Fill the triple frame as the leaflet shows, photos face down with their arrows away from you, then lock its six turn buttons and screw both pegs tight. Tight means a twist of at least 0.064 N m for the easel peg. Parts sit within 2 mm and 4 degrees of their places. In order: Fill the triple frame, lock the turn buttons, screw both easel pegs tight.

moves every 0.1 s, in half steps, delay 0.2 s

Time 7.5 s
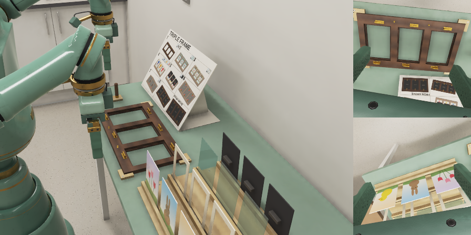C533 R459621415499600500474499596110e404588374 L447621522499600500474499597110e411562584

hold
B501497505
B505490519
B510481536
R506502498 B514474550
B517470559
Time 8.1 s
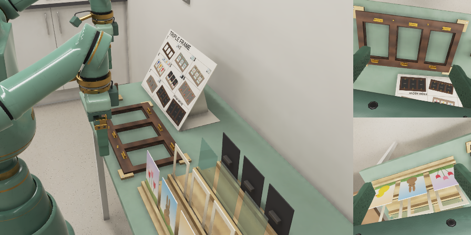C533 R464620417500600500470500595110e408588374 L447620524499600500470500595110e410562584

R500500500 L500500500 B518468562
B517469560
B515474551
B511481537
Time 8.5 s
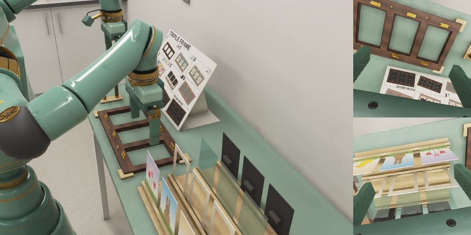C533 R488621428499600500454499589110e439588376 L454621531499600500454499589110e406563584

B505490519
hold
hold
hold
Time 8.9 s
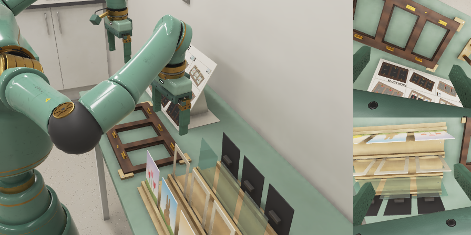C533 R500621436499600500446499584110e459587381 L456621535499600500446499584110e403563583

hold
hold
hold
hold
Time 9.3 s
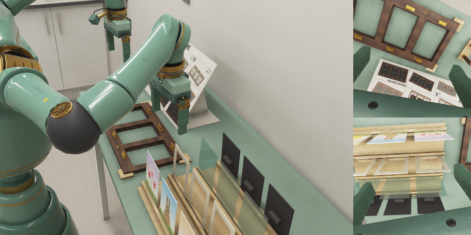C533 R500621436499600500446499584110e459588380 L456621535499600500446499584110e402562583

hold
hold
R500502500 L500502500
R498512501e505522503 L500512500e502508499
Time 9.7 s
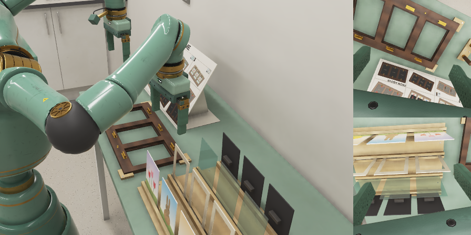C533 R499621436499600500446499584110e459588380 L456621535499600500446499584110e403562583

R499530502e509546504 L500530500e502522501
R502546501e509560504 L501546502e506538505
R502552501e507562502 L502552501e509544508
R498552501e504558501 L500550500e509544508
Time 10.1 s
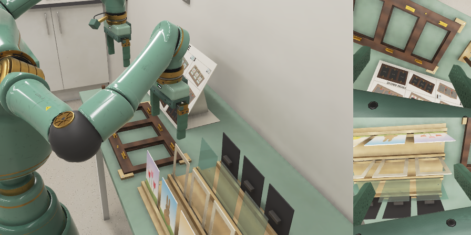C533 R499626436499600500446499584110e460593381 L456626535499600500446499584110e403565583

R498544501e504552501 L496544499e509540508
R498532501e505548503 L496532499e506534507
R498518499e502532501 L498516499
hold
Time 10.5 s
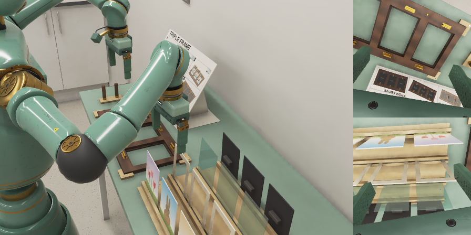C533 R499636436499600500446499584110e461605381 L456636535499600500446499584110e405574585

hold
hold
hold
R501502502 L499500504
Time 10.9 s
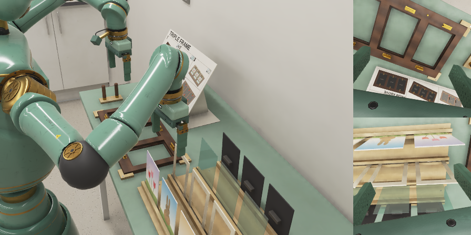C533 R499637436499600500446500584110e461609381 L455637535499600500446499584110e405577586

R510506512503502495500 L493502512
R523514522507504490500 L485504527
R543526540511506480500 L474510555
R560538556515510473500 L463516580
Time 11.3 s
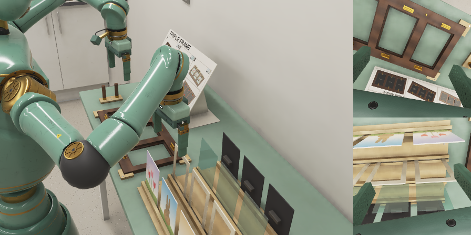C533 R501639438502600502447500585110e462609381 L455638536499600500446499584110e404577587

R567540566516512468500 L452520601
R567540566517510466500 L444522614
R563538561516510468500 L441522619
R560536557516510470500 L441522621
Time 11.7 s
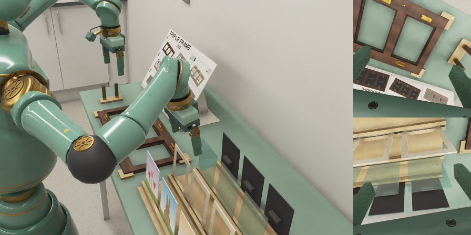C533 R514647450521597510454500589110e464608384 L446642555499600500446500584110e393579599

R552530550513508473500 L441524621
R541524540510506478500 L443524619502500501500
R527516528508504483500 L448520609
R517510516505502490500 L456516592
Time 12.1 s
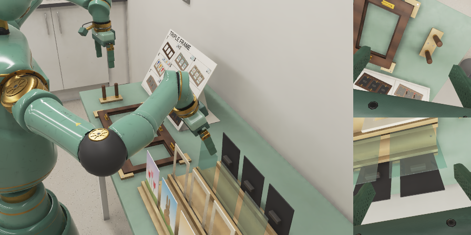C533 R526655462540590517460500591110e469607388 L433647581499600499446500584110e372583614

R508504506503502495500 L468512563
L480506539
L491502519
hold
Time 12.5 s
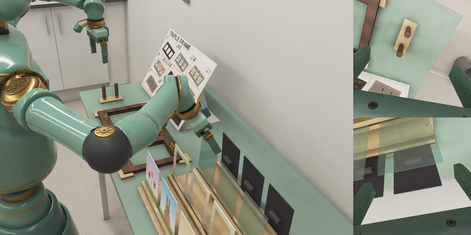C533 R529657465546587519462500592110e471607390 L425650598499600500446500584110e357588619

hold
L500498500
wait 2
R502508499e502496499
R504518499e502498501
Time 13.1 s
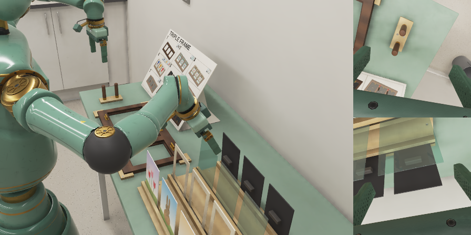C533 R529657465546587519462500592110e471607390 L424650599499600500446499584110e355588619

R506524500e502500501
R507530502e505500503
R504526501
R502518501
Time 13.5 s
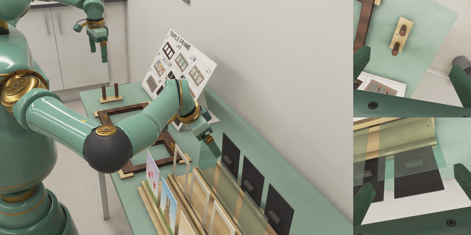C533 R530660465546587519462500592110e471607390 L424651599499600500446499584110e356588619

R500508500
hold
hold
R500500500502500499488
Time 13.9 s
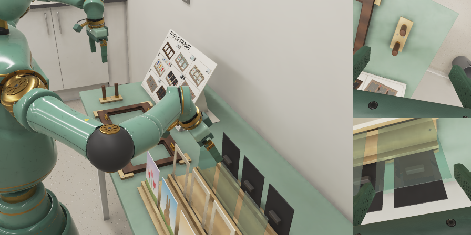C533 R531665465546587519462500592110e472607391 L424650599499600500446499584110e355588619

hold
hold
hold
hold
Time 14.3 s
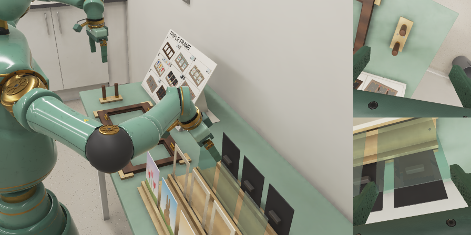C533 R531664465546587520462499592100e472608391 L424650599499600500446499584110e355588619

R498500501500500500500
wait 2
R499486498
R498470501
R493452512
R486444529499500502500
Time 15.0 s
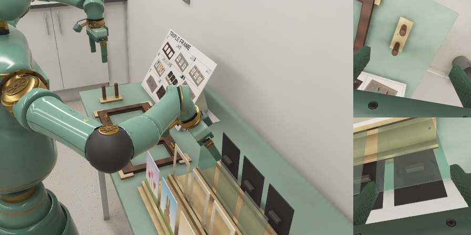C533 R531663465546587520462499592100e472607391 L424650599499600500446499584110e355588619

R473456564497500505500
R458476598496500507500
R444490616495498510500e553452595
R435496619493496512500e547450605
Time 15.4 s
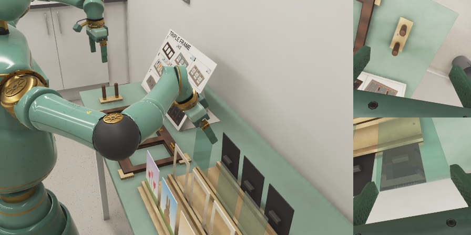C533 R526653475544588518462500592100e475603395 L424650599499600500446499584110e355588619

R425502614494494514500e538456610
R418506611494492514500e528460611
R413510611492490517500
R413510609492488517500
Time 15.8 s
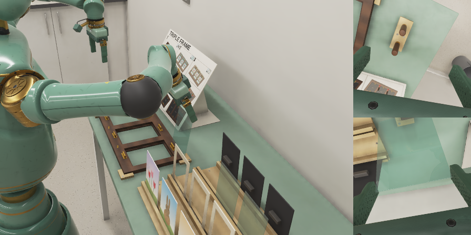C533 R511653500535593515459501591100e485593418 L424650599499600500446499584110e356588619

R413510609492488517500
R412510607492490517500
R411510609492490517500
R413510609492490517500
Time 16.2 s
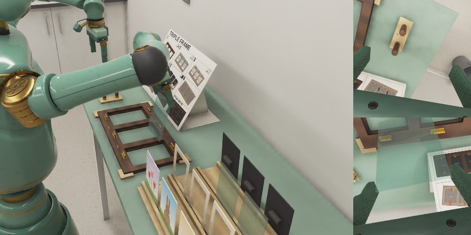C533 R493655524522597510452502588100e487587444 L424650599499600500446499584110e356588619

R413510609492488517500
R412510607492488517500
R419510601492490517500
R429514592494492514500
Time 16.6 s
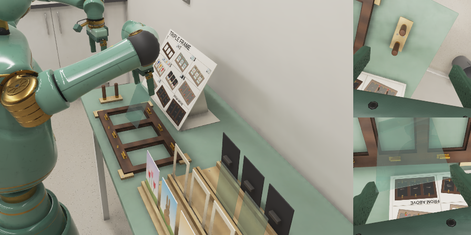C533 R474658547510599504445502584100e482587472 L424650599499600500446499584110e356588619

R447524569498494509500
R468530547502496506500
R487526527
R498520513
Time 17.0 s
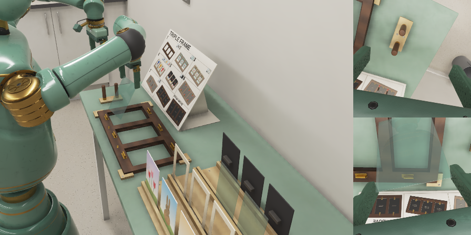C533 R459662564501600499441501580100e471594493 L424651600499600500446499584110e356588619

R499510504
R500502500500500500500
hold
hold
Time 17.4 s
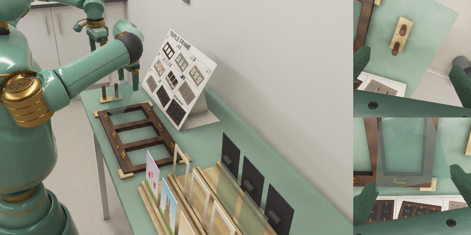C533 R458666567500600500440500580100e469598497 L424650599499600500446499584110e356588619

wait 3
R501498498
hold
R500498500
hold
hold
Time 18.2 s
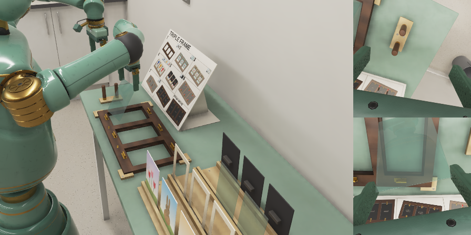C533 R459666567500600500440500580100e469598497 L424650599499600500446499584110e355588619

R499502498
R499508496
R499514496
R499518496500502500500
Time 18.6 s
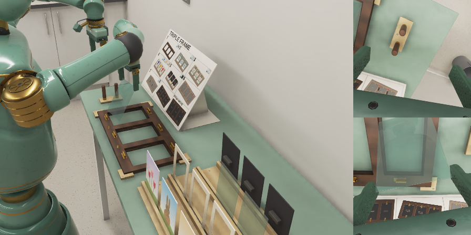C533 R458666567500600500440500580100e469598497 L424650599499600500446499584110e355588619

R505520494500510500500
R510520491500518500500
R514520485502526499500
R518522484502530499500
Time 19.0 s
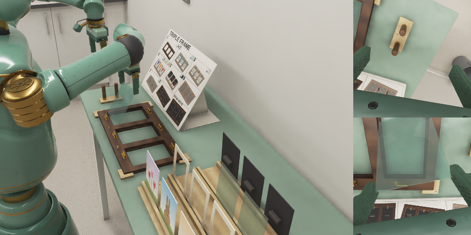C533 R459670566500600500443500582100e469600496 L424650599499600500446499584110e355588619

R525530493500524500500
R530542502500512500500
R529550508500504500500
R528554511
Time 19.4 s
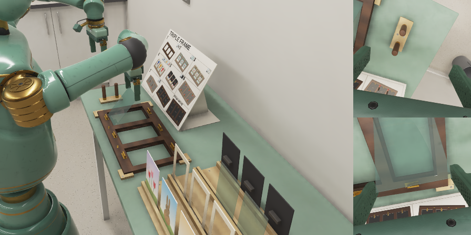C533 R463675564500600500460500592101e471601495 L424650599499600500446499584110e355588619

R521554508
R516554506
R509548504
R505540503
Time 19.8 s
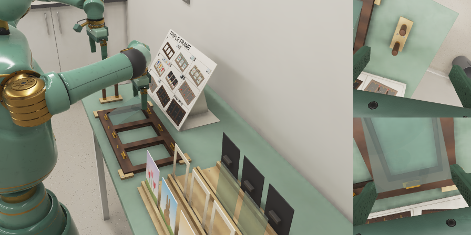C533 R470687566500600500462500592101e471611497 L424651599499600500446499584110e355588619

R500530500
R498520499
hold
R496502499500500500509
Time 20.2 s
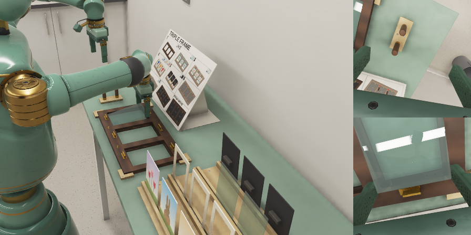C533 R472695567500600500462500592101e469617498 L424650599499600500446499584110e355588619

hold
hold
hold
hold
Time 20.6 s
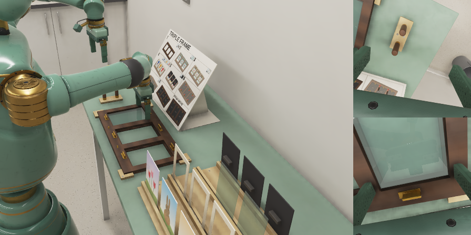C533 R472697567500600500462500593110e469618498 L424650599499600500446499584110e355588619

hold
R498490499
R497482497
R500470487e511468488
R507458475501500498500
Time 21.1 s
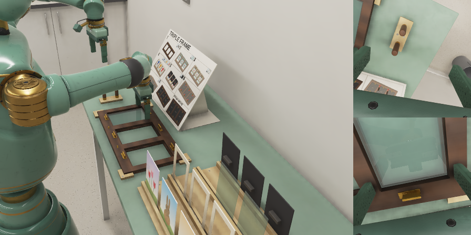C533 R471696567500600500462500592110e469618498 L424650599499600500446499584110e355588619

R521452452503500495500
R535454427502500493500
R548452407504500491500
R555452396503500489500
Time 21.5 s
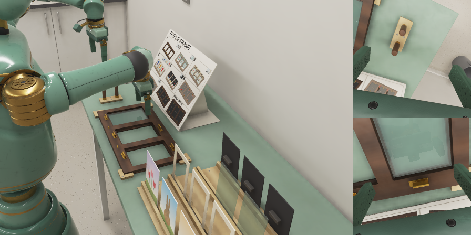C533 R473688561502600501462500592110e474609492 L424651600499600500446499584110e355588619

R557452390503500489500
R556452390503500489500
R558452392503500489500
R559452389503500489500
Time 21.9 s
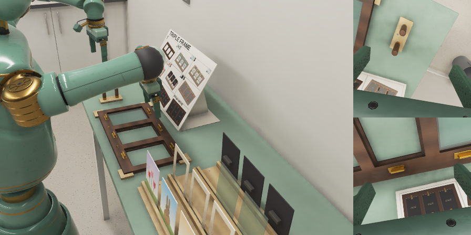C533 R485678540510599505462499592110e485597470 L424650599499600500446499584110e355588619

R557452390501500489500
R557452390501500489500
R557454390503502489500
R559458387503502489500
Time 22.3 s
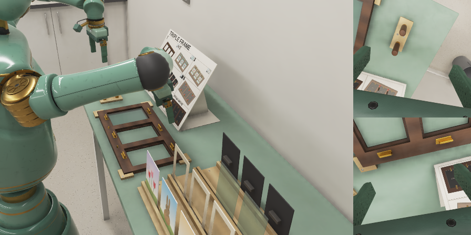C533 R497667517519598509461499592110e489591443 L424650599499600500446499584110e355588619

R561468387503500489500
R561476387503500489500e463526388
R562486384502502487500e457534396
R562494382502502487500e450542400
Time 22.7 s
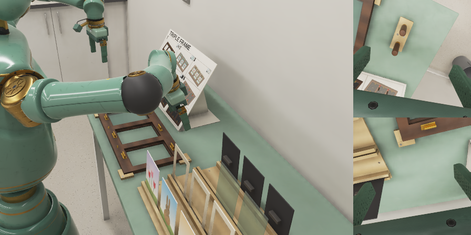C533 R510659493527596512461499592110e484592416 L424650599499600500446499584110e355588619

R563498380502500487500
R563498380503500489500
R563498380503502489500
R560498383502502487500
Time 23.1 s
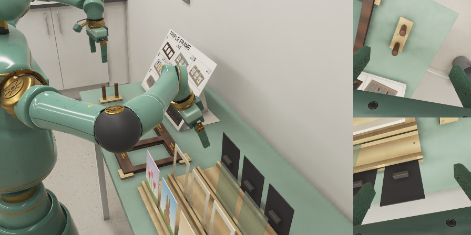C533 R523657469536592516461499592110e474601395 L424651599499600500446499584110e355588619

R555498395503500489500
R545498412502500491500
R532500439500502494500
R519500463501502496500
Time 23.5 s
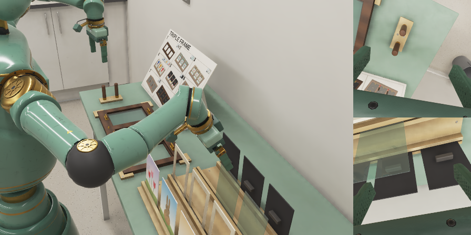C533 R537656445543588519461499592110e463611382 L424650599499600500446499584110e355588619

R508498483
R502498493
hold
R500500500
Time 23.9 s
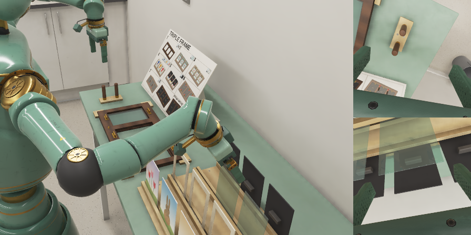C533 R541656436546587520462499592110e460613380 L424650599499600500446499584110e355588619

hold
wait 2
R499500502
hold
hold
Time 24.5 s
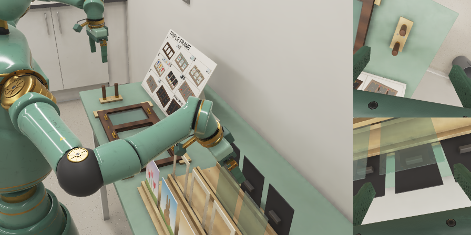C533 R542656436546587519462500592110e460613380 L424650599499600500446499584110e355588619

hold
R500508500
R500518500499500498500
R502526501
R504530501
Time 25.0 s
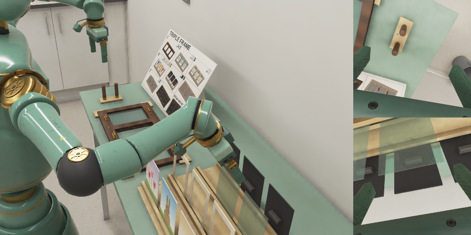C533 R542657436546587519462500592110e460613380 L424650599499600500446499584110e355588619

R504526501
R502518501
R500510500
hold
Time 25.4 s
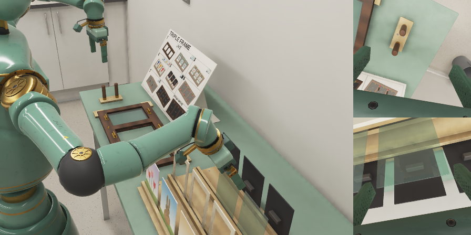C533 R543663436547586519462500592110e461613381 L424650599499600500446499584110e355588619

hold
R500498500500500500489
hold
hold
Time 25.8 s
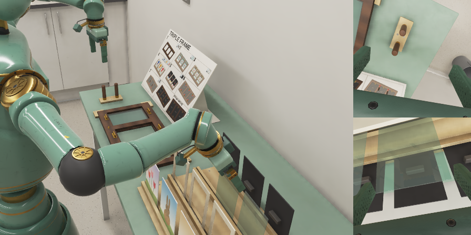C533 R543665436547586519462500592110e461613381 L424650599499600500446499584110e355588619

hold
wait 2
R498484501
R499468502
R493454512
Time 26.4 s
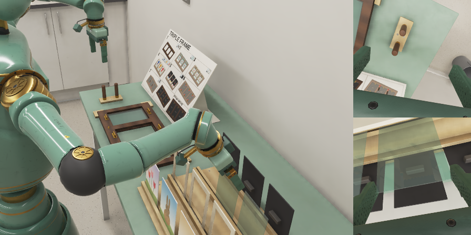C533 R543664436546587519462500592101e461613381 L424650599499600500446499584110e355588619

R487446529
R473458564499500502500
R460476599499500504500
R451490618497500505500e547458547 Le500502500
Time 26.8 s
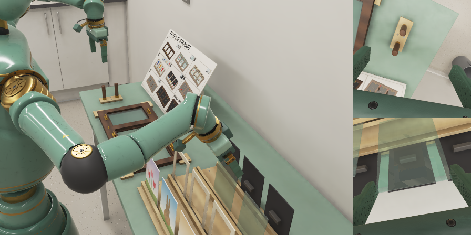C533 R541654441547586519462500592101e462612381 L424650599499600500446499584110e355588619

R447494626497500505500e553446560
R447492626499500504500
R445496626500498506500
R438500622498496509500
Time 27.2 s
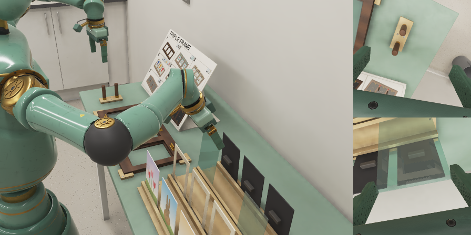C533 R530652467544588517462501593101e471603391 L424650599499600500446499584110e356588619

R428504617495494512500e542446600
R417508609492490517500
R409510603489488520500
R402514599488486524500
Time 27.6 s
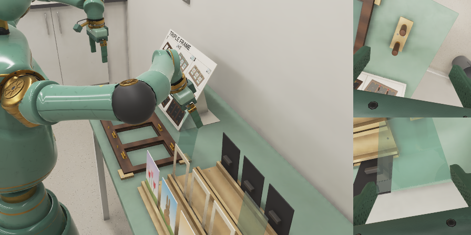C533 R516653492536592515459501591101e482592411 L424650599499600500446499584110e356588619

R399514598489484526500
R397516597489484526500
R397516597488484524500
R403516591488486524500
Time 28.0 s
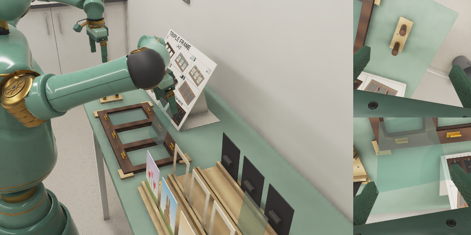C533 R494656514519598509450502587101e486585436 L424650599499600500446499584110e356588619

R413518581490488522500
R439526562494490514500
R463532544498494509500
R483526526
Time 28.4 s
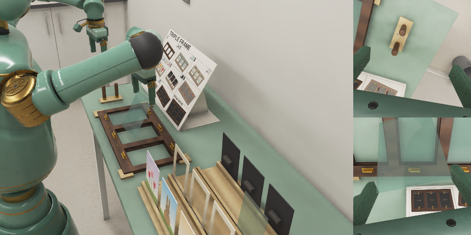C533 R475660532503600500442502581101e484584461 L424650600499600500446499584110e356588619

R493518512
R497510505
hold
hold
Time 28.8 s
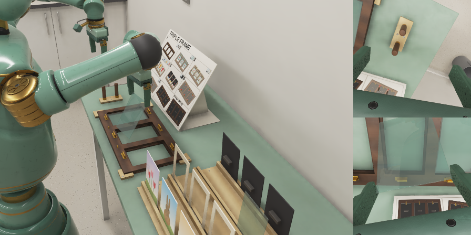C533 R471665537500600500441500581101e483588469 L424650599499600500446499584110e356588619

hold
hold
hold
R499498498
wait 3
R499502496
R496506495
R494512493
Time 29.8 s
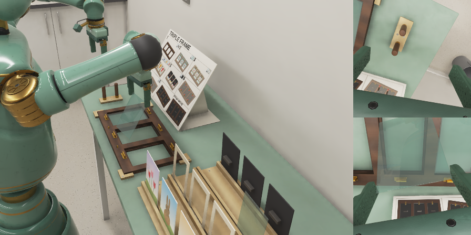C533 R471666537500600500441500580101e483589469 L424650599499600500446499584110e355588619

R496518495
R504520493500508500500
R509520489501520502500
R514520485500528500500
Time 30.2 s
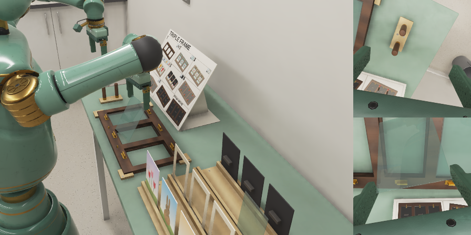C533 R471668536500600500441500580101e484590469 L424650599499600500446499584110e355588619

R519524486500530500500
R526532495500522500500
R530542502500512500500
R529550508
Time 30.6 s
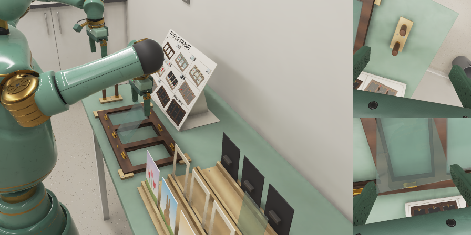C533 R474673533500600500456500590101e485592467 L424650599499600500446499584110e355588619

R528554511
R521556508
R514554504
R509548502
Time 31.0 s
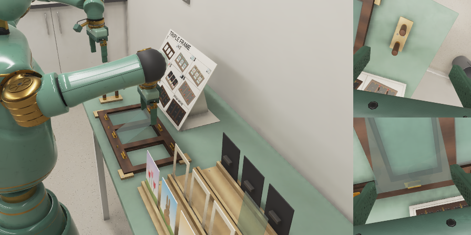C533 R481684535499600500461500592101e486599469 L424650599499600500446499584110e355588619

R504542499
R499530498
R497520497
hold
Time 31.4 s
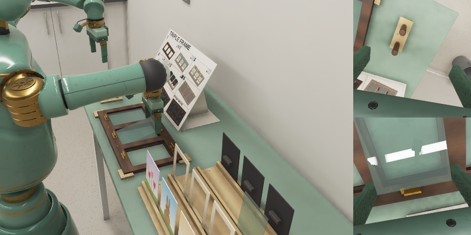C533 R484694536500600501462499592101e487607471 L425651600499600500446499584110e355588619

R494504495498500499509
hold
hold
hold
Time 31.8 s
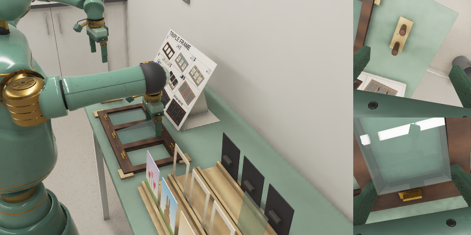C533 R484697536500600500462500592106e486609472 L424651600499600500446499584110e355588619

hold
hold
R499490498
R499480496
R501466489
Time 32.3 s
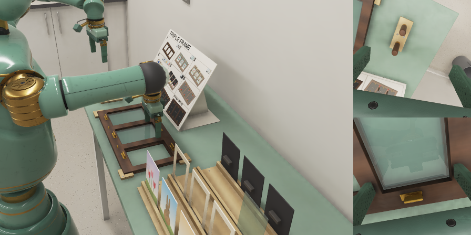C533 R483697536500600500462500592110e486609472 L424650599499600500446499584110e355588619

R504456478502500499500
R521444457503500495500e510454449
R535436434502500493500e511446424
R546432416504500491500e509448404
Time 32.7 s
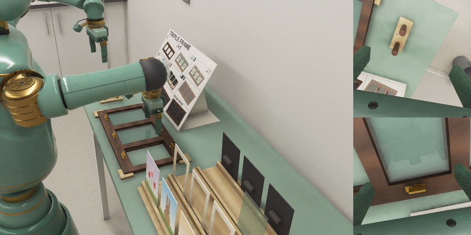C533 R484690534501600500462500592110e487604468 L424651600499600500446499584110e355588619

R552430406503500489500
R555428403503500489500
R555428403503500489500
R554434399503500489500
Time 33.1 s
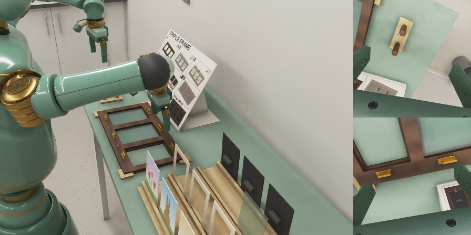C533 R493676517508600504462500592110e489593448 L424651599499600500446499584110e355589619

R557440396503500489500
R559454393503500489500
R559470389503500489500
R561484387503502489500
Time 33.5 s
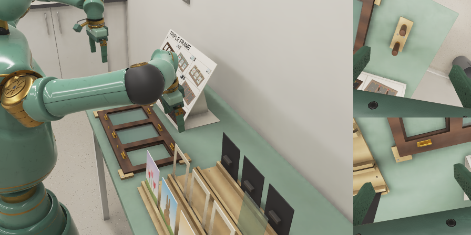C533 R506661496516598508461499592110e485589422 L424650599499600500446499584110e355589619

R562494384503502489500
R564498382503500489500
R563500380502500487500
R563500380502502487500
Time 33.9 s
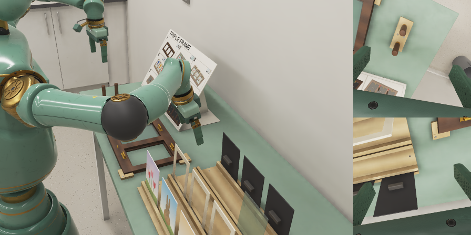C533 R519657472524596512461499592110e477598400 L424650599499600500446499584110e355589619

R563500380503502489500
R561500380503500489500
R563500380502500487500
R563500380502502487500
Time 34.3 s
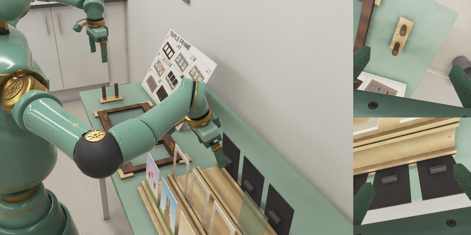C533 R533657447533593515461499592110e466608385 L424650599499600500446499584110e355589619

R560500383503502489500
R553498395503500489500
R545498412503500489500
R534498436
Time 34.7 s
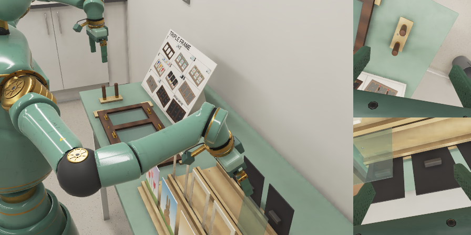C533 R546657422541590518461499592110e460613380 L424650599499600500446499584110e355589619

R520498461501502496500
R509498481
hold
R499500498
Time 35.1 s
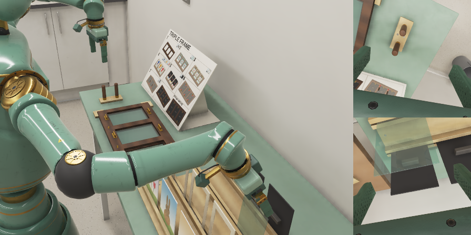C533 R554657408545587520461499592110e459614379 L424650599499600500446499584110e355589619

hold
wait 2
R498500501
R499500502
hold
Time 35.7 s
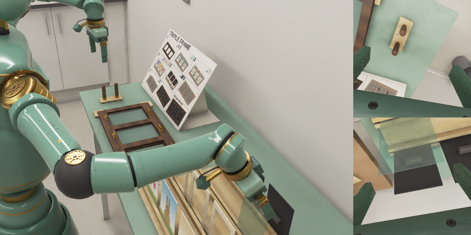C533 R554657407546587519461500592110e459614379 L424650599499600500446499584110e355589619

hold
hold
R499508498
R501516498499500498500
R502524499
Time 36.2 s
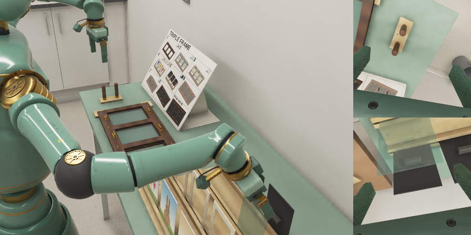C533 R554657407546587519462500592110e459614379 L424650599499600500446499584110e356589619

R502528501
R502524501
R502518499
R502510499
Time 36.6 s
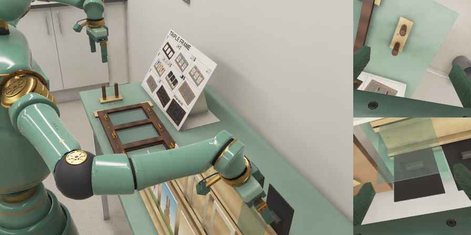C533 R555662407546586519462500592110e459614379 L424650599499600500446499584110e355589619

R500502500
hold
R498498501500500500488
hold
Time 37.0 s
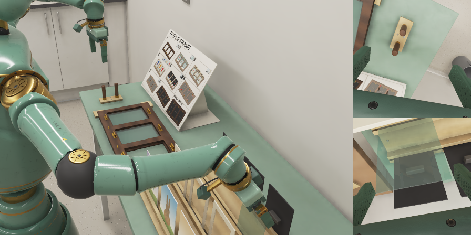C533 R555665407546587519462500592110e459614380 L424650599499600500446499584110e355589619

hold
hold
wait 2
R499488498
R500472500
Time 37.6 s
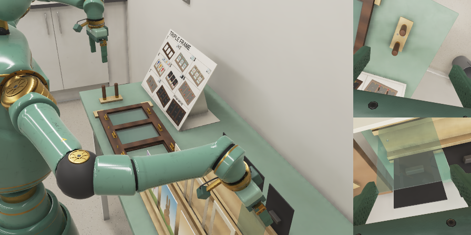C533 R555664408546587519462500592100e459614380 L424650599499600500446499584110e355589619

R496454509
R490446524
R476458555
R464476585499502502500
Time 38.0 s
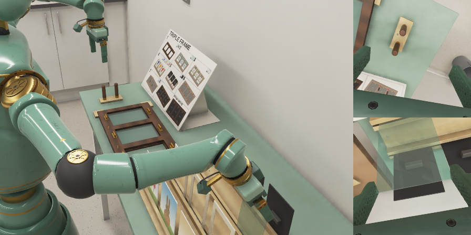C533 R555659408546586519462500592100e459614380 L424650599499600500446499584110e355589619

R456490607
R453496618499500502500
R450496623499498504500
R450496621e533472528 Le499500498
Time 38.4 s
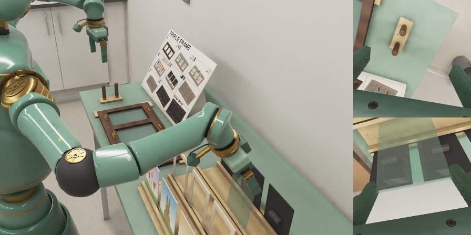C533 R548653425546587518463501593100e460613380 L424650599499600500446499584110e356589619

R450498621e540466536
R450496621499500502500e545460547
R448500621499500504500e550458558 Le500502500
R450496623501498504500e551456568
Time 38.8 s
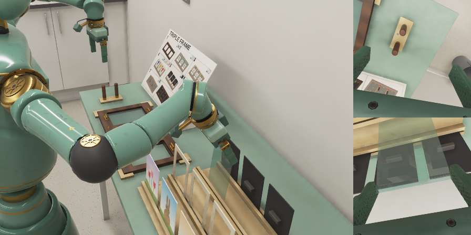C533 R537652451544588518462501593100e467607386 L424650599499600500446499584110e356588619

R446498616500496506500e547452576
R438500610496496509500e545456585
R424506597492492515500e537458585
R409514583488486524500 Le499494498
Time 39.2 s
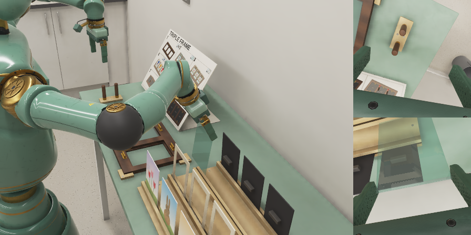C533 R526652477541590516462501592100e477598400 L425650599499600500446499584110e356589619

R393520569484480532500
R383524557481478537500
R389528547481478537500
R404528542484480532500
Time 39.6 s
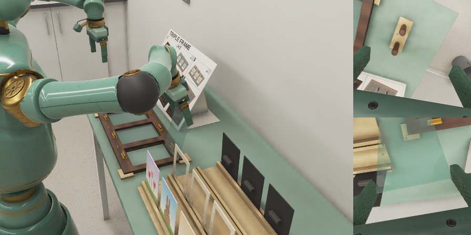C533 R506655495524596511453502588100e484589419 L424650599499600500446499584110e356588619

R433532534490486522500
R462532526495494512500
R482526516
R492518509
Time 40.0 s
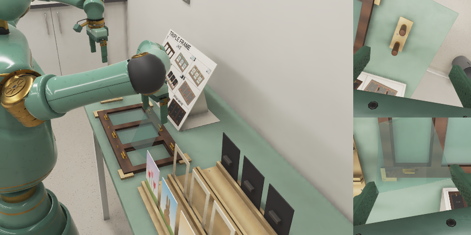C533 R486662504503600500441501581100e487587434 L424651600499600500446499584110e356588619

hold
R501502502
hold
hold
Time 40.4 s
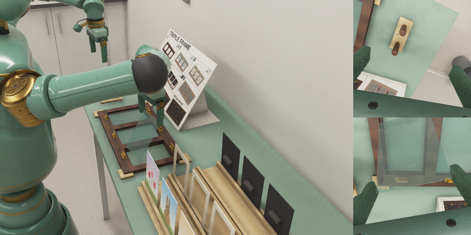C533 R484666507500600500441501581100e488589438 L424650599499600500446499584110e356588619

R497500497501498502500
R494504495
R494512495
R497516497
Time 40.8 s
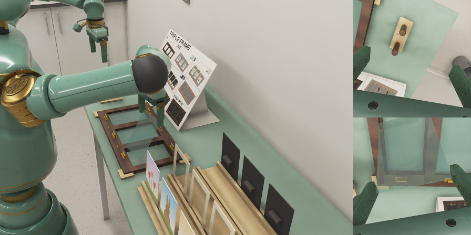C533 R484666507500600500441500580100e488589438 L424650599499600500446499584110e356588619

R502518493500508500500
R509520489500518500500
R514522485500528500500
R519524486500530500500
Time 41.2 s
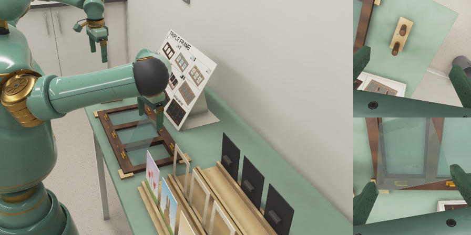C533 R484669506500600500442500582100e489591438 L424650599499600500446499584110e356588619

R525532493500522500500
R530542502500512500500
R529550508
R528556511
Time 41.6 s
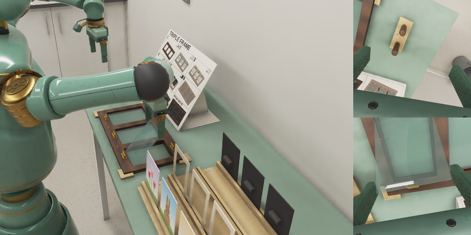C533 R488675504499600500459500591101e489594436 L424650599499600500446499584110e355588619

R521556508499500498500
R514554506
R507548504
R502540501
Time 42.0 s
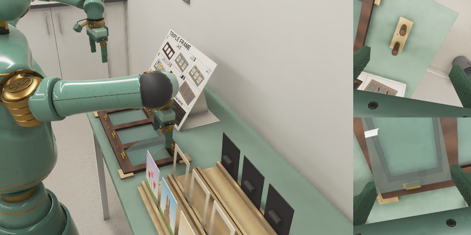C533 R494687506499600500461499592101e491601440 L425651599499600500446499584110e356588619

R498530501
R496520499
R496510499
R493502498500500500509
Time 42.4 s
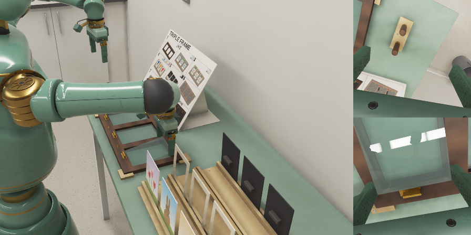C533 R496695507500600500462500592101e492607443 L425651599499600500446499584110e356588619

R493500498
hold
hold
hold
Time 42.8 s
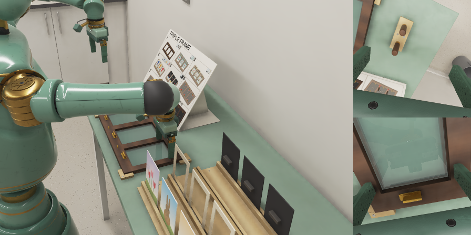C533 R496697506500600500462500592110e492607443 L424650599499600500446499584110e356588619

R500498500
hold
hold
R499490498
R499480496
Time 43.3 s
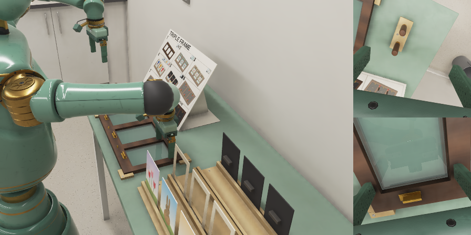C533 R496697507500600500462500592110e492607443 L424650599499600500446499584110e355588619

R497464490499500498500
R499448484501500496500
R504424470505500488500
R508406456508500483500
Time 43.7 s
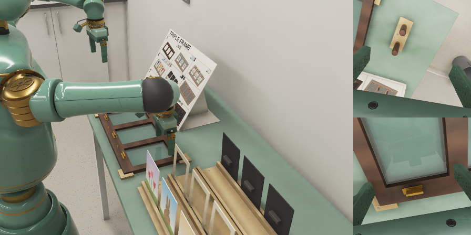C533 R496691505501600500461500592110e491605441 L424650599499600500446499584110e356588619

R511396445508500479500
R515394435509500474500
R518408424509500474500
R522428412509500474500
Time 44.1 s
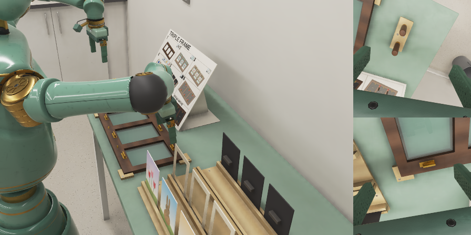C533 R498671495515599507461499592110e488595426 L424650599499600500446499584110e356588619

R528456396509500474500
R533478384509500474500
R532490389508502477500
R526496403505502480500
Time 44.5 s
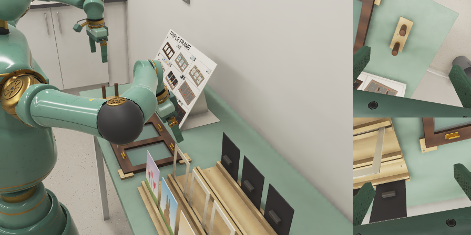C533 R503657475533593515461499592110e477597399 L424651599499600500446499584110e355588619

R520500432502502487500
R513500459502502491500
R507500479
hold
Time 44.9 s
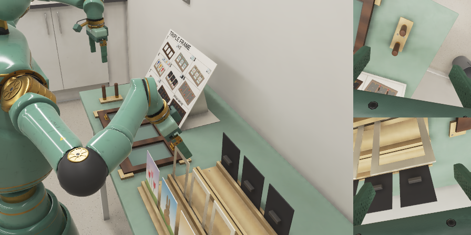C533 R509656458545587519461499592110e460613380 L424650599499600500446499584110e355588619

hold
hold
R499510498
R501520498
R504528499
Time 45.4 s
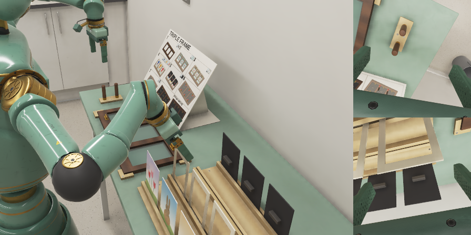C533 R509656456546587519462500592110e458615379 L424650599499600500446499584110e355588619

R504532501
R504526501
R502518499
R500508500
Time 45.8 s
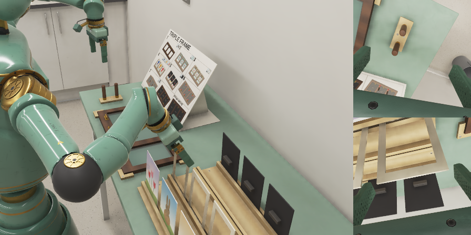C533 R510662456546587519462500592110e458615379 L424650599499600500446499584110e356588619

R500502500
hold
R500500500500500500489
hold
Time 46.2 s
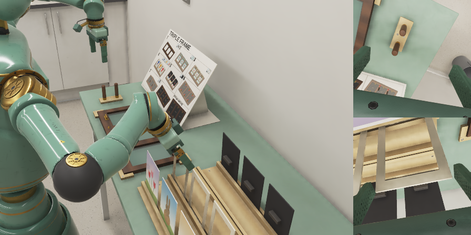C533 R510665456546587519462500592110e458615379 L424650599499600500446499584110e356588619

hold
hold
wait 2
R498486501
R498470501
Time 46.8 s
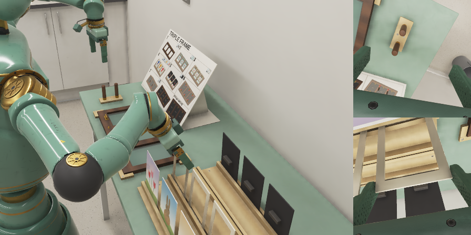C533 R510665456546587519462500592101e458615379 L424650599499600500446499584110e356588619

R495452510
R487444527501500502500
R474456562499500504500
R459474595496498507500
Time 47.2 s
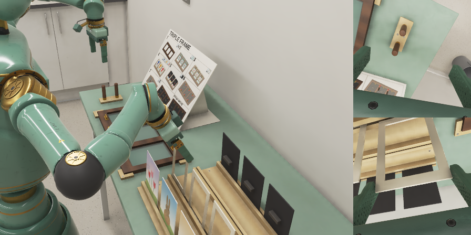C533 R509657458546587519462500592101e459614379 L424650599499600500446499584110e356588619

R450488614495498510500
R446496622495496512500e579414621
R442502623494494514500e568422632
R442506623494492514500e552434643
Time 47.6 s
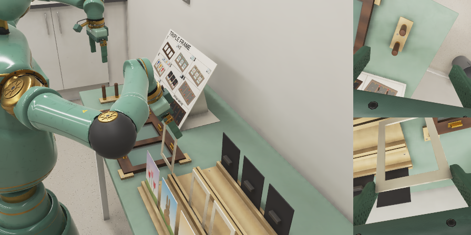C533 R500652479540590517461501592101e473601394 L424650599499600500446499584110e356588619

R441510626492490517500e539450647
R440510624492488517500
R440510624492488517500
R442510623493488519500
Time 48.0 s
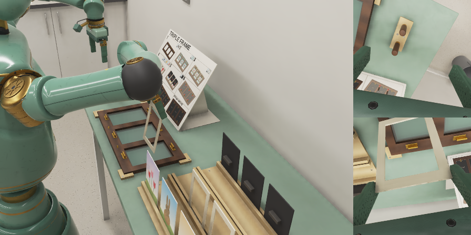C533 R488654505529595512456502590101e485586425 L424650599499600500446499584110e356588619

R442512623493490519500
R442510623492490517500
R442510623492488517500
R443510621494488516500
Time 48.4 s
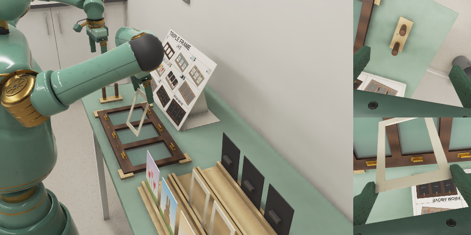C533 R475656531516599507449502586101e485584456 L424650599499600500446499584110e356588619

R446512614494490516500
R452516601496492514500
R465524575498494509500
R481530549499496504500
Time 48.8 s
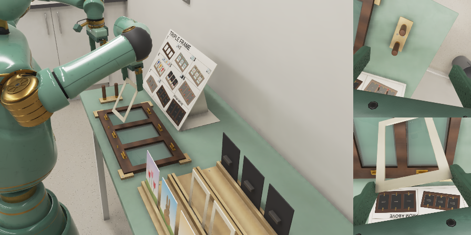C533 R463659557503600501442501581101e476589484 L424650599499600500446499584110e356588619

R491526528
R498518513
R501510504
R502502501
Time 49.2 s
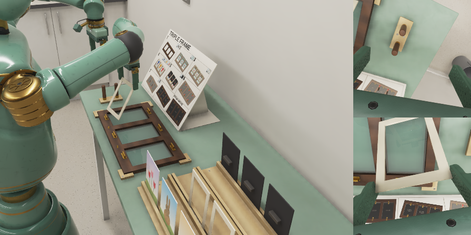C533 R458665566500600499440501580101e469596496 L424650599499600500446499584110e356588619

hold
hold
hold
hold
R501498498
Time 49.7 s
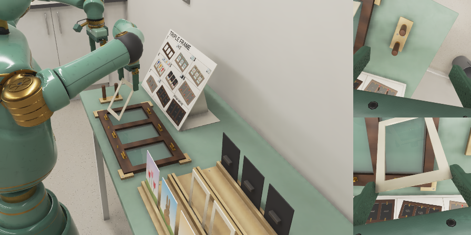C533 R458666567500600500440500580101e469597497 L424650599499600500446499584110e356588619

hold
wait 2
R499504498
R501510498500502500500
R502516499
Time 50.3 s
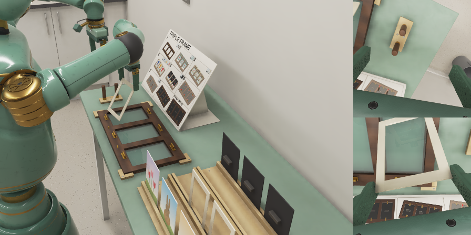C533 R459666567500600500440500580101e469597496 L424650599499600500446499584110e356588619

R499520498500502500500
R502520493500510500500
R509518489502520499500
R516518485502526499500
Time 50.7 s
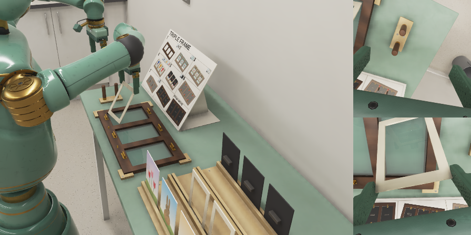C533 R459670566500600500442500581101e469599496 L424650599499600500446499584110e356588619

R518522484500530500500
R525534493500522500500
R528544502500512500500
R529550506
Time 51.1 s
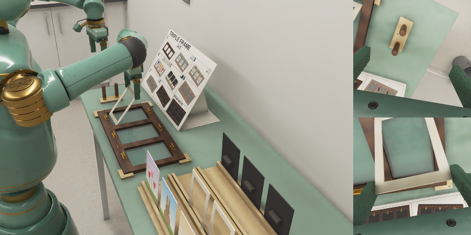C533 R463674564500600500459500591101e471600494 L424650599499600500446499584110e355588619

R526554509
R521554508
R517554508
R512548505
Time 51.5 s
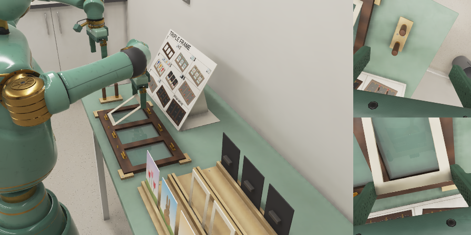C533 R469685565500600500462500593101e471608496 L424650599499600500446499584110e356588619

R505540503
R502530499
R500520500
R498508499
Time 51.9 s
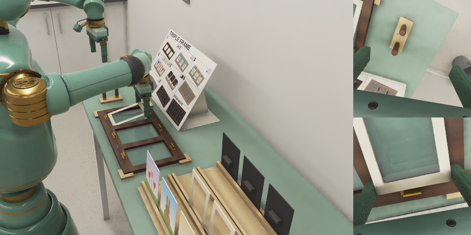C533 R471695567500600500462500593101e469616498 L424650599499600500446499584110e356588619

R496502499500500500509
hold
hold
hold
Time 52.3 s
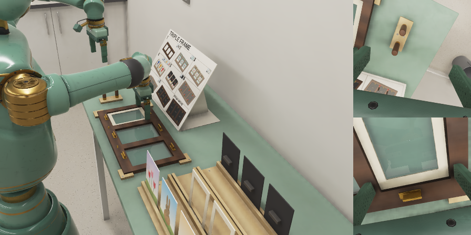C533 R471697567500600500462500593110e469618498 L424650599499600500446499584110e356588619

R500498500
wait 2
R499490498
R498482494
R500470487
R503458476501500498500
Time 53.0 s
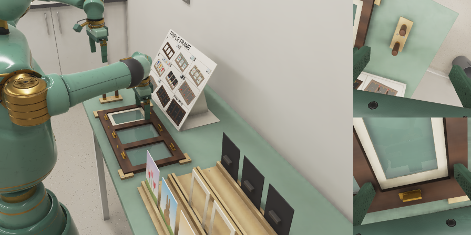C533 R471696567500600500462500593110e469618498 L424650599499600500446499584110e356588619

R515454450503500495500
R526452424502500493500e552438427
R534452401502500491500e552434408
R539452389504500491500e548438394
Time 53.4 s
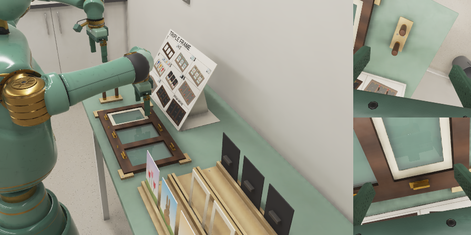C533 R473688561503600502462500592110e475610491 L424651600499600500446499584110e355588619

R541452384504500491500
R541454382503500489500
R541452384503500489500
R541452384503500489500
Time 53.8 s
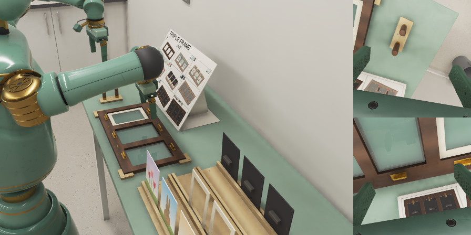C533 R481678538510599505462499592110e486597469 L424650599499600500446499584110e355588619

R541452382501502489500
R541454382501502489500
R541456382503500489500
R543458381502500487500
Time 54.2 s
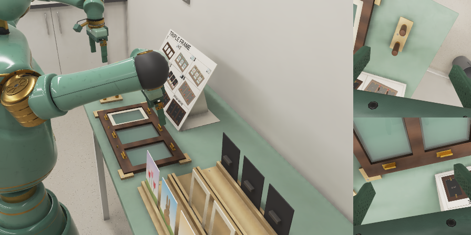C533 R490667513519598509462499592110e488589441 L424650599499600500446499584110e355588619

R542466379500500487500
R543476377501502489500
R543488377503502489500
R545496375503500489500
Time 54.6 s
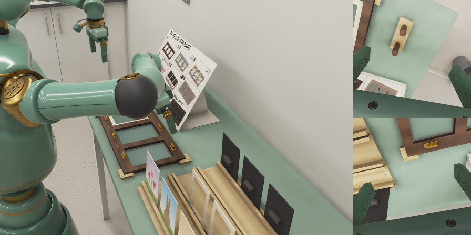C533 R499659488527595512461499592110e482592411 L424650599499600500446499584110e355588619

R544498373502500487500
R544500373502502487500
R542498373503502489500
R541500376501502489500e416582454
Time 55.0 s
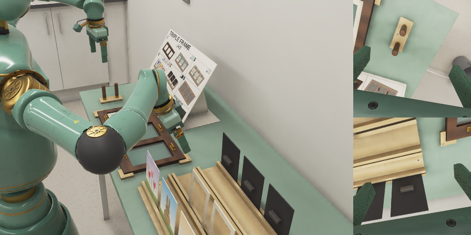C533 R508657462535592516461499592110e466608385 L424650599499600500446499584110e355588619

R539500389501502489500e431572472
R533500407502500491500
R522500433500500494500
R512500457499502496500
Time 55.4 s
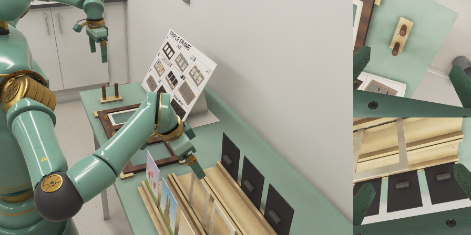C533 R517656437543588519461499592110e448625374 L424650599499600500446499584110e355588619

R507500479
hold
hold
hold
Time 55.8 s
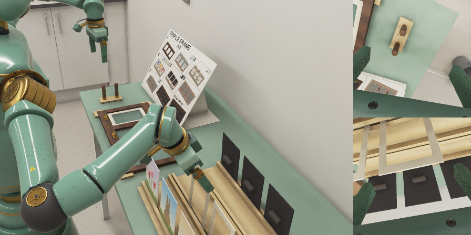C533 R521656427546587519462500592110e442629372 L424650599499600500446499584110e355588619

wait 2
R502508499
R504516501
R505526503501500498500e499514504
R505530503
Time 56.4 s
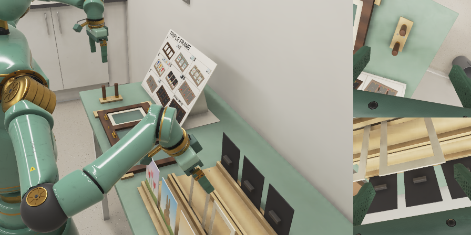C533 R521657427546587519462500592110e442629372 L424650599499600500446499584110e356588619

R504526501
R502518501
hold
R500502500
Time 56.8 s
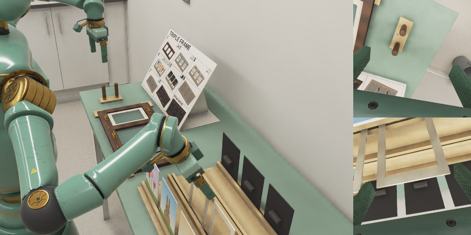C533 R522663427547586519462500592110e442631373 L424650599499600500446499584110e356588619

hold
R500500500500500500488
hold
hold
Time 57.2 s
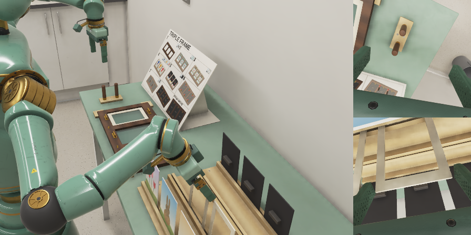C533 R523664428547586519462500592110e442631373 L424650599499600500446499584110e355588619

hold
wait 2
R500486500
R498470501
R495454510
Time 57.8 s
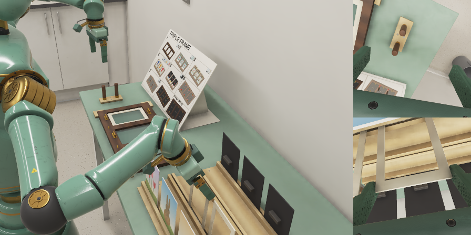C533 R523664428547586519462500592100e442631373 L424650599499600500446499584110e355588619

R489446526501500502500
R476458559499500502500e536468510
R462476592497500503500e548460515
R454488613499500504500e561442524
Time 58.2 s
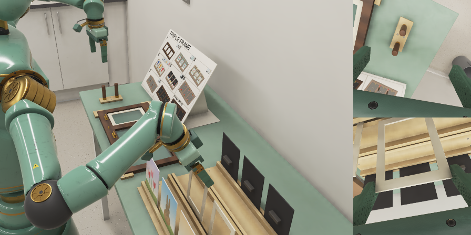C533 R521654432546587519462499592100e445627373 L424650599499600500446499584110e355588619

R448492623499498504500e574426539
R447494626499498504500
R447496626500498506500
R447500626498496509500
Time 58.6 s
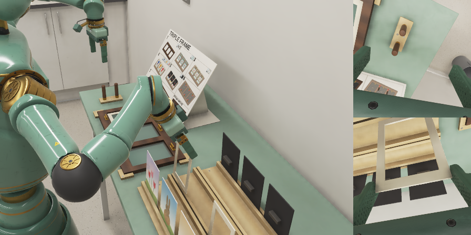C533 R510652456544588518462501592100e458615379 L424650599499600500446499584110e356588619

R444502624495494512500e579408614
R440506624492492517500e567410630
R438510622491488519500
R438514622488486524500
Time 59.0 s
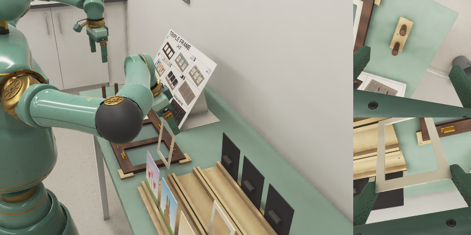C533 R499652483537592515459501591100e476596399 L424650599499600500446499584110e356588619

R437516620487484527500
R435516621489482526500
R435516619489482526500
R441518611488484524500
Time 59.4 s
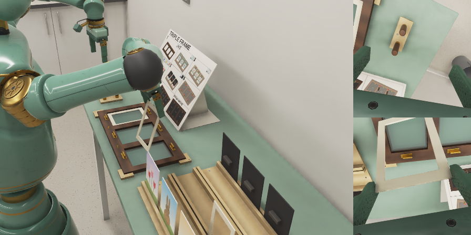C533 R485656509519598508450503587100e485583431 L424650599499600500446499584110e356588619

R447520599492488521500
R461526574496492514500
R477530548498494509500
R489526526
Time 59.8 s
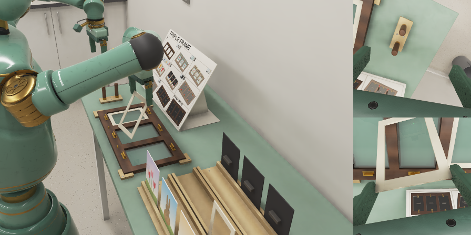C533 R473660531502600500441501581100e485585460 L424651600499600500446499584110e356588619

R494518514
R498508507
hold
hold
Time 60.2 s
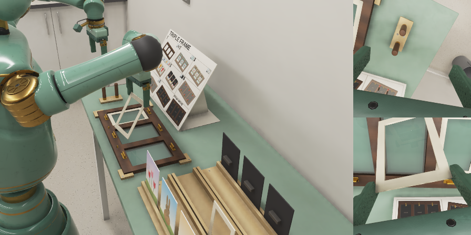C533 R470665536500600500440500580100e484589468 L424650599499600500446499584110e356588619

R499500498
hold
R500506500
R502510499500502500500
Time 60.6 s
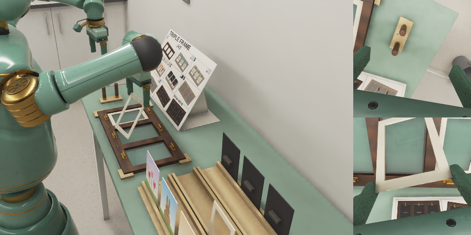C533 R471665536500600500440500580100e484589468 L424650599499600500446499584110e355588619

R501516498
R501520498502502499500
R505520494502510499500
R509518489500520500500
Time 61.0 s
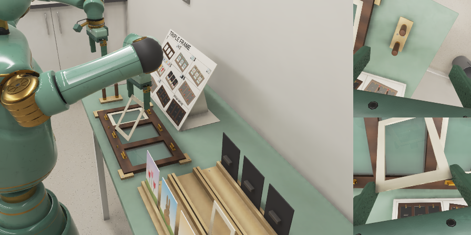C533 R471668536500600500441500580100e484591469 L424650599499600500446499584110e355588619

R514520485500526500500
R520524484500530500500
R525534493500522500500
R530542502500512500500
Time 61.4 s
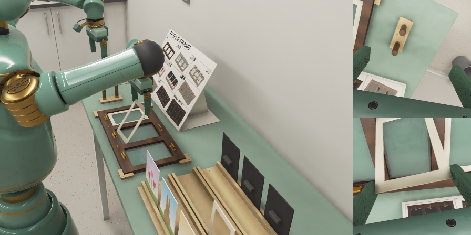C533 R474672534500600501454499589101e485592467 L424650599499600500446499584110e355588619

R529550508
R528556511
R523556508
R516554506
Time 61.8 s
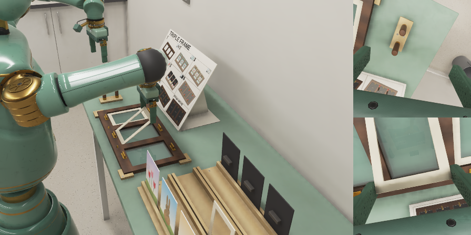C533 R480682535500600500462500592101e486598468 L424650599499600500446499584110e355588619

R509548504
R505542503
R502530501
R500520500
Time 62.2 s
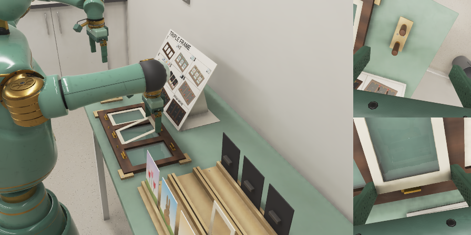C533 R484693536500600500462499592101e487606470 L424650599499600500446499584110e355588619

hold
R498504499499500498509
hold
hold
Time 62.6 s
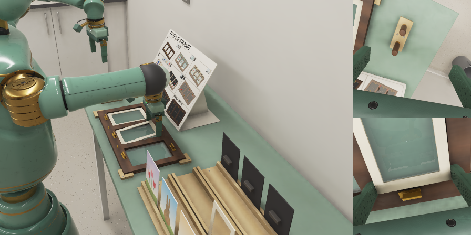C533 R484697537500600500462499592101e486610471 L424650599499600500446499584110e355588619

hold
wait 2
R498490499
R499480496
R500466487
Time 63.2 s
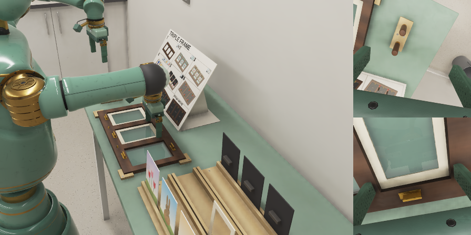C533 R484697537500600500462500592110e486610472 L424650599499600500446499584110e356588619

R503454476
R511444453501500496500
R521436429504500493500
R530430410504500491500
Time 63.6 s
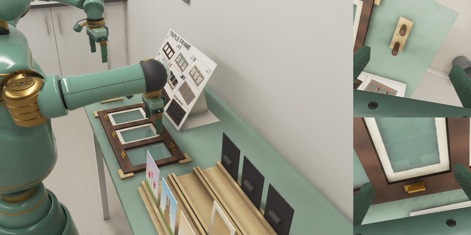C533 R484690534501600500462500592110e487605468 L424650599499600500446499584110e355588619

R535428398503500489500
R536428394503500489500e492452378
R536430394504500491500
R537434391503500489500
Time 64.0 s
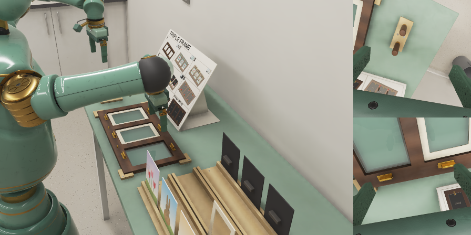C533 R490676516508600504462499592110e490594447 L424650599499600500446499584110e355588619

R539440389501502489500
R539454384501502489500
R541468382503500489500
R544484379503500489500
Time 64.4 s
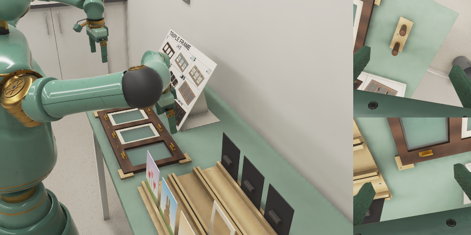C533 R499661493516598508462499592110e484589419 L424650599499600500446499584110e355588619

R545494375503500489500
R544498373501502489500
R544500373500502487500
R546500372502500487500
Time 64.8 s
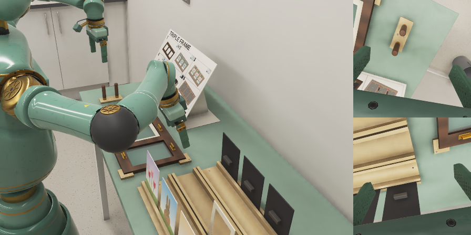C533 R508657468524596512461499592110e472601392 L424650599499600500446499584110e355588619

R546500372503500489500
R544500373503502489500
R544500371502502487500e438558474
R544500371502502487500e447552482
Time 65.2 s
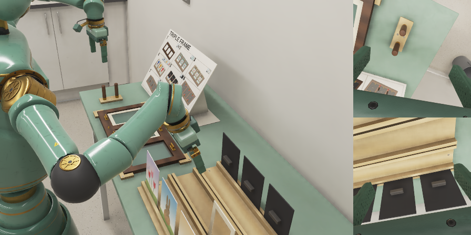C533 R518656441533593515461499592110e455617377 L424650599499600500446499584110e355588619

R543500375503502489500e459540489
R538500387501500489500e474530495
R532500403502500491500e483522499
R524500431500502494500e492514500
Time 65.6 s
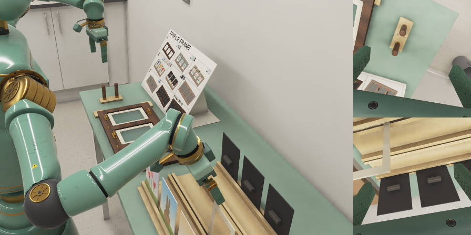C533 R527656414541589518461499592110e444628373 L424650599499600500446499584110e355588619

R515498458501502496500
R507500479
hold
hold
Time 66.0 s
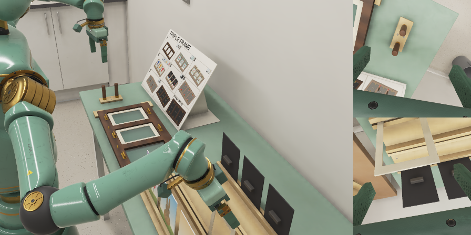C533 R533656399545587520461499592110e442631372 L424650599499600500446499584110e355588619

hold
hold
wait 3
R501508502499500498500
R502518501
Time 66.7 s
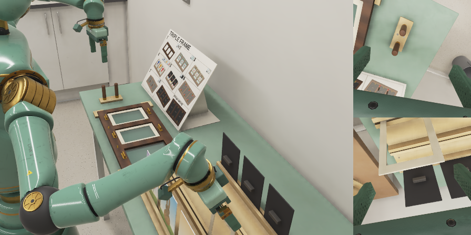C533 R533656398546587519462499592110e441631372 L424650599499600500446499584110e355588619

R504526501
R504530501
R505526503
R502518501
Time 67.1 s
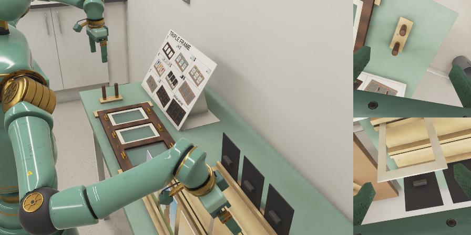C533 R534661399546587519462500592110e441632372 L424650599499600500446499584110e355588619

R500508500
Re501506502
hold
R500498500499500498489
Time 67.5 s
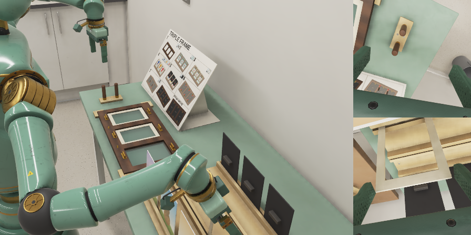C533 R535664399546587519462500592110e441632372 L424650599499600500446499584110e355588619

R500500500
hold
hold
hold
hold
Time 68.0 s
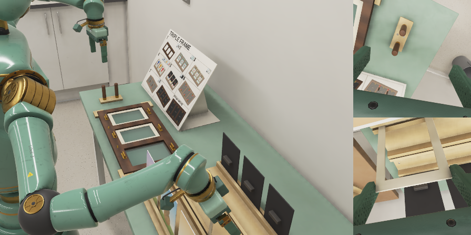C533 R535664399547586519462500592101e440633373 L424650599499600500446499584110e355588619

R500488500
R498474501
R495456510
R490446524501500502500e513484500
R478458554499500502500e511488501
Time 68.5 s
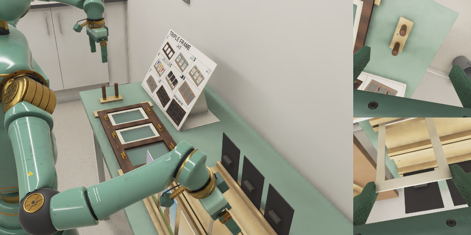C533 R534661399547586519462500592101e441632372 L424650599499600500446499584110e355588619

R467476587499500502500e508486500
R457490608499500502500e511484501
R451494618e520478505
R450496621499500504500e531470508
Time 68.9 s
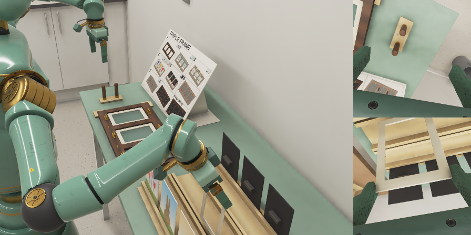C533 R529653413546587518462501592101e443629372 L424650599499600500446499584110e356588619

R450498621
R452498622501498504500
R450498623501498504500
R448496623
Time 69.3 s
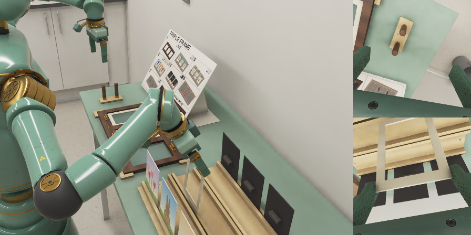C533 R518652439544588517462501593101e449623374 L424650599499600500446499584110e356588619

R448498623499498504500
R450500621500498506500
R449502617498496509500e577422592
R446506609494490516500e566418606
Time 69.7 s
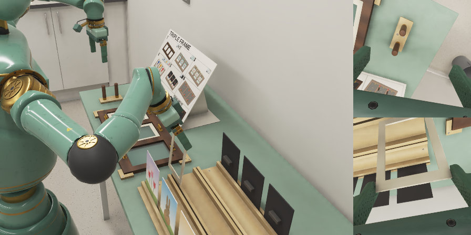C533 R507652465542590516462501592101e465608384 L424650599499600500446499584110e356588619

R446512601488486524500e558430612
R446520593484482532500
R445524585481478537500
R448526573481478537500
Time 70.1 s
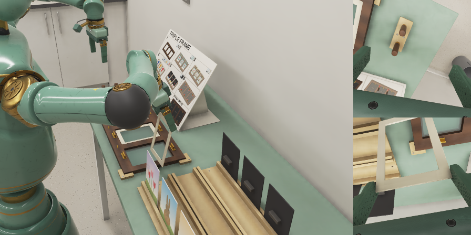C533 R496654488528595511455502589101e480592406 L424650599499600500446499584110e356588619

R454528565484480532500
R467532551492486521500
R481534535497494511500
R489526520499498504500
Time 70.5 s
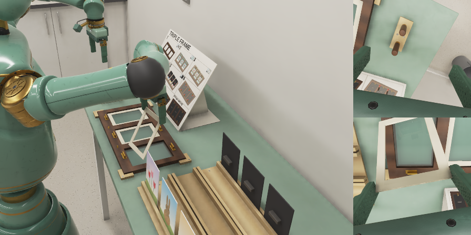C533 R485660503503600500442501581101e487588430 L424650599499600500446499584110e356588619

R493516510
R497508505
hold
hold
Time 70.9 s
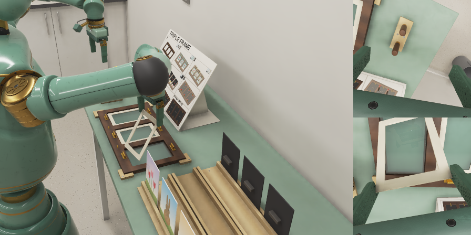C533 R483665507500600499441500580101e488590438 L424650599499600500446499584110e356588619

hold
R499502498
R499508498
R497514497
R497516497
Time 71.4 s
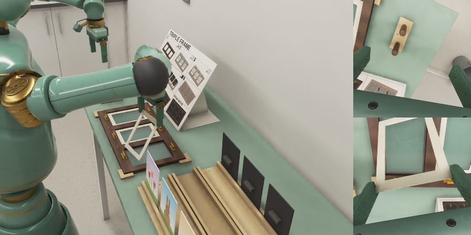C533 R483666507500600500441500580101e488591438 L424650599499600500446499584110e355588619

R504518493502510499500
R511520488502520499500
R514520485500528500500
R519522486500530500500
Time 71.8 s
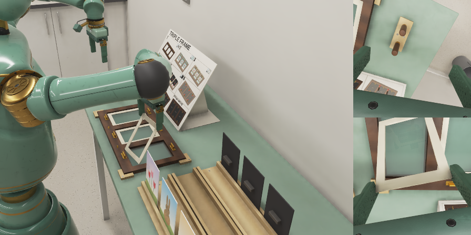C533 R484670506500600500443500582101e489593437 L424650599499600500446499584110e355588619

R527532492500522500500
R532544501500512500500
R530552510
R528556511
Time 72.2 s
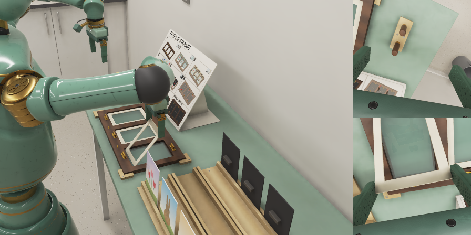C533 R488675504500600500460500592101e489595436 L424650599499600500446499584110e355588619

R523554508
R516552506
R510548505
R505542503
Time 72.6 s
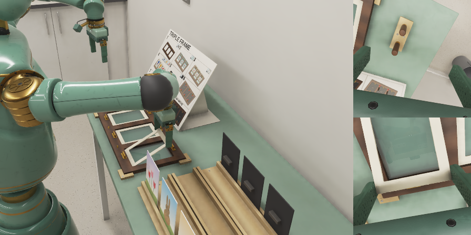C533 R495686506500600500462500592101e491603439 L424651599499600500446499584110e355588619

R502530501
R500518500
R498508501
R498502499500500500509
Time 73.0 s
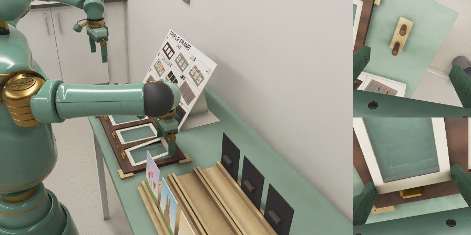C533 R496696507500600500462500592101e492608442 L424650599499600500446499584110e355588619

hold
hold
hold
hold
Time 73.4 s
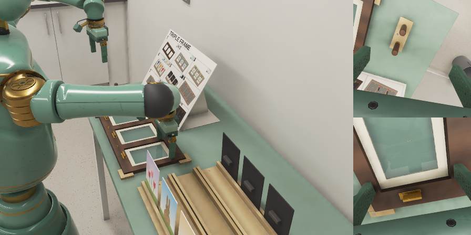C533 R496697507500600500462500592110e492609442 L424650599499600500446499584110e355588619

hold
R498490501
R497480497500498500500
R497466490500492500500
R496452485500482500500
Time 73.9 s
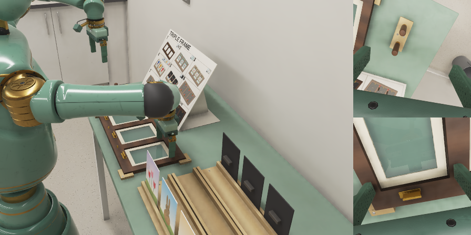C533 R496695507500600500462499592110e492609442 L424650599499600500446499584110e355588619

R493444477500460500500
R493440469500436500500
R494436464499420498500
R493434460501410498500
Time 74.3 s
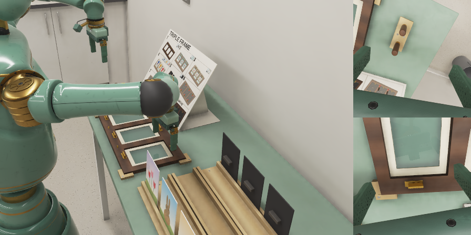C533 R495685503500600501442499581110e491604436 L424650599499600500446499584110e355588619

R490434459500408500500e485484442
R490436459500408500500e484482451
R493436460500408500500e483490449
R492438457500408500500e482496453
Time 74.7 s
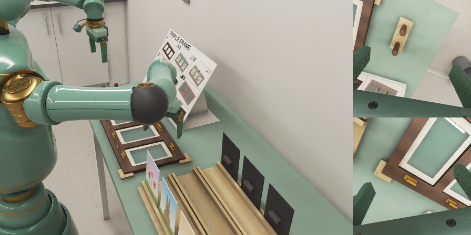C533 R494671494500600503404499528110e488601424 L424650599499600500446499584110e355588619

R492450450501408502500e481502447
R494462443501406504500
R494478435502406506500
R494488429502408506500
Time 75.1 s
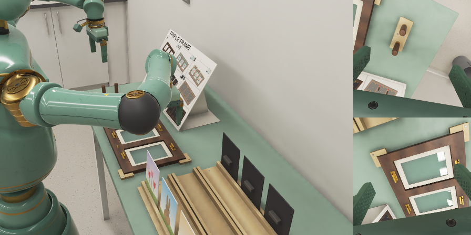C533 R492659484497600504409499459110e484599412 L424651599499600500446499584110e355588619

R495496424500408508500
R494498423500408508500
R496498422500408508500
R496498422500410508500
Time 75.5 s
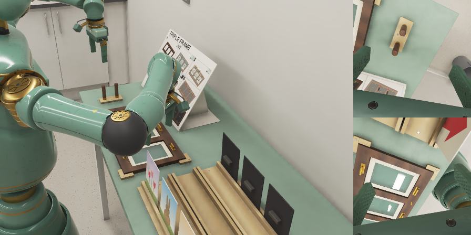C533 R491656469490599502457498410110e478604400 L424650599499600500446499584110e355588619

R496500428500418508500
R497500438500430508500
R498498457500450506500
R499498473499470502500
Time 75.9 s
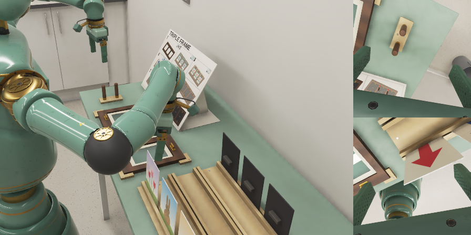C533 R491656453485599496519499402110e471608390 L424650599499600500446499584110e355588619

R499500488498486501500
R499500496
R500500500500500500500
hold
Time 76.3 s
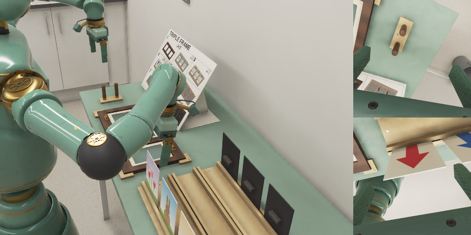C533 R490656448484598493539499408110e468609387 L424650599499600500446499584110e355588619

hold
R497508497
R494518493
R492528494
R494532495
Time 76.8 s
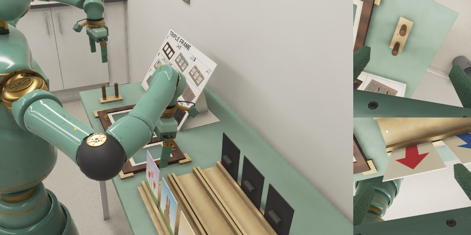C533 R490657448484598493539500408110e468609387 L424650599499600500446499584110e356588619

R497526497
R498518499
R498510501
hold
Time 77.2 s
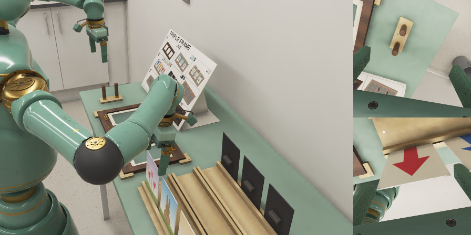C533 R489663447484598493539500408110e467611386 L424650599499600500446499584110e356588619

hold
R499498498500500500488
hold
R500500500
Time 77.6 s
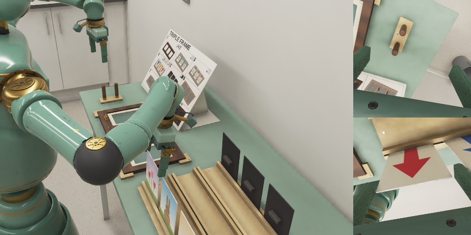C533 R489664447484598493539500408108e467611386 L424650599499600500446499584110e356588619

hold
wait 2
R498488501
R498474501
R497456503500506500500
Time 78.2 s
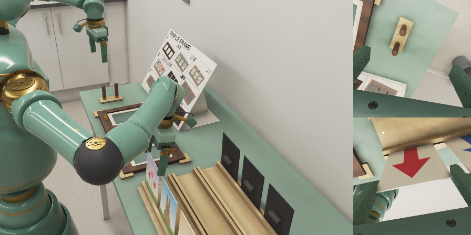C533 R489664447484598493539500408100e467611386 L424650599499600500446499584110e356588619

R493448510499516498500
R487460527498540492500
R479478542497562488500
R473488551497576488500e518482518 Le500502500
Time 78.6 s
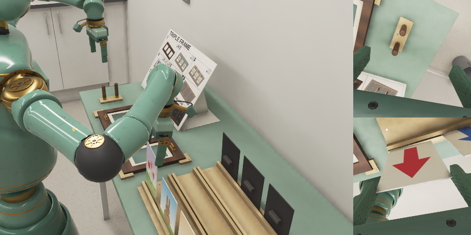C533 R488655449485599494530499405100e467610386 L424650599499600500446499584110e356588619

R472494554496582487500
R471496556496586485500
R471496556498586486500
R472496556498586486500
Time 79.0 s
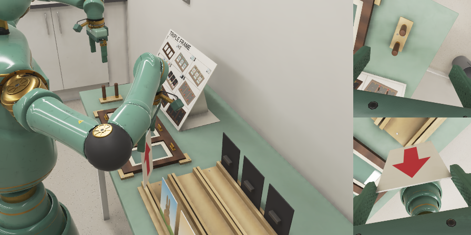C533 R482653460493600497472495404100e471606391 L424650599499600500446499584110e356588619

R474496553494586487500
R480498554493586492500
R490502553492586494500e530452575
R500504550489584497500
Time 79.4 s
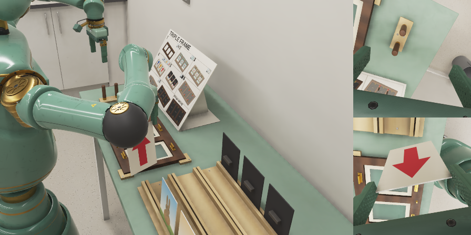C533 R477652472501600494420497441100e479600401 L424650599499600500446499584110e356588619

R506504550486584502500
R509506552487586504500
R511508551487586504500
R509508552487584504500
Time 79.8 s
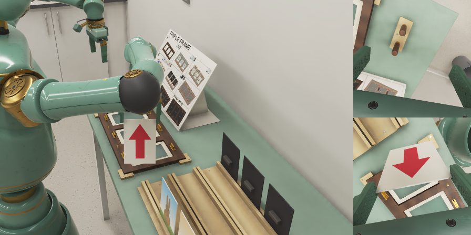C533 R477653483495599484400495502100e484590418 L424650599499600500446499584110e356588619

R509508554486582502500
R509510552488576501500
R505514546490564503500
R500522535494542502500
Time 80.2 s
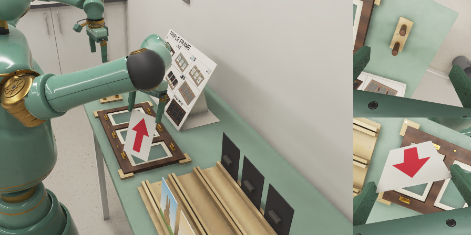C533 R479655495481596480421497561100e486585434 L424650599499600500446499584110e356588619

R495530526498520501500
R495526518500506500500
R495516512
R497508505502500499500
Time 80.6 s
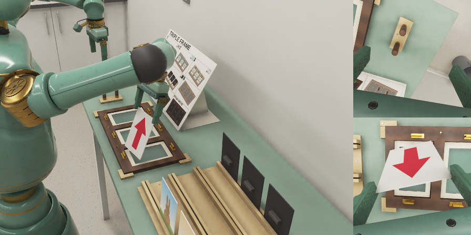C533 R479661503475595481440500580100e487585444 L424650599499600500446499584110e356588619

hold
hold
hold
R498504501
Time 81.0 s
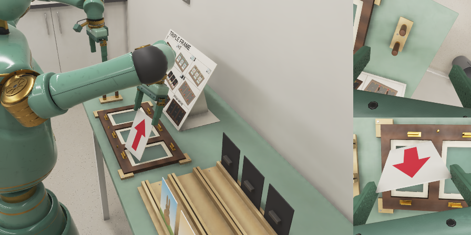C533 R479662504475595482441499580100e487587445 L424650599499600500446499584110e356588619

R498508501
R498514499
R498518499499500498500
R503518495501508496500
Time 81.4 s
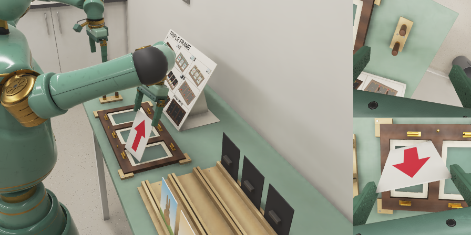C533 R479664504475595482441499580100e488587445 L424650599499600500446499584110e355588619

R508514493503518495500
R514514490503528495500e504514472
R518516491504530493500e506522471
R526526497505522490500e507526481
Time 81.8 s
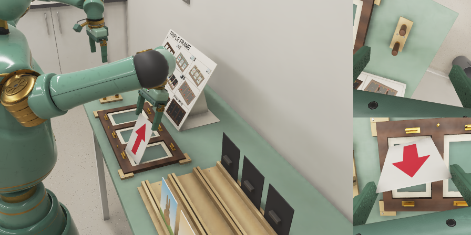C533 R480667503476596485448500585101e488589444 L424650599499600500446499584110e356588619

R535536505505512488500
R539544512504506486500
R539550514506502484500
R532554511507500481500
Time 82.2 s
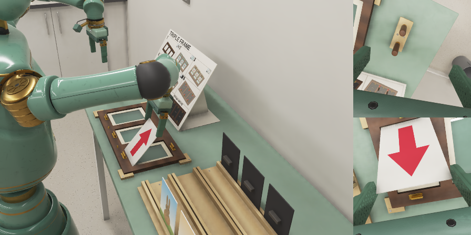C533 R487673503481598492461500592101e489594440 L424650599499600500446499584110e356588619

R528556509509498481500
R521556507508498483500
R514554504505500488500
R507548502502500491500
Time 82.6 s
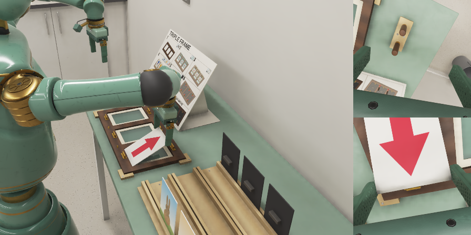C533 R494685506494600498462500592101e491600441 L424650599499600500446499584110e355588619

R504540501500500494500
R500528500
R498518499
R497510497
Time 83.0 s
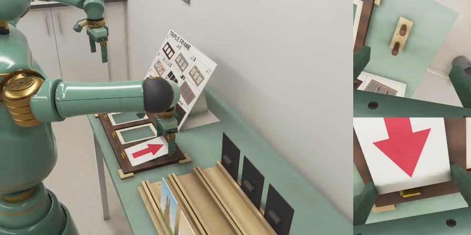C533 R496695507500600500462500593101e491606443 L424650599499600500446499584110e356588619

R497504497500498500509
hold
R498498499
hold
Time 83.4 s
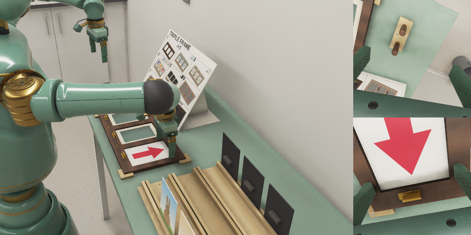C533 R496697507500600500461500592110e492607443 L424650599499600500446499584110e356588619

hold
hold
R499490498
R499478496
R495462491499494498500
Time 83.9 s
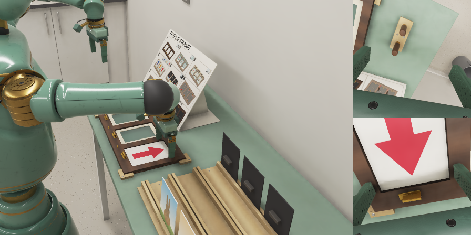C533 R496697507500600500461500592110e492607443 L424650599499600500446499584110e355588619

R493448483499482498500
R491432469500458500500
R490420457500436500500
R489414449500420500500
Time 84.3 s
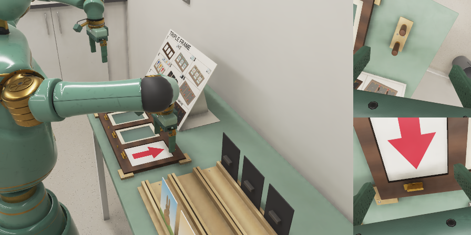C533 R495687504501600500452500588110e491603439 L424650599499600500446499584110e356588619

R490410445498412501500
R489412441498408501500
R492422436500406500500
R497440424501406502500
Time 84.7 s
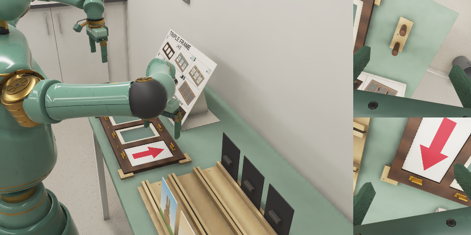C533 R493668493501600502410500545110e488597424 L424650599499600500446499584110e355588619

R502458414501408504500
R508478404502408506500
R512490397500408506500
R512498392500408506500
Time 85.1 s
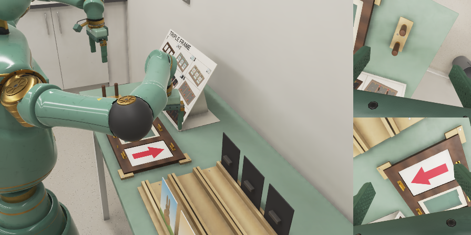C533 R493657476498600504403499476110e481599405 L424650599499600500446499584110e355588619

R512500390502408508500
R514498390502408508500
R514498390502408508500
R514500390500408508500
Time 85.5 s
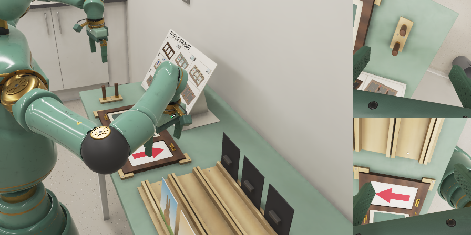C533 R496656453490599503441497420110e470607389 L424650599499600500446499584110e355588619

R514500392502408508500
R515498400502416506500
R512498413501430504500e472516481
R507500438499450504500e480514489
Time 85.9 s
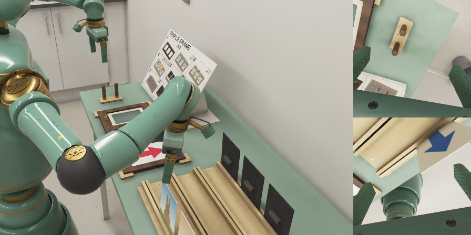C533 R499655430485599498505499400110e460612380 L424650599499600500446499584110e355588619

R506500463499468502500e490508495
R503500482499484502500e496502499
Re498500501
hold
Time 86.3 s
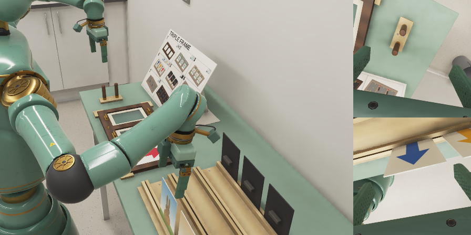C533 R501655419485599494538500407110e455614377 L424650599499600500446499584110e355588619

hold
R500510500
R502520499
R500530500
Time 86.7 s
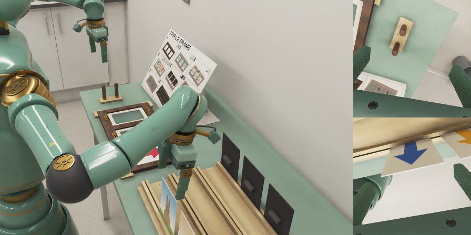C533 R501656419484598493538500408110e455614377 L424650599499600500446499584110e355588619

R500534500
R499528498501498498500
R498518499
R498508499500500500500
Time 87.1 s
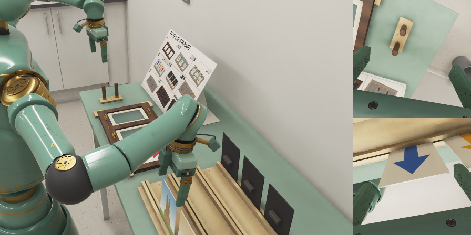C533 R502662419484598493538500408110e455615377 L424650599499600500446499584110e355588619

hold
R500500500
R500500500500500500489
hold
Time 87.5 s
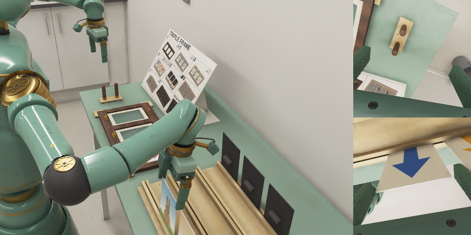C533 R501664419484598493539500408110e455615376 L424650599499600500446499584110e355588619

hold
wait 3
R498486501
R499470502
R493456512499506498500
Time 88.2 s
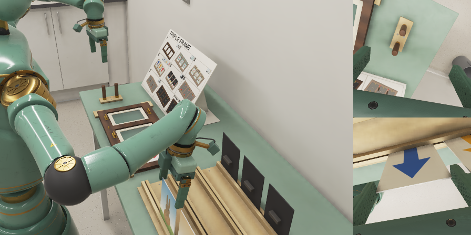C533 R501664419484598493539500408101e455615377 L424650599499600500446499584110e355588619

R485450527499516496500
R470462563498536494500
R458480598497556490500
R449490617497566488500
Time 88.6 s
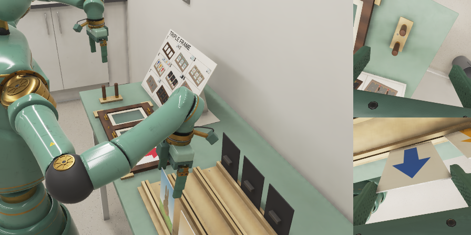C533 R500656422485599494533499406101e456614377 L424650599499600500446499584110e355588619

R444494624499570488500
R443498627499572488500e558464550 Le499500498
R443498627499572488500
R443494625499574488500
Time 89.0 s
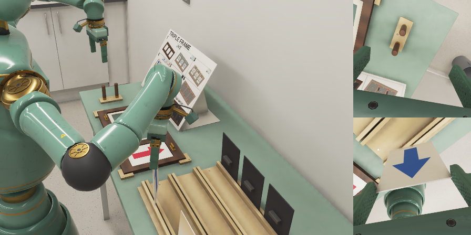C533 R489653445492600496487495401101e463610383 L424650599499600500446499584110e356588619

R441498626499572490500
R445498626499572490500
R448498628497574490500
R454500628496574493500
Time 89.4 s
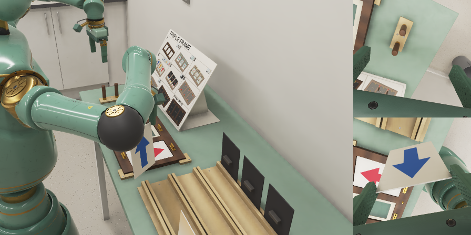C533 R477652472499600495437496422101e479599402 L424650599499600500446499584110e356588619

R461502630493576496500
R468506632489578499500
R473508635490578501500
R474508634490578503500
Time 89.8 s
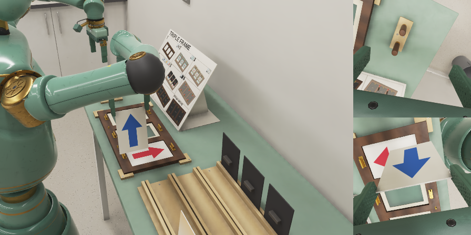C533 R467653499501599489405497468101e486584437 L424650599499600500446499584110e356588619

R476508634490580503500
R477508636490580503500e453516632
R477508636490578503500e458548621
R477510629490572501500e461572609
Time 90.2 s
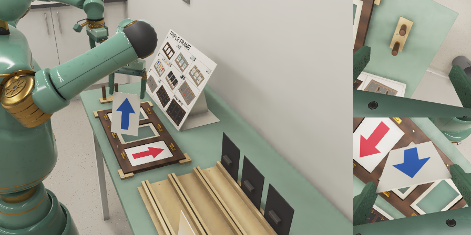C533 R461654528490598480404496528101e479579470 L424650599499600500446499584110e356588619

R477514615492564500500e458580591
R481524585496546501500e464570569
R486532554498524501500e471558544
R494528531502510499500e484542525
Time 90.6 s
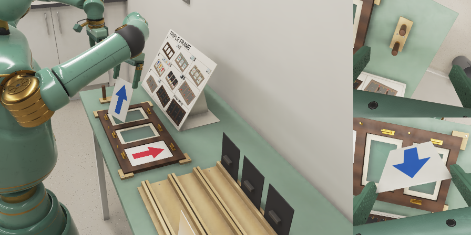C533 R456656555478595480432500573101e469593495 L424651600499600500446499584110e356588619

R496520516e494526514
R500512506e499512504
Re501502502
R500500500
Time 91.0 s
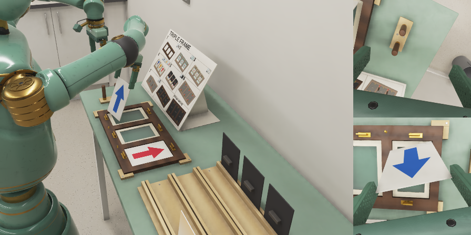C533 R454662563475595481441500580101e465602501 L424650599499600500446499584110e356588619

hold
hold
R500502500
R500508500498500501500e497516505
R500514500e499524504
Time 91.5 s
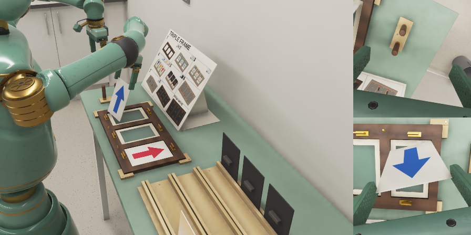C533 R454663564475595482440500580101e465603501 L424650599499600500446499584110e355588619

R500518500500502500500e504522499
R503518495501508498500e514520490
R508514491503518495500e524516481
R514512490504526493500e528506475
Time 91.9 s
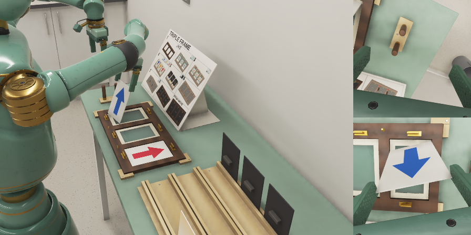C533 R454666564475595481441500581101e465606502 L424651600499600500446499584110e356588619

R521514492504530493500e527502471
R529524498505522490500
R535534505505512488500
R536542510504506486500
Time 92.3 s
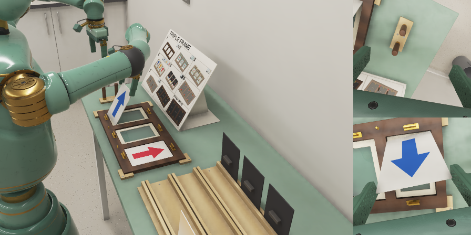C533 R457669562476596488456500590101e470608497 L424650599499600500446499584110e355588619

R537548514506502484500
R533554513508500483500
R528556509507498481500
R519556507508498483500
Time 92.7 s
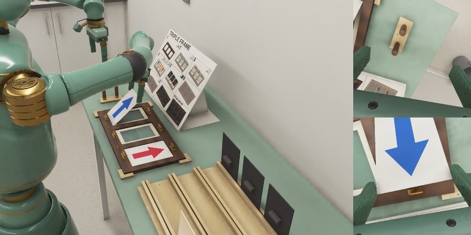C533 R465678564486599493462501593101e471613496 L424650599499600500446499584110e355588619

R512552505507498488500
R507546502505498490500
R504540501
R500528500501498498500
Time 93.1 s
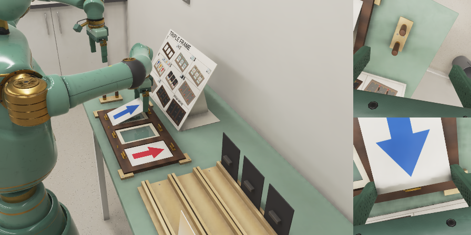C533 R471690566497600498462501593101e470619497 L424650599499600500446499584110e356588619

R498518499
R498510499
R496504499500500500509
hold
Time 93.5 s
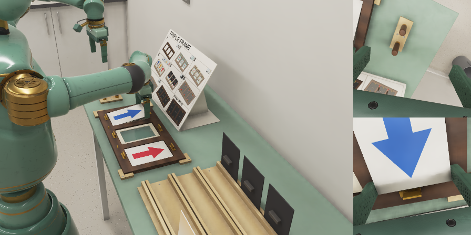C533 R472696567501600500462500592101e470622497 L424650599499600500446499584110e355588619

hold
hold
hold
R499498498
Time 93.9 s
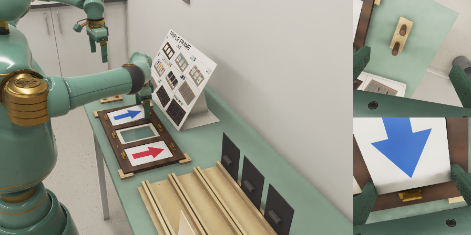C533 R472697567501600500462500592101e469623497 L424650599499600500446499584110e356588619

hold
hold
hold
R498490499
R498482494
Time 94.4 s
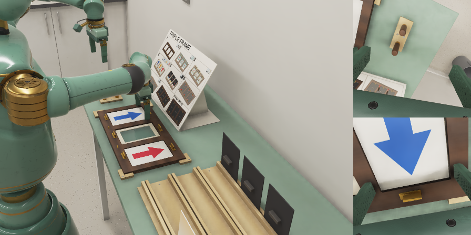C533 R471697566500600500462500592110e470623497 L424650599499600500446499584110e355588619

R500468485500496500500
R501458475500488500500
R510452447500474500500
R518450418500458500500
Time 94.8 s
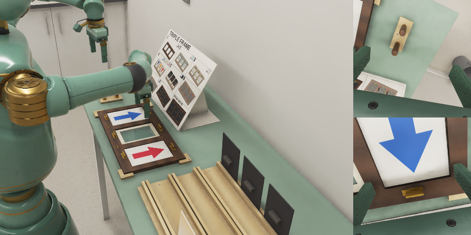C533 R471693565501600500461500592110e472620495 L424651599499600500446499584110e355588619

R526450395500446500500
R528452381500438500500
R529450377498436501500
R528452380498436501500
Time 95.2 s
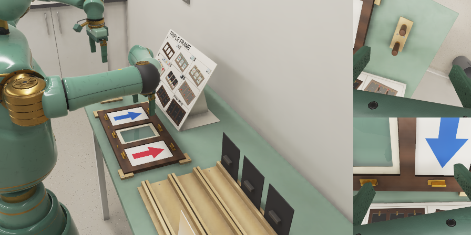C533 R475683549501600501436500577110e483613478 L424650599499600500446499584110e355588619

R528450380498436501500
R529452377498436501500
R529452377498436501500
R529452379498436501500
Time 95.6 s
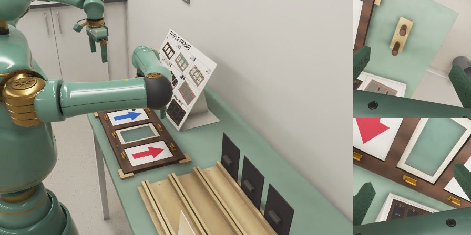C533 R481672523501600503408500538110e491609451 L424651599499600500446499584110e355588619

R529454377498434501500
R528458375498434501500
R528468375499436502500
R530478373499436504500
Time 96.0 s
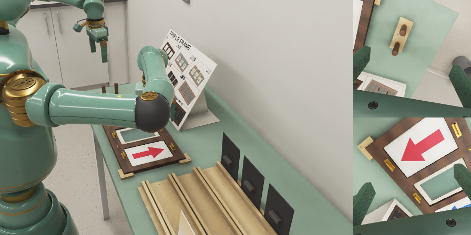C533 R488662497500600504400500491110e489608423 L424650599499600500446499584110e355588619

R531488370499436504500
R530494368499436504500
R530498368500434506500
R530500368500434506500
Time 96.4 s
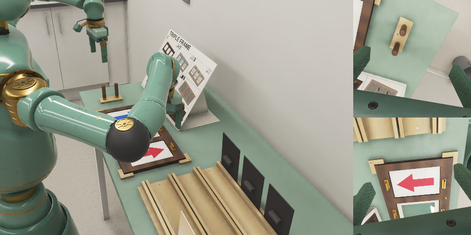C533 R494656470496600505416499445110e478610398 L424650599499600500446499584110e355588619

R530500368500436506500
R530498366502436506500
R532498366502434506500
R532498366499434504500
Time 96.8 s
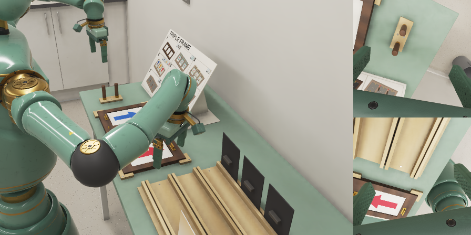C533 R501656442490599503452497412110e464611383 L424650599499600500446499584110e355588619

R530498366500436506500
R530498368500438506500
R528500381501442504500e487508491
R522500398501450502500
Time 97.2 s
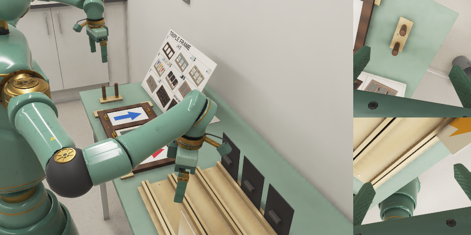C533 R508655414485599499499498400110e455611377 L424650599499600500446499584110e355588619

R517498429499466502500
R510498455499480502500
R504500478498490501500
hold
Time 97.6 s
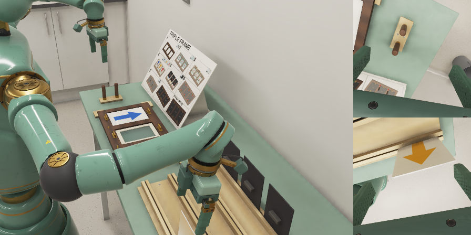C533 R513655393484599495534500406110e454612376 L425650599499600500446499584110e355589619

hold
hold
R500508500
R500520500500498500500
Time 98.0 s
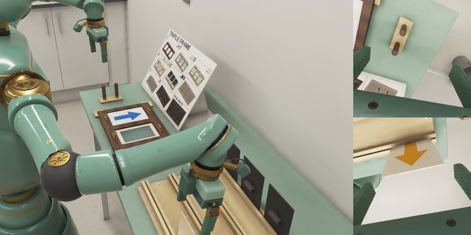C533 R514655390484598493538500408110e454612376 L424650599499600500446499584110e355589619

R498530499
R498532499
R498526499
R498518499
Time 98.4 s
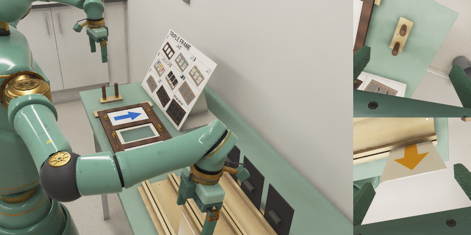C533 R514659390484598493539500408110e453612376 L424650599499600500446499584110e355589619

R500510500
hold
hold
R498498499502500499488
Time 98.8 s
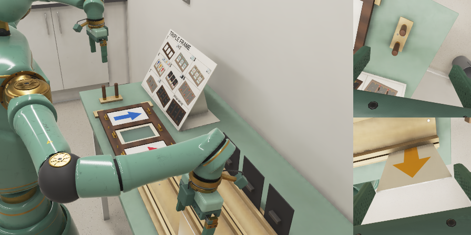C533 R514664390484598493539500408110e453613375 L424650599499600500446499584110e355589619

hold
hold
hold
hold
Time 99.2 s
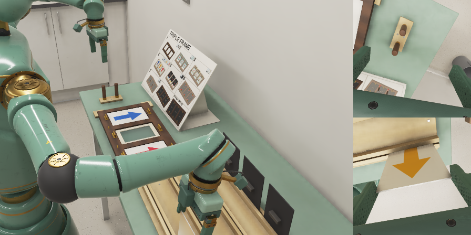C533 R514664390484598494539500408100e453613375 L424650599499600500446499584110e355589619

hold
R500486500
R499472502
R493458512499506498500
R485450527499516496500
R472462562498536492500
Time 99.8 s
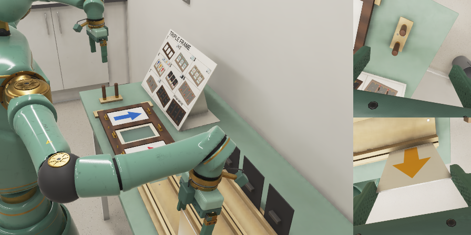C533 R514661390484599494539500408100e453612375 L424650599499600500446499584110e355589619

R457480596495556491500
R448492615497566490500
R444496622499570488500e500498500
R443498625499572488500e515502508
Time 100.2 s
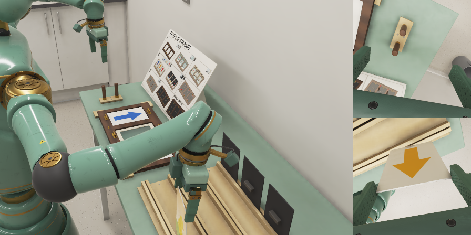C533 R508653403488599495514497401100e450611374 L424650599499600500446499584110e355589619

R443498625499572488500
R443496625499574488500
R443498627499574488500
R445500626497572490500
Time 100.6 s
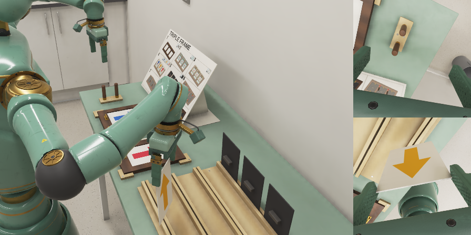C533 R496653429496600496461495408100e453610376 L424650599499600500446499584110e355589619

R448500628498572492500
R454500630494574493500e607504617
R461502630491576496500
R470504632489578499500
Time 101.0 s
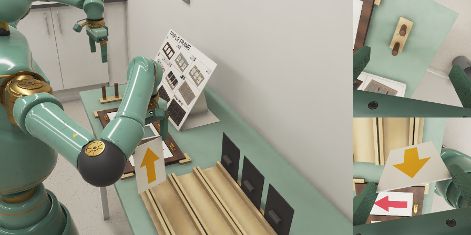C533 R484653456502600493418498442100e471614390 L424650599499600500446499584110e355589619

R472508633488580501500
R473508635488580503500
R474508634488580503500
R474508634488580503500e506478642
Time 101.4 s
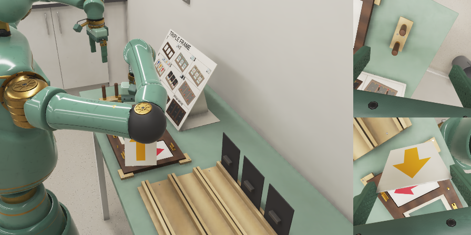C533 R477654484497599484400496497100e489608422 L424650599499600500446499584110e356589619

R474508634490578501500e493486635
R474512626490572501500
R477516615492564502500
R481524587496544501500
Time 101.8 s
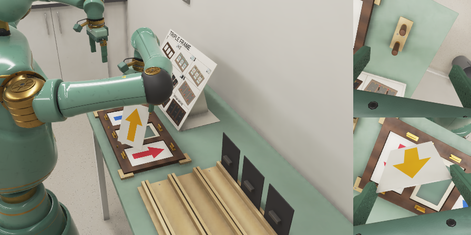C533 R471656512484596479416498554100e491603453 L424650599499600500446499584110e356588619

R486530554499524498500
R492526529502510499500
R494520516502504499500
R498510507
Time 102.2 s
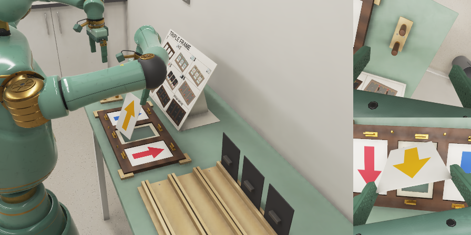C533 R467661531476595480439501579100e486603470 L424651600499600500446499584110e355589619

hold
hold
R499502498
R499504498502498501500
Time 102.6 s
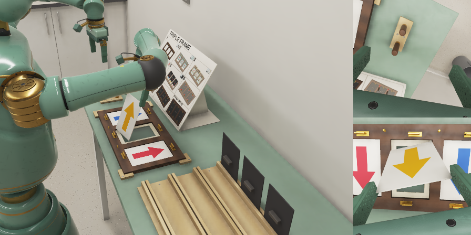C533 R466663533476595481441501580100e486605472 L424650599499600500446499584110e355589619

R498510499
R498514499500502500500
R503516497501510498500
R510514493503518495500
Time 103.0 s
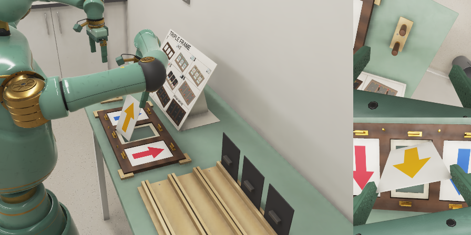C533 R466665533475595482440500580100e486606472 L424650599499600500446499584110e355589619

R514514490505526494500
R518518491504530493500
R526526497504522491500
R532540503505512488500
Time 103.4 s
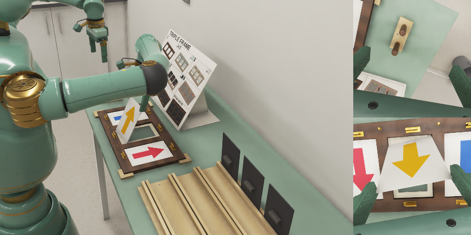C533 R468668532476596487451499587101e488608468 L424650599499600500446499584110e355589619

R539544512506506486500
R537550514506502484500e499538504
R533554513508500483500
R526556511508498483500
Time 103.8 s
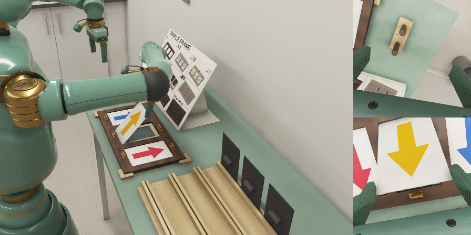C533 R475675533482598493461500592101e489611466 L424651599499600500446499584110e355589619

R519556509508498483500
R512554507506498486500
R507548504505500490500
R504540501503500495500
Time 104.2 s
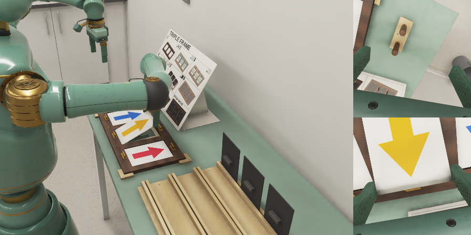C533 R482687536495600498461500592101e488619466 L424650599499600500446499584110e355589619

R500528500
R498518499
R498510499
R496504499499500498509
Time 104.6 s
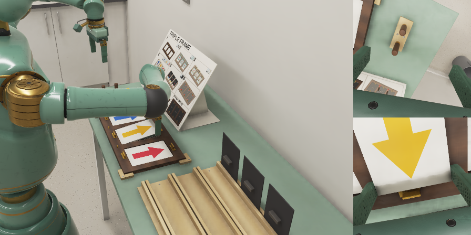C533 R484696537500600500462499592101e488624466 L424650599499600500446499584110e355589619

hold
hold
hold
hold
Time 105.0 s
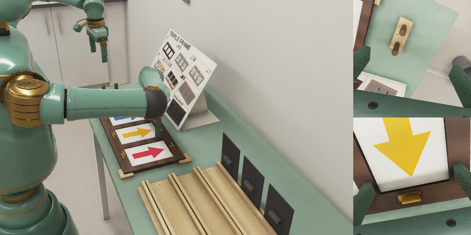C533 R483697537500600500462500592110e488625466 L424650599499600500446499584110e355589619

hold
R499490498
R501480496
R503468489
R511456480501500498500
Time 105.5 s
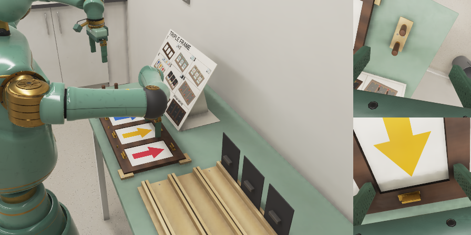C533 R483696537500600500462500592110e488625466 L424650599499600500446499584110e355589619

R531444462504500493500
R552436443505500488500
R567434429506500486500
R577432421506500484500
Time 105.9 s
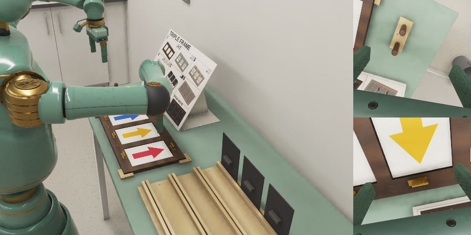C533 R487687532503600502461500592110e490619460 L424651600499600500446499584110e355589619

R580430418505500482500
R580430418507500481500
R582432418507500481500
R584438415505500482500
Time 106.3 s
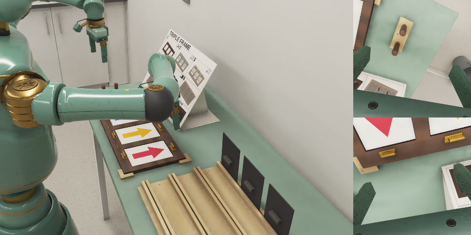C533 R503673516515599507461499592110e492611440 L424650599499600500446499584110e355589619

R586450415505500482500
R587462412507500481500
R590476409507502481500
R590488407507502481500
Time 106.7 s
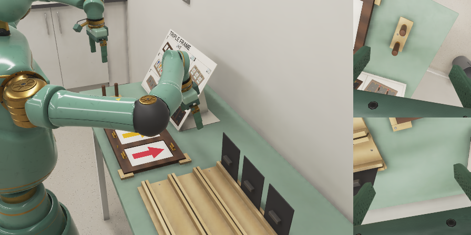C533 R521660498528595513461500592110e489609421 L424650599499600500446499584110e355589619

R582496416505500482500
R569496430506500484500
R548498451
R529498471502500493500
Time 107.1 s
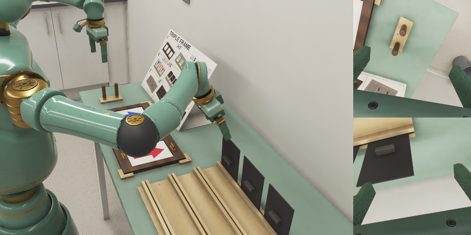C533 R540656479541590518461500592110e483612407 L424650599499600500446499584110e355589619

R513498488
hold
hold
hold
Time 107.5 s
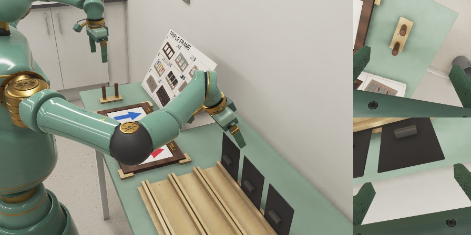C533 R548656472546587520461500592110e481613403 L424650599499600500446499584110e355589619

R498510501500502500500
R496520501
R499530502
R501532502500502500500
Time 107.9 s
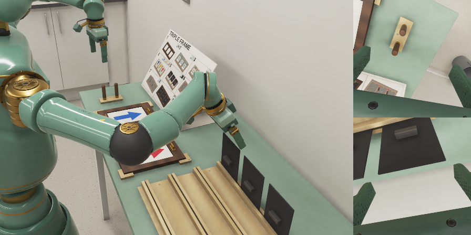C533 R548658472546587519462500592110e481613403 L424650599499600500446499584110e355589619

R502528501
R502520499
R500508500
hold
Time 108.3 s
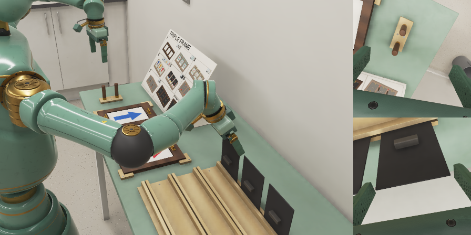C533 R548664472546587519462500593110e481615403 L424650599499600500446499584110e355589619

hold
R500500500500500500489
hold
hold
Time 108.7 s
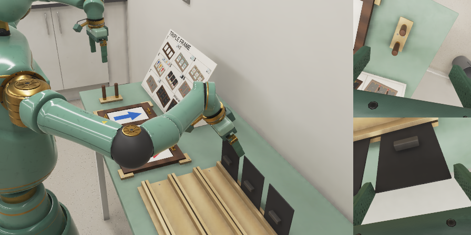C533 R548665472546587519462500593107e481615403 L424650599499600500446499584110e355589619

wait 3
R498486499
R498472501
R495452510
R488442524e508476514
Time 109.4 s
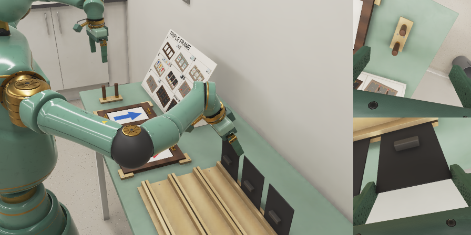C533 R548664472546587519462500593101e481615403 L424650599499600500446499584110e355589619

R474454555499500504500
R461470586496498507500
R445484605495496510500
R431492607495496510500
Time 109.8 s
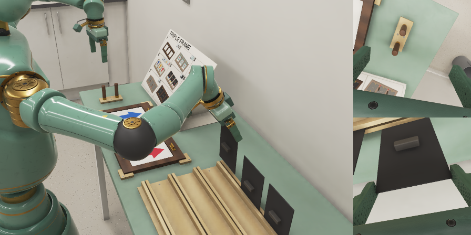C533 R545654478545587519462499593101e483611407 L424650599499600500446499584110e355588619

R419498601495496512500
R408504593493494512500e518474576
R403506589494492514500
R398506586492490515500
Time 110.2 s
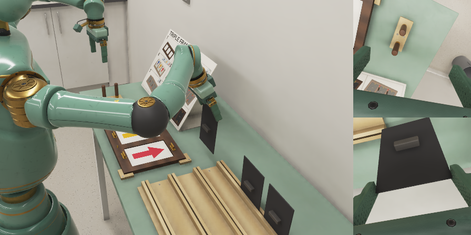C533 R531652501537591516460500592101e489608423 L424650599499600500446499584110e356589619

R395508585492490515500
R395506585492490515500
R395506583492490515500
R395506583492490517500
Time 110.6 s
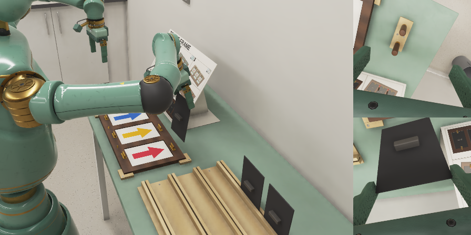C533 R509654520527596512454502589101e491603441 L424650599499600500446499584110e356588619

R395506583494492516500
R395506583494492514500
R397506582492490515500
R399506581492490515500
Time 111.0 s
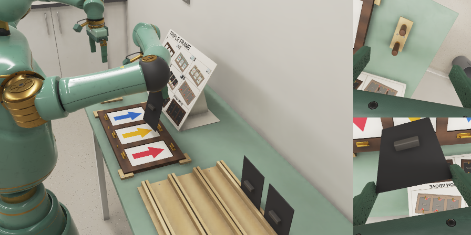C533 R486655538515599507448501585101e488599462 L424650599499600500446499584110e356588619

R406510577494492514500
R418514570495492512500
R442522552498494507500
R466528535501498504500
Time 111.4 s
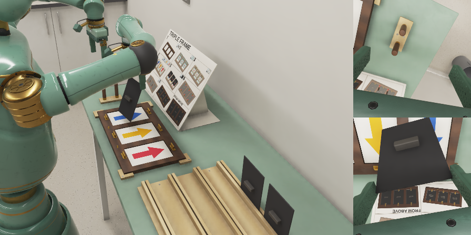C533 R465657555504600501443501582101e479599484 L424650599499600500446499584110e356588619

R485526521
R495518512
hold
hold
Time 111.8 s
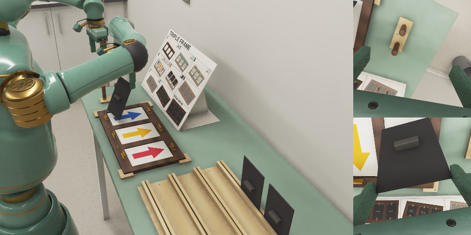C533 R456662564500600500441500580101e472603494 L424650599499600500446499584110e355589619

hold
hold
R500504500
R500510500
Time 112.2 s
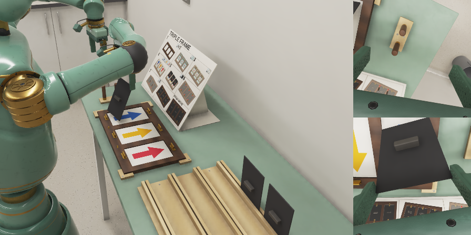C533 R455664565500600500441500580101e472603494 L424650599499600500446499584110e355589619

R499514498
R499516496
R504516493500510500500
R512514490500522500500
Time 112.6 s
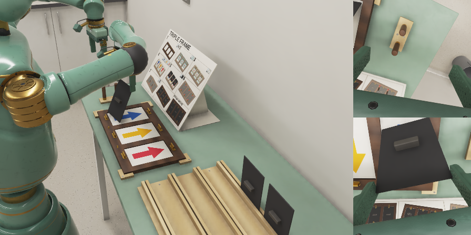C533 R456666565500600500441500580101e472605494 L424650599499600500446499584110e355589619

R518514489501530502500e510512493
R520516490501530502500e510512491
R527526499500520500500
R533536507499510498500
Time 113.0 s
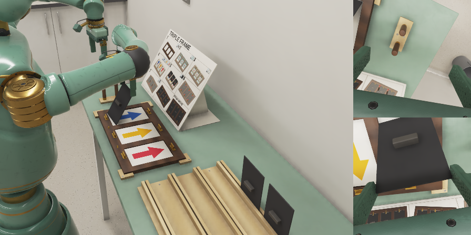C533 R458670563499600500455500589101e474607493 L424651599499600500446499584110e355589619

R534544511
R533548513
R528552511
R521552508
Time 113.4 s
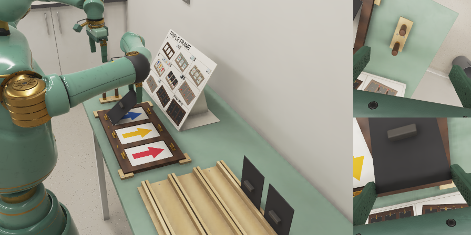C533 R466678564500600499462501592101e474611493 L424651599499600500446499584110e355588619

R514552506
R510550505
R505544503
R502536501
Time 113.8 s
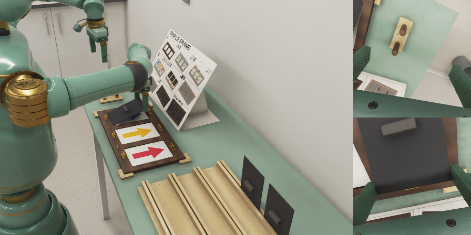C533 R471689566500600500462500592101e472620495 L424650599499600500446499584110e355588619

R500526500
R498516499
R498508499
R496502499500498500509
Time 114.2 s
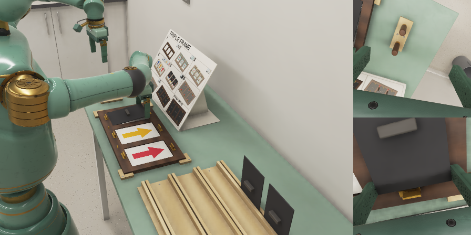C533 R472696567500600500462500592101e470625496 L424650599499600500446499584110e355588619

hold
R498498501500500500500
R500498500
hold
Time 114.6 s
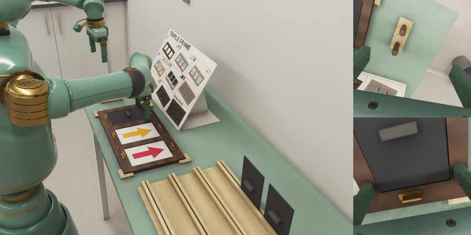C533 R471697567500600500461500592110e470626496 L424650599499600500446499584110e355588619

hold
hold
R499492498
R499482496
R500470487
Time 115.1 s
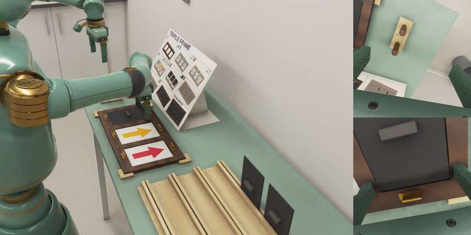C533 R471697567500600500461500592110e470626496 L424650599499600500446499584110e355588619

R510460476
R528458454503500495500
R546460428502500493500
R561464409502500493500
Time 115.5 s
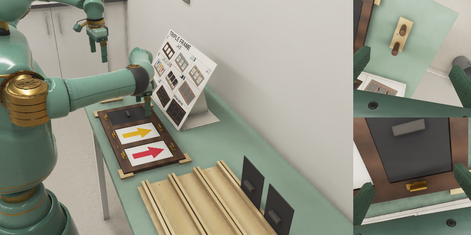C533 R473690563501600500461500592110e473622493 L424650600499600500446499584110e355588619

R571464400504500491500
R576464395504500491500
R575466393504500491500
R573466393503500489500
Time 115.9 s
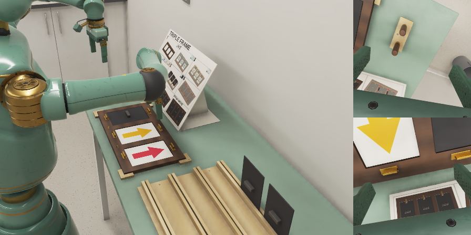C533 R487682544508600504461499592110e486615474 L424650599499600500446499584110e355589619

R573466393503500489500
R574464395503502489500
R576464395502502491500
R576464395502500491500
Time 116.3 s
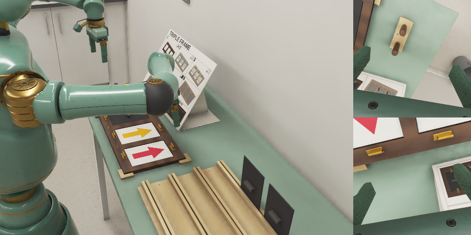C533 R503674521516598508461499592110e492611448 L424650599499600500446499584110e355589619

R575466393503500489500
R573466393503500489500
R572466396503502489500
R572464396503502489500
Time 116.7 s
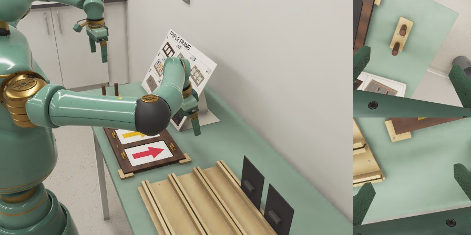C533 R519667498523597511461499592110e490609425 L424650599499600500446499584110e355589619

R572468396503500489500
R573472393505500488500
R573478393505502488500
R575486393504502486500
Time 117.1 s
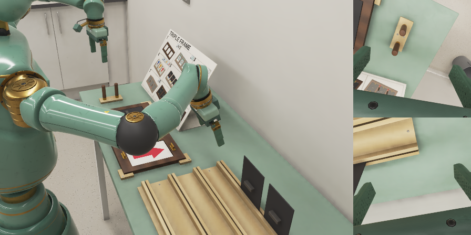C533 R535660476531594514461499592110e483610407 L424650599499600500446499584110e355589619

R574492395504500484500
R564494406504500484500
R554496422504500486500
R538498445504500491500
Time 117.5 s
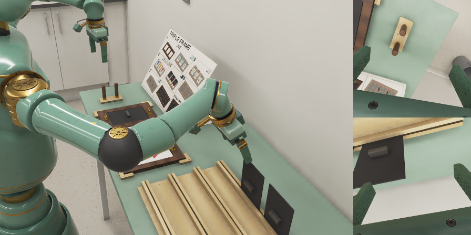C533 R552657453540590517461500592110e476612396 L424650599499600500446499584110e355589619

R523498466503502495500
R510498485
R501498498499500498500
hold
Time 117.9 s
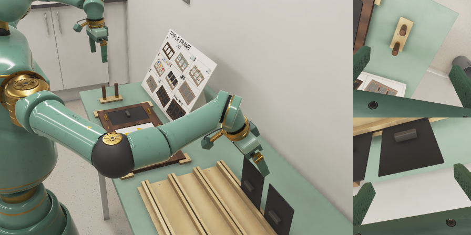C533 R559657443545587519462499592110e474613393 L424650599499600500446499584110e355588619

R498500501
hold
hold
R502508501
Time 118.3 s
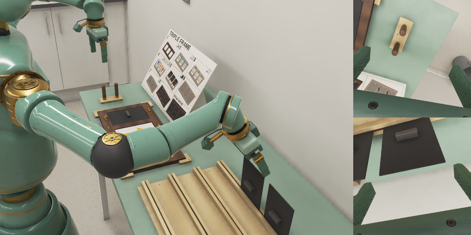C533 R559657443546587519462500592110e473613393 L424650599499600500446499584110e355588619

R502518501e502494501
R505526503e501498502
R505528503
R505524503
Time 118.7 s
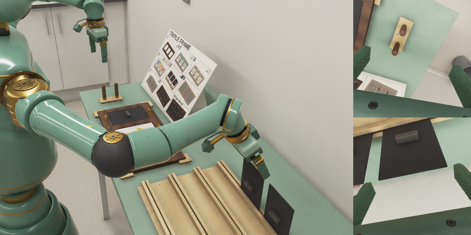C533 R560660443546587519462500592110e474612393 L424651599499600500446499584110e355589619

R502518501
hold
hold
hold
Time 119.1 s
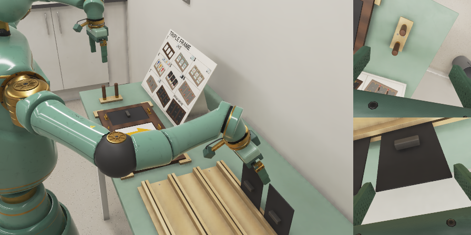C533 R561665443546587519462500592110e475614394 L424650599499600500446499584110e355589619

R500500500500502500489
hold
R498500501500500500500
hold
hold
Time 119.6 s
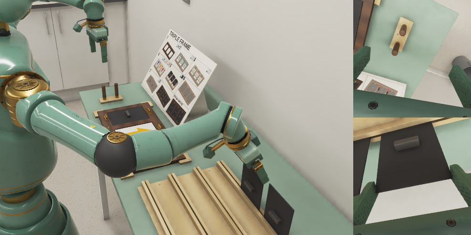C533 R561665443546587519462500593100e475614394 L424650599499600500446499584110e355589619

R500500500
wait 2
R500486500
R498470501
R495452510
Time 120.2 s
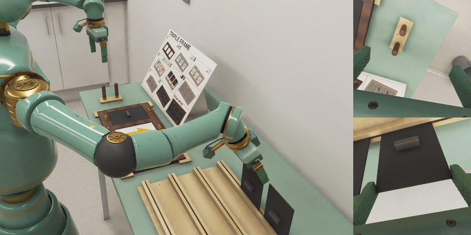C533 R561665443546587519462500593101e475614394 L424650599499600500446499584110e355589619

R486444525
R474454562501500502500
R461474595499500502500
R452488614497500505500
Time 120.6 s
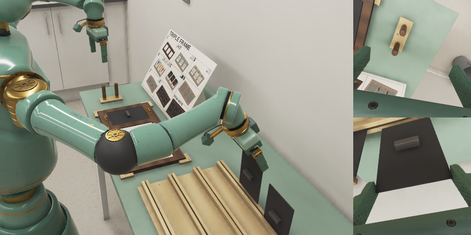C533 R559654447546587519462500593101e475612394 L424650599499600500446499584110e355589619

R448492621e534484553
R448494623499498504500e534482559
R446494622499498504500e534480567
R436496616498498507500
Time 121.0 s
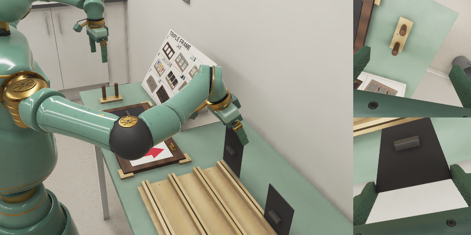C533 R548652472543588518462500593101e481609403 L424650599499600500446499584110e355589619

R425498607496496509500
R412502592493492512500
R396506580490490517500
R385508569491488519500
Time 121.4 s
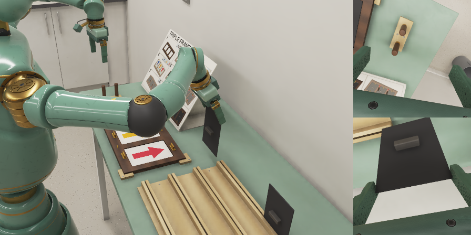C533 R533652497538591516460500592101e487605418 L424651599499600500446499584110e356589619

R379510564489488520500
R377510563490488522500
R377510563490486522500
R374510562488486522500
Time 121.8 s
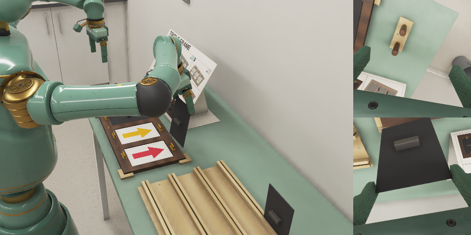C533 R508654512524596511452502588101e490601432 L424650599499600500446499584110e355589619

R376510561488488522500
R386512558489488520500
R401516554492490517500
R429522543495492512500
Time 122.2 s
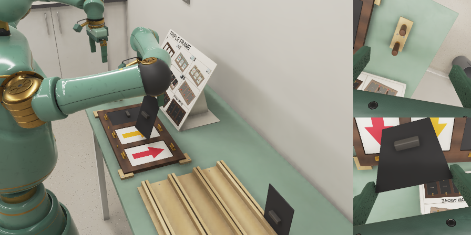C533 R482656525508600504444502583101e490597449 L424650599499600500446499584110e356589619

R459528533498496509500
R481526520
R493518510
R497508505
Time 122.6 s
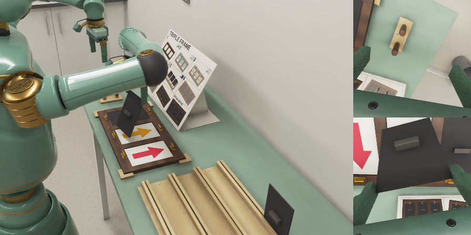C533 R468661533500600500440500580101e488598464 L424650599499600500446499584110e355589619

hold
hold
hold
R498504499
R497510497
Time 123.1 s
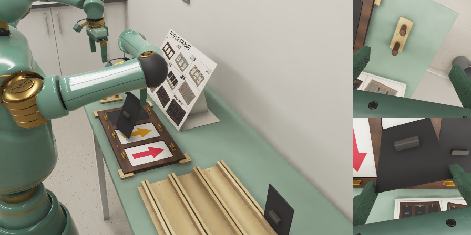C533 R468663534500600500440500580101e488599465 L424650599499600500446499584110e355589619

R499514496
R501516498
R505516494500510500500
R510514491500522500500
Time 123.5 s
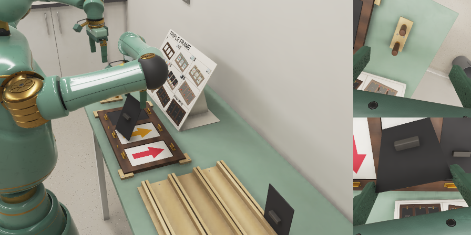C533 R468666534500600500440500580101e488601465 L424650599499600500446499584110e355589619

R516514489500528500500
R520516490500528500500
R529526498500520500500
R535536506499510498500
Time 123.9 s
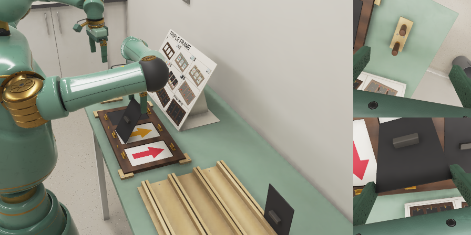C533 R471669532500600500454500589101e488602464 L424650599499600500446499584110e355589619

R535544513499504498500
R533546513
R529550513
R524552510
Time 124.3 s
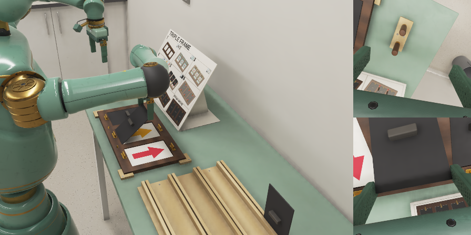C533 R478677534500600500461500592101e489606464 L424650599499600500446499584110e355589619

R517552508
R510550505
R505544503
R502536501
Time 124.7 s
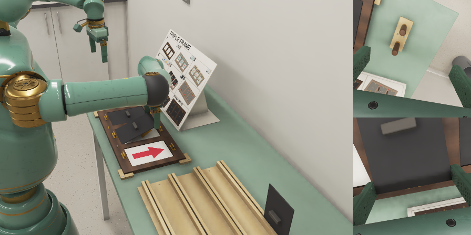C533 R483689536500600500462500592101e489614466 L424650599499600500446499584110e355589619

R500526500
R498518501
hold
R496502499500498500509
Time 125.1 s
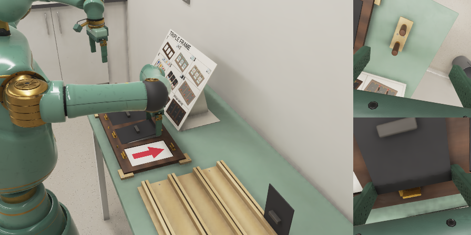C533 R484696537500600500462500592101e488620467 L424650599499600500446499584110e355589619

hold
R498498499500500500500
R500498500
hold
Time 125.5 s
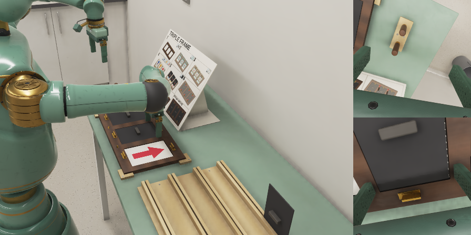C533 R484697537500600500461500592110e488621468 L424650599499600500446499584110e355589619

hold
hold
R499492498
R498482494
R500470487
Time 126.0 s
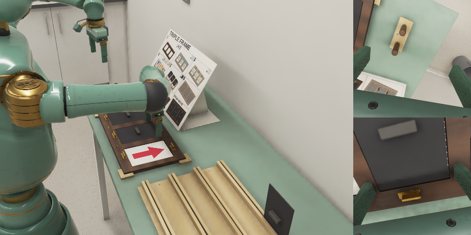C533 R484697537500600500461500592110e488621468 L424650599499600500446499584110e355589619

R508460479501500498500
R526458455501500496500
R546460430503500495500
R562464411504500493500
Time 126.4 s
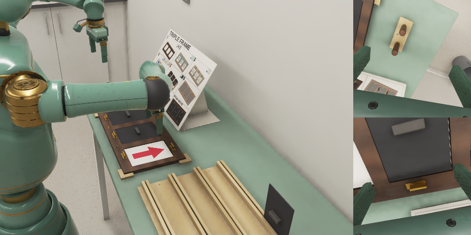C533 R485690533502600501461500592110e489617464 L424650599499600500446499584110e355589619

R569464401504500491500
R572464396503500489500
R572464396503500489500
R572466396504500491500
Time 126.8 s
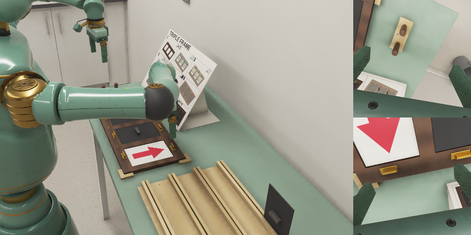C533 R499682514508600504461499592110e492612444 L424650599499600500446499584110e355589619

R574466395504500491500
R574466395503502489500
R572464398503502489500
R572464396503500489500
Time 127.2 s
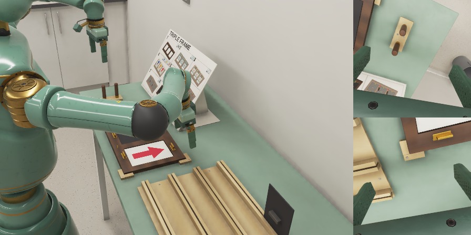C533 R515674491516598508461499592110e489610421 L424650599499600500446499584110e355589619

R572464396503500489500
R572464396503500489500
R572464398503500489500
R572466398503502489500
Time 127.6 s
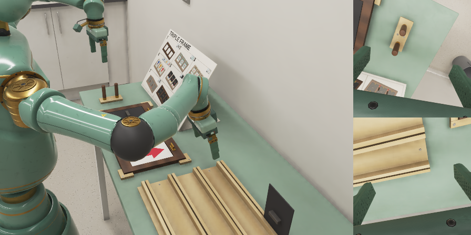C533 R531667469524597511461499592110e481611404 L424650599499600500446499584110e355589619

R572468396503502489500
R572474396505500488500
R574480395504500486500
R574486395504502484500
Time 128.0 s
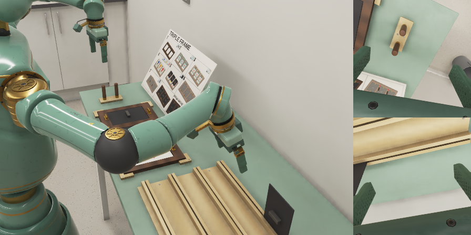C533 R547660447531594514461500592110e475611394 L424650599499600500446499584110e355589619

R572492398506502484500
R565494408506500486500e502496501
R555496424505500488500
R539496447501502489500
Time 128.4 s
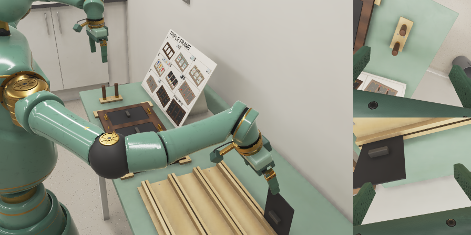C533 R563657424541590518461499592110e473612392 L424650599499600500446499584110e355589619

R524498468500502494500
R511498486
R504500499
hold
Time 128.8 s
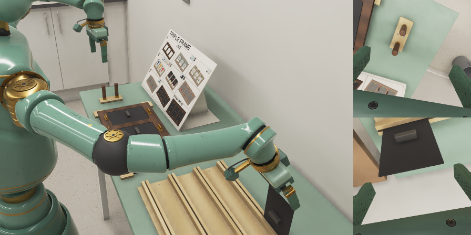C533 R571657414546587519461500592110e474612393 L424650599499600500446499584110e355589619

hold
R501506502
R503516503
R506524505501500498500
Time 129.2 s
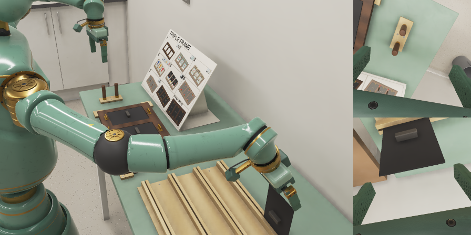C533 R571657414546587519462500592110e474612394 L424650599499600500446499584110e355589619

R507530502
R504526501
R502518501
hold
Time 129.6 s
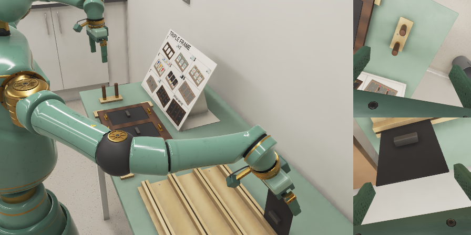C533 R573663415547586520462500592110e475613395 L424650599499600500446499584110e355589619

R500502500
hold
R498500501500500500489
hold
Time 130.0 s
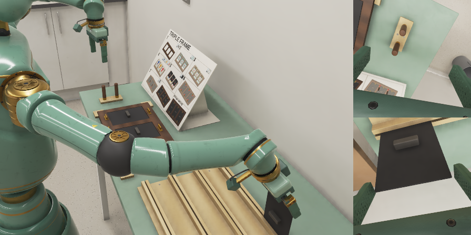C533 R573664415547586520462500592110e476614395 L424650599499600500446499584110e355589619

hold
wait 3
R500486500
R498472501
R495452510
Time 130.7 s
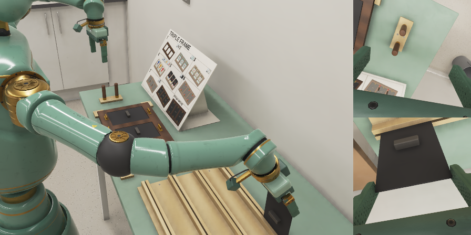C533 R573664415547586519462500592101e476614395 L424650599499600500446499584110e355589619

R488444524
R477458557499502502500
R465478589
R457488610499500502500
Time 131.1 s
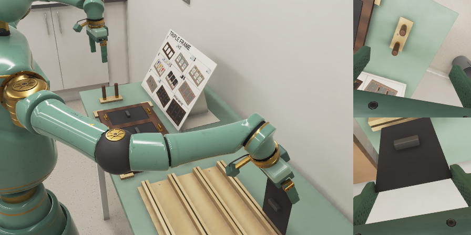C533 R571655419547586519462500592101e475612395 L424650599499600500446499584110e355589619

R451494618e506488507
R448496623499500504500e514488519
R448496623e523490531
R449496625499498504500
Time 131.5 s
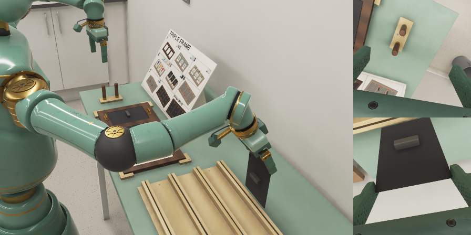C533 R562653443545587518462500593101e475610395 L424650599499600500446499584110e355589619

R451496625
R450496623499500504500
R448498621499500504500
R442498615497498505500
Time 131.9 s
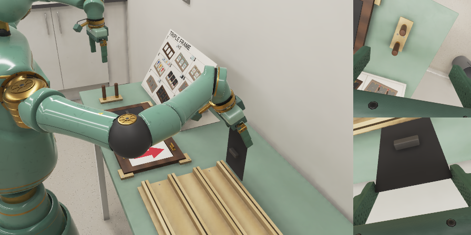C533 R551652469543589517462500593101e480608403 L424650599499600500446499584110e355589619

R432500603496496507500e525480564
R415502579496492514500e513474546
R397506555493488519500
R378508533488486522500
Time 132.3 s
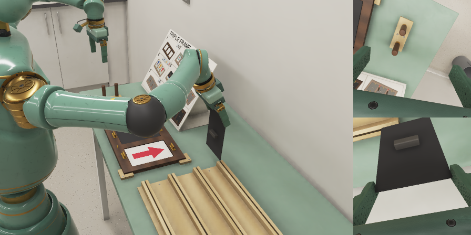C533 R537652493538591515461501592101e487605417 L424651599499600500446499584110e356589619

R368514518485484527500
R365514514486482529500
R364514512486484529500
R372514512485484527500
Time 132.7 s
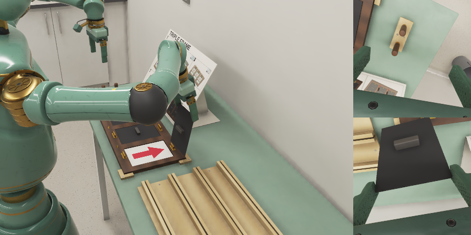C533 R510654500520597510451502587101e488600422 L424651599499600500446499584110e356588619

R389518511488486524500
R423526514492490517500
R457530517496496509500
R479526514497498505500
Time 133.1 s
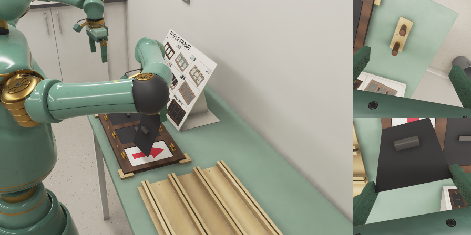C533 R485658502503600501442500581101e489597429 L424650599499600500446499584110e356588619

R492518509
R497508505
hold
hold
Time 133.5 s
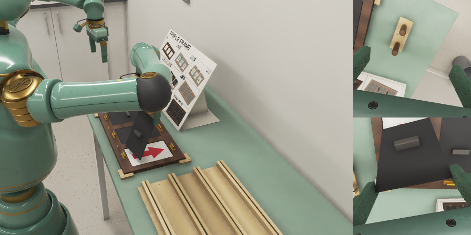C533 R481663505500600499441501580101e490599434 L424650599499600500446499584110e356588619

R497504497502500499500
R496510495
R497514497
R497516497500502500500
R502516493500512500500
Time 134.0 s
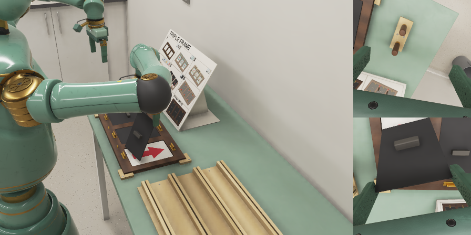C533 R480665505500600500441500580101e490600434 L424650599499600500446499584110e355588619

R512514490502522499500
R518514489502528499500
R520516490500528500500
R527526499500520500500
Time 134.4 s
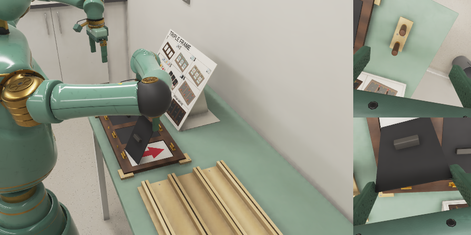C533 R481668503500600501448500585101e490602432 L424650599499600500446499584110e355588619

R534536509500510500500
R535542513
R533546513
R529552513
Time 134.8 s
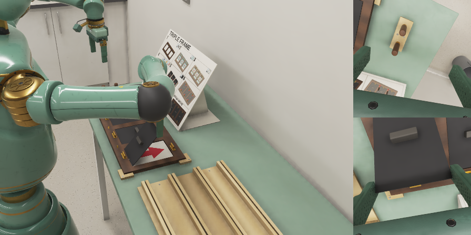C533 R487674503500600500461500592101e491605432 L424650599499600500446499584110e355588619

R524554510
R517552508
R512548505
R507544502
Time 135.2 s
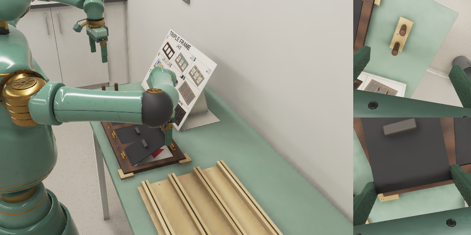C533 R494685506500600500462500592101e491612436 L424650599499600500446499584110e355588619

R502538501
R500526500
R498516501500500500500
R498508501
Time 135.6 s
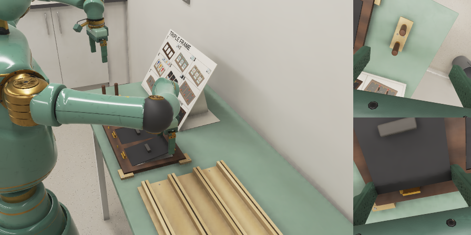C533 R497694507500600500462500592101e491617438 L424650599499600500446499584110e355588619

R498502499500500500509
hold
hold
R498498501
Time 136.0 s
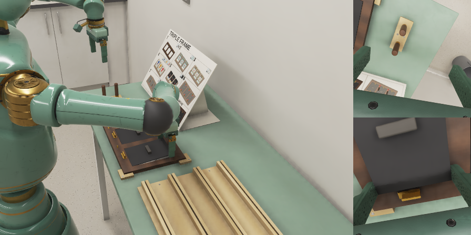C533 R497697507500600500462500593101e491619439 L424650599499600500446499584110e355588619

hold
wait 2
R500484500500500500495
R504470499500500500460
R512470499500500500460
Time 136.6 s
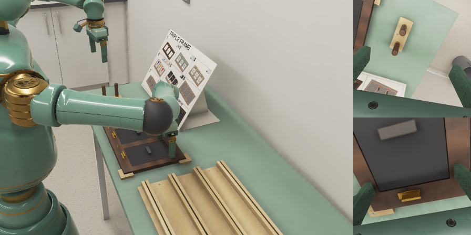C533 R496697507500600500462500592110e491619439 L424650599499600500446499584110e355588619

R521480500500500500460
R531490499500500500460
R535498498500500500462
R536506496
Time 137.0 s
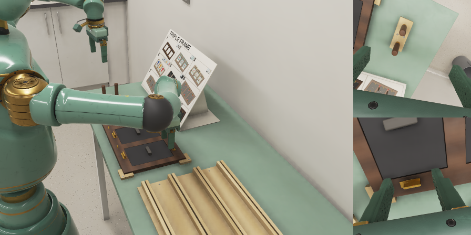C533 R499691507500600500462500592038e491616438 L424650599499600500446499584110e355588619

R532510495
R517516495
R499520496
R482516495
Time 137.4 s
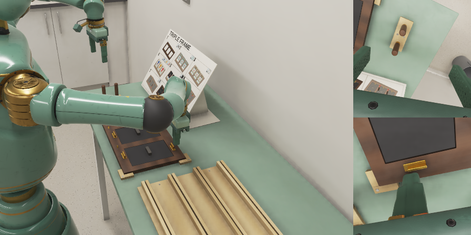C533 R507692506500600500462500592000e491617439 L424650599499600500446499584110e355588619

R473508493
R473502500
R479500506
R487498506
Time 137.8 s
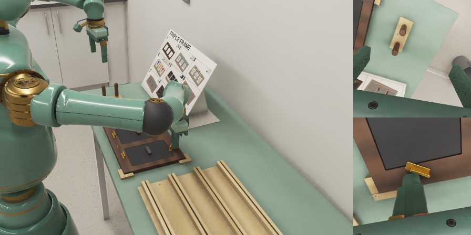C533 R504696505500600500462500592000e491619438 L424650599499600500446499584110e355588619

R496496501
R504486499
R511476503
R506476527
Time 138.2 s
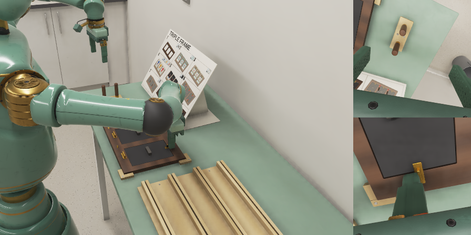C533 R502696506500600500462500593000e491619438 L425650599499600500446499584110e356588619

R494484560
R483494586
R475500599
R472504596
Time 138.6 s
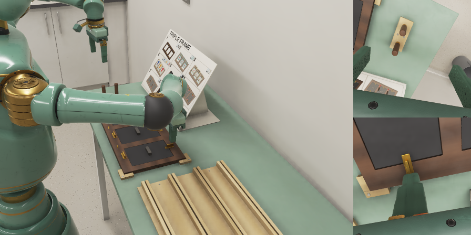C533 R502692512500600500462500592000e492617444 L424650599499600500446499584110e355588619

R472506583e487504583
R476514555
R483520526
R478514504502498499500
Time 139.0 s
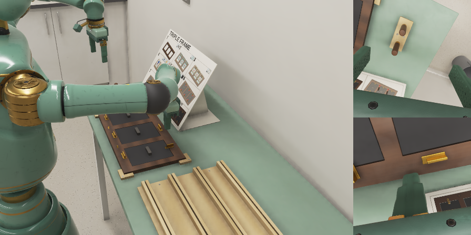C533 R497692533500600500462500592000e489618463 L424650599499600500446499584110e356588619

R471508494
R472502498
R478500504
R487498506
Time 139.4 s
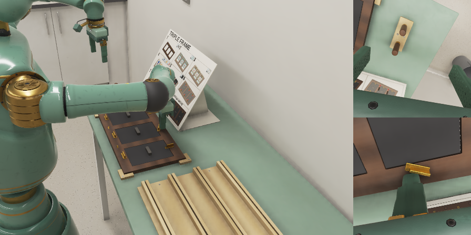C533 R492696535500600500461500592000e488619466 L424650599499600500446499584110e355589619

R496496501
R506486498500500500500
R511476503
R506478527
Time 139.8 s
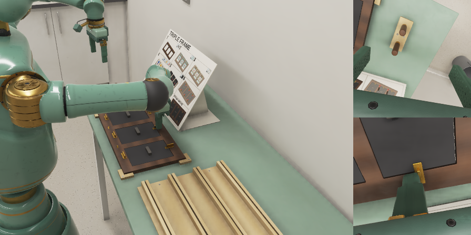C533 R489696536500600500461500592000e488619467 L424650599499600500446499584110e355589619

R494486558
R481494585
R472500598
R470504598
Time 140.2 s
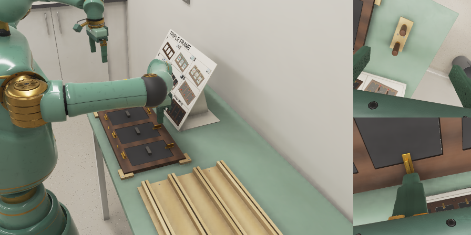C533 R490692542500600500461500592000e486618473 L424650599499600500446499584110e355589619

R473508585
R478514554
R481520526
R477516507
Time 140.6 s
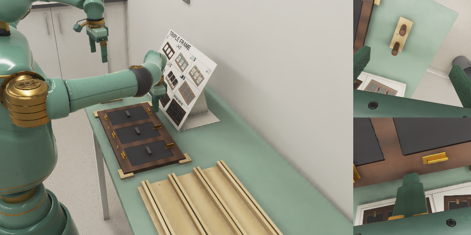C533 R484693562500600500461500592000e474622493 L424650600499600500446499584110e355589619

R472508496
R472500498
R478500504
R487500506
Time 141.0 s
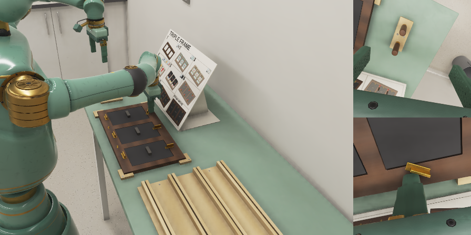C533 R479696565500600500461500592000e471624495 L424650599499600500446499584110e355589619

hold
hold
R505486496
R506476492
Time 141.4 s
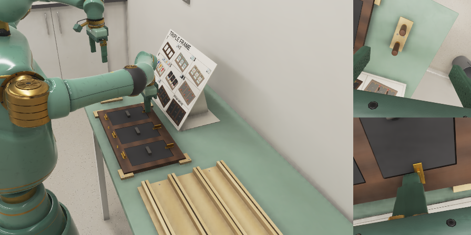C533 R477696566500600500461500592000e471624496 L424650599499600500446499584110e355589619

R484476488
R454484484e513474488
R426492482
R405498482
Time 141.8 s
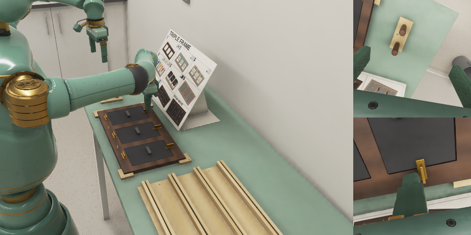C533 R476692565500600500461500592000e473621494 L424650599499600500446499584110e355589619

R396502480
R396502480
R396502480
R398502480
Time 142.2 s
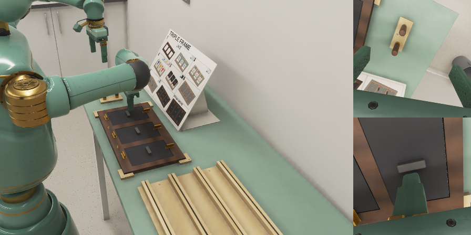C533 R457692561501600500461500592000e474616493 L424651599499600500446499584110e355589619

R410504483
R427510484
R460516491
R491518498
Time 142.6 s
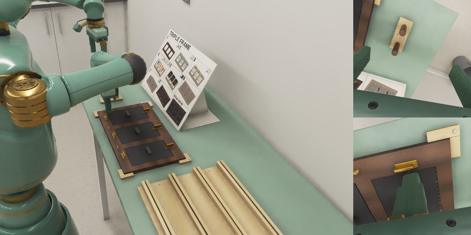C533 R436692556501600500461500592000e470614497 L424650599499600500446499584110e355589619

R515514502
R526506505
R525500499
R519498494
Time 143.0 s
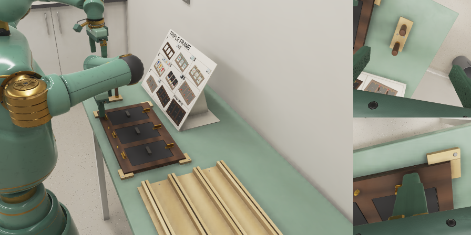C533 R432696555500600500461500592000e469616499 L424650599499600500446499584110e355589619

R513498494
R503498497
R492488500
R484476496
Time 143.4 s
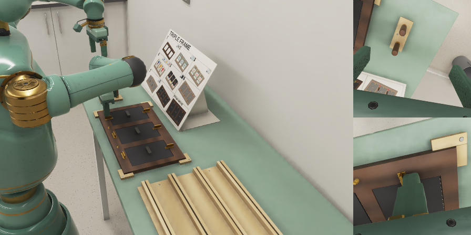C533 R437696555500600500461500592000e471616497 L424650599499600500446499584110e355589619

R492476471
R506486440
R519494413
R525500399
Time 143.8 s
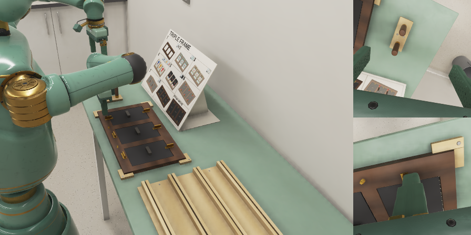C533 R435692553500600500461500592000e472613496 L424650600499600500446499584110e355589619

R525504401
R523508414
R521516442
R521522471
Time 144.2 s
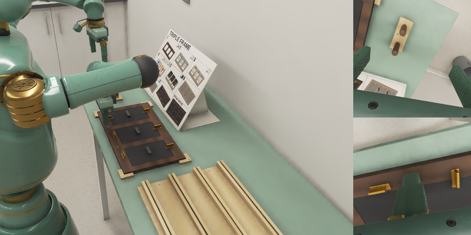C533 R439692533500600501461499592000e482609481 L424650599499600500446499584110e355589619

R522516491
R528506502
R527502500
R521500494
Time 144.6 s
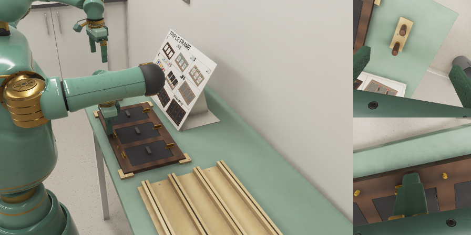C533 R444696525500600500461500592000e486611474 L424650599499600500446499584110e355589619

R512500492
R503498497
R492488500
R485476498
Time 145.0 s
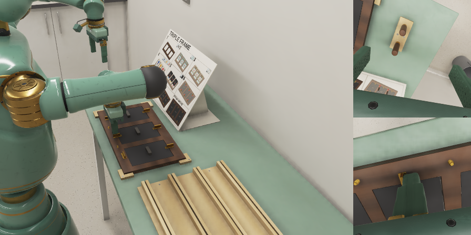C533 R449696525500600500461500592000e487611471 L424650599499600500446499584110e355589619

R492478471
R506486440
R519494413e522498419
R525500399
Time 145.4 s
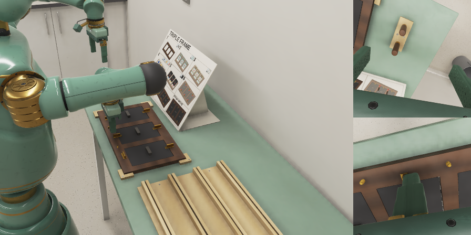C533 R447692523500600500461500592000e487608470 L424651600499600500446499584110e355589619

R526506403
R524508416
R519516444
R519522472
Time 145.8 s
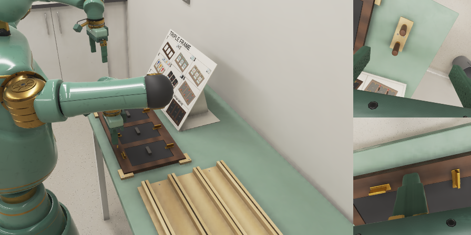C533 R452692503500600501461499592000e492608449 L424650599499600500446499584110e355589619

R525516493
R530506502
R525500501
R521500494
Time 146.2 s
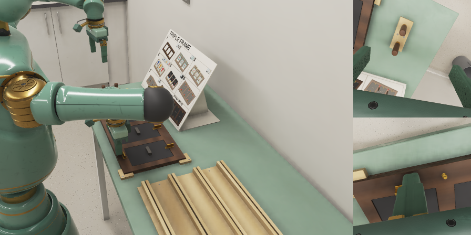C533 R457696495500600500461500592000e492611440 L424650599499600500446499584110e355589619

hold
R503500497
hold
hold
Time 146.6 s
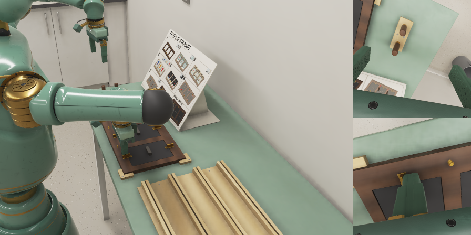C533 R461696495500600500461500592000e492611437 L424650599499600500446499584110e355589619

hold
R492484502 L499504498499472498497
R488466501502498499510 L501508498499442498489
R499456490506482498500 L501516498499418498500
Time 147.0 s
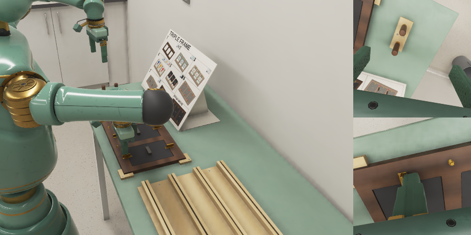C533 R461696495500600500461500592000e492611437 L424650599499600500446499584110e355589619

R517454474510464497530 L503524495499400498487
R542458452517442495500 L504532491500392500500
R561464437521426492520 L503538489500392500485
R565468431522420491500 L503542489499396498500
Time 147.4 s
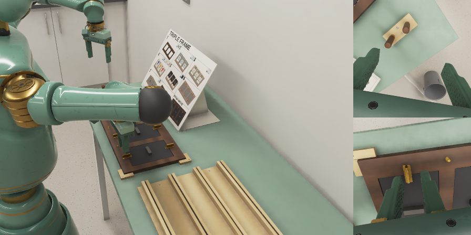C533 R462687493501600505449496586030e490606429 L425654599500600500409500540086e356592620

R562468432522420491520 L504544491499398498488
R562468434521422492500 L504542493498400499500e509524504
R560470435521422492520 L504538493498402499492
R562468432523420493500 L502532493500398500500
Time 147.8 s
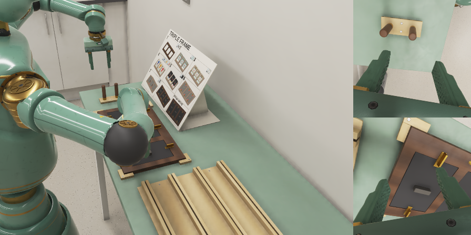C533 R475680479498597523410488543070e476611396 L426663597500600500407500463059e358598621

R564466427523416493515 L502530493500394500495
R559468431522420491500 L503524495499392498500
R551472439521430492505 L501520498499392498500
R539478455515446494500 L499514498500402500500
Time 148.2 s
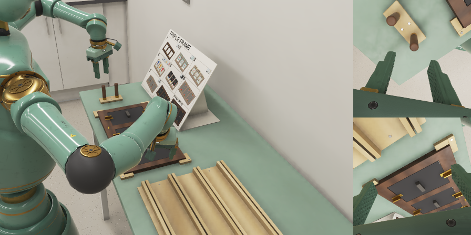C533 R489673464485592536402491483105e462614382 L427671595499600500459500409046e360604622

R525486470509464495500 L499508498500420500500
R512492484503480497500 L499502498500448500500
R505496494 L500500500500478500497
L500500500500496500497
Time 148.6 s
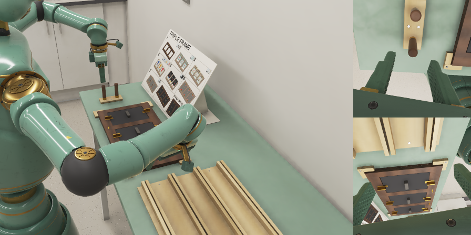C533 R498668454474588539417500444110e461614381 L427674595500600500529500404046e361609622

hold
hold
hold
hold
L498500501
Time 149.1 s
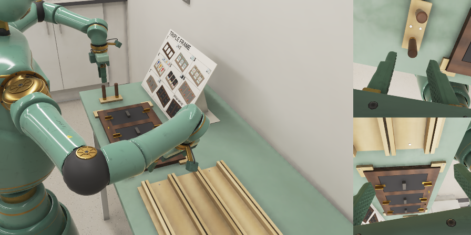C533 R499667453473588538419501442110e462614382 L427674595500600500538500408043e361609622

L498510499
L498522499499500498497
L498534499
L498542499
L499544498500500500492
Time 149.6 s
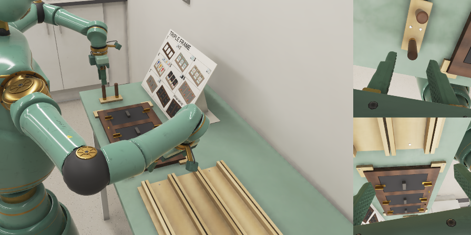C533 R499667453473588538419501442110e462614382 L427678594500600500538500408040e361610622

L499544498500500500488
L498534499e506512498
L498522501e502504499
L500510500
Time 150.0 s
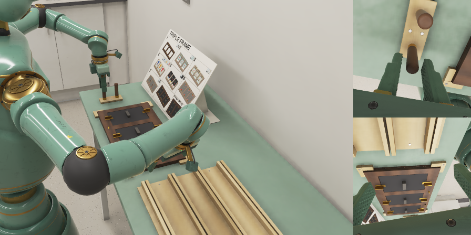C533 R499667453473588538419501442110e462614382 L427687594500600500538500408028e362615622

hold
hold
L498498501500500500483
hold
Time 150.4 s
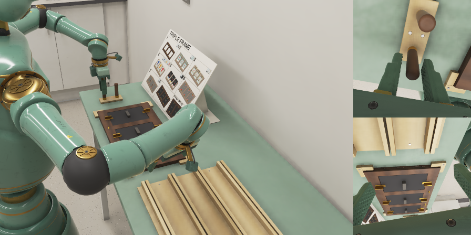C533 R499667453473588538419501442110e462614382 L427690594500600500538500408028e362616622

hold
L499500498
hold
hold
hold
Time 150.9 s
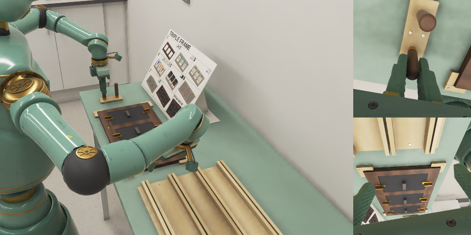C533 R499667453473588538419501442110e462614382 L427690594500600500538500408015e362616622

L500488500500484500500
L500476500500466500500
L499460498500450500500
L502448491500440500500
L508452469500436500500
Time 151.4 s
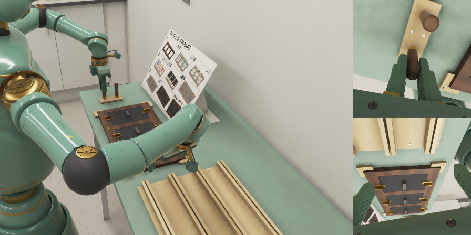C533 R499667453473588538419501442110e462614382 L427687594500600500550500413015e362615622

L517466443498436501500
L527482413498436501500
L533496391500434500500
L535504377499434498500
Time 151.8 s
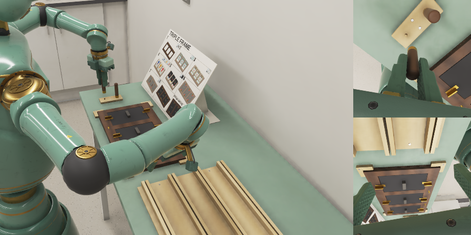C533 R498667453473588538419501442110e462613382 L428678588500600500584500445015e365614622

L538504374498436499500
L538504374498436499500e602528441
L538506372498434499500e598528430
L536506373498434499500
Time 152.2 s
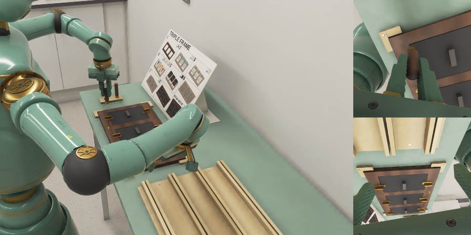C533 R499667453473588538419501442110e462614382 L436678562500600501600500491015e386619614

L537504375498436499500
L537506375498434499500
L537506377498434499500
L535504390499436498500
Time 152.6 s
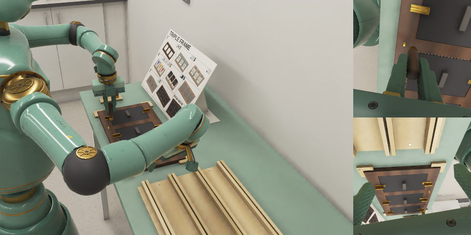C533 R499667453473588538419501442110e462614382 L445679535500600500592500539015e406625596

L528504409499436498500
L519504436498446499500e518542432
L512502461498458499500e503556451
L506502484500476500500e497538474
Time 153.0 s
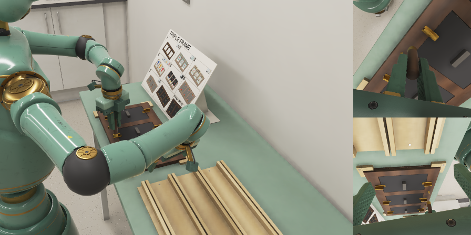C533 R499667453473588538419501442110e462614382 L452680511500600501563499578015e419631575

L501500496500492500500
hold
hold
L499500502
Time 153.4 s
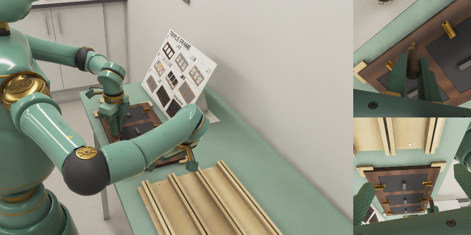C533 R499667453473588538419501442110e462614382 L454680506500600500546500589015e419639568

L499504502
L499506502
L499508502
L499510502
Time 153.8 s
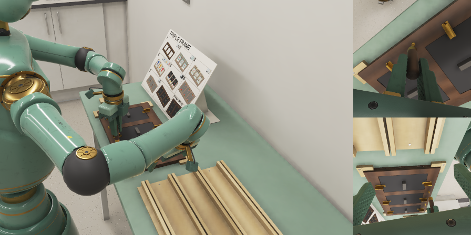C533 R499667453473588538419501442110e462614382 L454681506500600500546500589015e419639568

L499512502502500499500
L499510502
L498510501
L500510500
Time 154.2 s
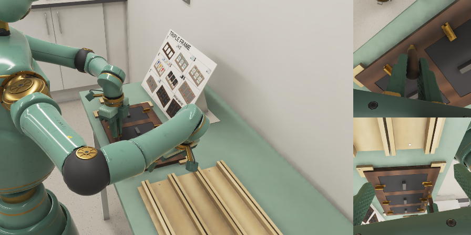C533 R499667453473588538419501442110e462614382 L454683506500600500546499589015e418640568

L500510500
L500510500
L498510501
L498510501
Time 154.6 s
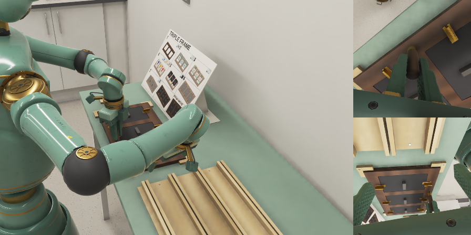C533 R499667453473588538419501442110e462614382 L454686506500600501546499589015e418642568

L500510500
L500508500
L498498501
hold
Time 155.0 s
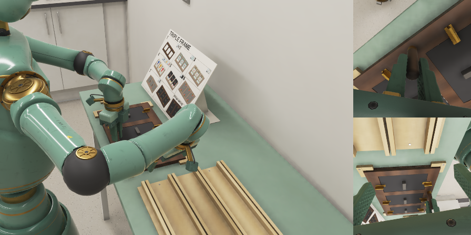C533 R498667453473588538419501442110e462614382 L454687506500600500546500589015e417643568

hold
hold
hold
hold
L500500500500544500500
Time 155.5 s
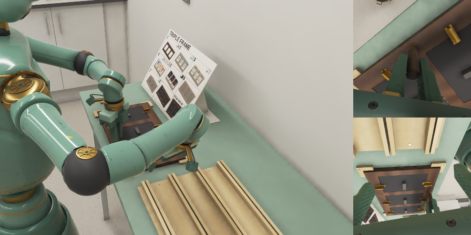C533 R499667453473588538419501442110e462614382 L454687506500600500546500589015e417643568

L500500500500590500500
L500500500502606499500
L500500500504608499500e513454509
L500500500502608499500
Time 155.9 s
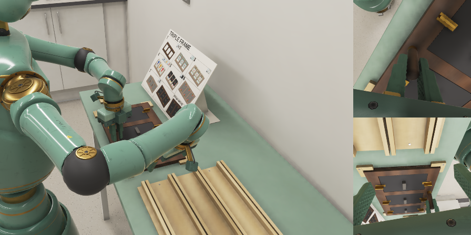C533 R498667453473588538419501442110e462614382 L454687506500600499579500561015e418640569

L500498500502608499500
L501498502501608498500
L501498502501608498500
L500498500502606499500
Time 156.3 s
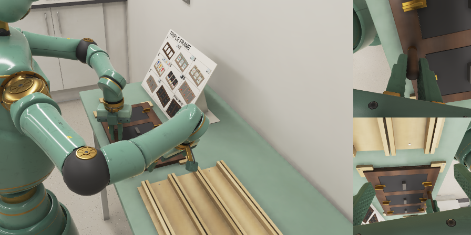C533 R499667453473588538419501442110e462614382 L453687506500600500599500484015e420631571

L500498500502606499500
L500498500501608498500
L500498500501608498500e504476499
L502498499502608499500
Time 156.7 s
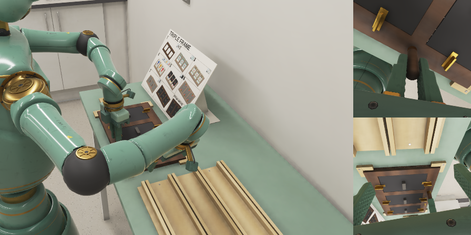C533 R499667453473588538419501442110e462614382 L453687507500600500557500418015e422624571

L502498499502608499500
L500498500500606500500e501480498
L500498500500606500500
L501498498502608499500
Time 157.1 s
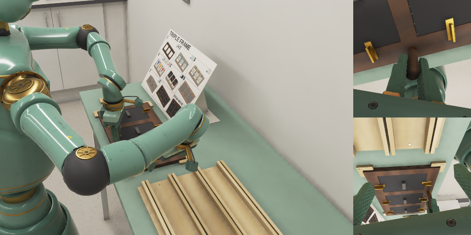C533 R498667453473588538419501442110e462614382 L453688507500600500480500402015e422618570

L501498498502608499500
L501498498502608499500
L501498498502608499500
L499498498502608499500
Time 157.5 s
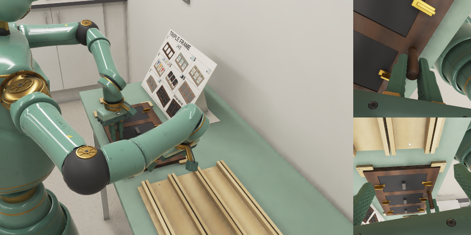C533 R499667454473588538419501442110e462614382 L453688507500600500415500447015e423613569

L499498496502606499500
L499498496500606500500e501488496
L499498496500608500500
L499496496500608500500
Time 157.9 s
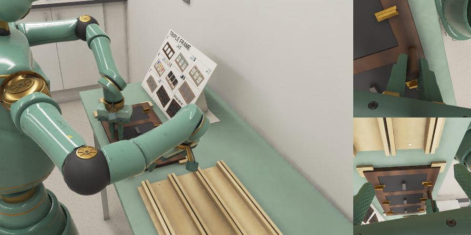C533 R499667453473588538419501442110e462614382 L454688507500600501403500525015e423608568

L499496496502608499500
L499496496502608499500
L497496497500608500500
L497496497500608500500
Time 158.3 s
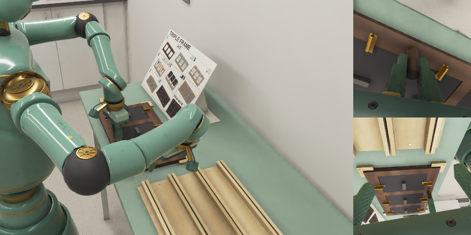C533 R499667453473588538419501442110e462614382 L454688507500600501452499588015e423605566

L497496497502608499500
L499496498502606499500
L499496498502600499500
L498496499502562499500
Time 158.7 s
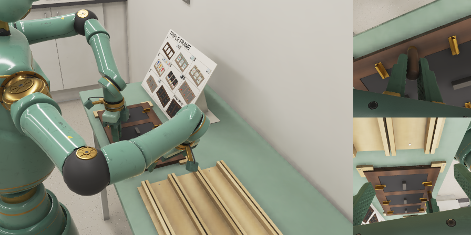C533 R499667453473588538419501442110e462614382 L454688507500600500531500595015e423602565

L499496498500522500500
hold
hold
L498498501500500500500
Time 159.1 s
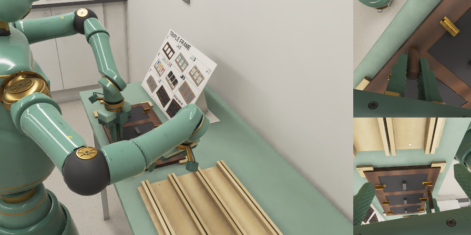C533 R499667453473588538419501442110e462614382 L454688507500600500564500577015e423601564

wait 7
L498498501500500500510
hold
L500498500500490500500
L500498500500454500500
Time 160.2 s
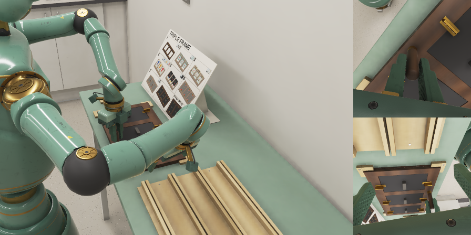C533 R499667453473588538419501442110e462614382 L454688507500600500564500577026e423601564

L498498501500416500500
L498498501500396500500
L500500500500392500500
L500500500500394500500
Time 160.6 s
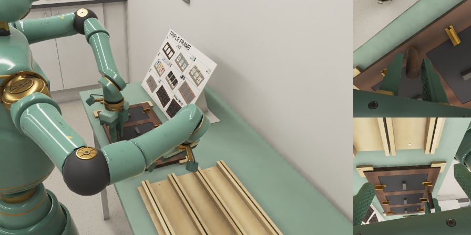C533 R499667453473588538419501442110e462614382 L454687507500600500535500594025e423601565

L499500498498394499500
L498498499498394499500
L498498501500394500500
L498500501500394500500
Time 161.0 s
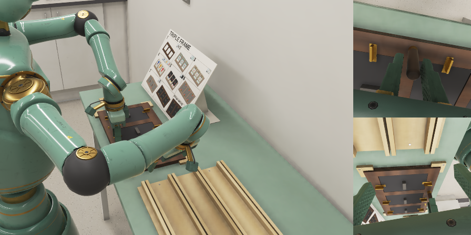C533 R499667453473588538419501442110e462614382 L454687506500600500456500590025e423603566

L500500500498392501500e499522511
L500500500498392501500
L499500502499394498500
L498498501499394498500
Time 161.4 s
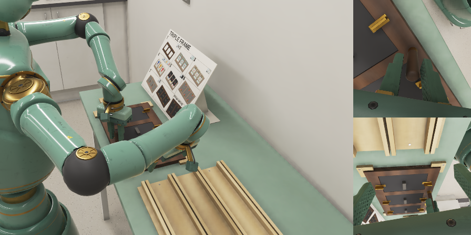C533 R499667453473588538419501442110e462614382 L454687506500600500405500531025e423607567

L500498500500394500500
L500500500498394501500
L500500500498394499500
L498500501500394500500
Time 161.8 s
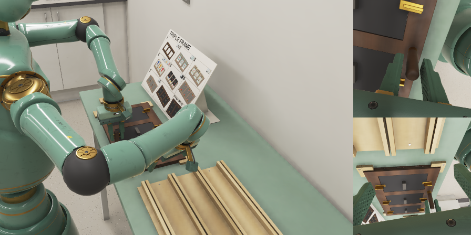C533 R499667453473588538419501442110e462614382 L454687507500600501412500453025e423610568

L498498499500394500500e499528504
L498500499500394500500
L500500500500392500500
L500500500500392500500
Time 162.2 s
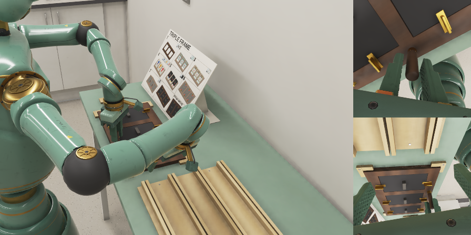C533 R499667453473588538419501442110e462614382 L453687507500600500473500404025e423615570

L498500501498394499500
L498500501498394499500
L500500500500394500500
L500498500500394500500
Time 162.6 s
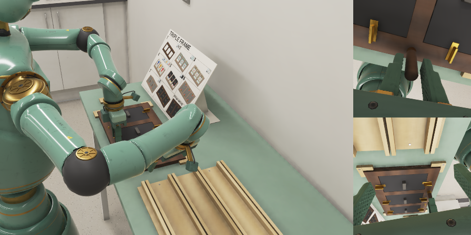C533 R499667453473588538419501442110e462614382 L454687507500600500551500414025e422621571

L498498501500394500500
L498500501498392501500
L498500501498392501500e493538496
L500500500500394500500
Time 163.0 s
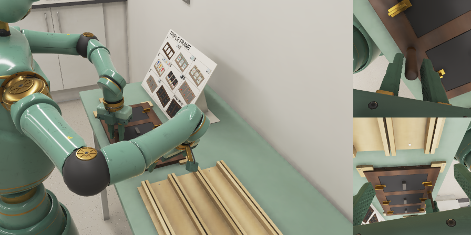C533 R499667453473588538419501442110e462614382 L454687507500600500597500477025e421627571

L500500500500396500500
L498500501500400500500
L498500501500406500500e489542491
L500500500500436500500e488544489
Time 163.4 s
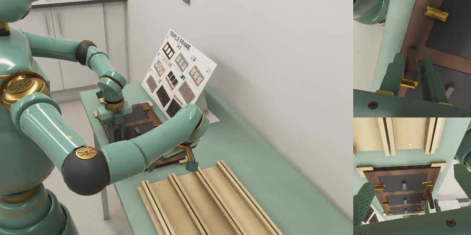C533 R499667453473588538419501442110e462614382 L454687507500600500584500554025e420634570

L499500498500472500500
hold
L498500501500500500486
hold
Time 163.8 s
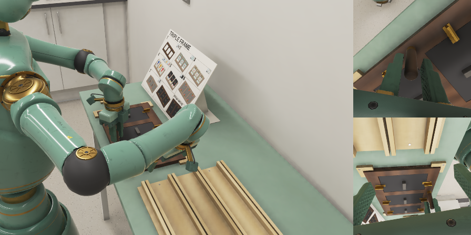C533 R499667453473588538419501442110e462614382 L454687507500600500549500587025e418642569

hold
hold
L500500500500502500500
L500500500500534500500
L500500500500576500500
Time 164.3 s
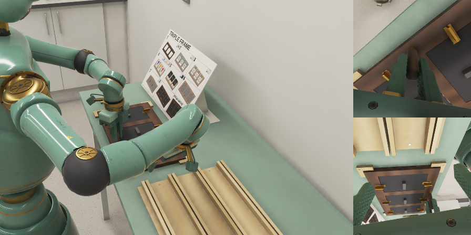C533 R499667453473588538419501442110e462614382 L454687506500600500549500587016e418642569

L500500500502600499500
L501500502502606499500
L501498502502608499500
L501498502501608498500
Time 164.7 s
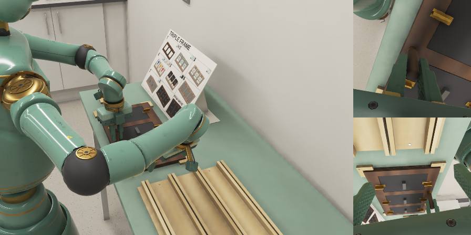C533 R498667453473588538419501442110e462614382 L453687506500600500589500547016e419637570

L500498500501606498500
L500498500501606498500
L500498500502608499500e506472498
L500498500502608499500
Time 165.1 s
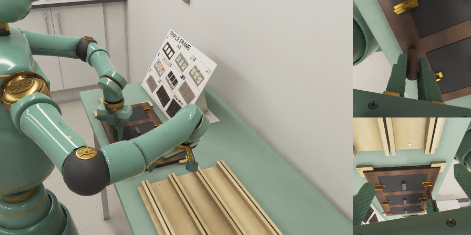C533 R499667453473588538419501442110e462614382 L453688507500600500595500468016e421630571

L500498500501606498500
L500498500501606498500
L500498500502608499500
L500498500502608499500
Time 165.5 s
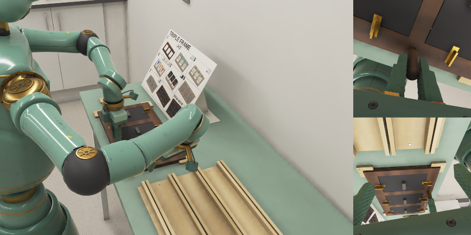C533 R499667453473588538419501442110e462614382 L453688507500600500543500410016e422624571

L499498498502606499500
L499498498502606499500
L499498498500606500500
L499498498502608499500e502482493
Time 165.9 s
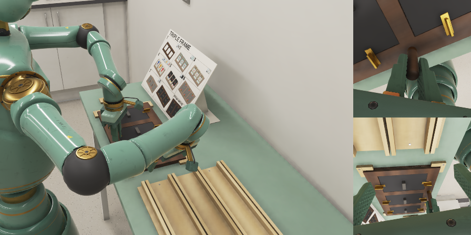C533 R499667453473588538419501442110e462614382 L453688507500600500464500407016e423617570

L499498498502608499500
L499498498502608499500
L499498498502606499500
L499498498502606499500
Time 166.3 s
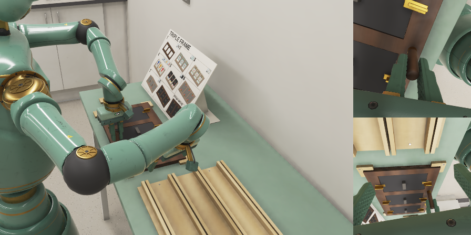C533 R499667454473588538419501442110e462614382 L454688507500600500408500462016e423612569

L499498498502606499500
L499498496502608499500
L499498496500608500500
L499498496500608500500
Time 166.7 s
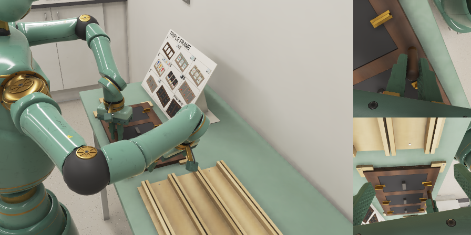C533 R499667453473588538419501442110e462614382 L454688507500600500408500540016e423608568

L497498497502606499500
L497498497501606498500e501492496
L497500497500606500500
L498500499500606500500
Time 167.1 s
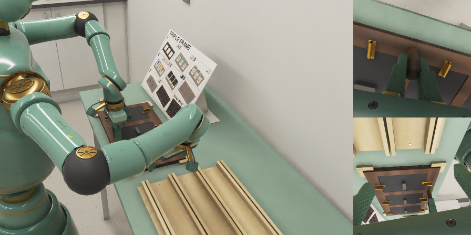C533 R499667453473588538419501442110e462614382 L454688507500600501465500594016e423604566

L498500499502606499500
L498500499502606499500
L498500499502576499500
L498498499502532499500
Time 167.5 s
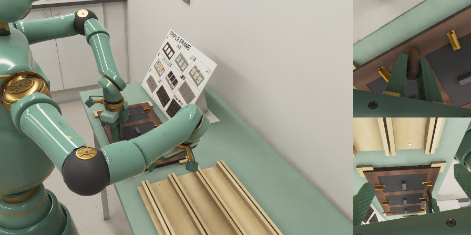C533 R499667453473588538419501442110e462614382 L454688507500600500544500590016e423602565

hold
hold
L498498499500498500510
L498498499500490500500
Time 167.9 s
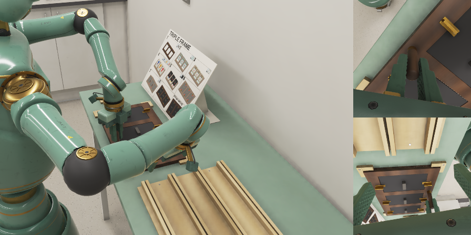C533 R499667453473588538419501442110e462614382 L454688507500600500564500577016e423601564

L500500500500452500500
L500500500500414500500
L501500502500396500500
L498498501500394500500
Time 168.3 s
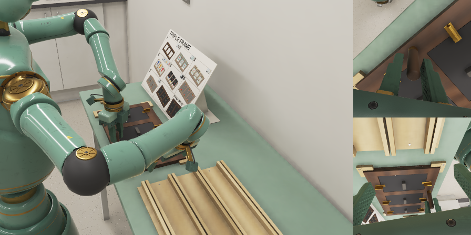C533 R499667453473588538419501442110e462614382 L454688506500600500544500590026e423601565

L498498501498394501500e499516511
L500500500498394499500
L500500500500392500500
L500500500500394500500
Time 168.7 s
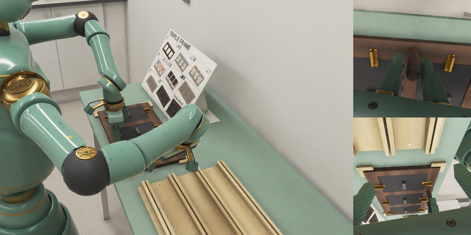C533 R499667453473588538419501442110e462614382 L454688507500600500466500594026e423604566

L500500500498394501500
L498498501498392499500
L498498501499394498500e499522511
L500500500500394500500
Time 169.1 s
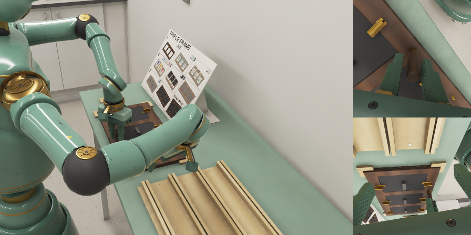C533 R499667453473588538419501442110e462614382 L454688507500600500409500540026e423607567

L500500500498394501500
L498498501500394500500
L498500501500392500500
L500500500499394498500
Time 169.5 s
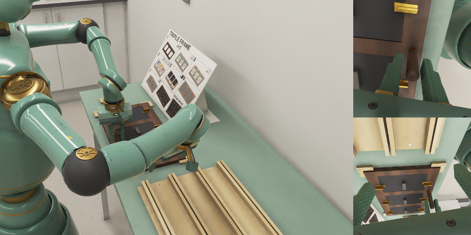C533 R499667453473588538419501442110e462614382 L454688507500600500407500462026e423611569

L500500500499394498500
L498500501498394501500
L498498501498394501500
L498500501500394500500
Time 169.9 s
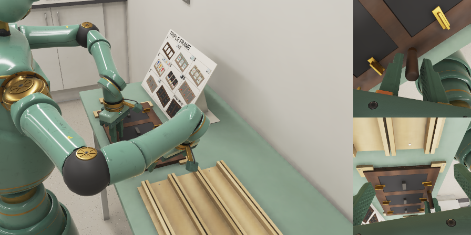C533 R499667453473588538419501442110e462614382 L454688507500600500463500407026e423615570

L499500498500394500500e496532501
L500500500500392500500
L498500501500392500500
L498500501500394500500
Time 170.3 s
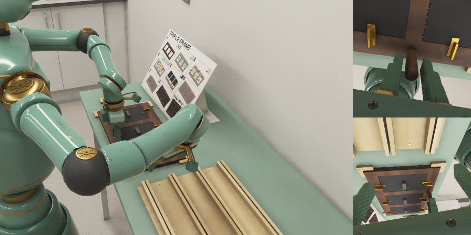C533 R499667453473588538419501442110e462614382 L454688506500600500541500409026e422621571

L500500500499394498500
L500500500499394498500
L498500501498394501500
L498500501498394501500
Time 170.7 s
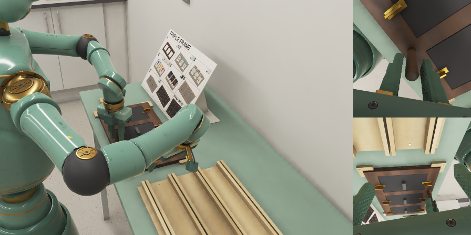C533 R499667453473588538419501442110e462614382 L454688507501600500595500467026e421628571

L500498500500394500500
L499498498500394500500e491538492
L498500499500394500500
L498502501500402500500
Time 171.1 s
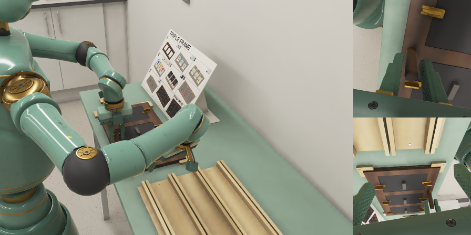C533 R499667453473588538419501442110e462614382 L454688507500600500589500545026e419634571

L500500500500438500500
hold
hold
L498500501500502500483
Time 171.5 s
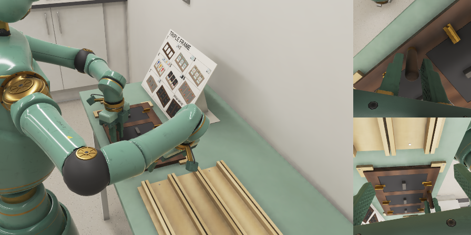C533 R499667453473588538419501442110e462614382 L454688506500600500549500587026e418641569

hold
hold
hold
L500500500500508500500
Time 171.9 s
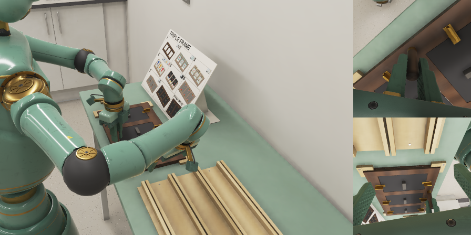C533 R499667453473588538419501442110e462614382 L454688506500600500550500587015e418641569

L500500500500546500493
L500500500502586499500
L500500500502606499500e506472507
L500500500502610499500
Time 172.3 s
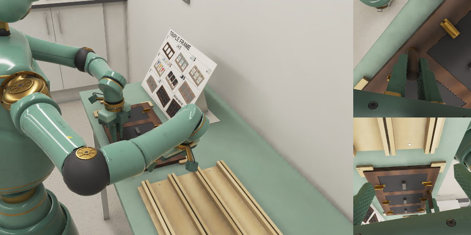C533 R498667453473588538419501442110e462614382 L454688506500600500569500572015e418640569

L500498500501610498500
L500498500501610498500
L500498500501610498500
L500498500501610498500
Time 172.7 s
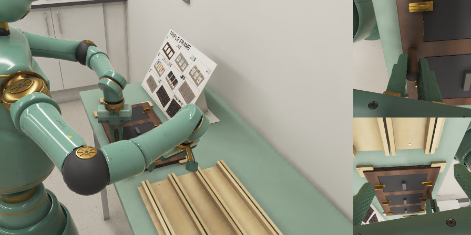C533 R499667453473588538419501442110e462614382 L453688507499600499600501498015e420633571

L500498500503610497500
L500498500503610497500
L500498500501610498500
L500498500499610498500e504476499
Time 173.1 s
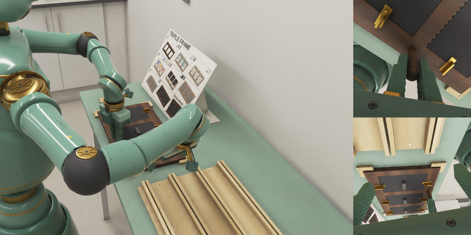C533 R499667453473588538419501442110e462614382 L453688507499600500566501425015e421625571

L500498500501610498500
L500498500501610498500
L499498498502610499500
L499498498502610499500
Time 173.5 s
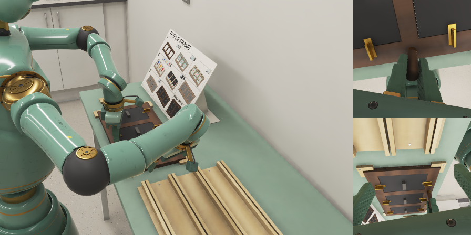C533 R499667453473588538419501442110e462614382 L454688507500600500489500401015e422619570

L499498498502610499500
L499498498502610499500
L500498500501610498500e501484496
L499498498501610498500
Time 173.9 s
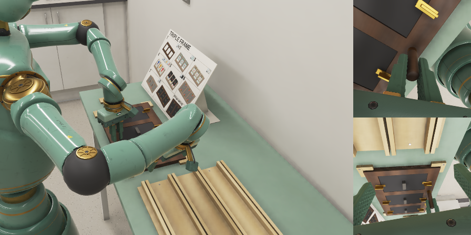C533 R499667453473588538419501442110e462614382 L454688507500600500419500441015e423613569

L499498498502610499500
L499498498501610498500
L499498498501610498500
L499498498501610498500
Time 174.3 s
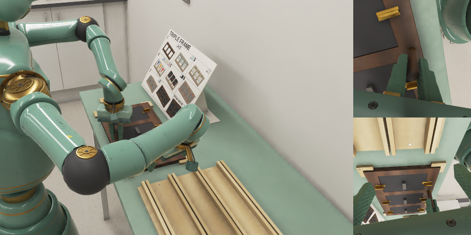C533 R499667453473588538419501442110e462613382 L453688507499600500402499520015e423609568

L499498498501610498500
L499500498501610498500
L499500498501612498500
L499500498501608498500
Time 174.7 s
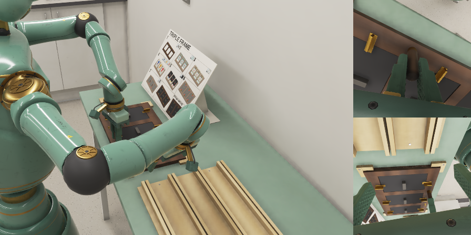C533 R499667453473588538419501442110e462613382 L453688507499600500448500586015e423605566

L499500498501588498500e500498500
L499498498500568500500
L499498498500558500500
L499498498500556500500
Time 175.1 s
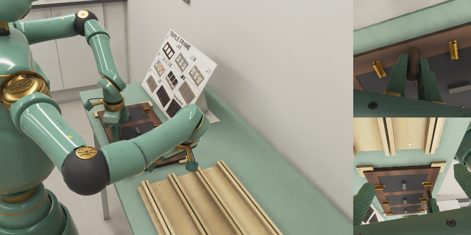C533 R499667453473588538419501442110e462614382 L454688507500600500518500598015e423603565

L498498499500556500500
L499498498502552499500
L499500498500532500500
L498500499500512500500
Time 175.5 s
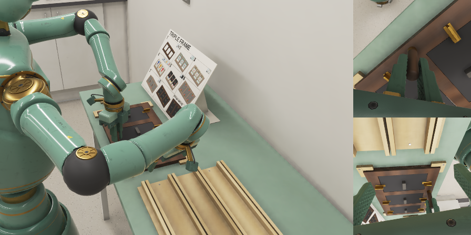C533 R499667453473588538419501442110e462614382 L454688507500600500556500583015e423602565

hold
hold
L498500499500500500515
hold
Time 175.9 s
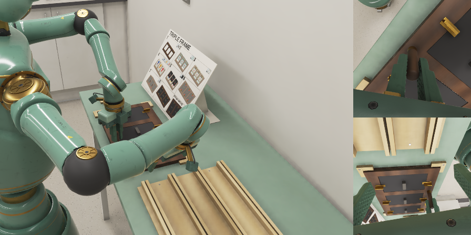C533 R499667453473588538419501442110e462614382 L454688507500600500564500577015e423601564

L500498500
hold
L500492500500486500503
L498480501499462498500
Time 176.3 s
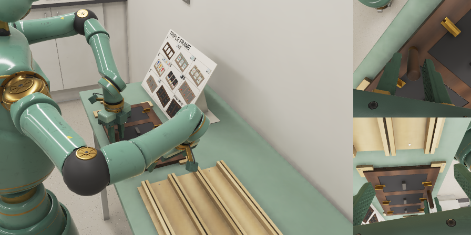C533 R499667453473588538419501442110e462614382 L454688506500600500564500577030e423602564

L497462505499436498508
L497444511500416500500
L496442528498404501503
L491456555498400501500
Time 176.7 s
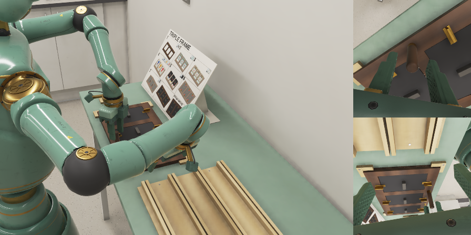C533 R499667453473588538419501442110e462614382 L453682507501600500533500594041e423599566

L488474587498400501500
L484488611498400501500
L482498624498400501500
L480500626501400502500
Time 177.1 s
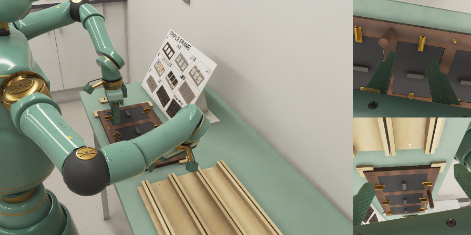C533 R499667453473588538419501442110e462614382 L451674522501600500460501592044e417594577

L479502629501400502500
L481500628500400500500
L480502631500400500500
L482500630500400500500
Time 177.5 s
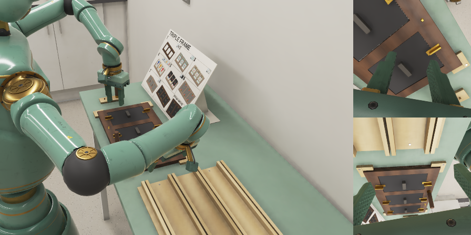C533 R499667453473588538419501442110e462614382 L447674549501600500408501539044e403594597

L481500628501400502500
L480500626500400500500
L483502620500400500500
L485502604500400500500
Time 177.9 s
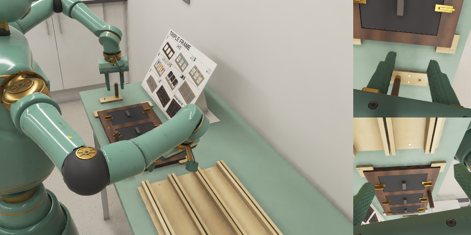C533 R499667453473588538419501442110e462614382 L443674577500600500407500465044e386596612

L487500579500410500500
L492498552500426500500
L496500528501450502500
L499500511502478501500
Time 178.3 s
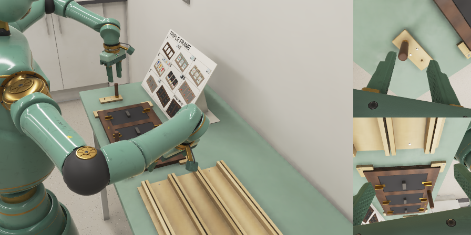C533 R499667453473588538419501442110e462614382 L440674597501600499452500412044e374599618

L501500502502496499500
hold
hold
L498510499500500500500
L498522499500500500496
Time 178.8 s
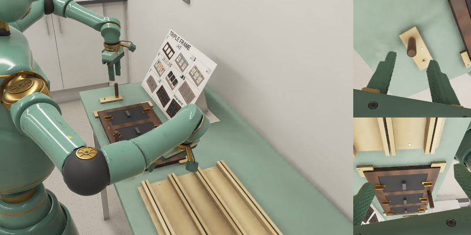C533 R499667453473588538419501442110e462614382 L440675600500600500467500406044e372600618

L498534501
L501542502500500500492
L500546500
L500542500500500500496
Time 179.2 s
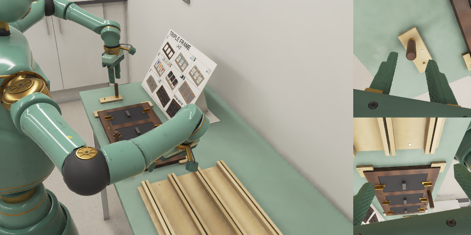C533 R499667453473588538419501442110e462614382 L439679599500600500467500406040e373602619

L500532500
L498522501
hold
L498502501
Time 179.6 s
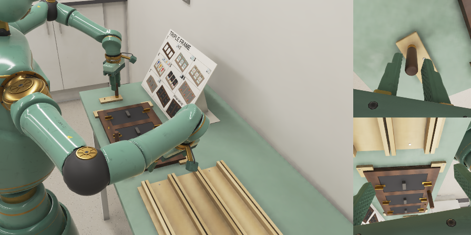C533 R499667453473588538419501442110e462614382 L440688600500600500467500406028e375607619

hold
L499500498500500500483
hold
hold
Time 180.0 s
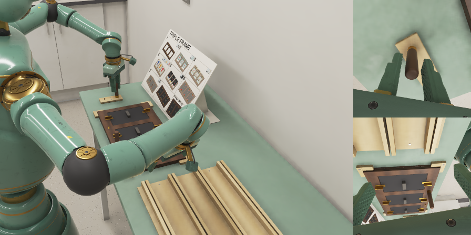C533 R499667453473588538419501442110e462614382 L439690600500600500467500406028e375608619

L500498500
hold
hold
hold
L498490501500476500500
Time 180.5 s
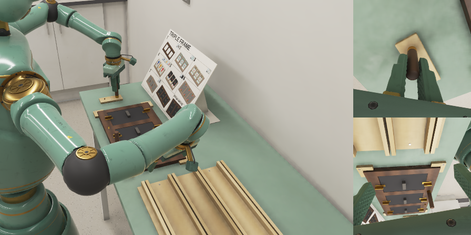C533 R499667453473588538419501442110e462614382 L440690600500600500467500406015e375608619

L498480501498448499500
L499466498498424499500
L498456494498408501500
L501454481501402502500
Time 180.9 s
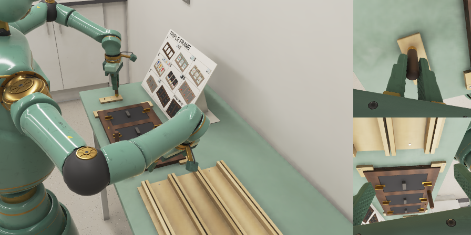C533 R499667453473588538419501442110e462614382 L439687600501600499492499400015e374608619

L501464462500402500500e509486495
L502478435498402501500
L503490410498402501500
L502500393498402501500
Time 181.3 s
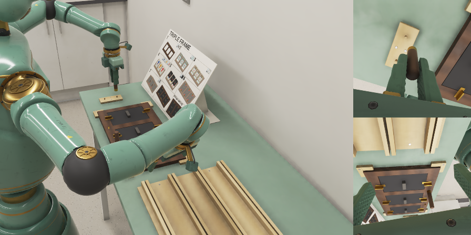C533 R499667453473588538419501442110e462614382 L440678594501600500561500421015e373605619

L503506387498400501500
L504508384498400501500
L504506384498400499500
L502506385498400499500
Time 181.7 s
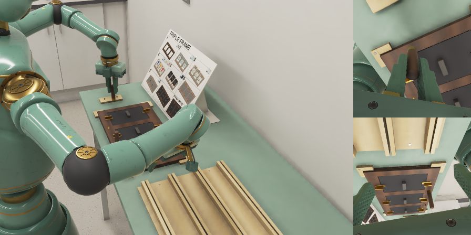C533 R499667453473588538419501442110e462614382 L441678571500600500599500483015e383609615

L503506389498400501500
L503506403498400501500
L502504422498404499500e542556457
L501502448498418499500e518602461
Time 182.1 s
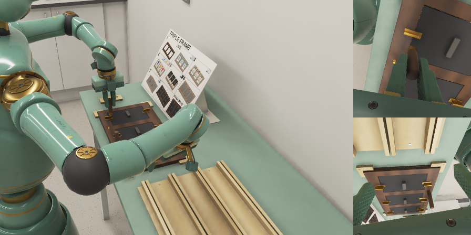C533 R499667453473588538419501442110e462614382 L442680546500600501584500555015e398617606

L499502469498436501500e501622460
L498502486498462501500e496580472
Le497526490
hold
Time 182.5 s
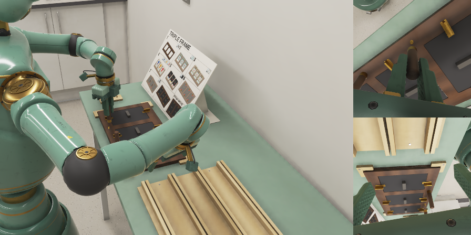C533 R499667453473588538419501442110e462614382 L442680536500600499542501591015e403636597

hold
hold
L498502501
L496506501
L496508501502500499500
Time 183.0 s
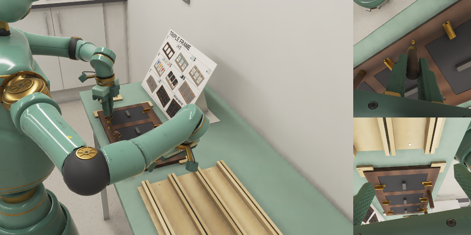C533 R499667453473588538419501442110e462614382 L442680536500600499540501592015e403639595

L497508503
L497508503
L496508501
L496510501
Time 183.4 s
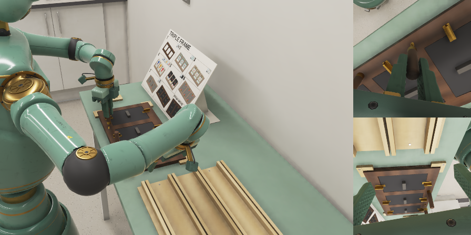C533 R499667453473588538419501442110e462614382 L442682536500600500540500592015e402640595

L496510501
L498508501
L500508500
L500510500
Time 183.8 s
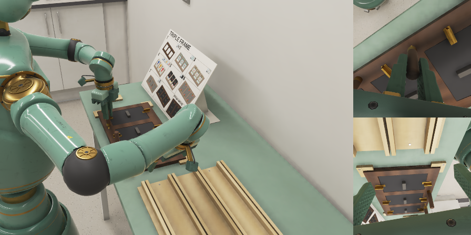C533 R499667453473588538419501442110e462614382 L441685536500600500540500592015e401641596

L500510500
L498508501
L498508501
L500508500
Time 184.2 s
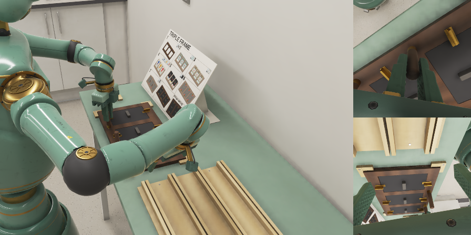C533 R499667453473588538419501442110e462614382 L441687536500600500540500592015e401643596

L500508500
L500500500
hold
hold
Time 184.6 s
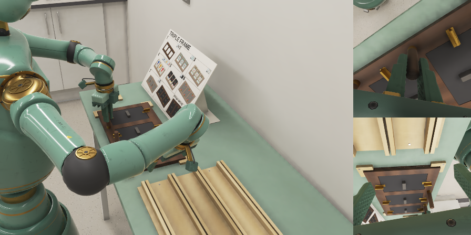C533 R498667453473588538419501442110e462614382 L441687536500600500540500592016e400643595

hold
hold
hold
L500500500502544501500
L499500498502590501500
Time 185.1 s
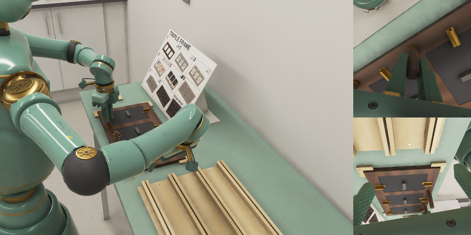C533 R499667453473588538419501442110e462614382 L441687536500600500540500592015e400643595

L499500498502606499500
L500500500502608499500
L500500500502608499500
L500500500502606499500
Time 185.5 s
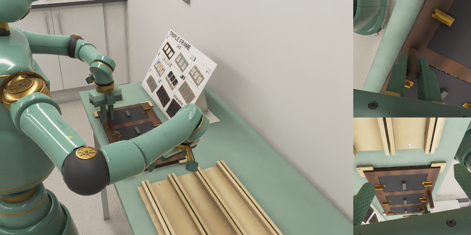C533 R499667453473588538419501442110e462614382 L441687536500600500586500550016e402638597

L500500500502606499500
L500500500502608499500e507470502
L500500500502608499500
L500498500502608499500
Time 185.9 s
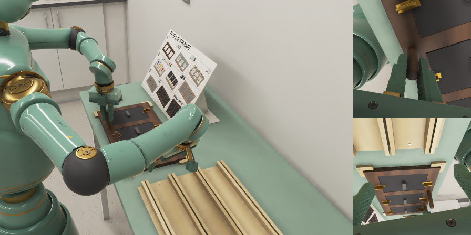C533 R498667453473588538419501442110e462614382 L441687536499600500596501472016e404630598

L502498499502608499500
L502498499500608500500
L500498500500606500500
L500498500502606499500
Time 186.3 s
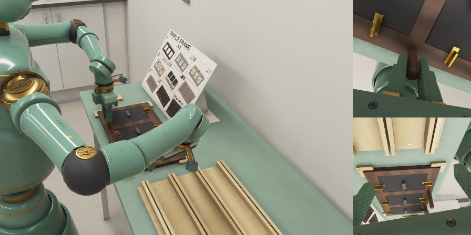C533 R498667453473588538419501442110e462614382 L441688536499600500545501411015e405623598

L500498500502608499500
L499498498500608500500
L501498498500608500500
L501498498502606499500
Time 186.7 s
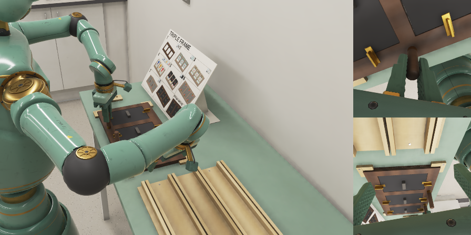C533 R499667453473588538419501442110e462614382 L441688537500600500467500406015e406615598

L501498498502606499500
L501498498502608499500
L499498498502608499500
L499498496502608499500
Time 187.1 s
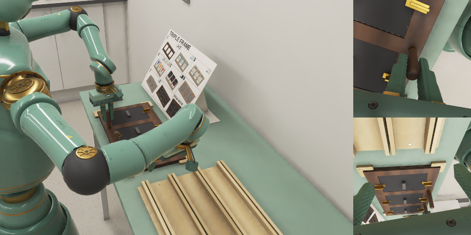C533 R499667454473588538419501442110e462614382 L441688537499600500409500459015e407609596

L499498496500608500500
L499498496500608500500
L499498496502608499500
L499498496502608499500
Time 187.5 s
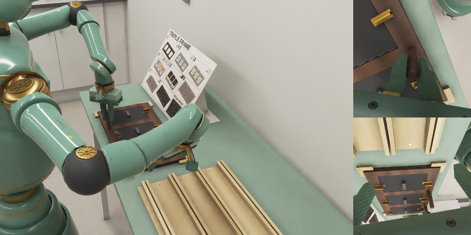C533 R499667453473588538419501442110e462614382 L441688537500600500408500538016e408603594

L499498496500606500500
L499498496500606500500
L499498496502608499500
L499498496502608499500
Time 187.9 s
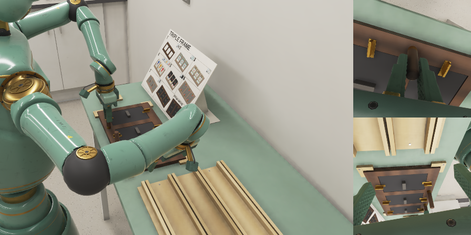C533 R499667453473588538419501442110e462614382 L441688537500600500464500593015e409598592

L499498496502608499500
L499498496502600499500
L499498498500562500500
L499496498500522500500
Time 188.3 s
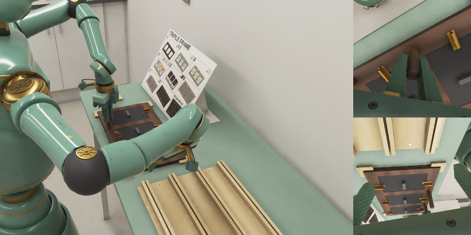C533 R499667453473588538419501442110e462614382 L441688537500600500542500591015e410595590

hold
hold
L500498500
hold
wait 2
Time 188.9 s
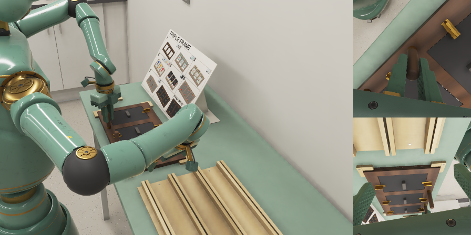C533 R499667453473588538419501442110e462614382 L441688537500600500558500581015e410594589

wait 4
L500498500500500500510
L498498499
L498498499500492500500
L498498501500454500500
L498498501500414500500
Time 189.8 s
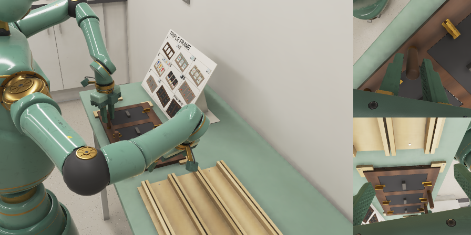C533 R499667453473588538419501442110e462614382 L441688536500600500557500582025e410594589

L498500501500396500500
L498500501500394500500
L500500500500394500500
L500500500500394500500
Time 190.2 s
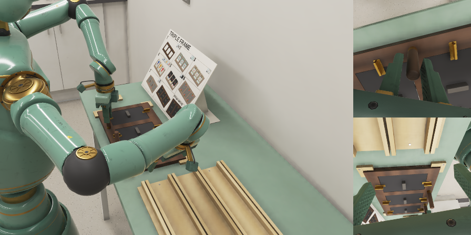C533 R499667453473588538419501442110e462614382 L441687536500600500498500600025e410595590

L500500500499392498500
L498500501498392499500
L498498501498394499500
L499498498500394500500
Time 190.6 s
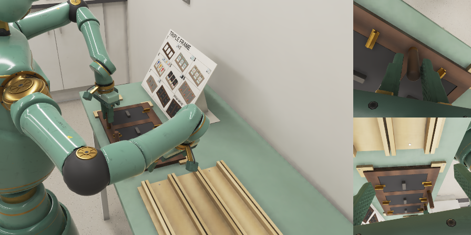C533 R499667453473588538419501442110e462614382 L441688536500600501426499568025e409599592

L499500498500394500500
L498500501500394500500
L499500502499392498500
L500500500499392498500
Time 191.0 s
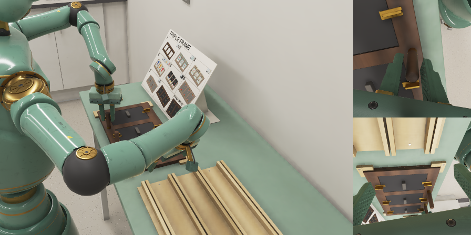C533 R499667453473588538419501442110e462614382 L441687536500600501400500494025e409604594

L499500498498394501500
L500500500498394501500
L498498501499394498500
L498498501500394500500
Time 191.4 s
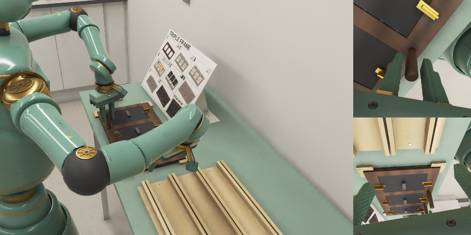C533 R499667453473588538419501442110e462614382 L441688536499600500435500424025e408609596

L498500501500394500500
L500500500500392500500
L500500500500392500500
L498500501500394500500
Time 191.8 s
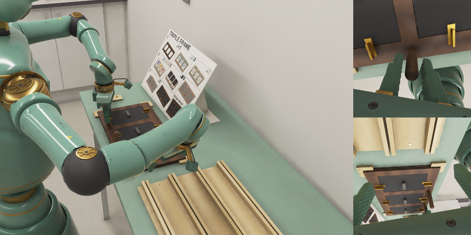C533 R499667453473588538419501442110e462614382 L441687537500600500510500401025e406615598

L498500501499394498500
L500500500499394498500
L500500500500394500500
L499500498500394500500
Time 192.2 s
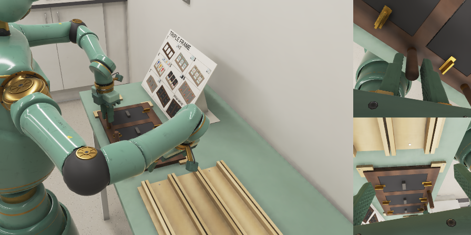C533 R499667453473588538419501442110e462614382 L441687537500600500579500439025e405622599

L499500498500394500500
L498500501500394500500
L498500501500394500500
L498500501499394498500
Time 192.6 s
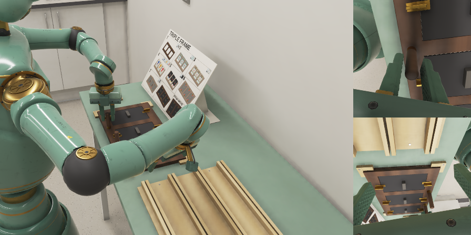C533 R499667453473588538419501442110e462614382 L441687536500600500599500514025e404630598

L500500500499394498500
L500500500498400501500e488546489
L498500499498438501500
hold
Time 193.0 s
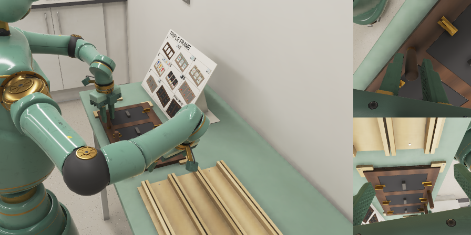C533 R499667453473588538419501442110e462614382 L441687536500600500559500581025e402638597

L500498500502498499500
L500498500500500500485
hold
hold
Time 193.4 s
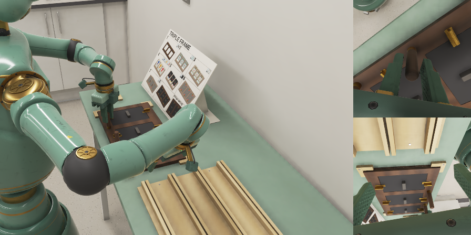C533 R499667453473588538419501442110e462614382 L441687536500600500543500590020e401642596

hold
L498500501502508499500
L498500501502546499500
L500500500502586499500
L500500500502604499500
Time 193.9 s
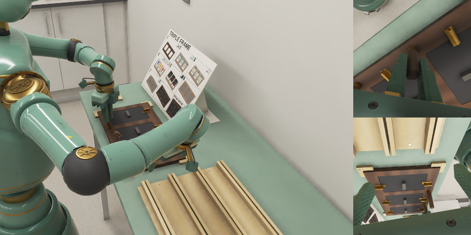C533 R499667453473588538419501442110e462614382 L441687536500600500545500589015e401641596

L500500500502606499500
L500500500502606499500
L500500500502606499500
L500500500502606499500
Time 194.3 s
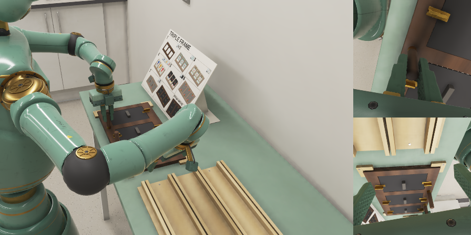C533 R498667453473588538419501442110e462614382 L441687536500600500592500538015e402634598

L500500500502606499500
L500500500501608498500
L500500500501608498500
L500500500502606499500
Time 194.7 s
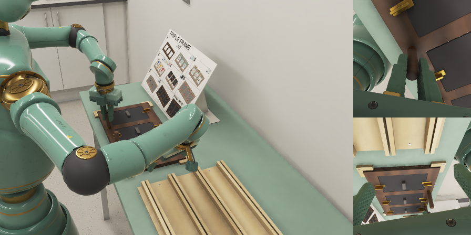C533 R498667453473588538419501442110e462614382 L441687536499600500592501460015e404626598

L500500500502606499500
L500500500502606499500
L500500500500606500500
L499500498500608500500
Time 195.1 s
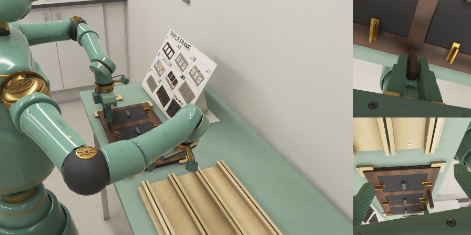C533 R498667453473588538419501442110e462614382 L441688537499600500534501406015e406619598

L499500498502608499500
L499500498502606499500
L499500498502606499500
L499500498502606499500
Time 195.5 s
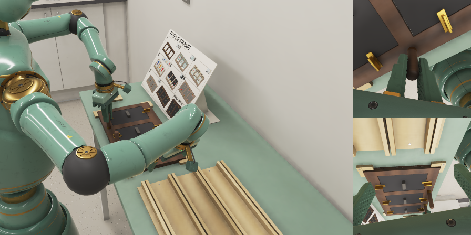C533 R499667453473588538419501442110e462614382 L441688537500600500456500410015e407612597

L499500498502606499500
L499500498502608499500e504482493
L499500498500608500500
L499500498500606500500
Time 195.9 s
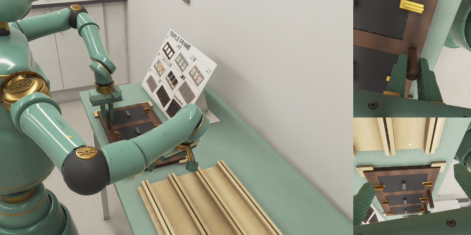C533 R499667453473588538419501442110e462614382 L441688537500600500405500469015e408606595

L499500498502606499500
L499500498502606499500
L499500498502608499500
L499500498500608500500
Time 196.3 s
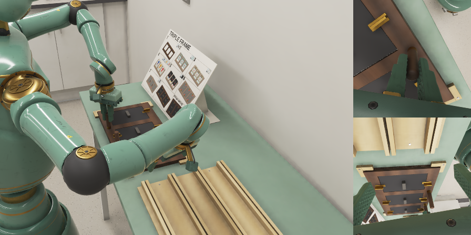C533 R499667453473588538419501442110e462614382 L441688537499600500412499548015e409602594

L499500498500606500500
L499500498502606499500
L499500498502606499500
L499500498502606499500
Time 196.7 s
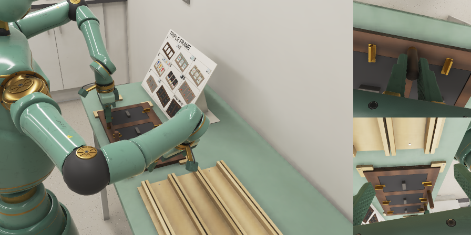C533 R499667453473588538419501442110e462614382 L441688537499600500474500597015e409597591

L499500498500600500500
L499500498500564500500
hold
hold
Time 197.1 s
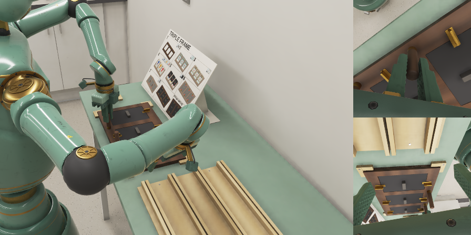C533 R499667453473588538419501442110e462614382 L441688537499600500550500587015e410594589

hold
L499500498499498498510
L499500498500490500500
L499500498500454500500
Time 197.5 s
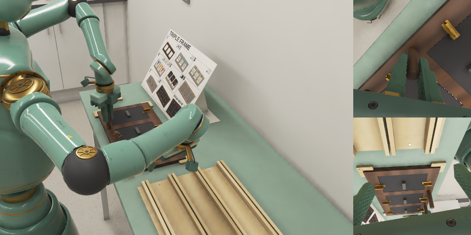C533 R499667453473588538419501442110e462614382 L441688537499600500558500581015e410593589

L500500500500414500500
L498498501500396500500
L500498500499394498500
L500500500499394498500
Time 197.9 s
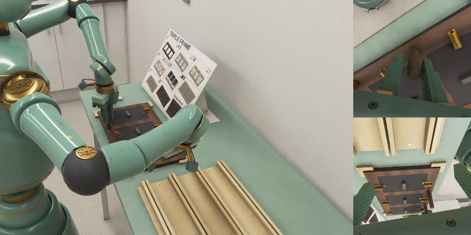C533 R499667453473588538419501442110e462614382 L441688536500600500528500596025e410595590

L498500501498392501500
L498500501498392501500
L500500500500394500500
L500500500500394500500
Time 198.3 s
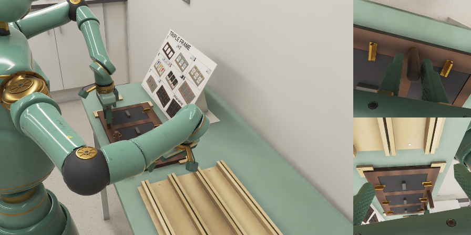C533 R499667453473588538419501442110e462614382 L441688536500600500450500587025e410598592

L500498500499394498500
L499498502499394498500
L498500501498392501500
L500500500498394501500
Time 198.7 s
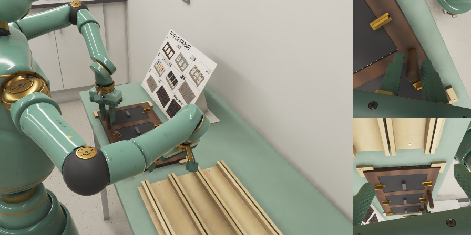C533 R499667453473588538419501442110e462614382 L441688536500600501403500524025e409603594

L500500500499394498500
L498500499499394498500
L498500499500394500500
L500500500500392500500
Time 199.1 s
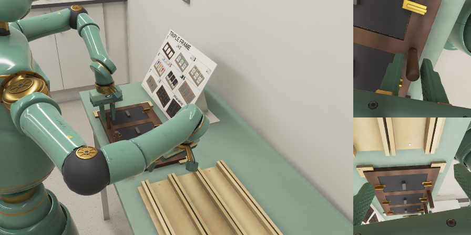C533 R499667453473588538419501442110e462614382 L441688537500600500415500447025e408608596

L501500502500392500500
L498500501500394500500
L498500501500394500500
L500500500499394498500
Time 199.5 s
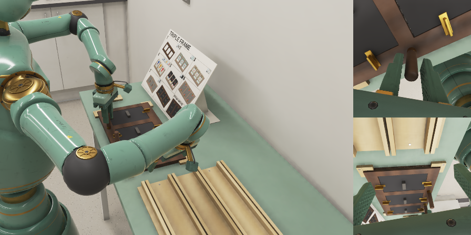C533 R499667453473588538419501442110e462614382 L441688536500600500481500402025e407614597

L500498500499394498500
L498498501500394500500e492540502
L498500501498394501500
L499502498498392501500
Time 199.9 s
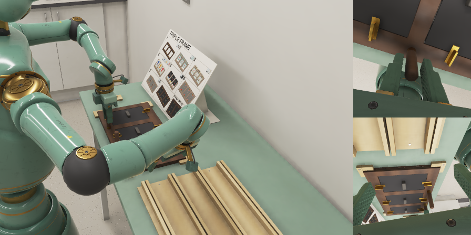C533 R499667453473588538419501442110e462614382 L441688536500600500557500418025e405621598

L499500498500394500500
L500500500500394500500
L498500501500394500500
L498500501500394500500
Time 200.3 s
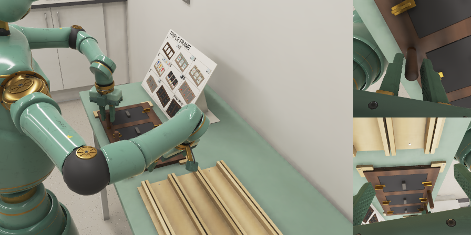C533 R499667453473588538419501442110e462614382 L441688536500600500599500484025e404629598

L498500499500394500500
L499500498500394500500
L500500500500400500500
L498500501500438500500
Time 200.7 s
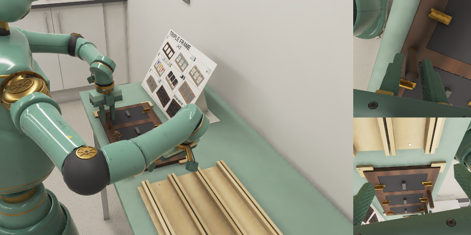C533 R499667453473588538419501442110e462614382 L441688536500600500580500560025e402637597

L498500501
hold
L500498500500500500483
hold
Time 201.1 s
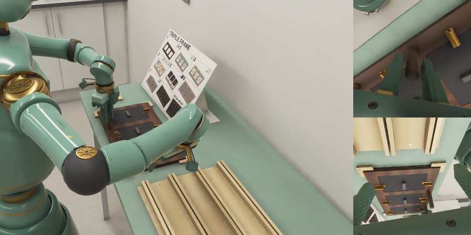C533 R499667453473588538419501442110e462614382 L441688536499600500543500590025e401642596

hold
hold
L500500500499508498500
L500500500499548498500
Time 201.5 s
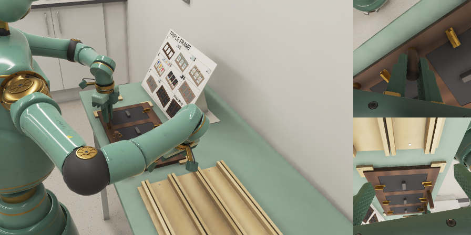C533 R499667453473588538419501442110e462614382 L441688536499600500542500591015e401642596

L500500500502588499500
L500500500502606499500
L500500500502610499500
L500500500502610499500
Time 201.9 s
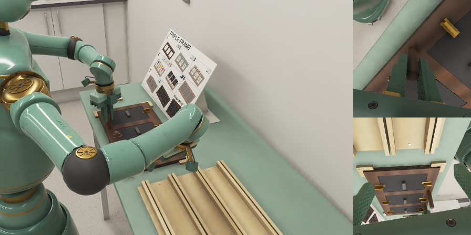C533 R498667453473588538419501442110e462614382 L441688536500600500571500571015e401638597

L500500500502610499500
L500500500504610499500
L500500500503610497500e509468502
L500500500501610498500
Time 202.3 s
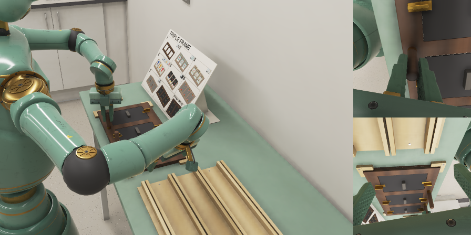C533 R498667453473588538419501442110e462614382 L441688536499600499600501496015e403630598

L500500500502610499500
L500500500502610499500
L499500498501610498500
L499500498501610498500
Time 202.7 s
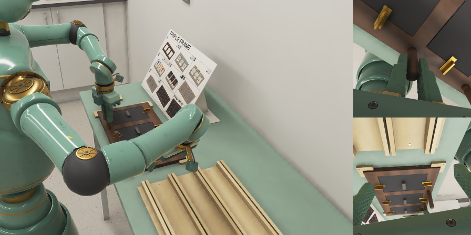C533 R499667453473588538419501442110e462614382 L441688536499600500564501423015e405623598

L499500498500610500500
L499500498500610500500
L499500498502610499500
L499500498502610499500
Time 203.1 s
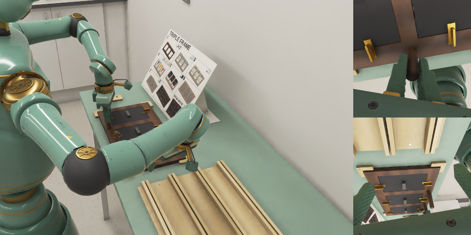C533 R499667453473588538419501442110e462614382 L441688537500600500487500401015e406615598

L499500498502610499500
L499500498502610499500
L499500498502610499500
L499500498502610499500
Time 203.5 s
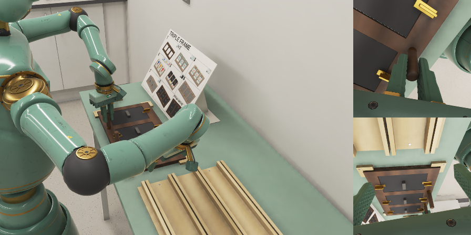C533 R499667453473588538419501442110e462614382 L441688537500600500418500443015e408609596

L499500498502610499500
L499500498502610499500
L499500498502610499500
L499500498501610498500
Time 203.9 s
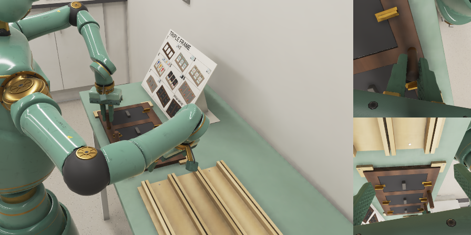C533 R499667453473588538419501442110e462614382 L441688537499600500403499523015e409603594

L499500498501610498500
L499500498502612499500
L499500498502608499500
L499500498502588499500
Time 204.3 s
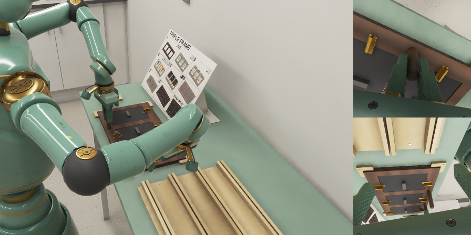C533 R499667453473588538419501442110e462614382 L441688537500600500451500587015e409598592

L499500498500566500500
L499500498500556500500
L499500498502556499500
L501500498500558500500
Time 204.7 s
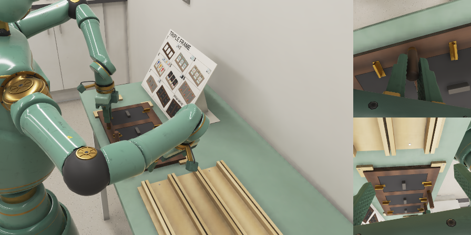C533 R499667453473588538419501442110e462614382 L441688537499600500515500599015e410595590

L501498498500552500500
L499498498499532498500
L499498498499514498500
hold
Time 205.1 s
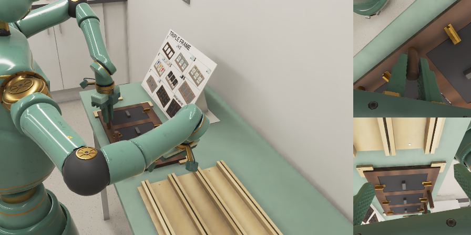C533 R499667453473588538419501442110e462614382 L441688537499600500553500585015e410594589

hold
L499498498502500499515
hold
hold
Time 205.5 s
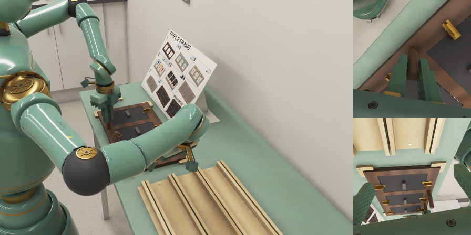C533 R499667453473588538419501442110e462614382 L441688537500600500558500582015e410593589

L498500501
L498498501500498500503
L498488501500484500500
L498472501500468500509
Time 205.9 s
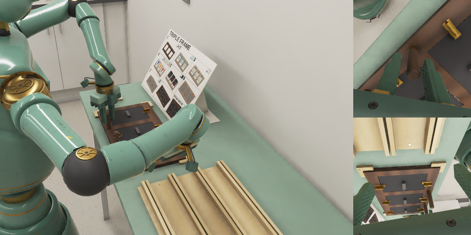C533 R499667453473588538419501442110e462614382 L441688536500600501558499581030e410593588

L499448502500454500500
L496432507500444500517
L489428526500438500500
L479432548500438500527
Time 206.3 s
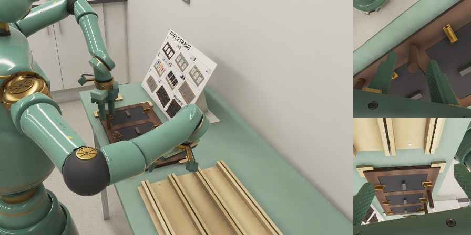C533 R499667453473588538419501442110e462614382 L441682537500600501539499592042e408590590

L469438573498438501500
L463444588498438501518
L463454588500438500500
L467464574501440502506
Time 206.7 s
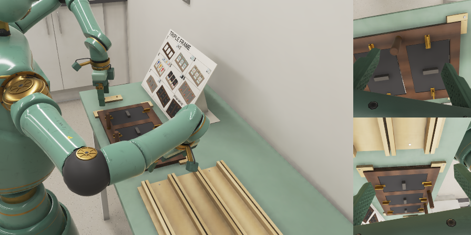C533 R499667453473588538419501442110e462614382 L437667546500600501493500600086e396582598

L478474552501450502500
L487484533501462502500
L494494516501478502500
hold
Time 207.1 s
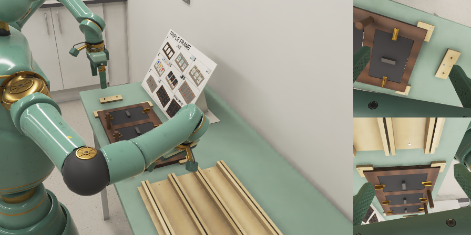C533 R498667453473588538419501442110e462614382 L430659562500600500452500587110e380579608

L498500501
hold
hold
hold
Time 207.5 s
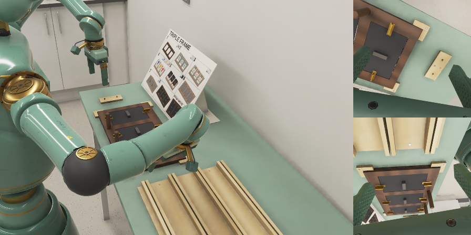C533 R499667453473588538419501442110e462614382 L429658564500600500443499582110e378578609

hold
hold
hold
hold
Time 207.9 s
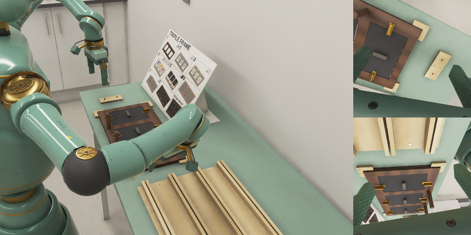C533 R499667453473588538419501442110e462614382 L429658564499600500443499582110e378578608

hold
hold
hold
hold
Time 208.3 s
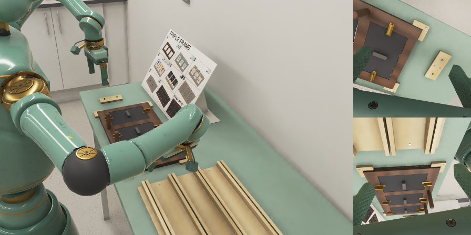C533 R499667453473588538419501442110e462614382 L429658564499600500443499582110e378578609

done
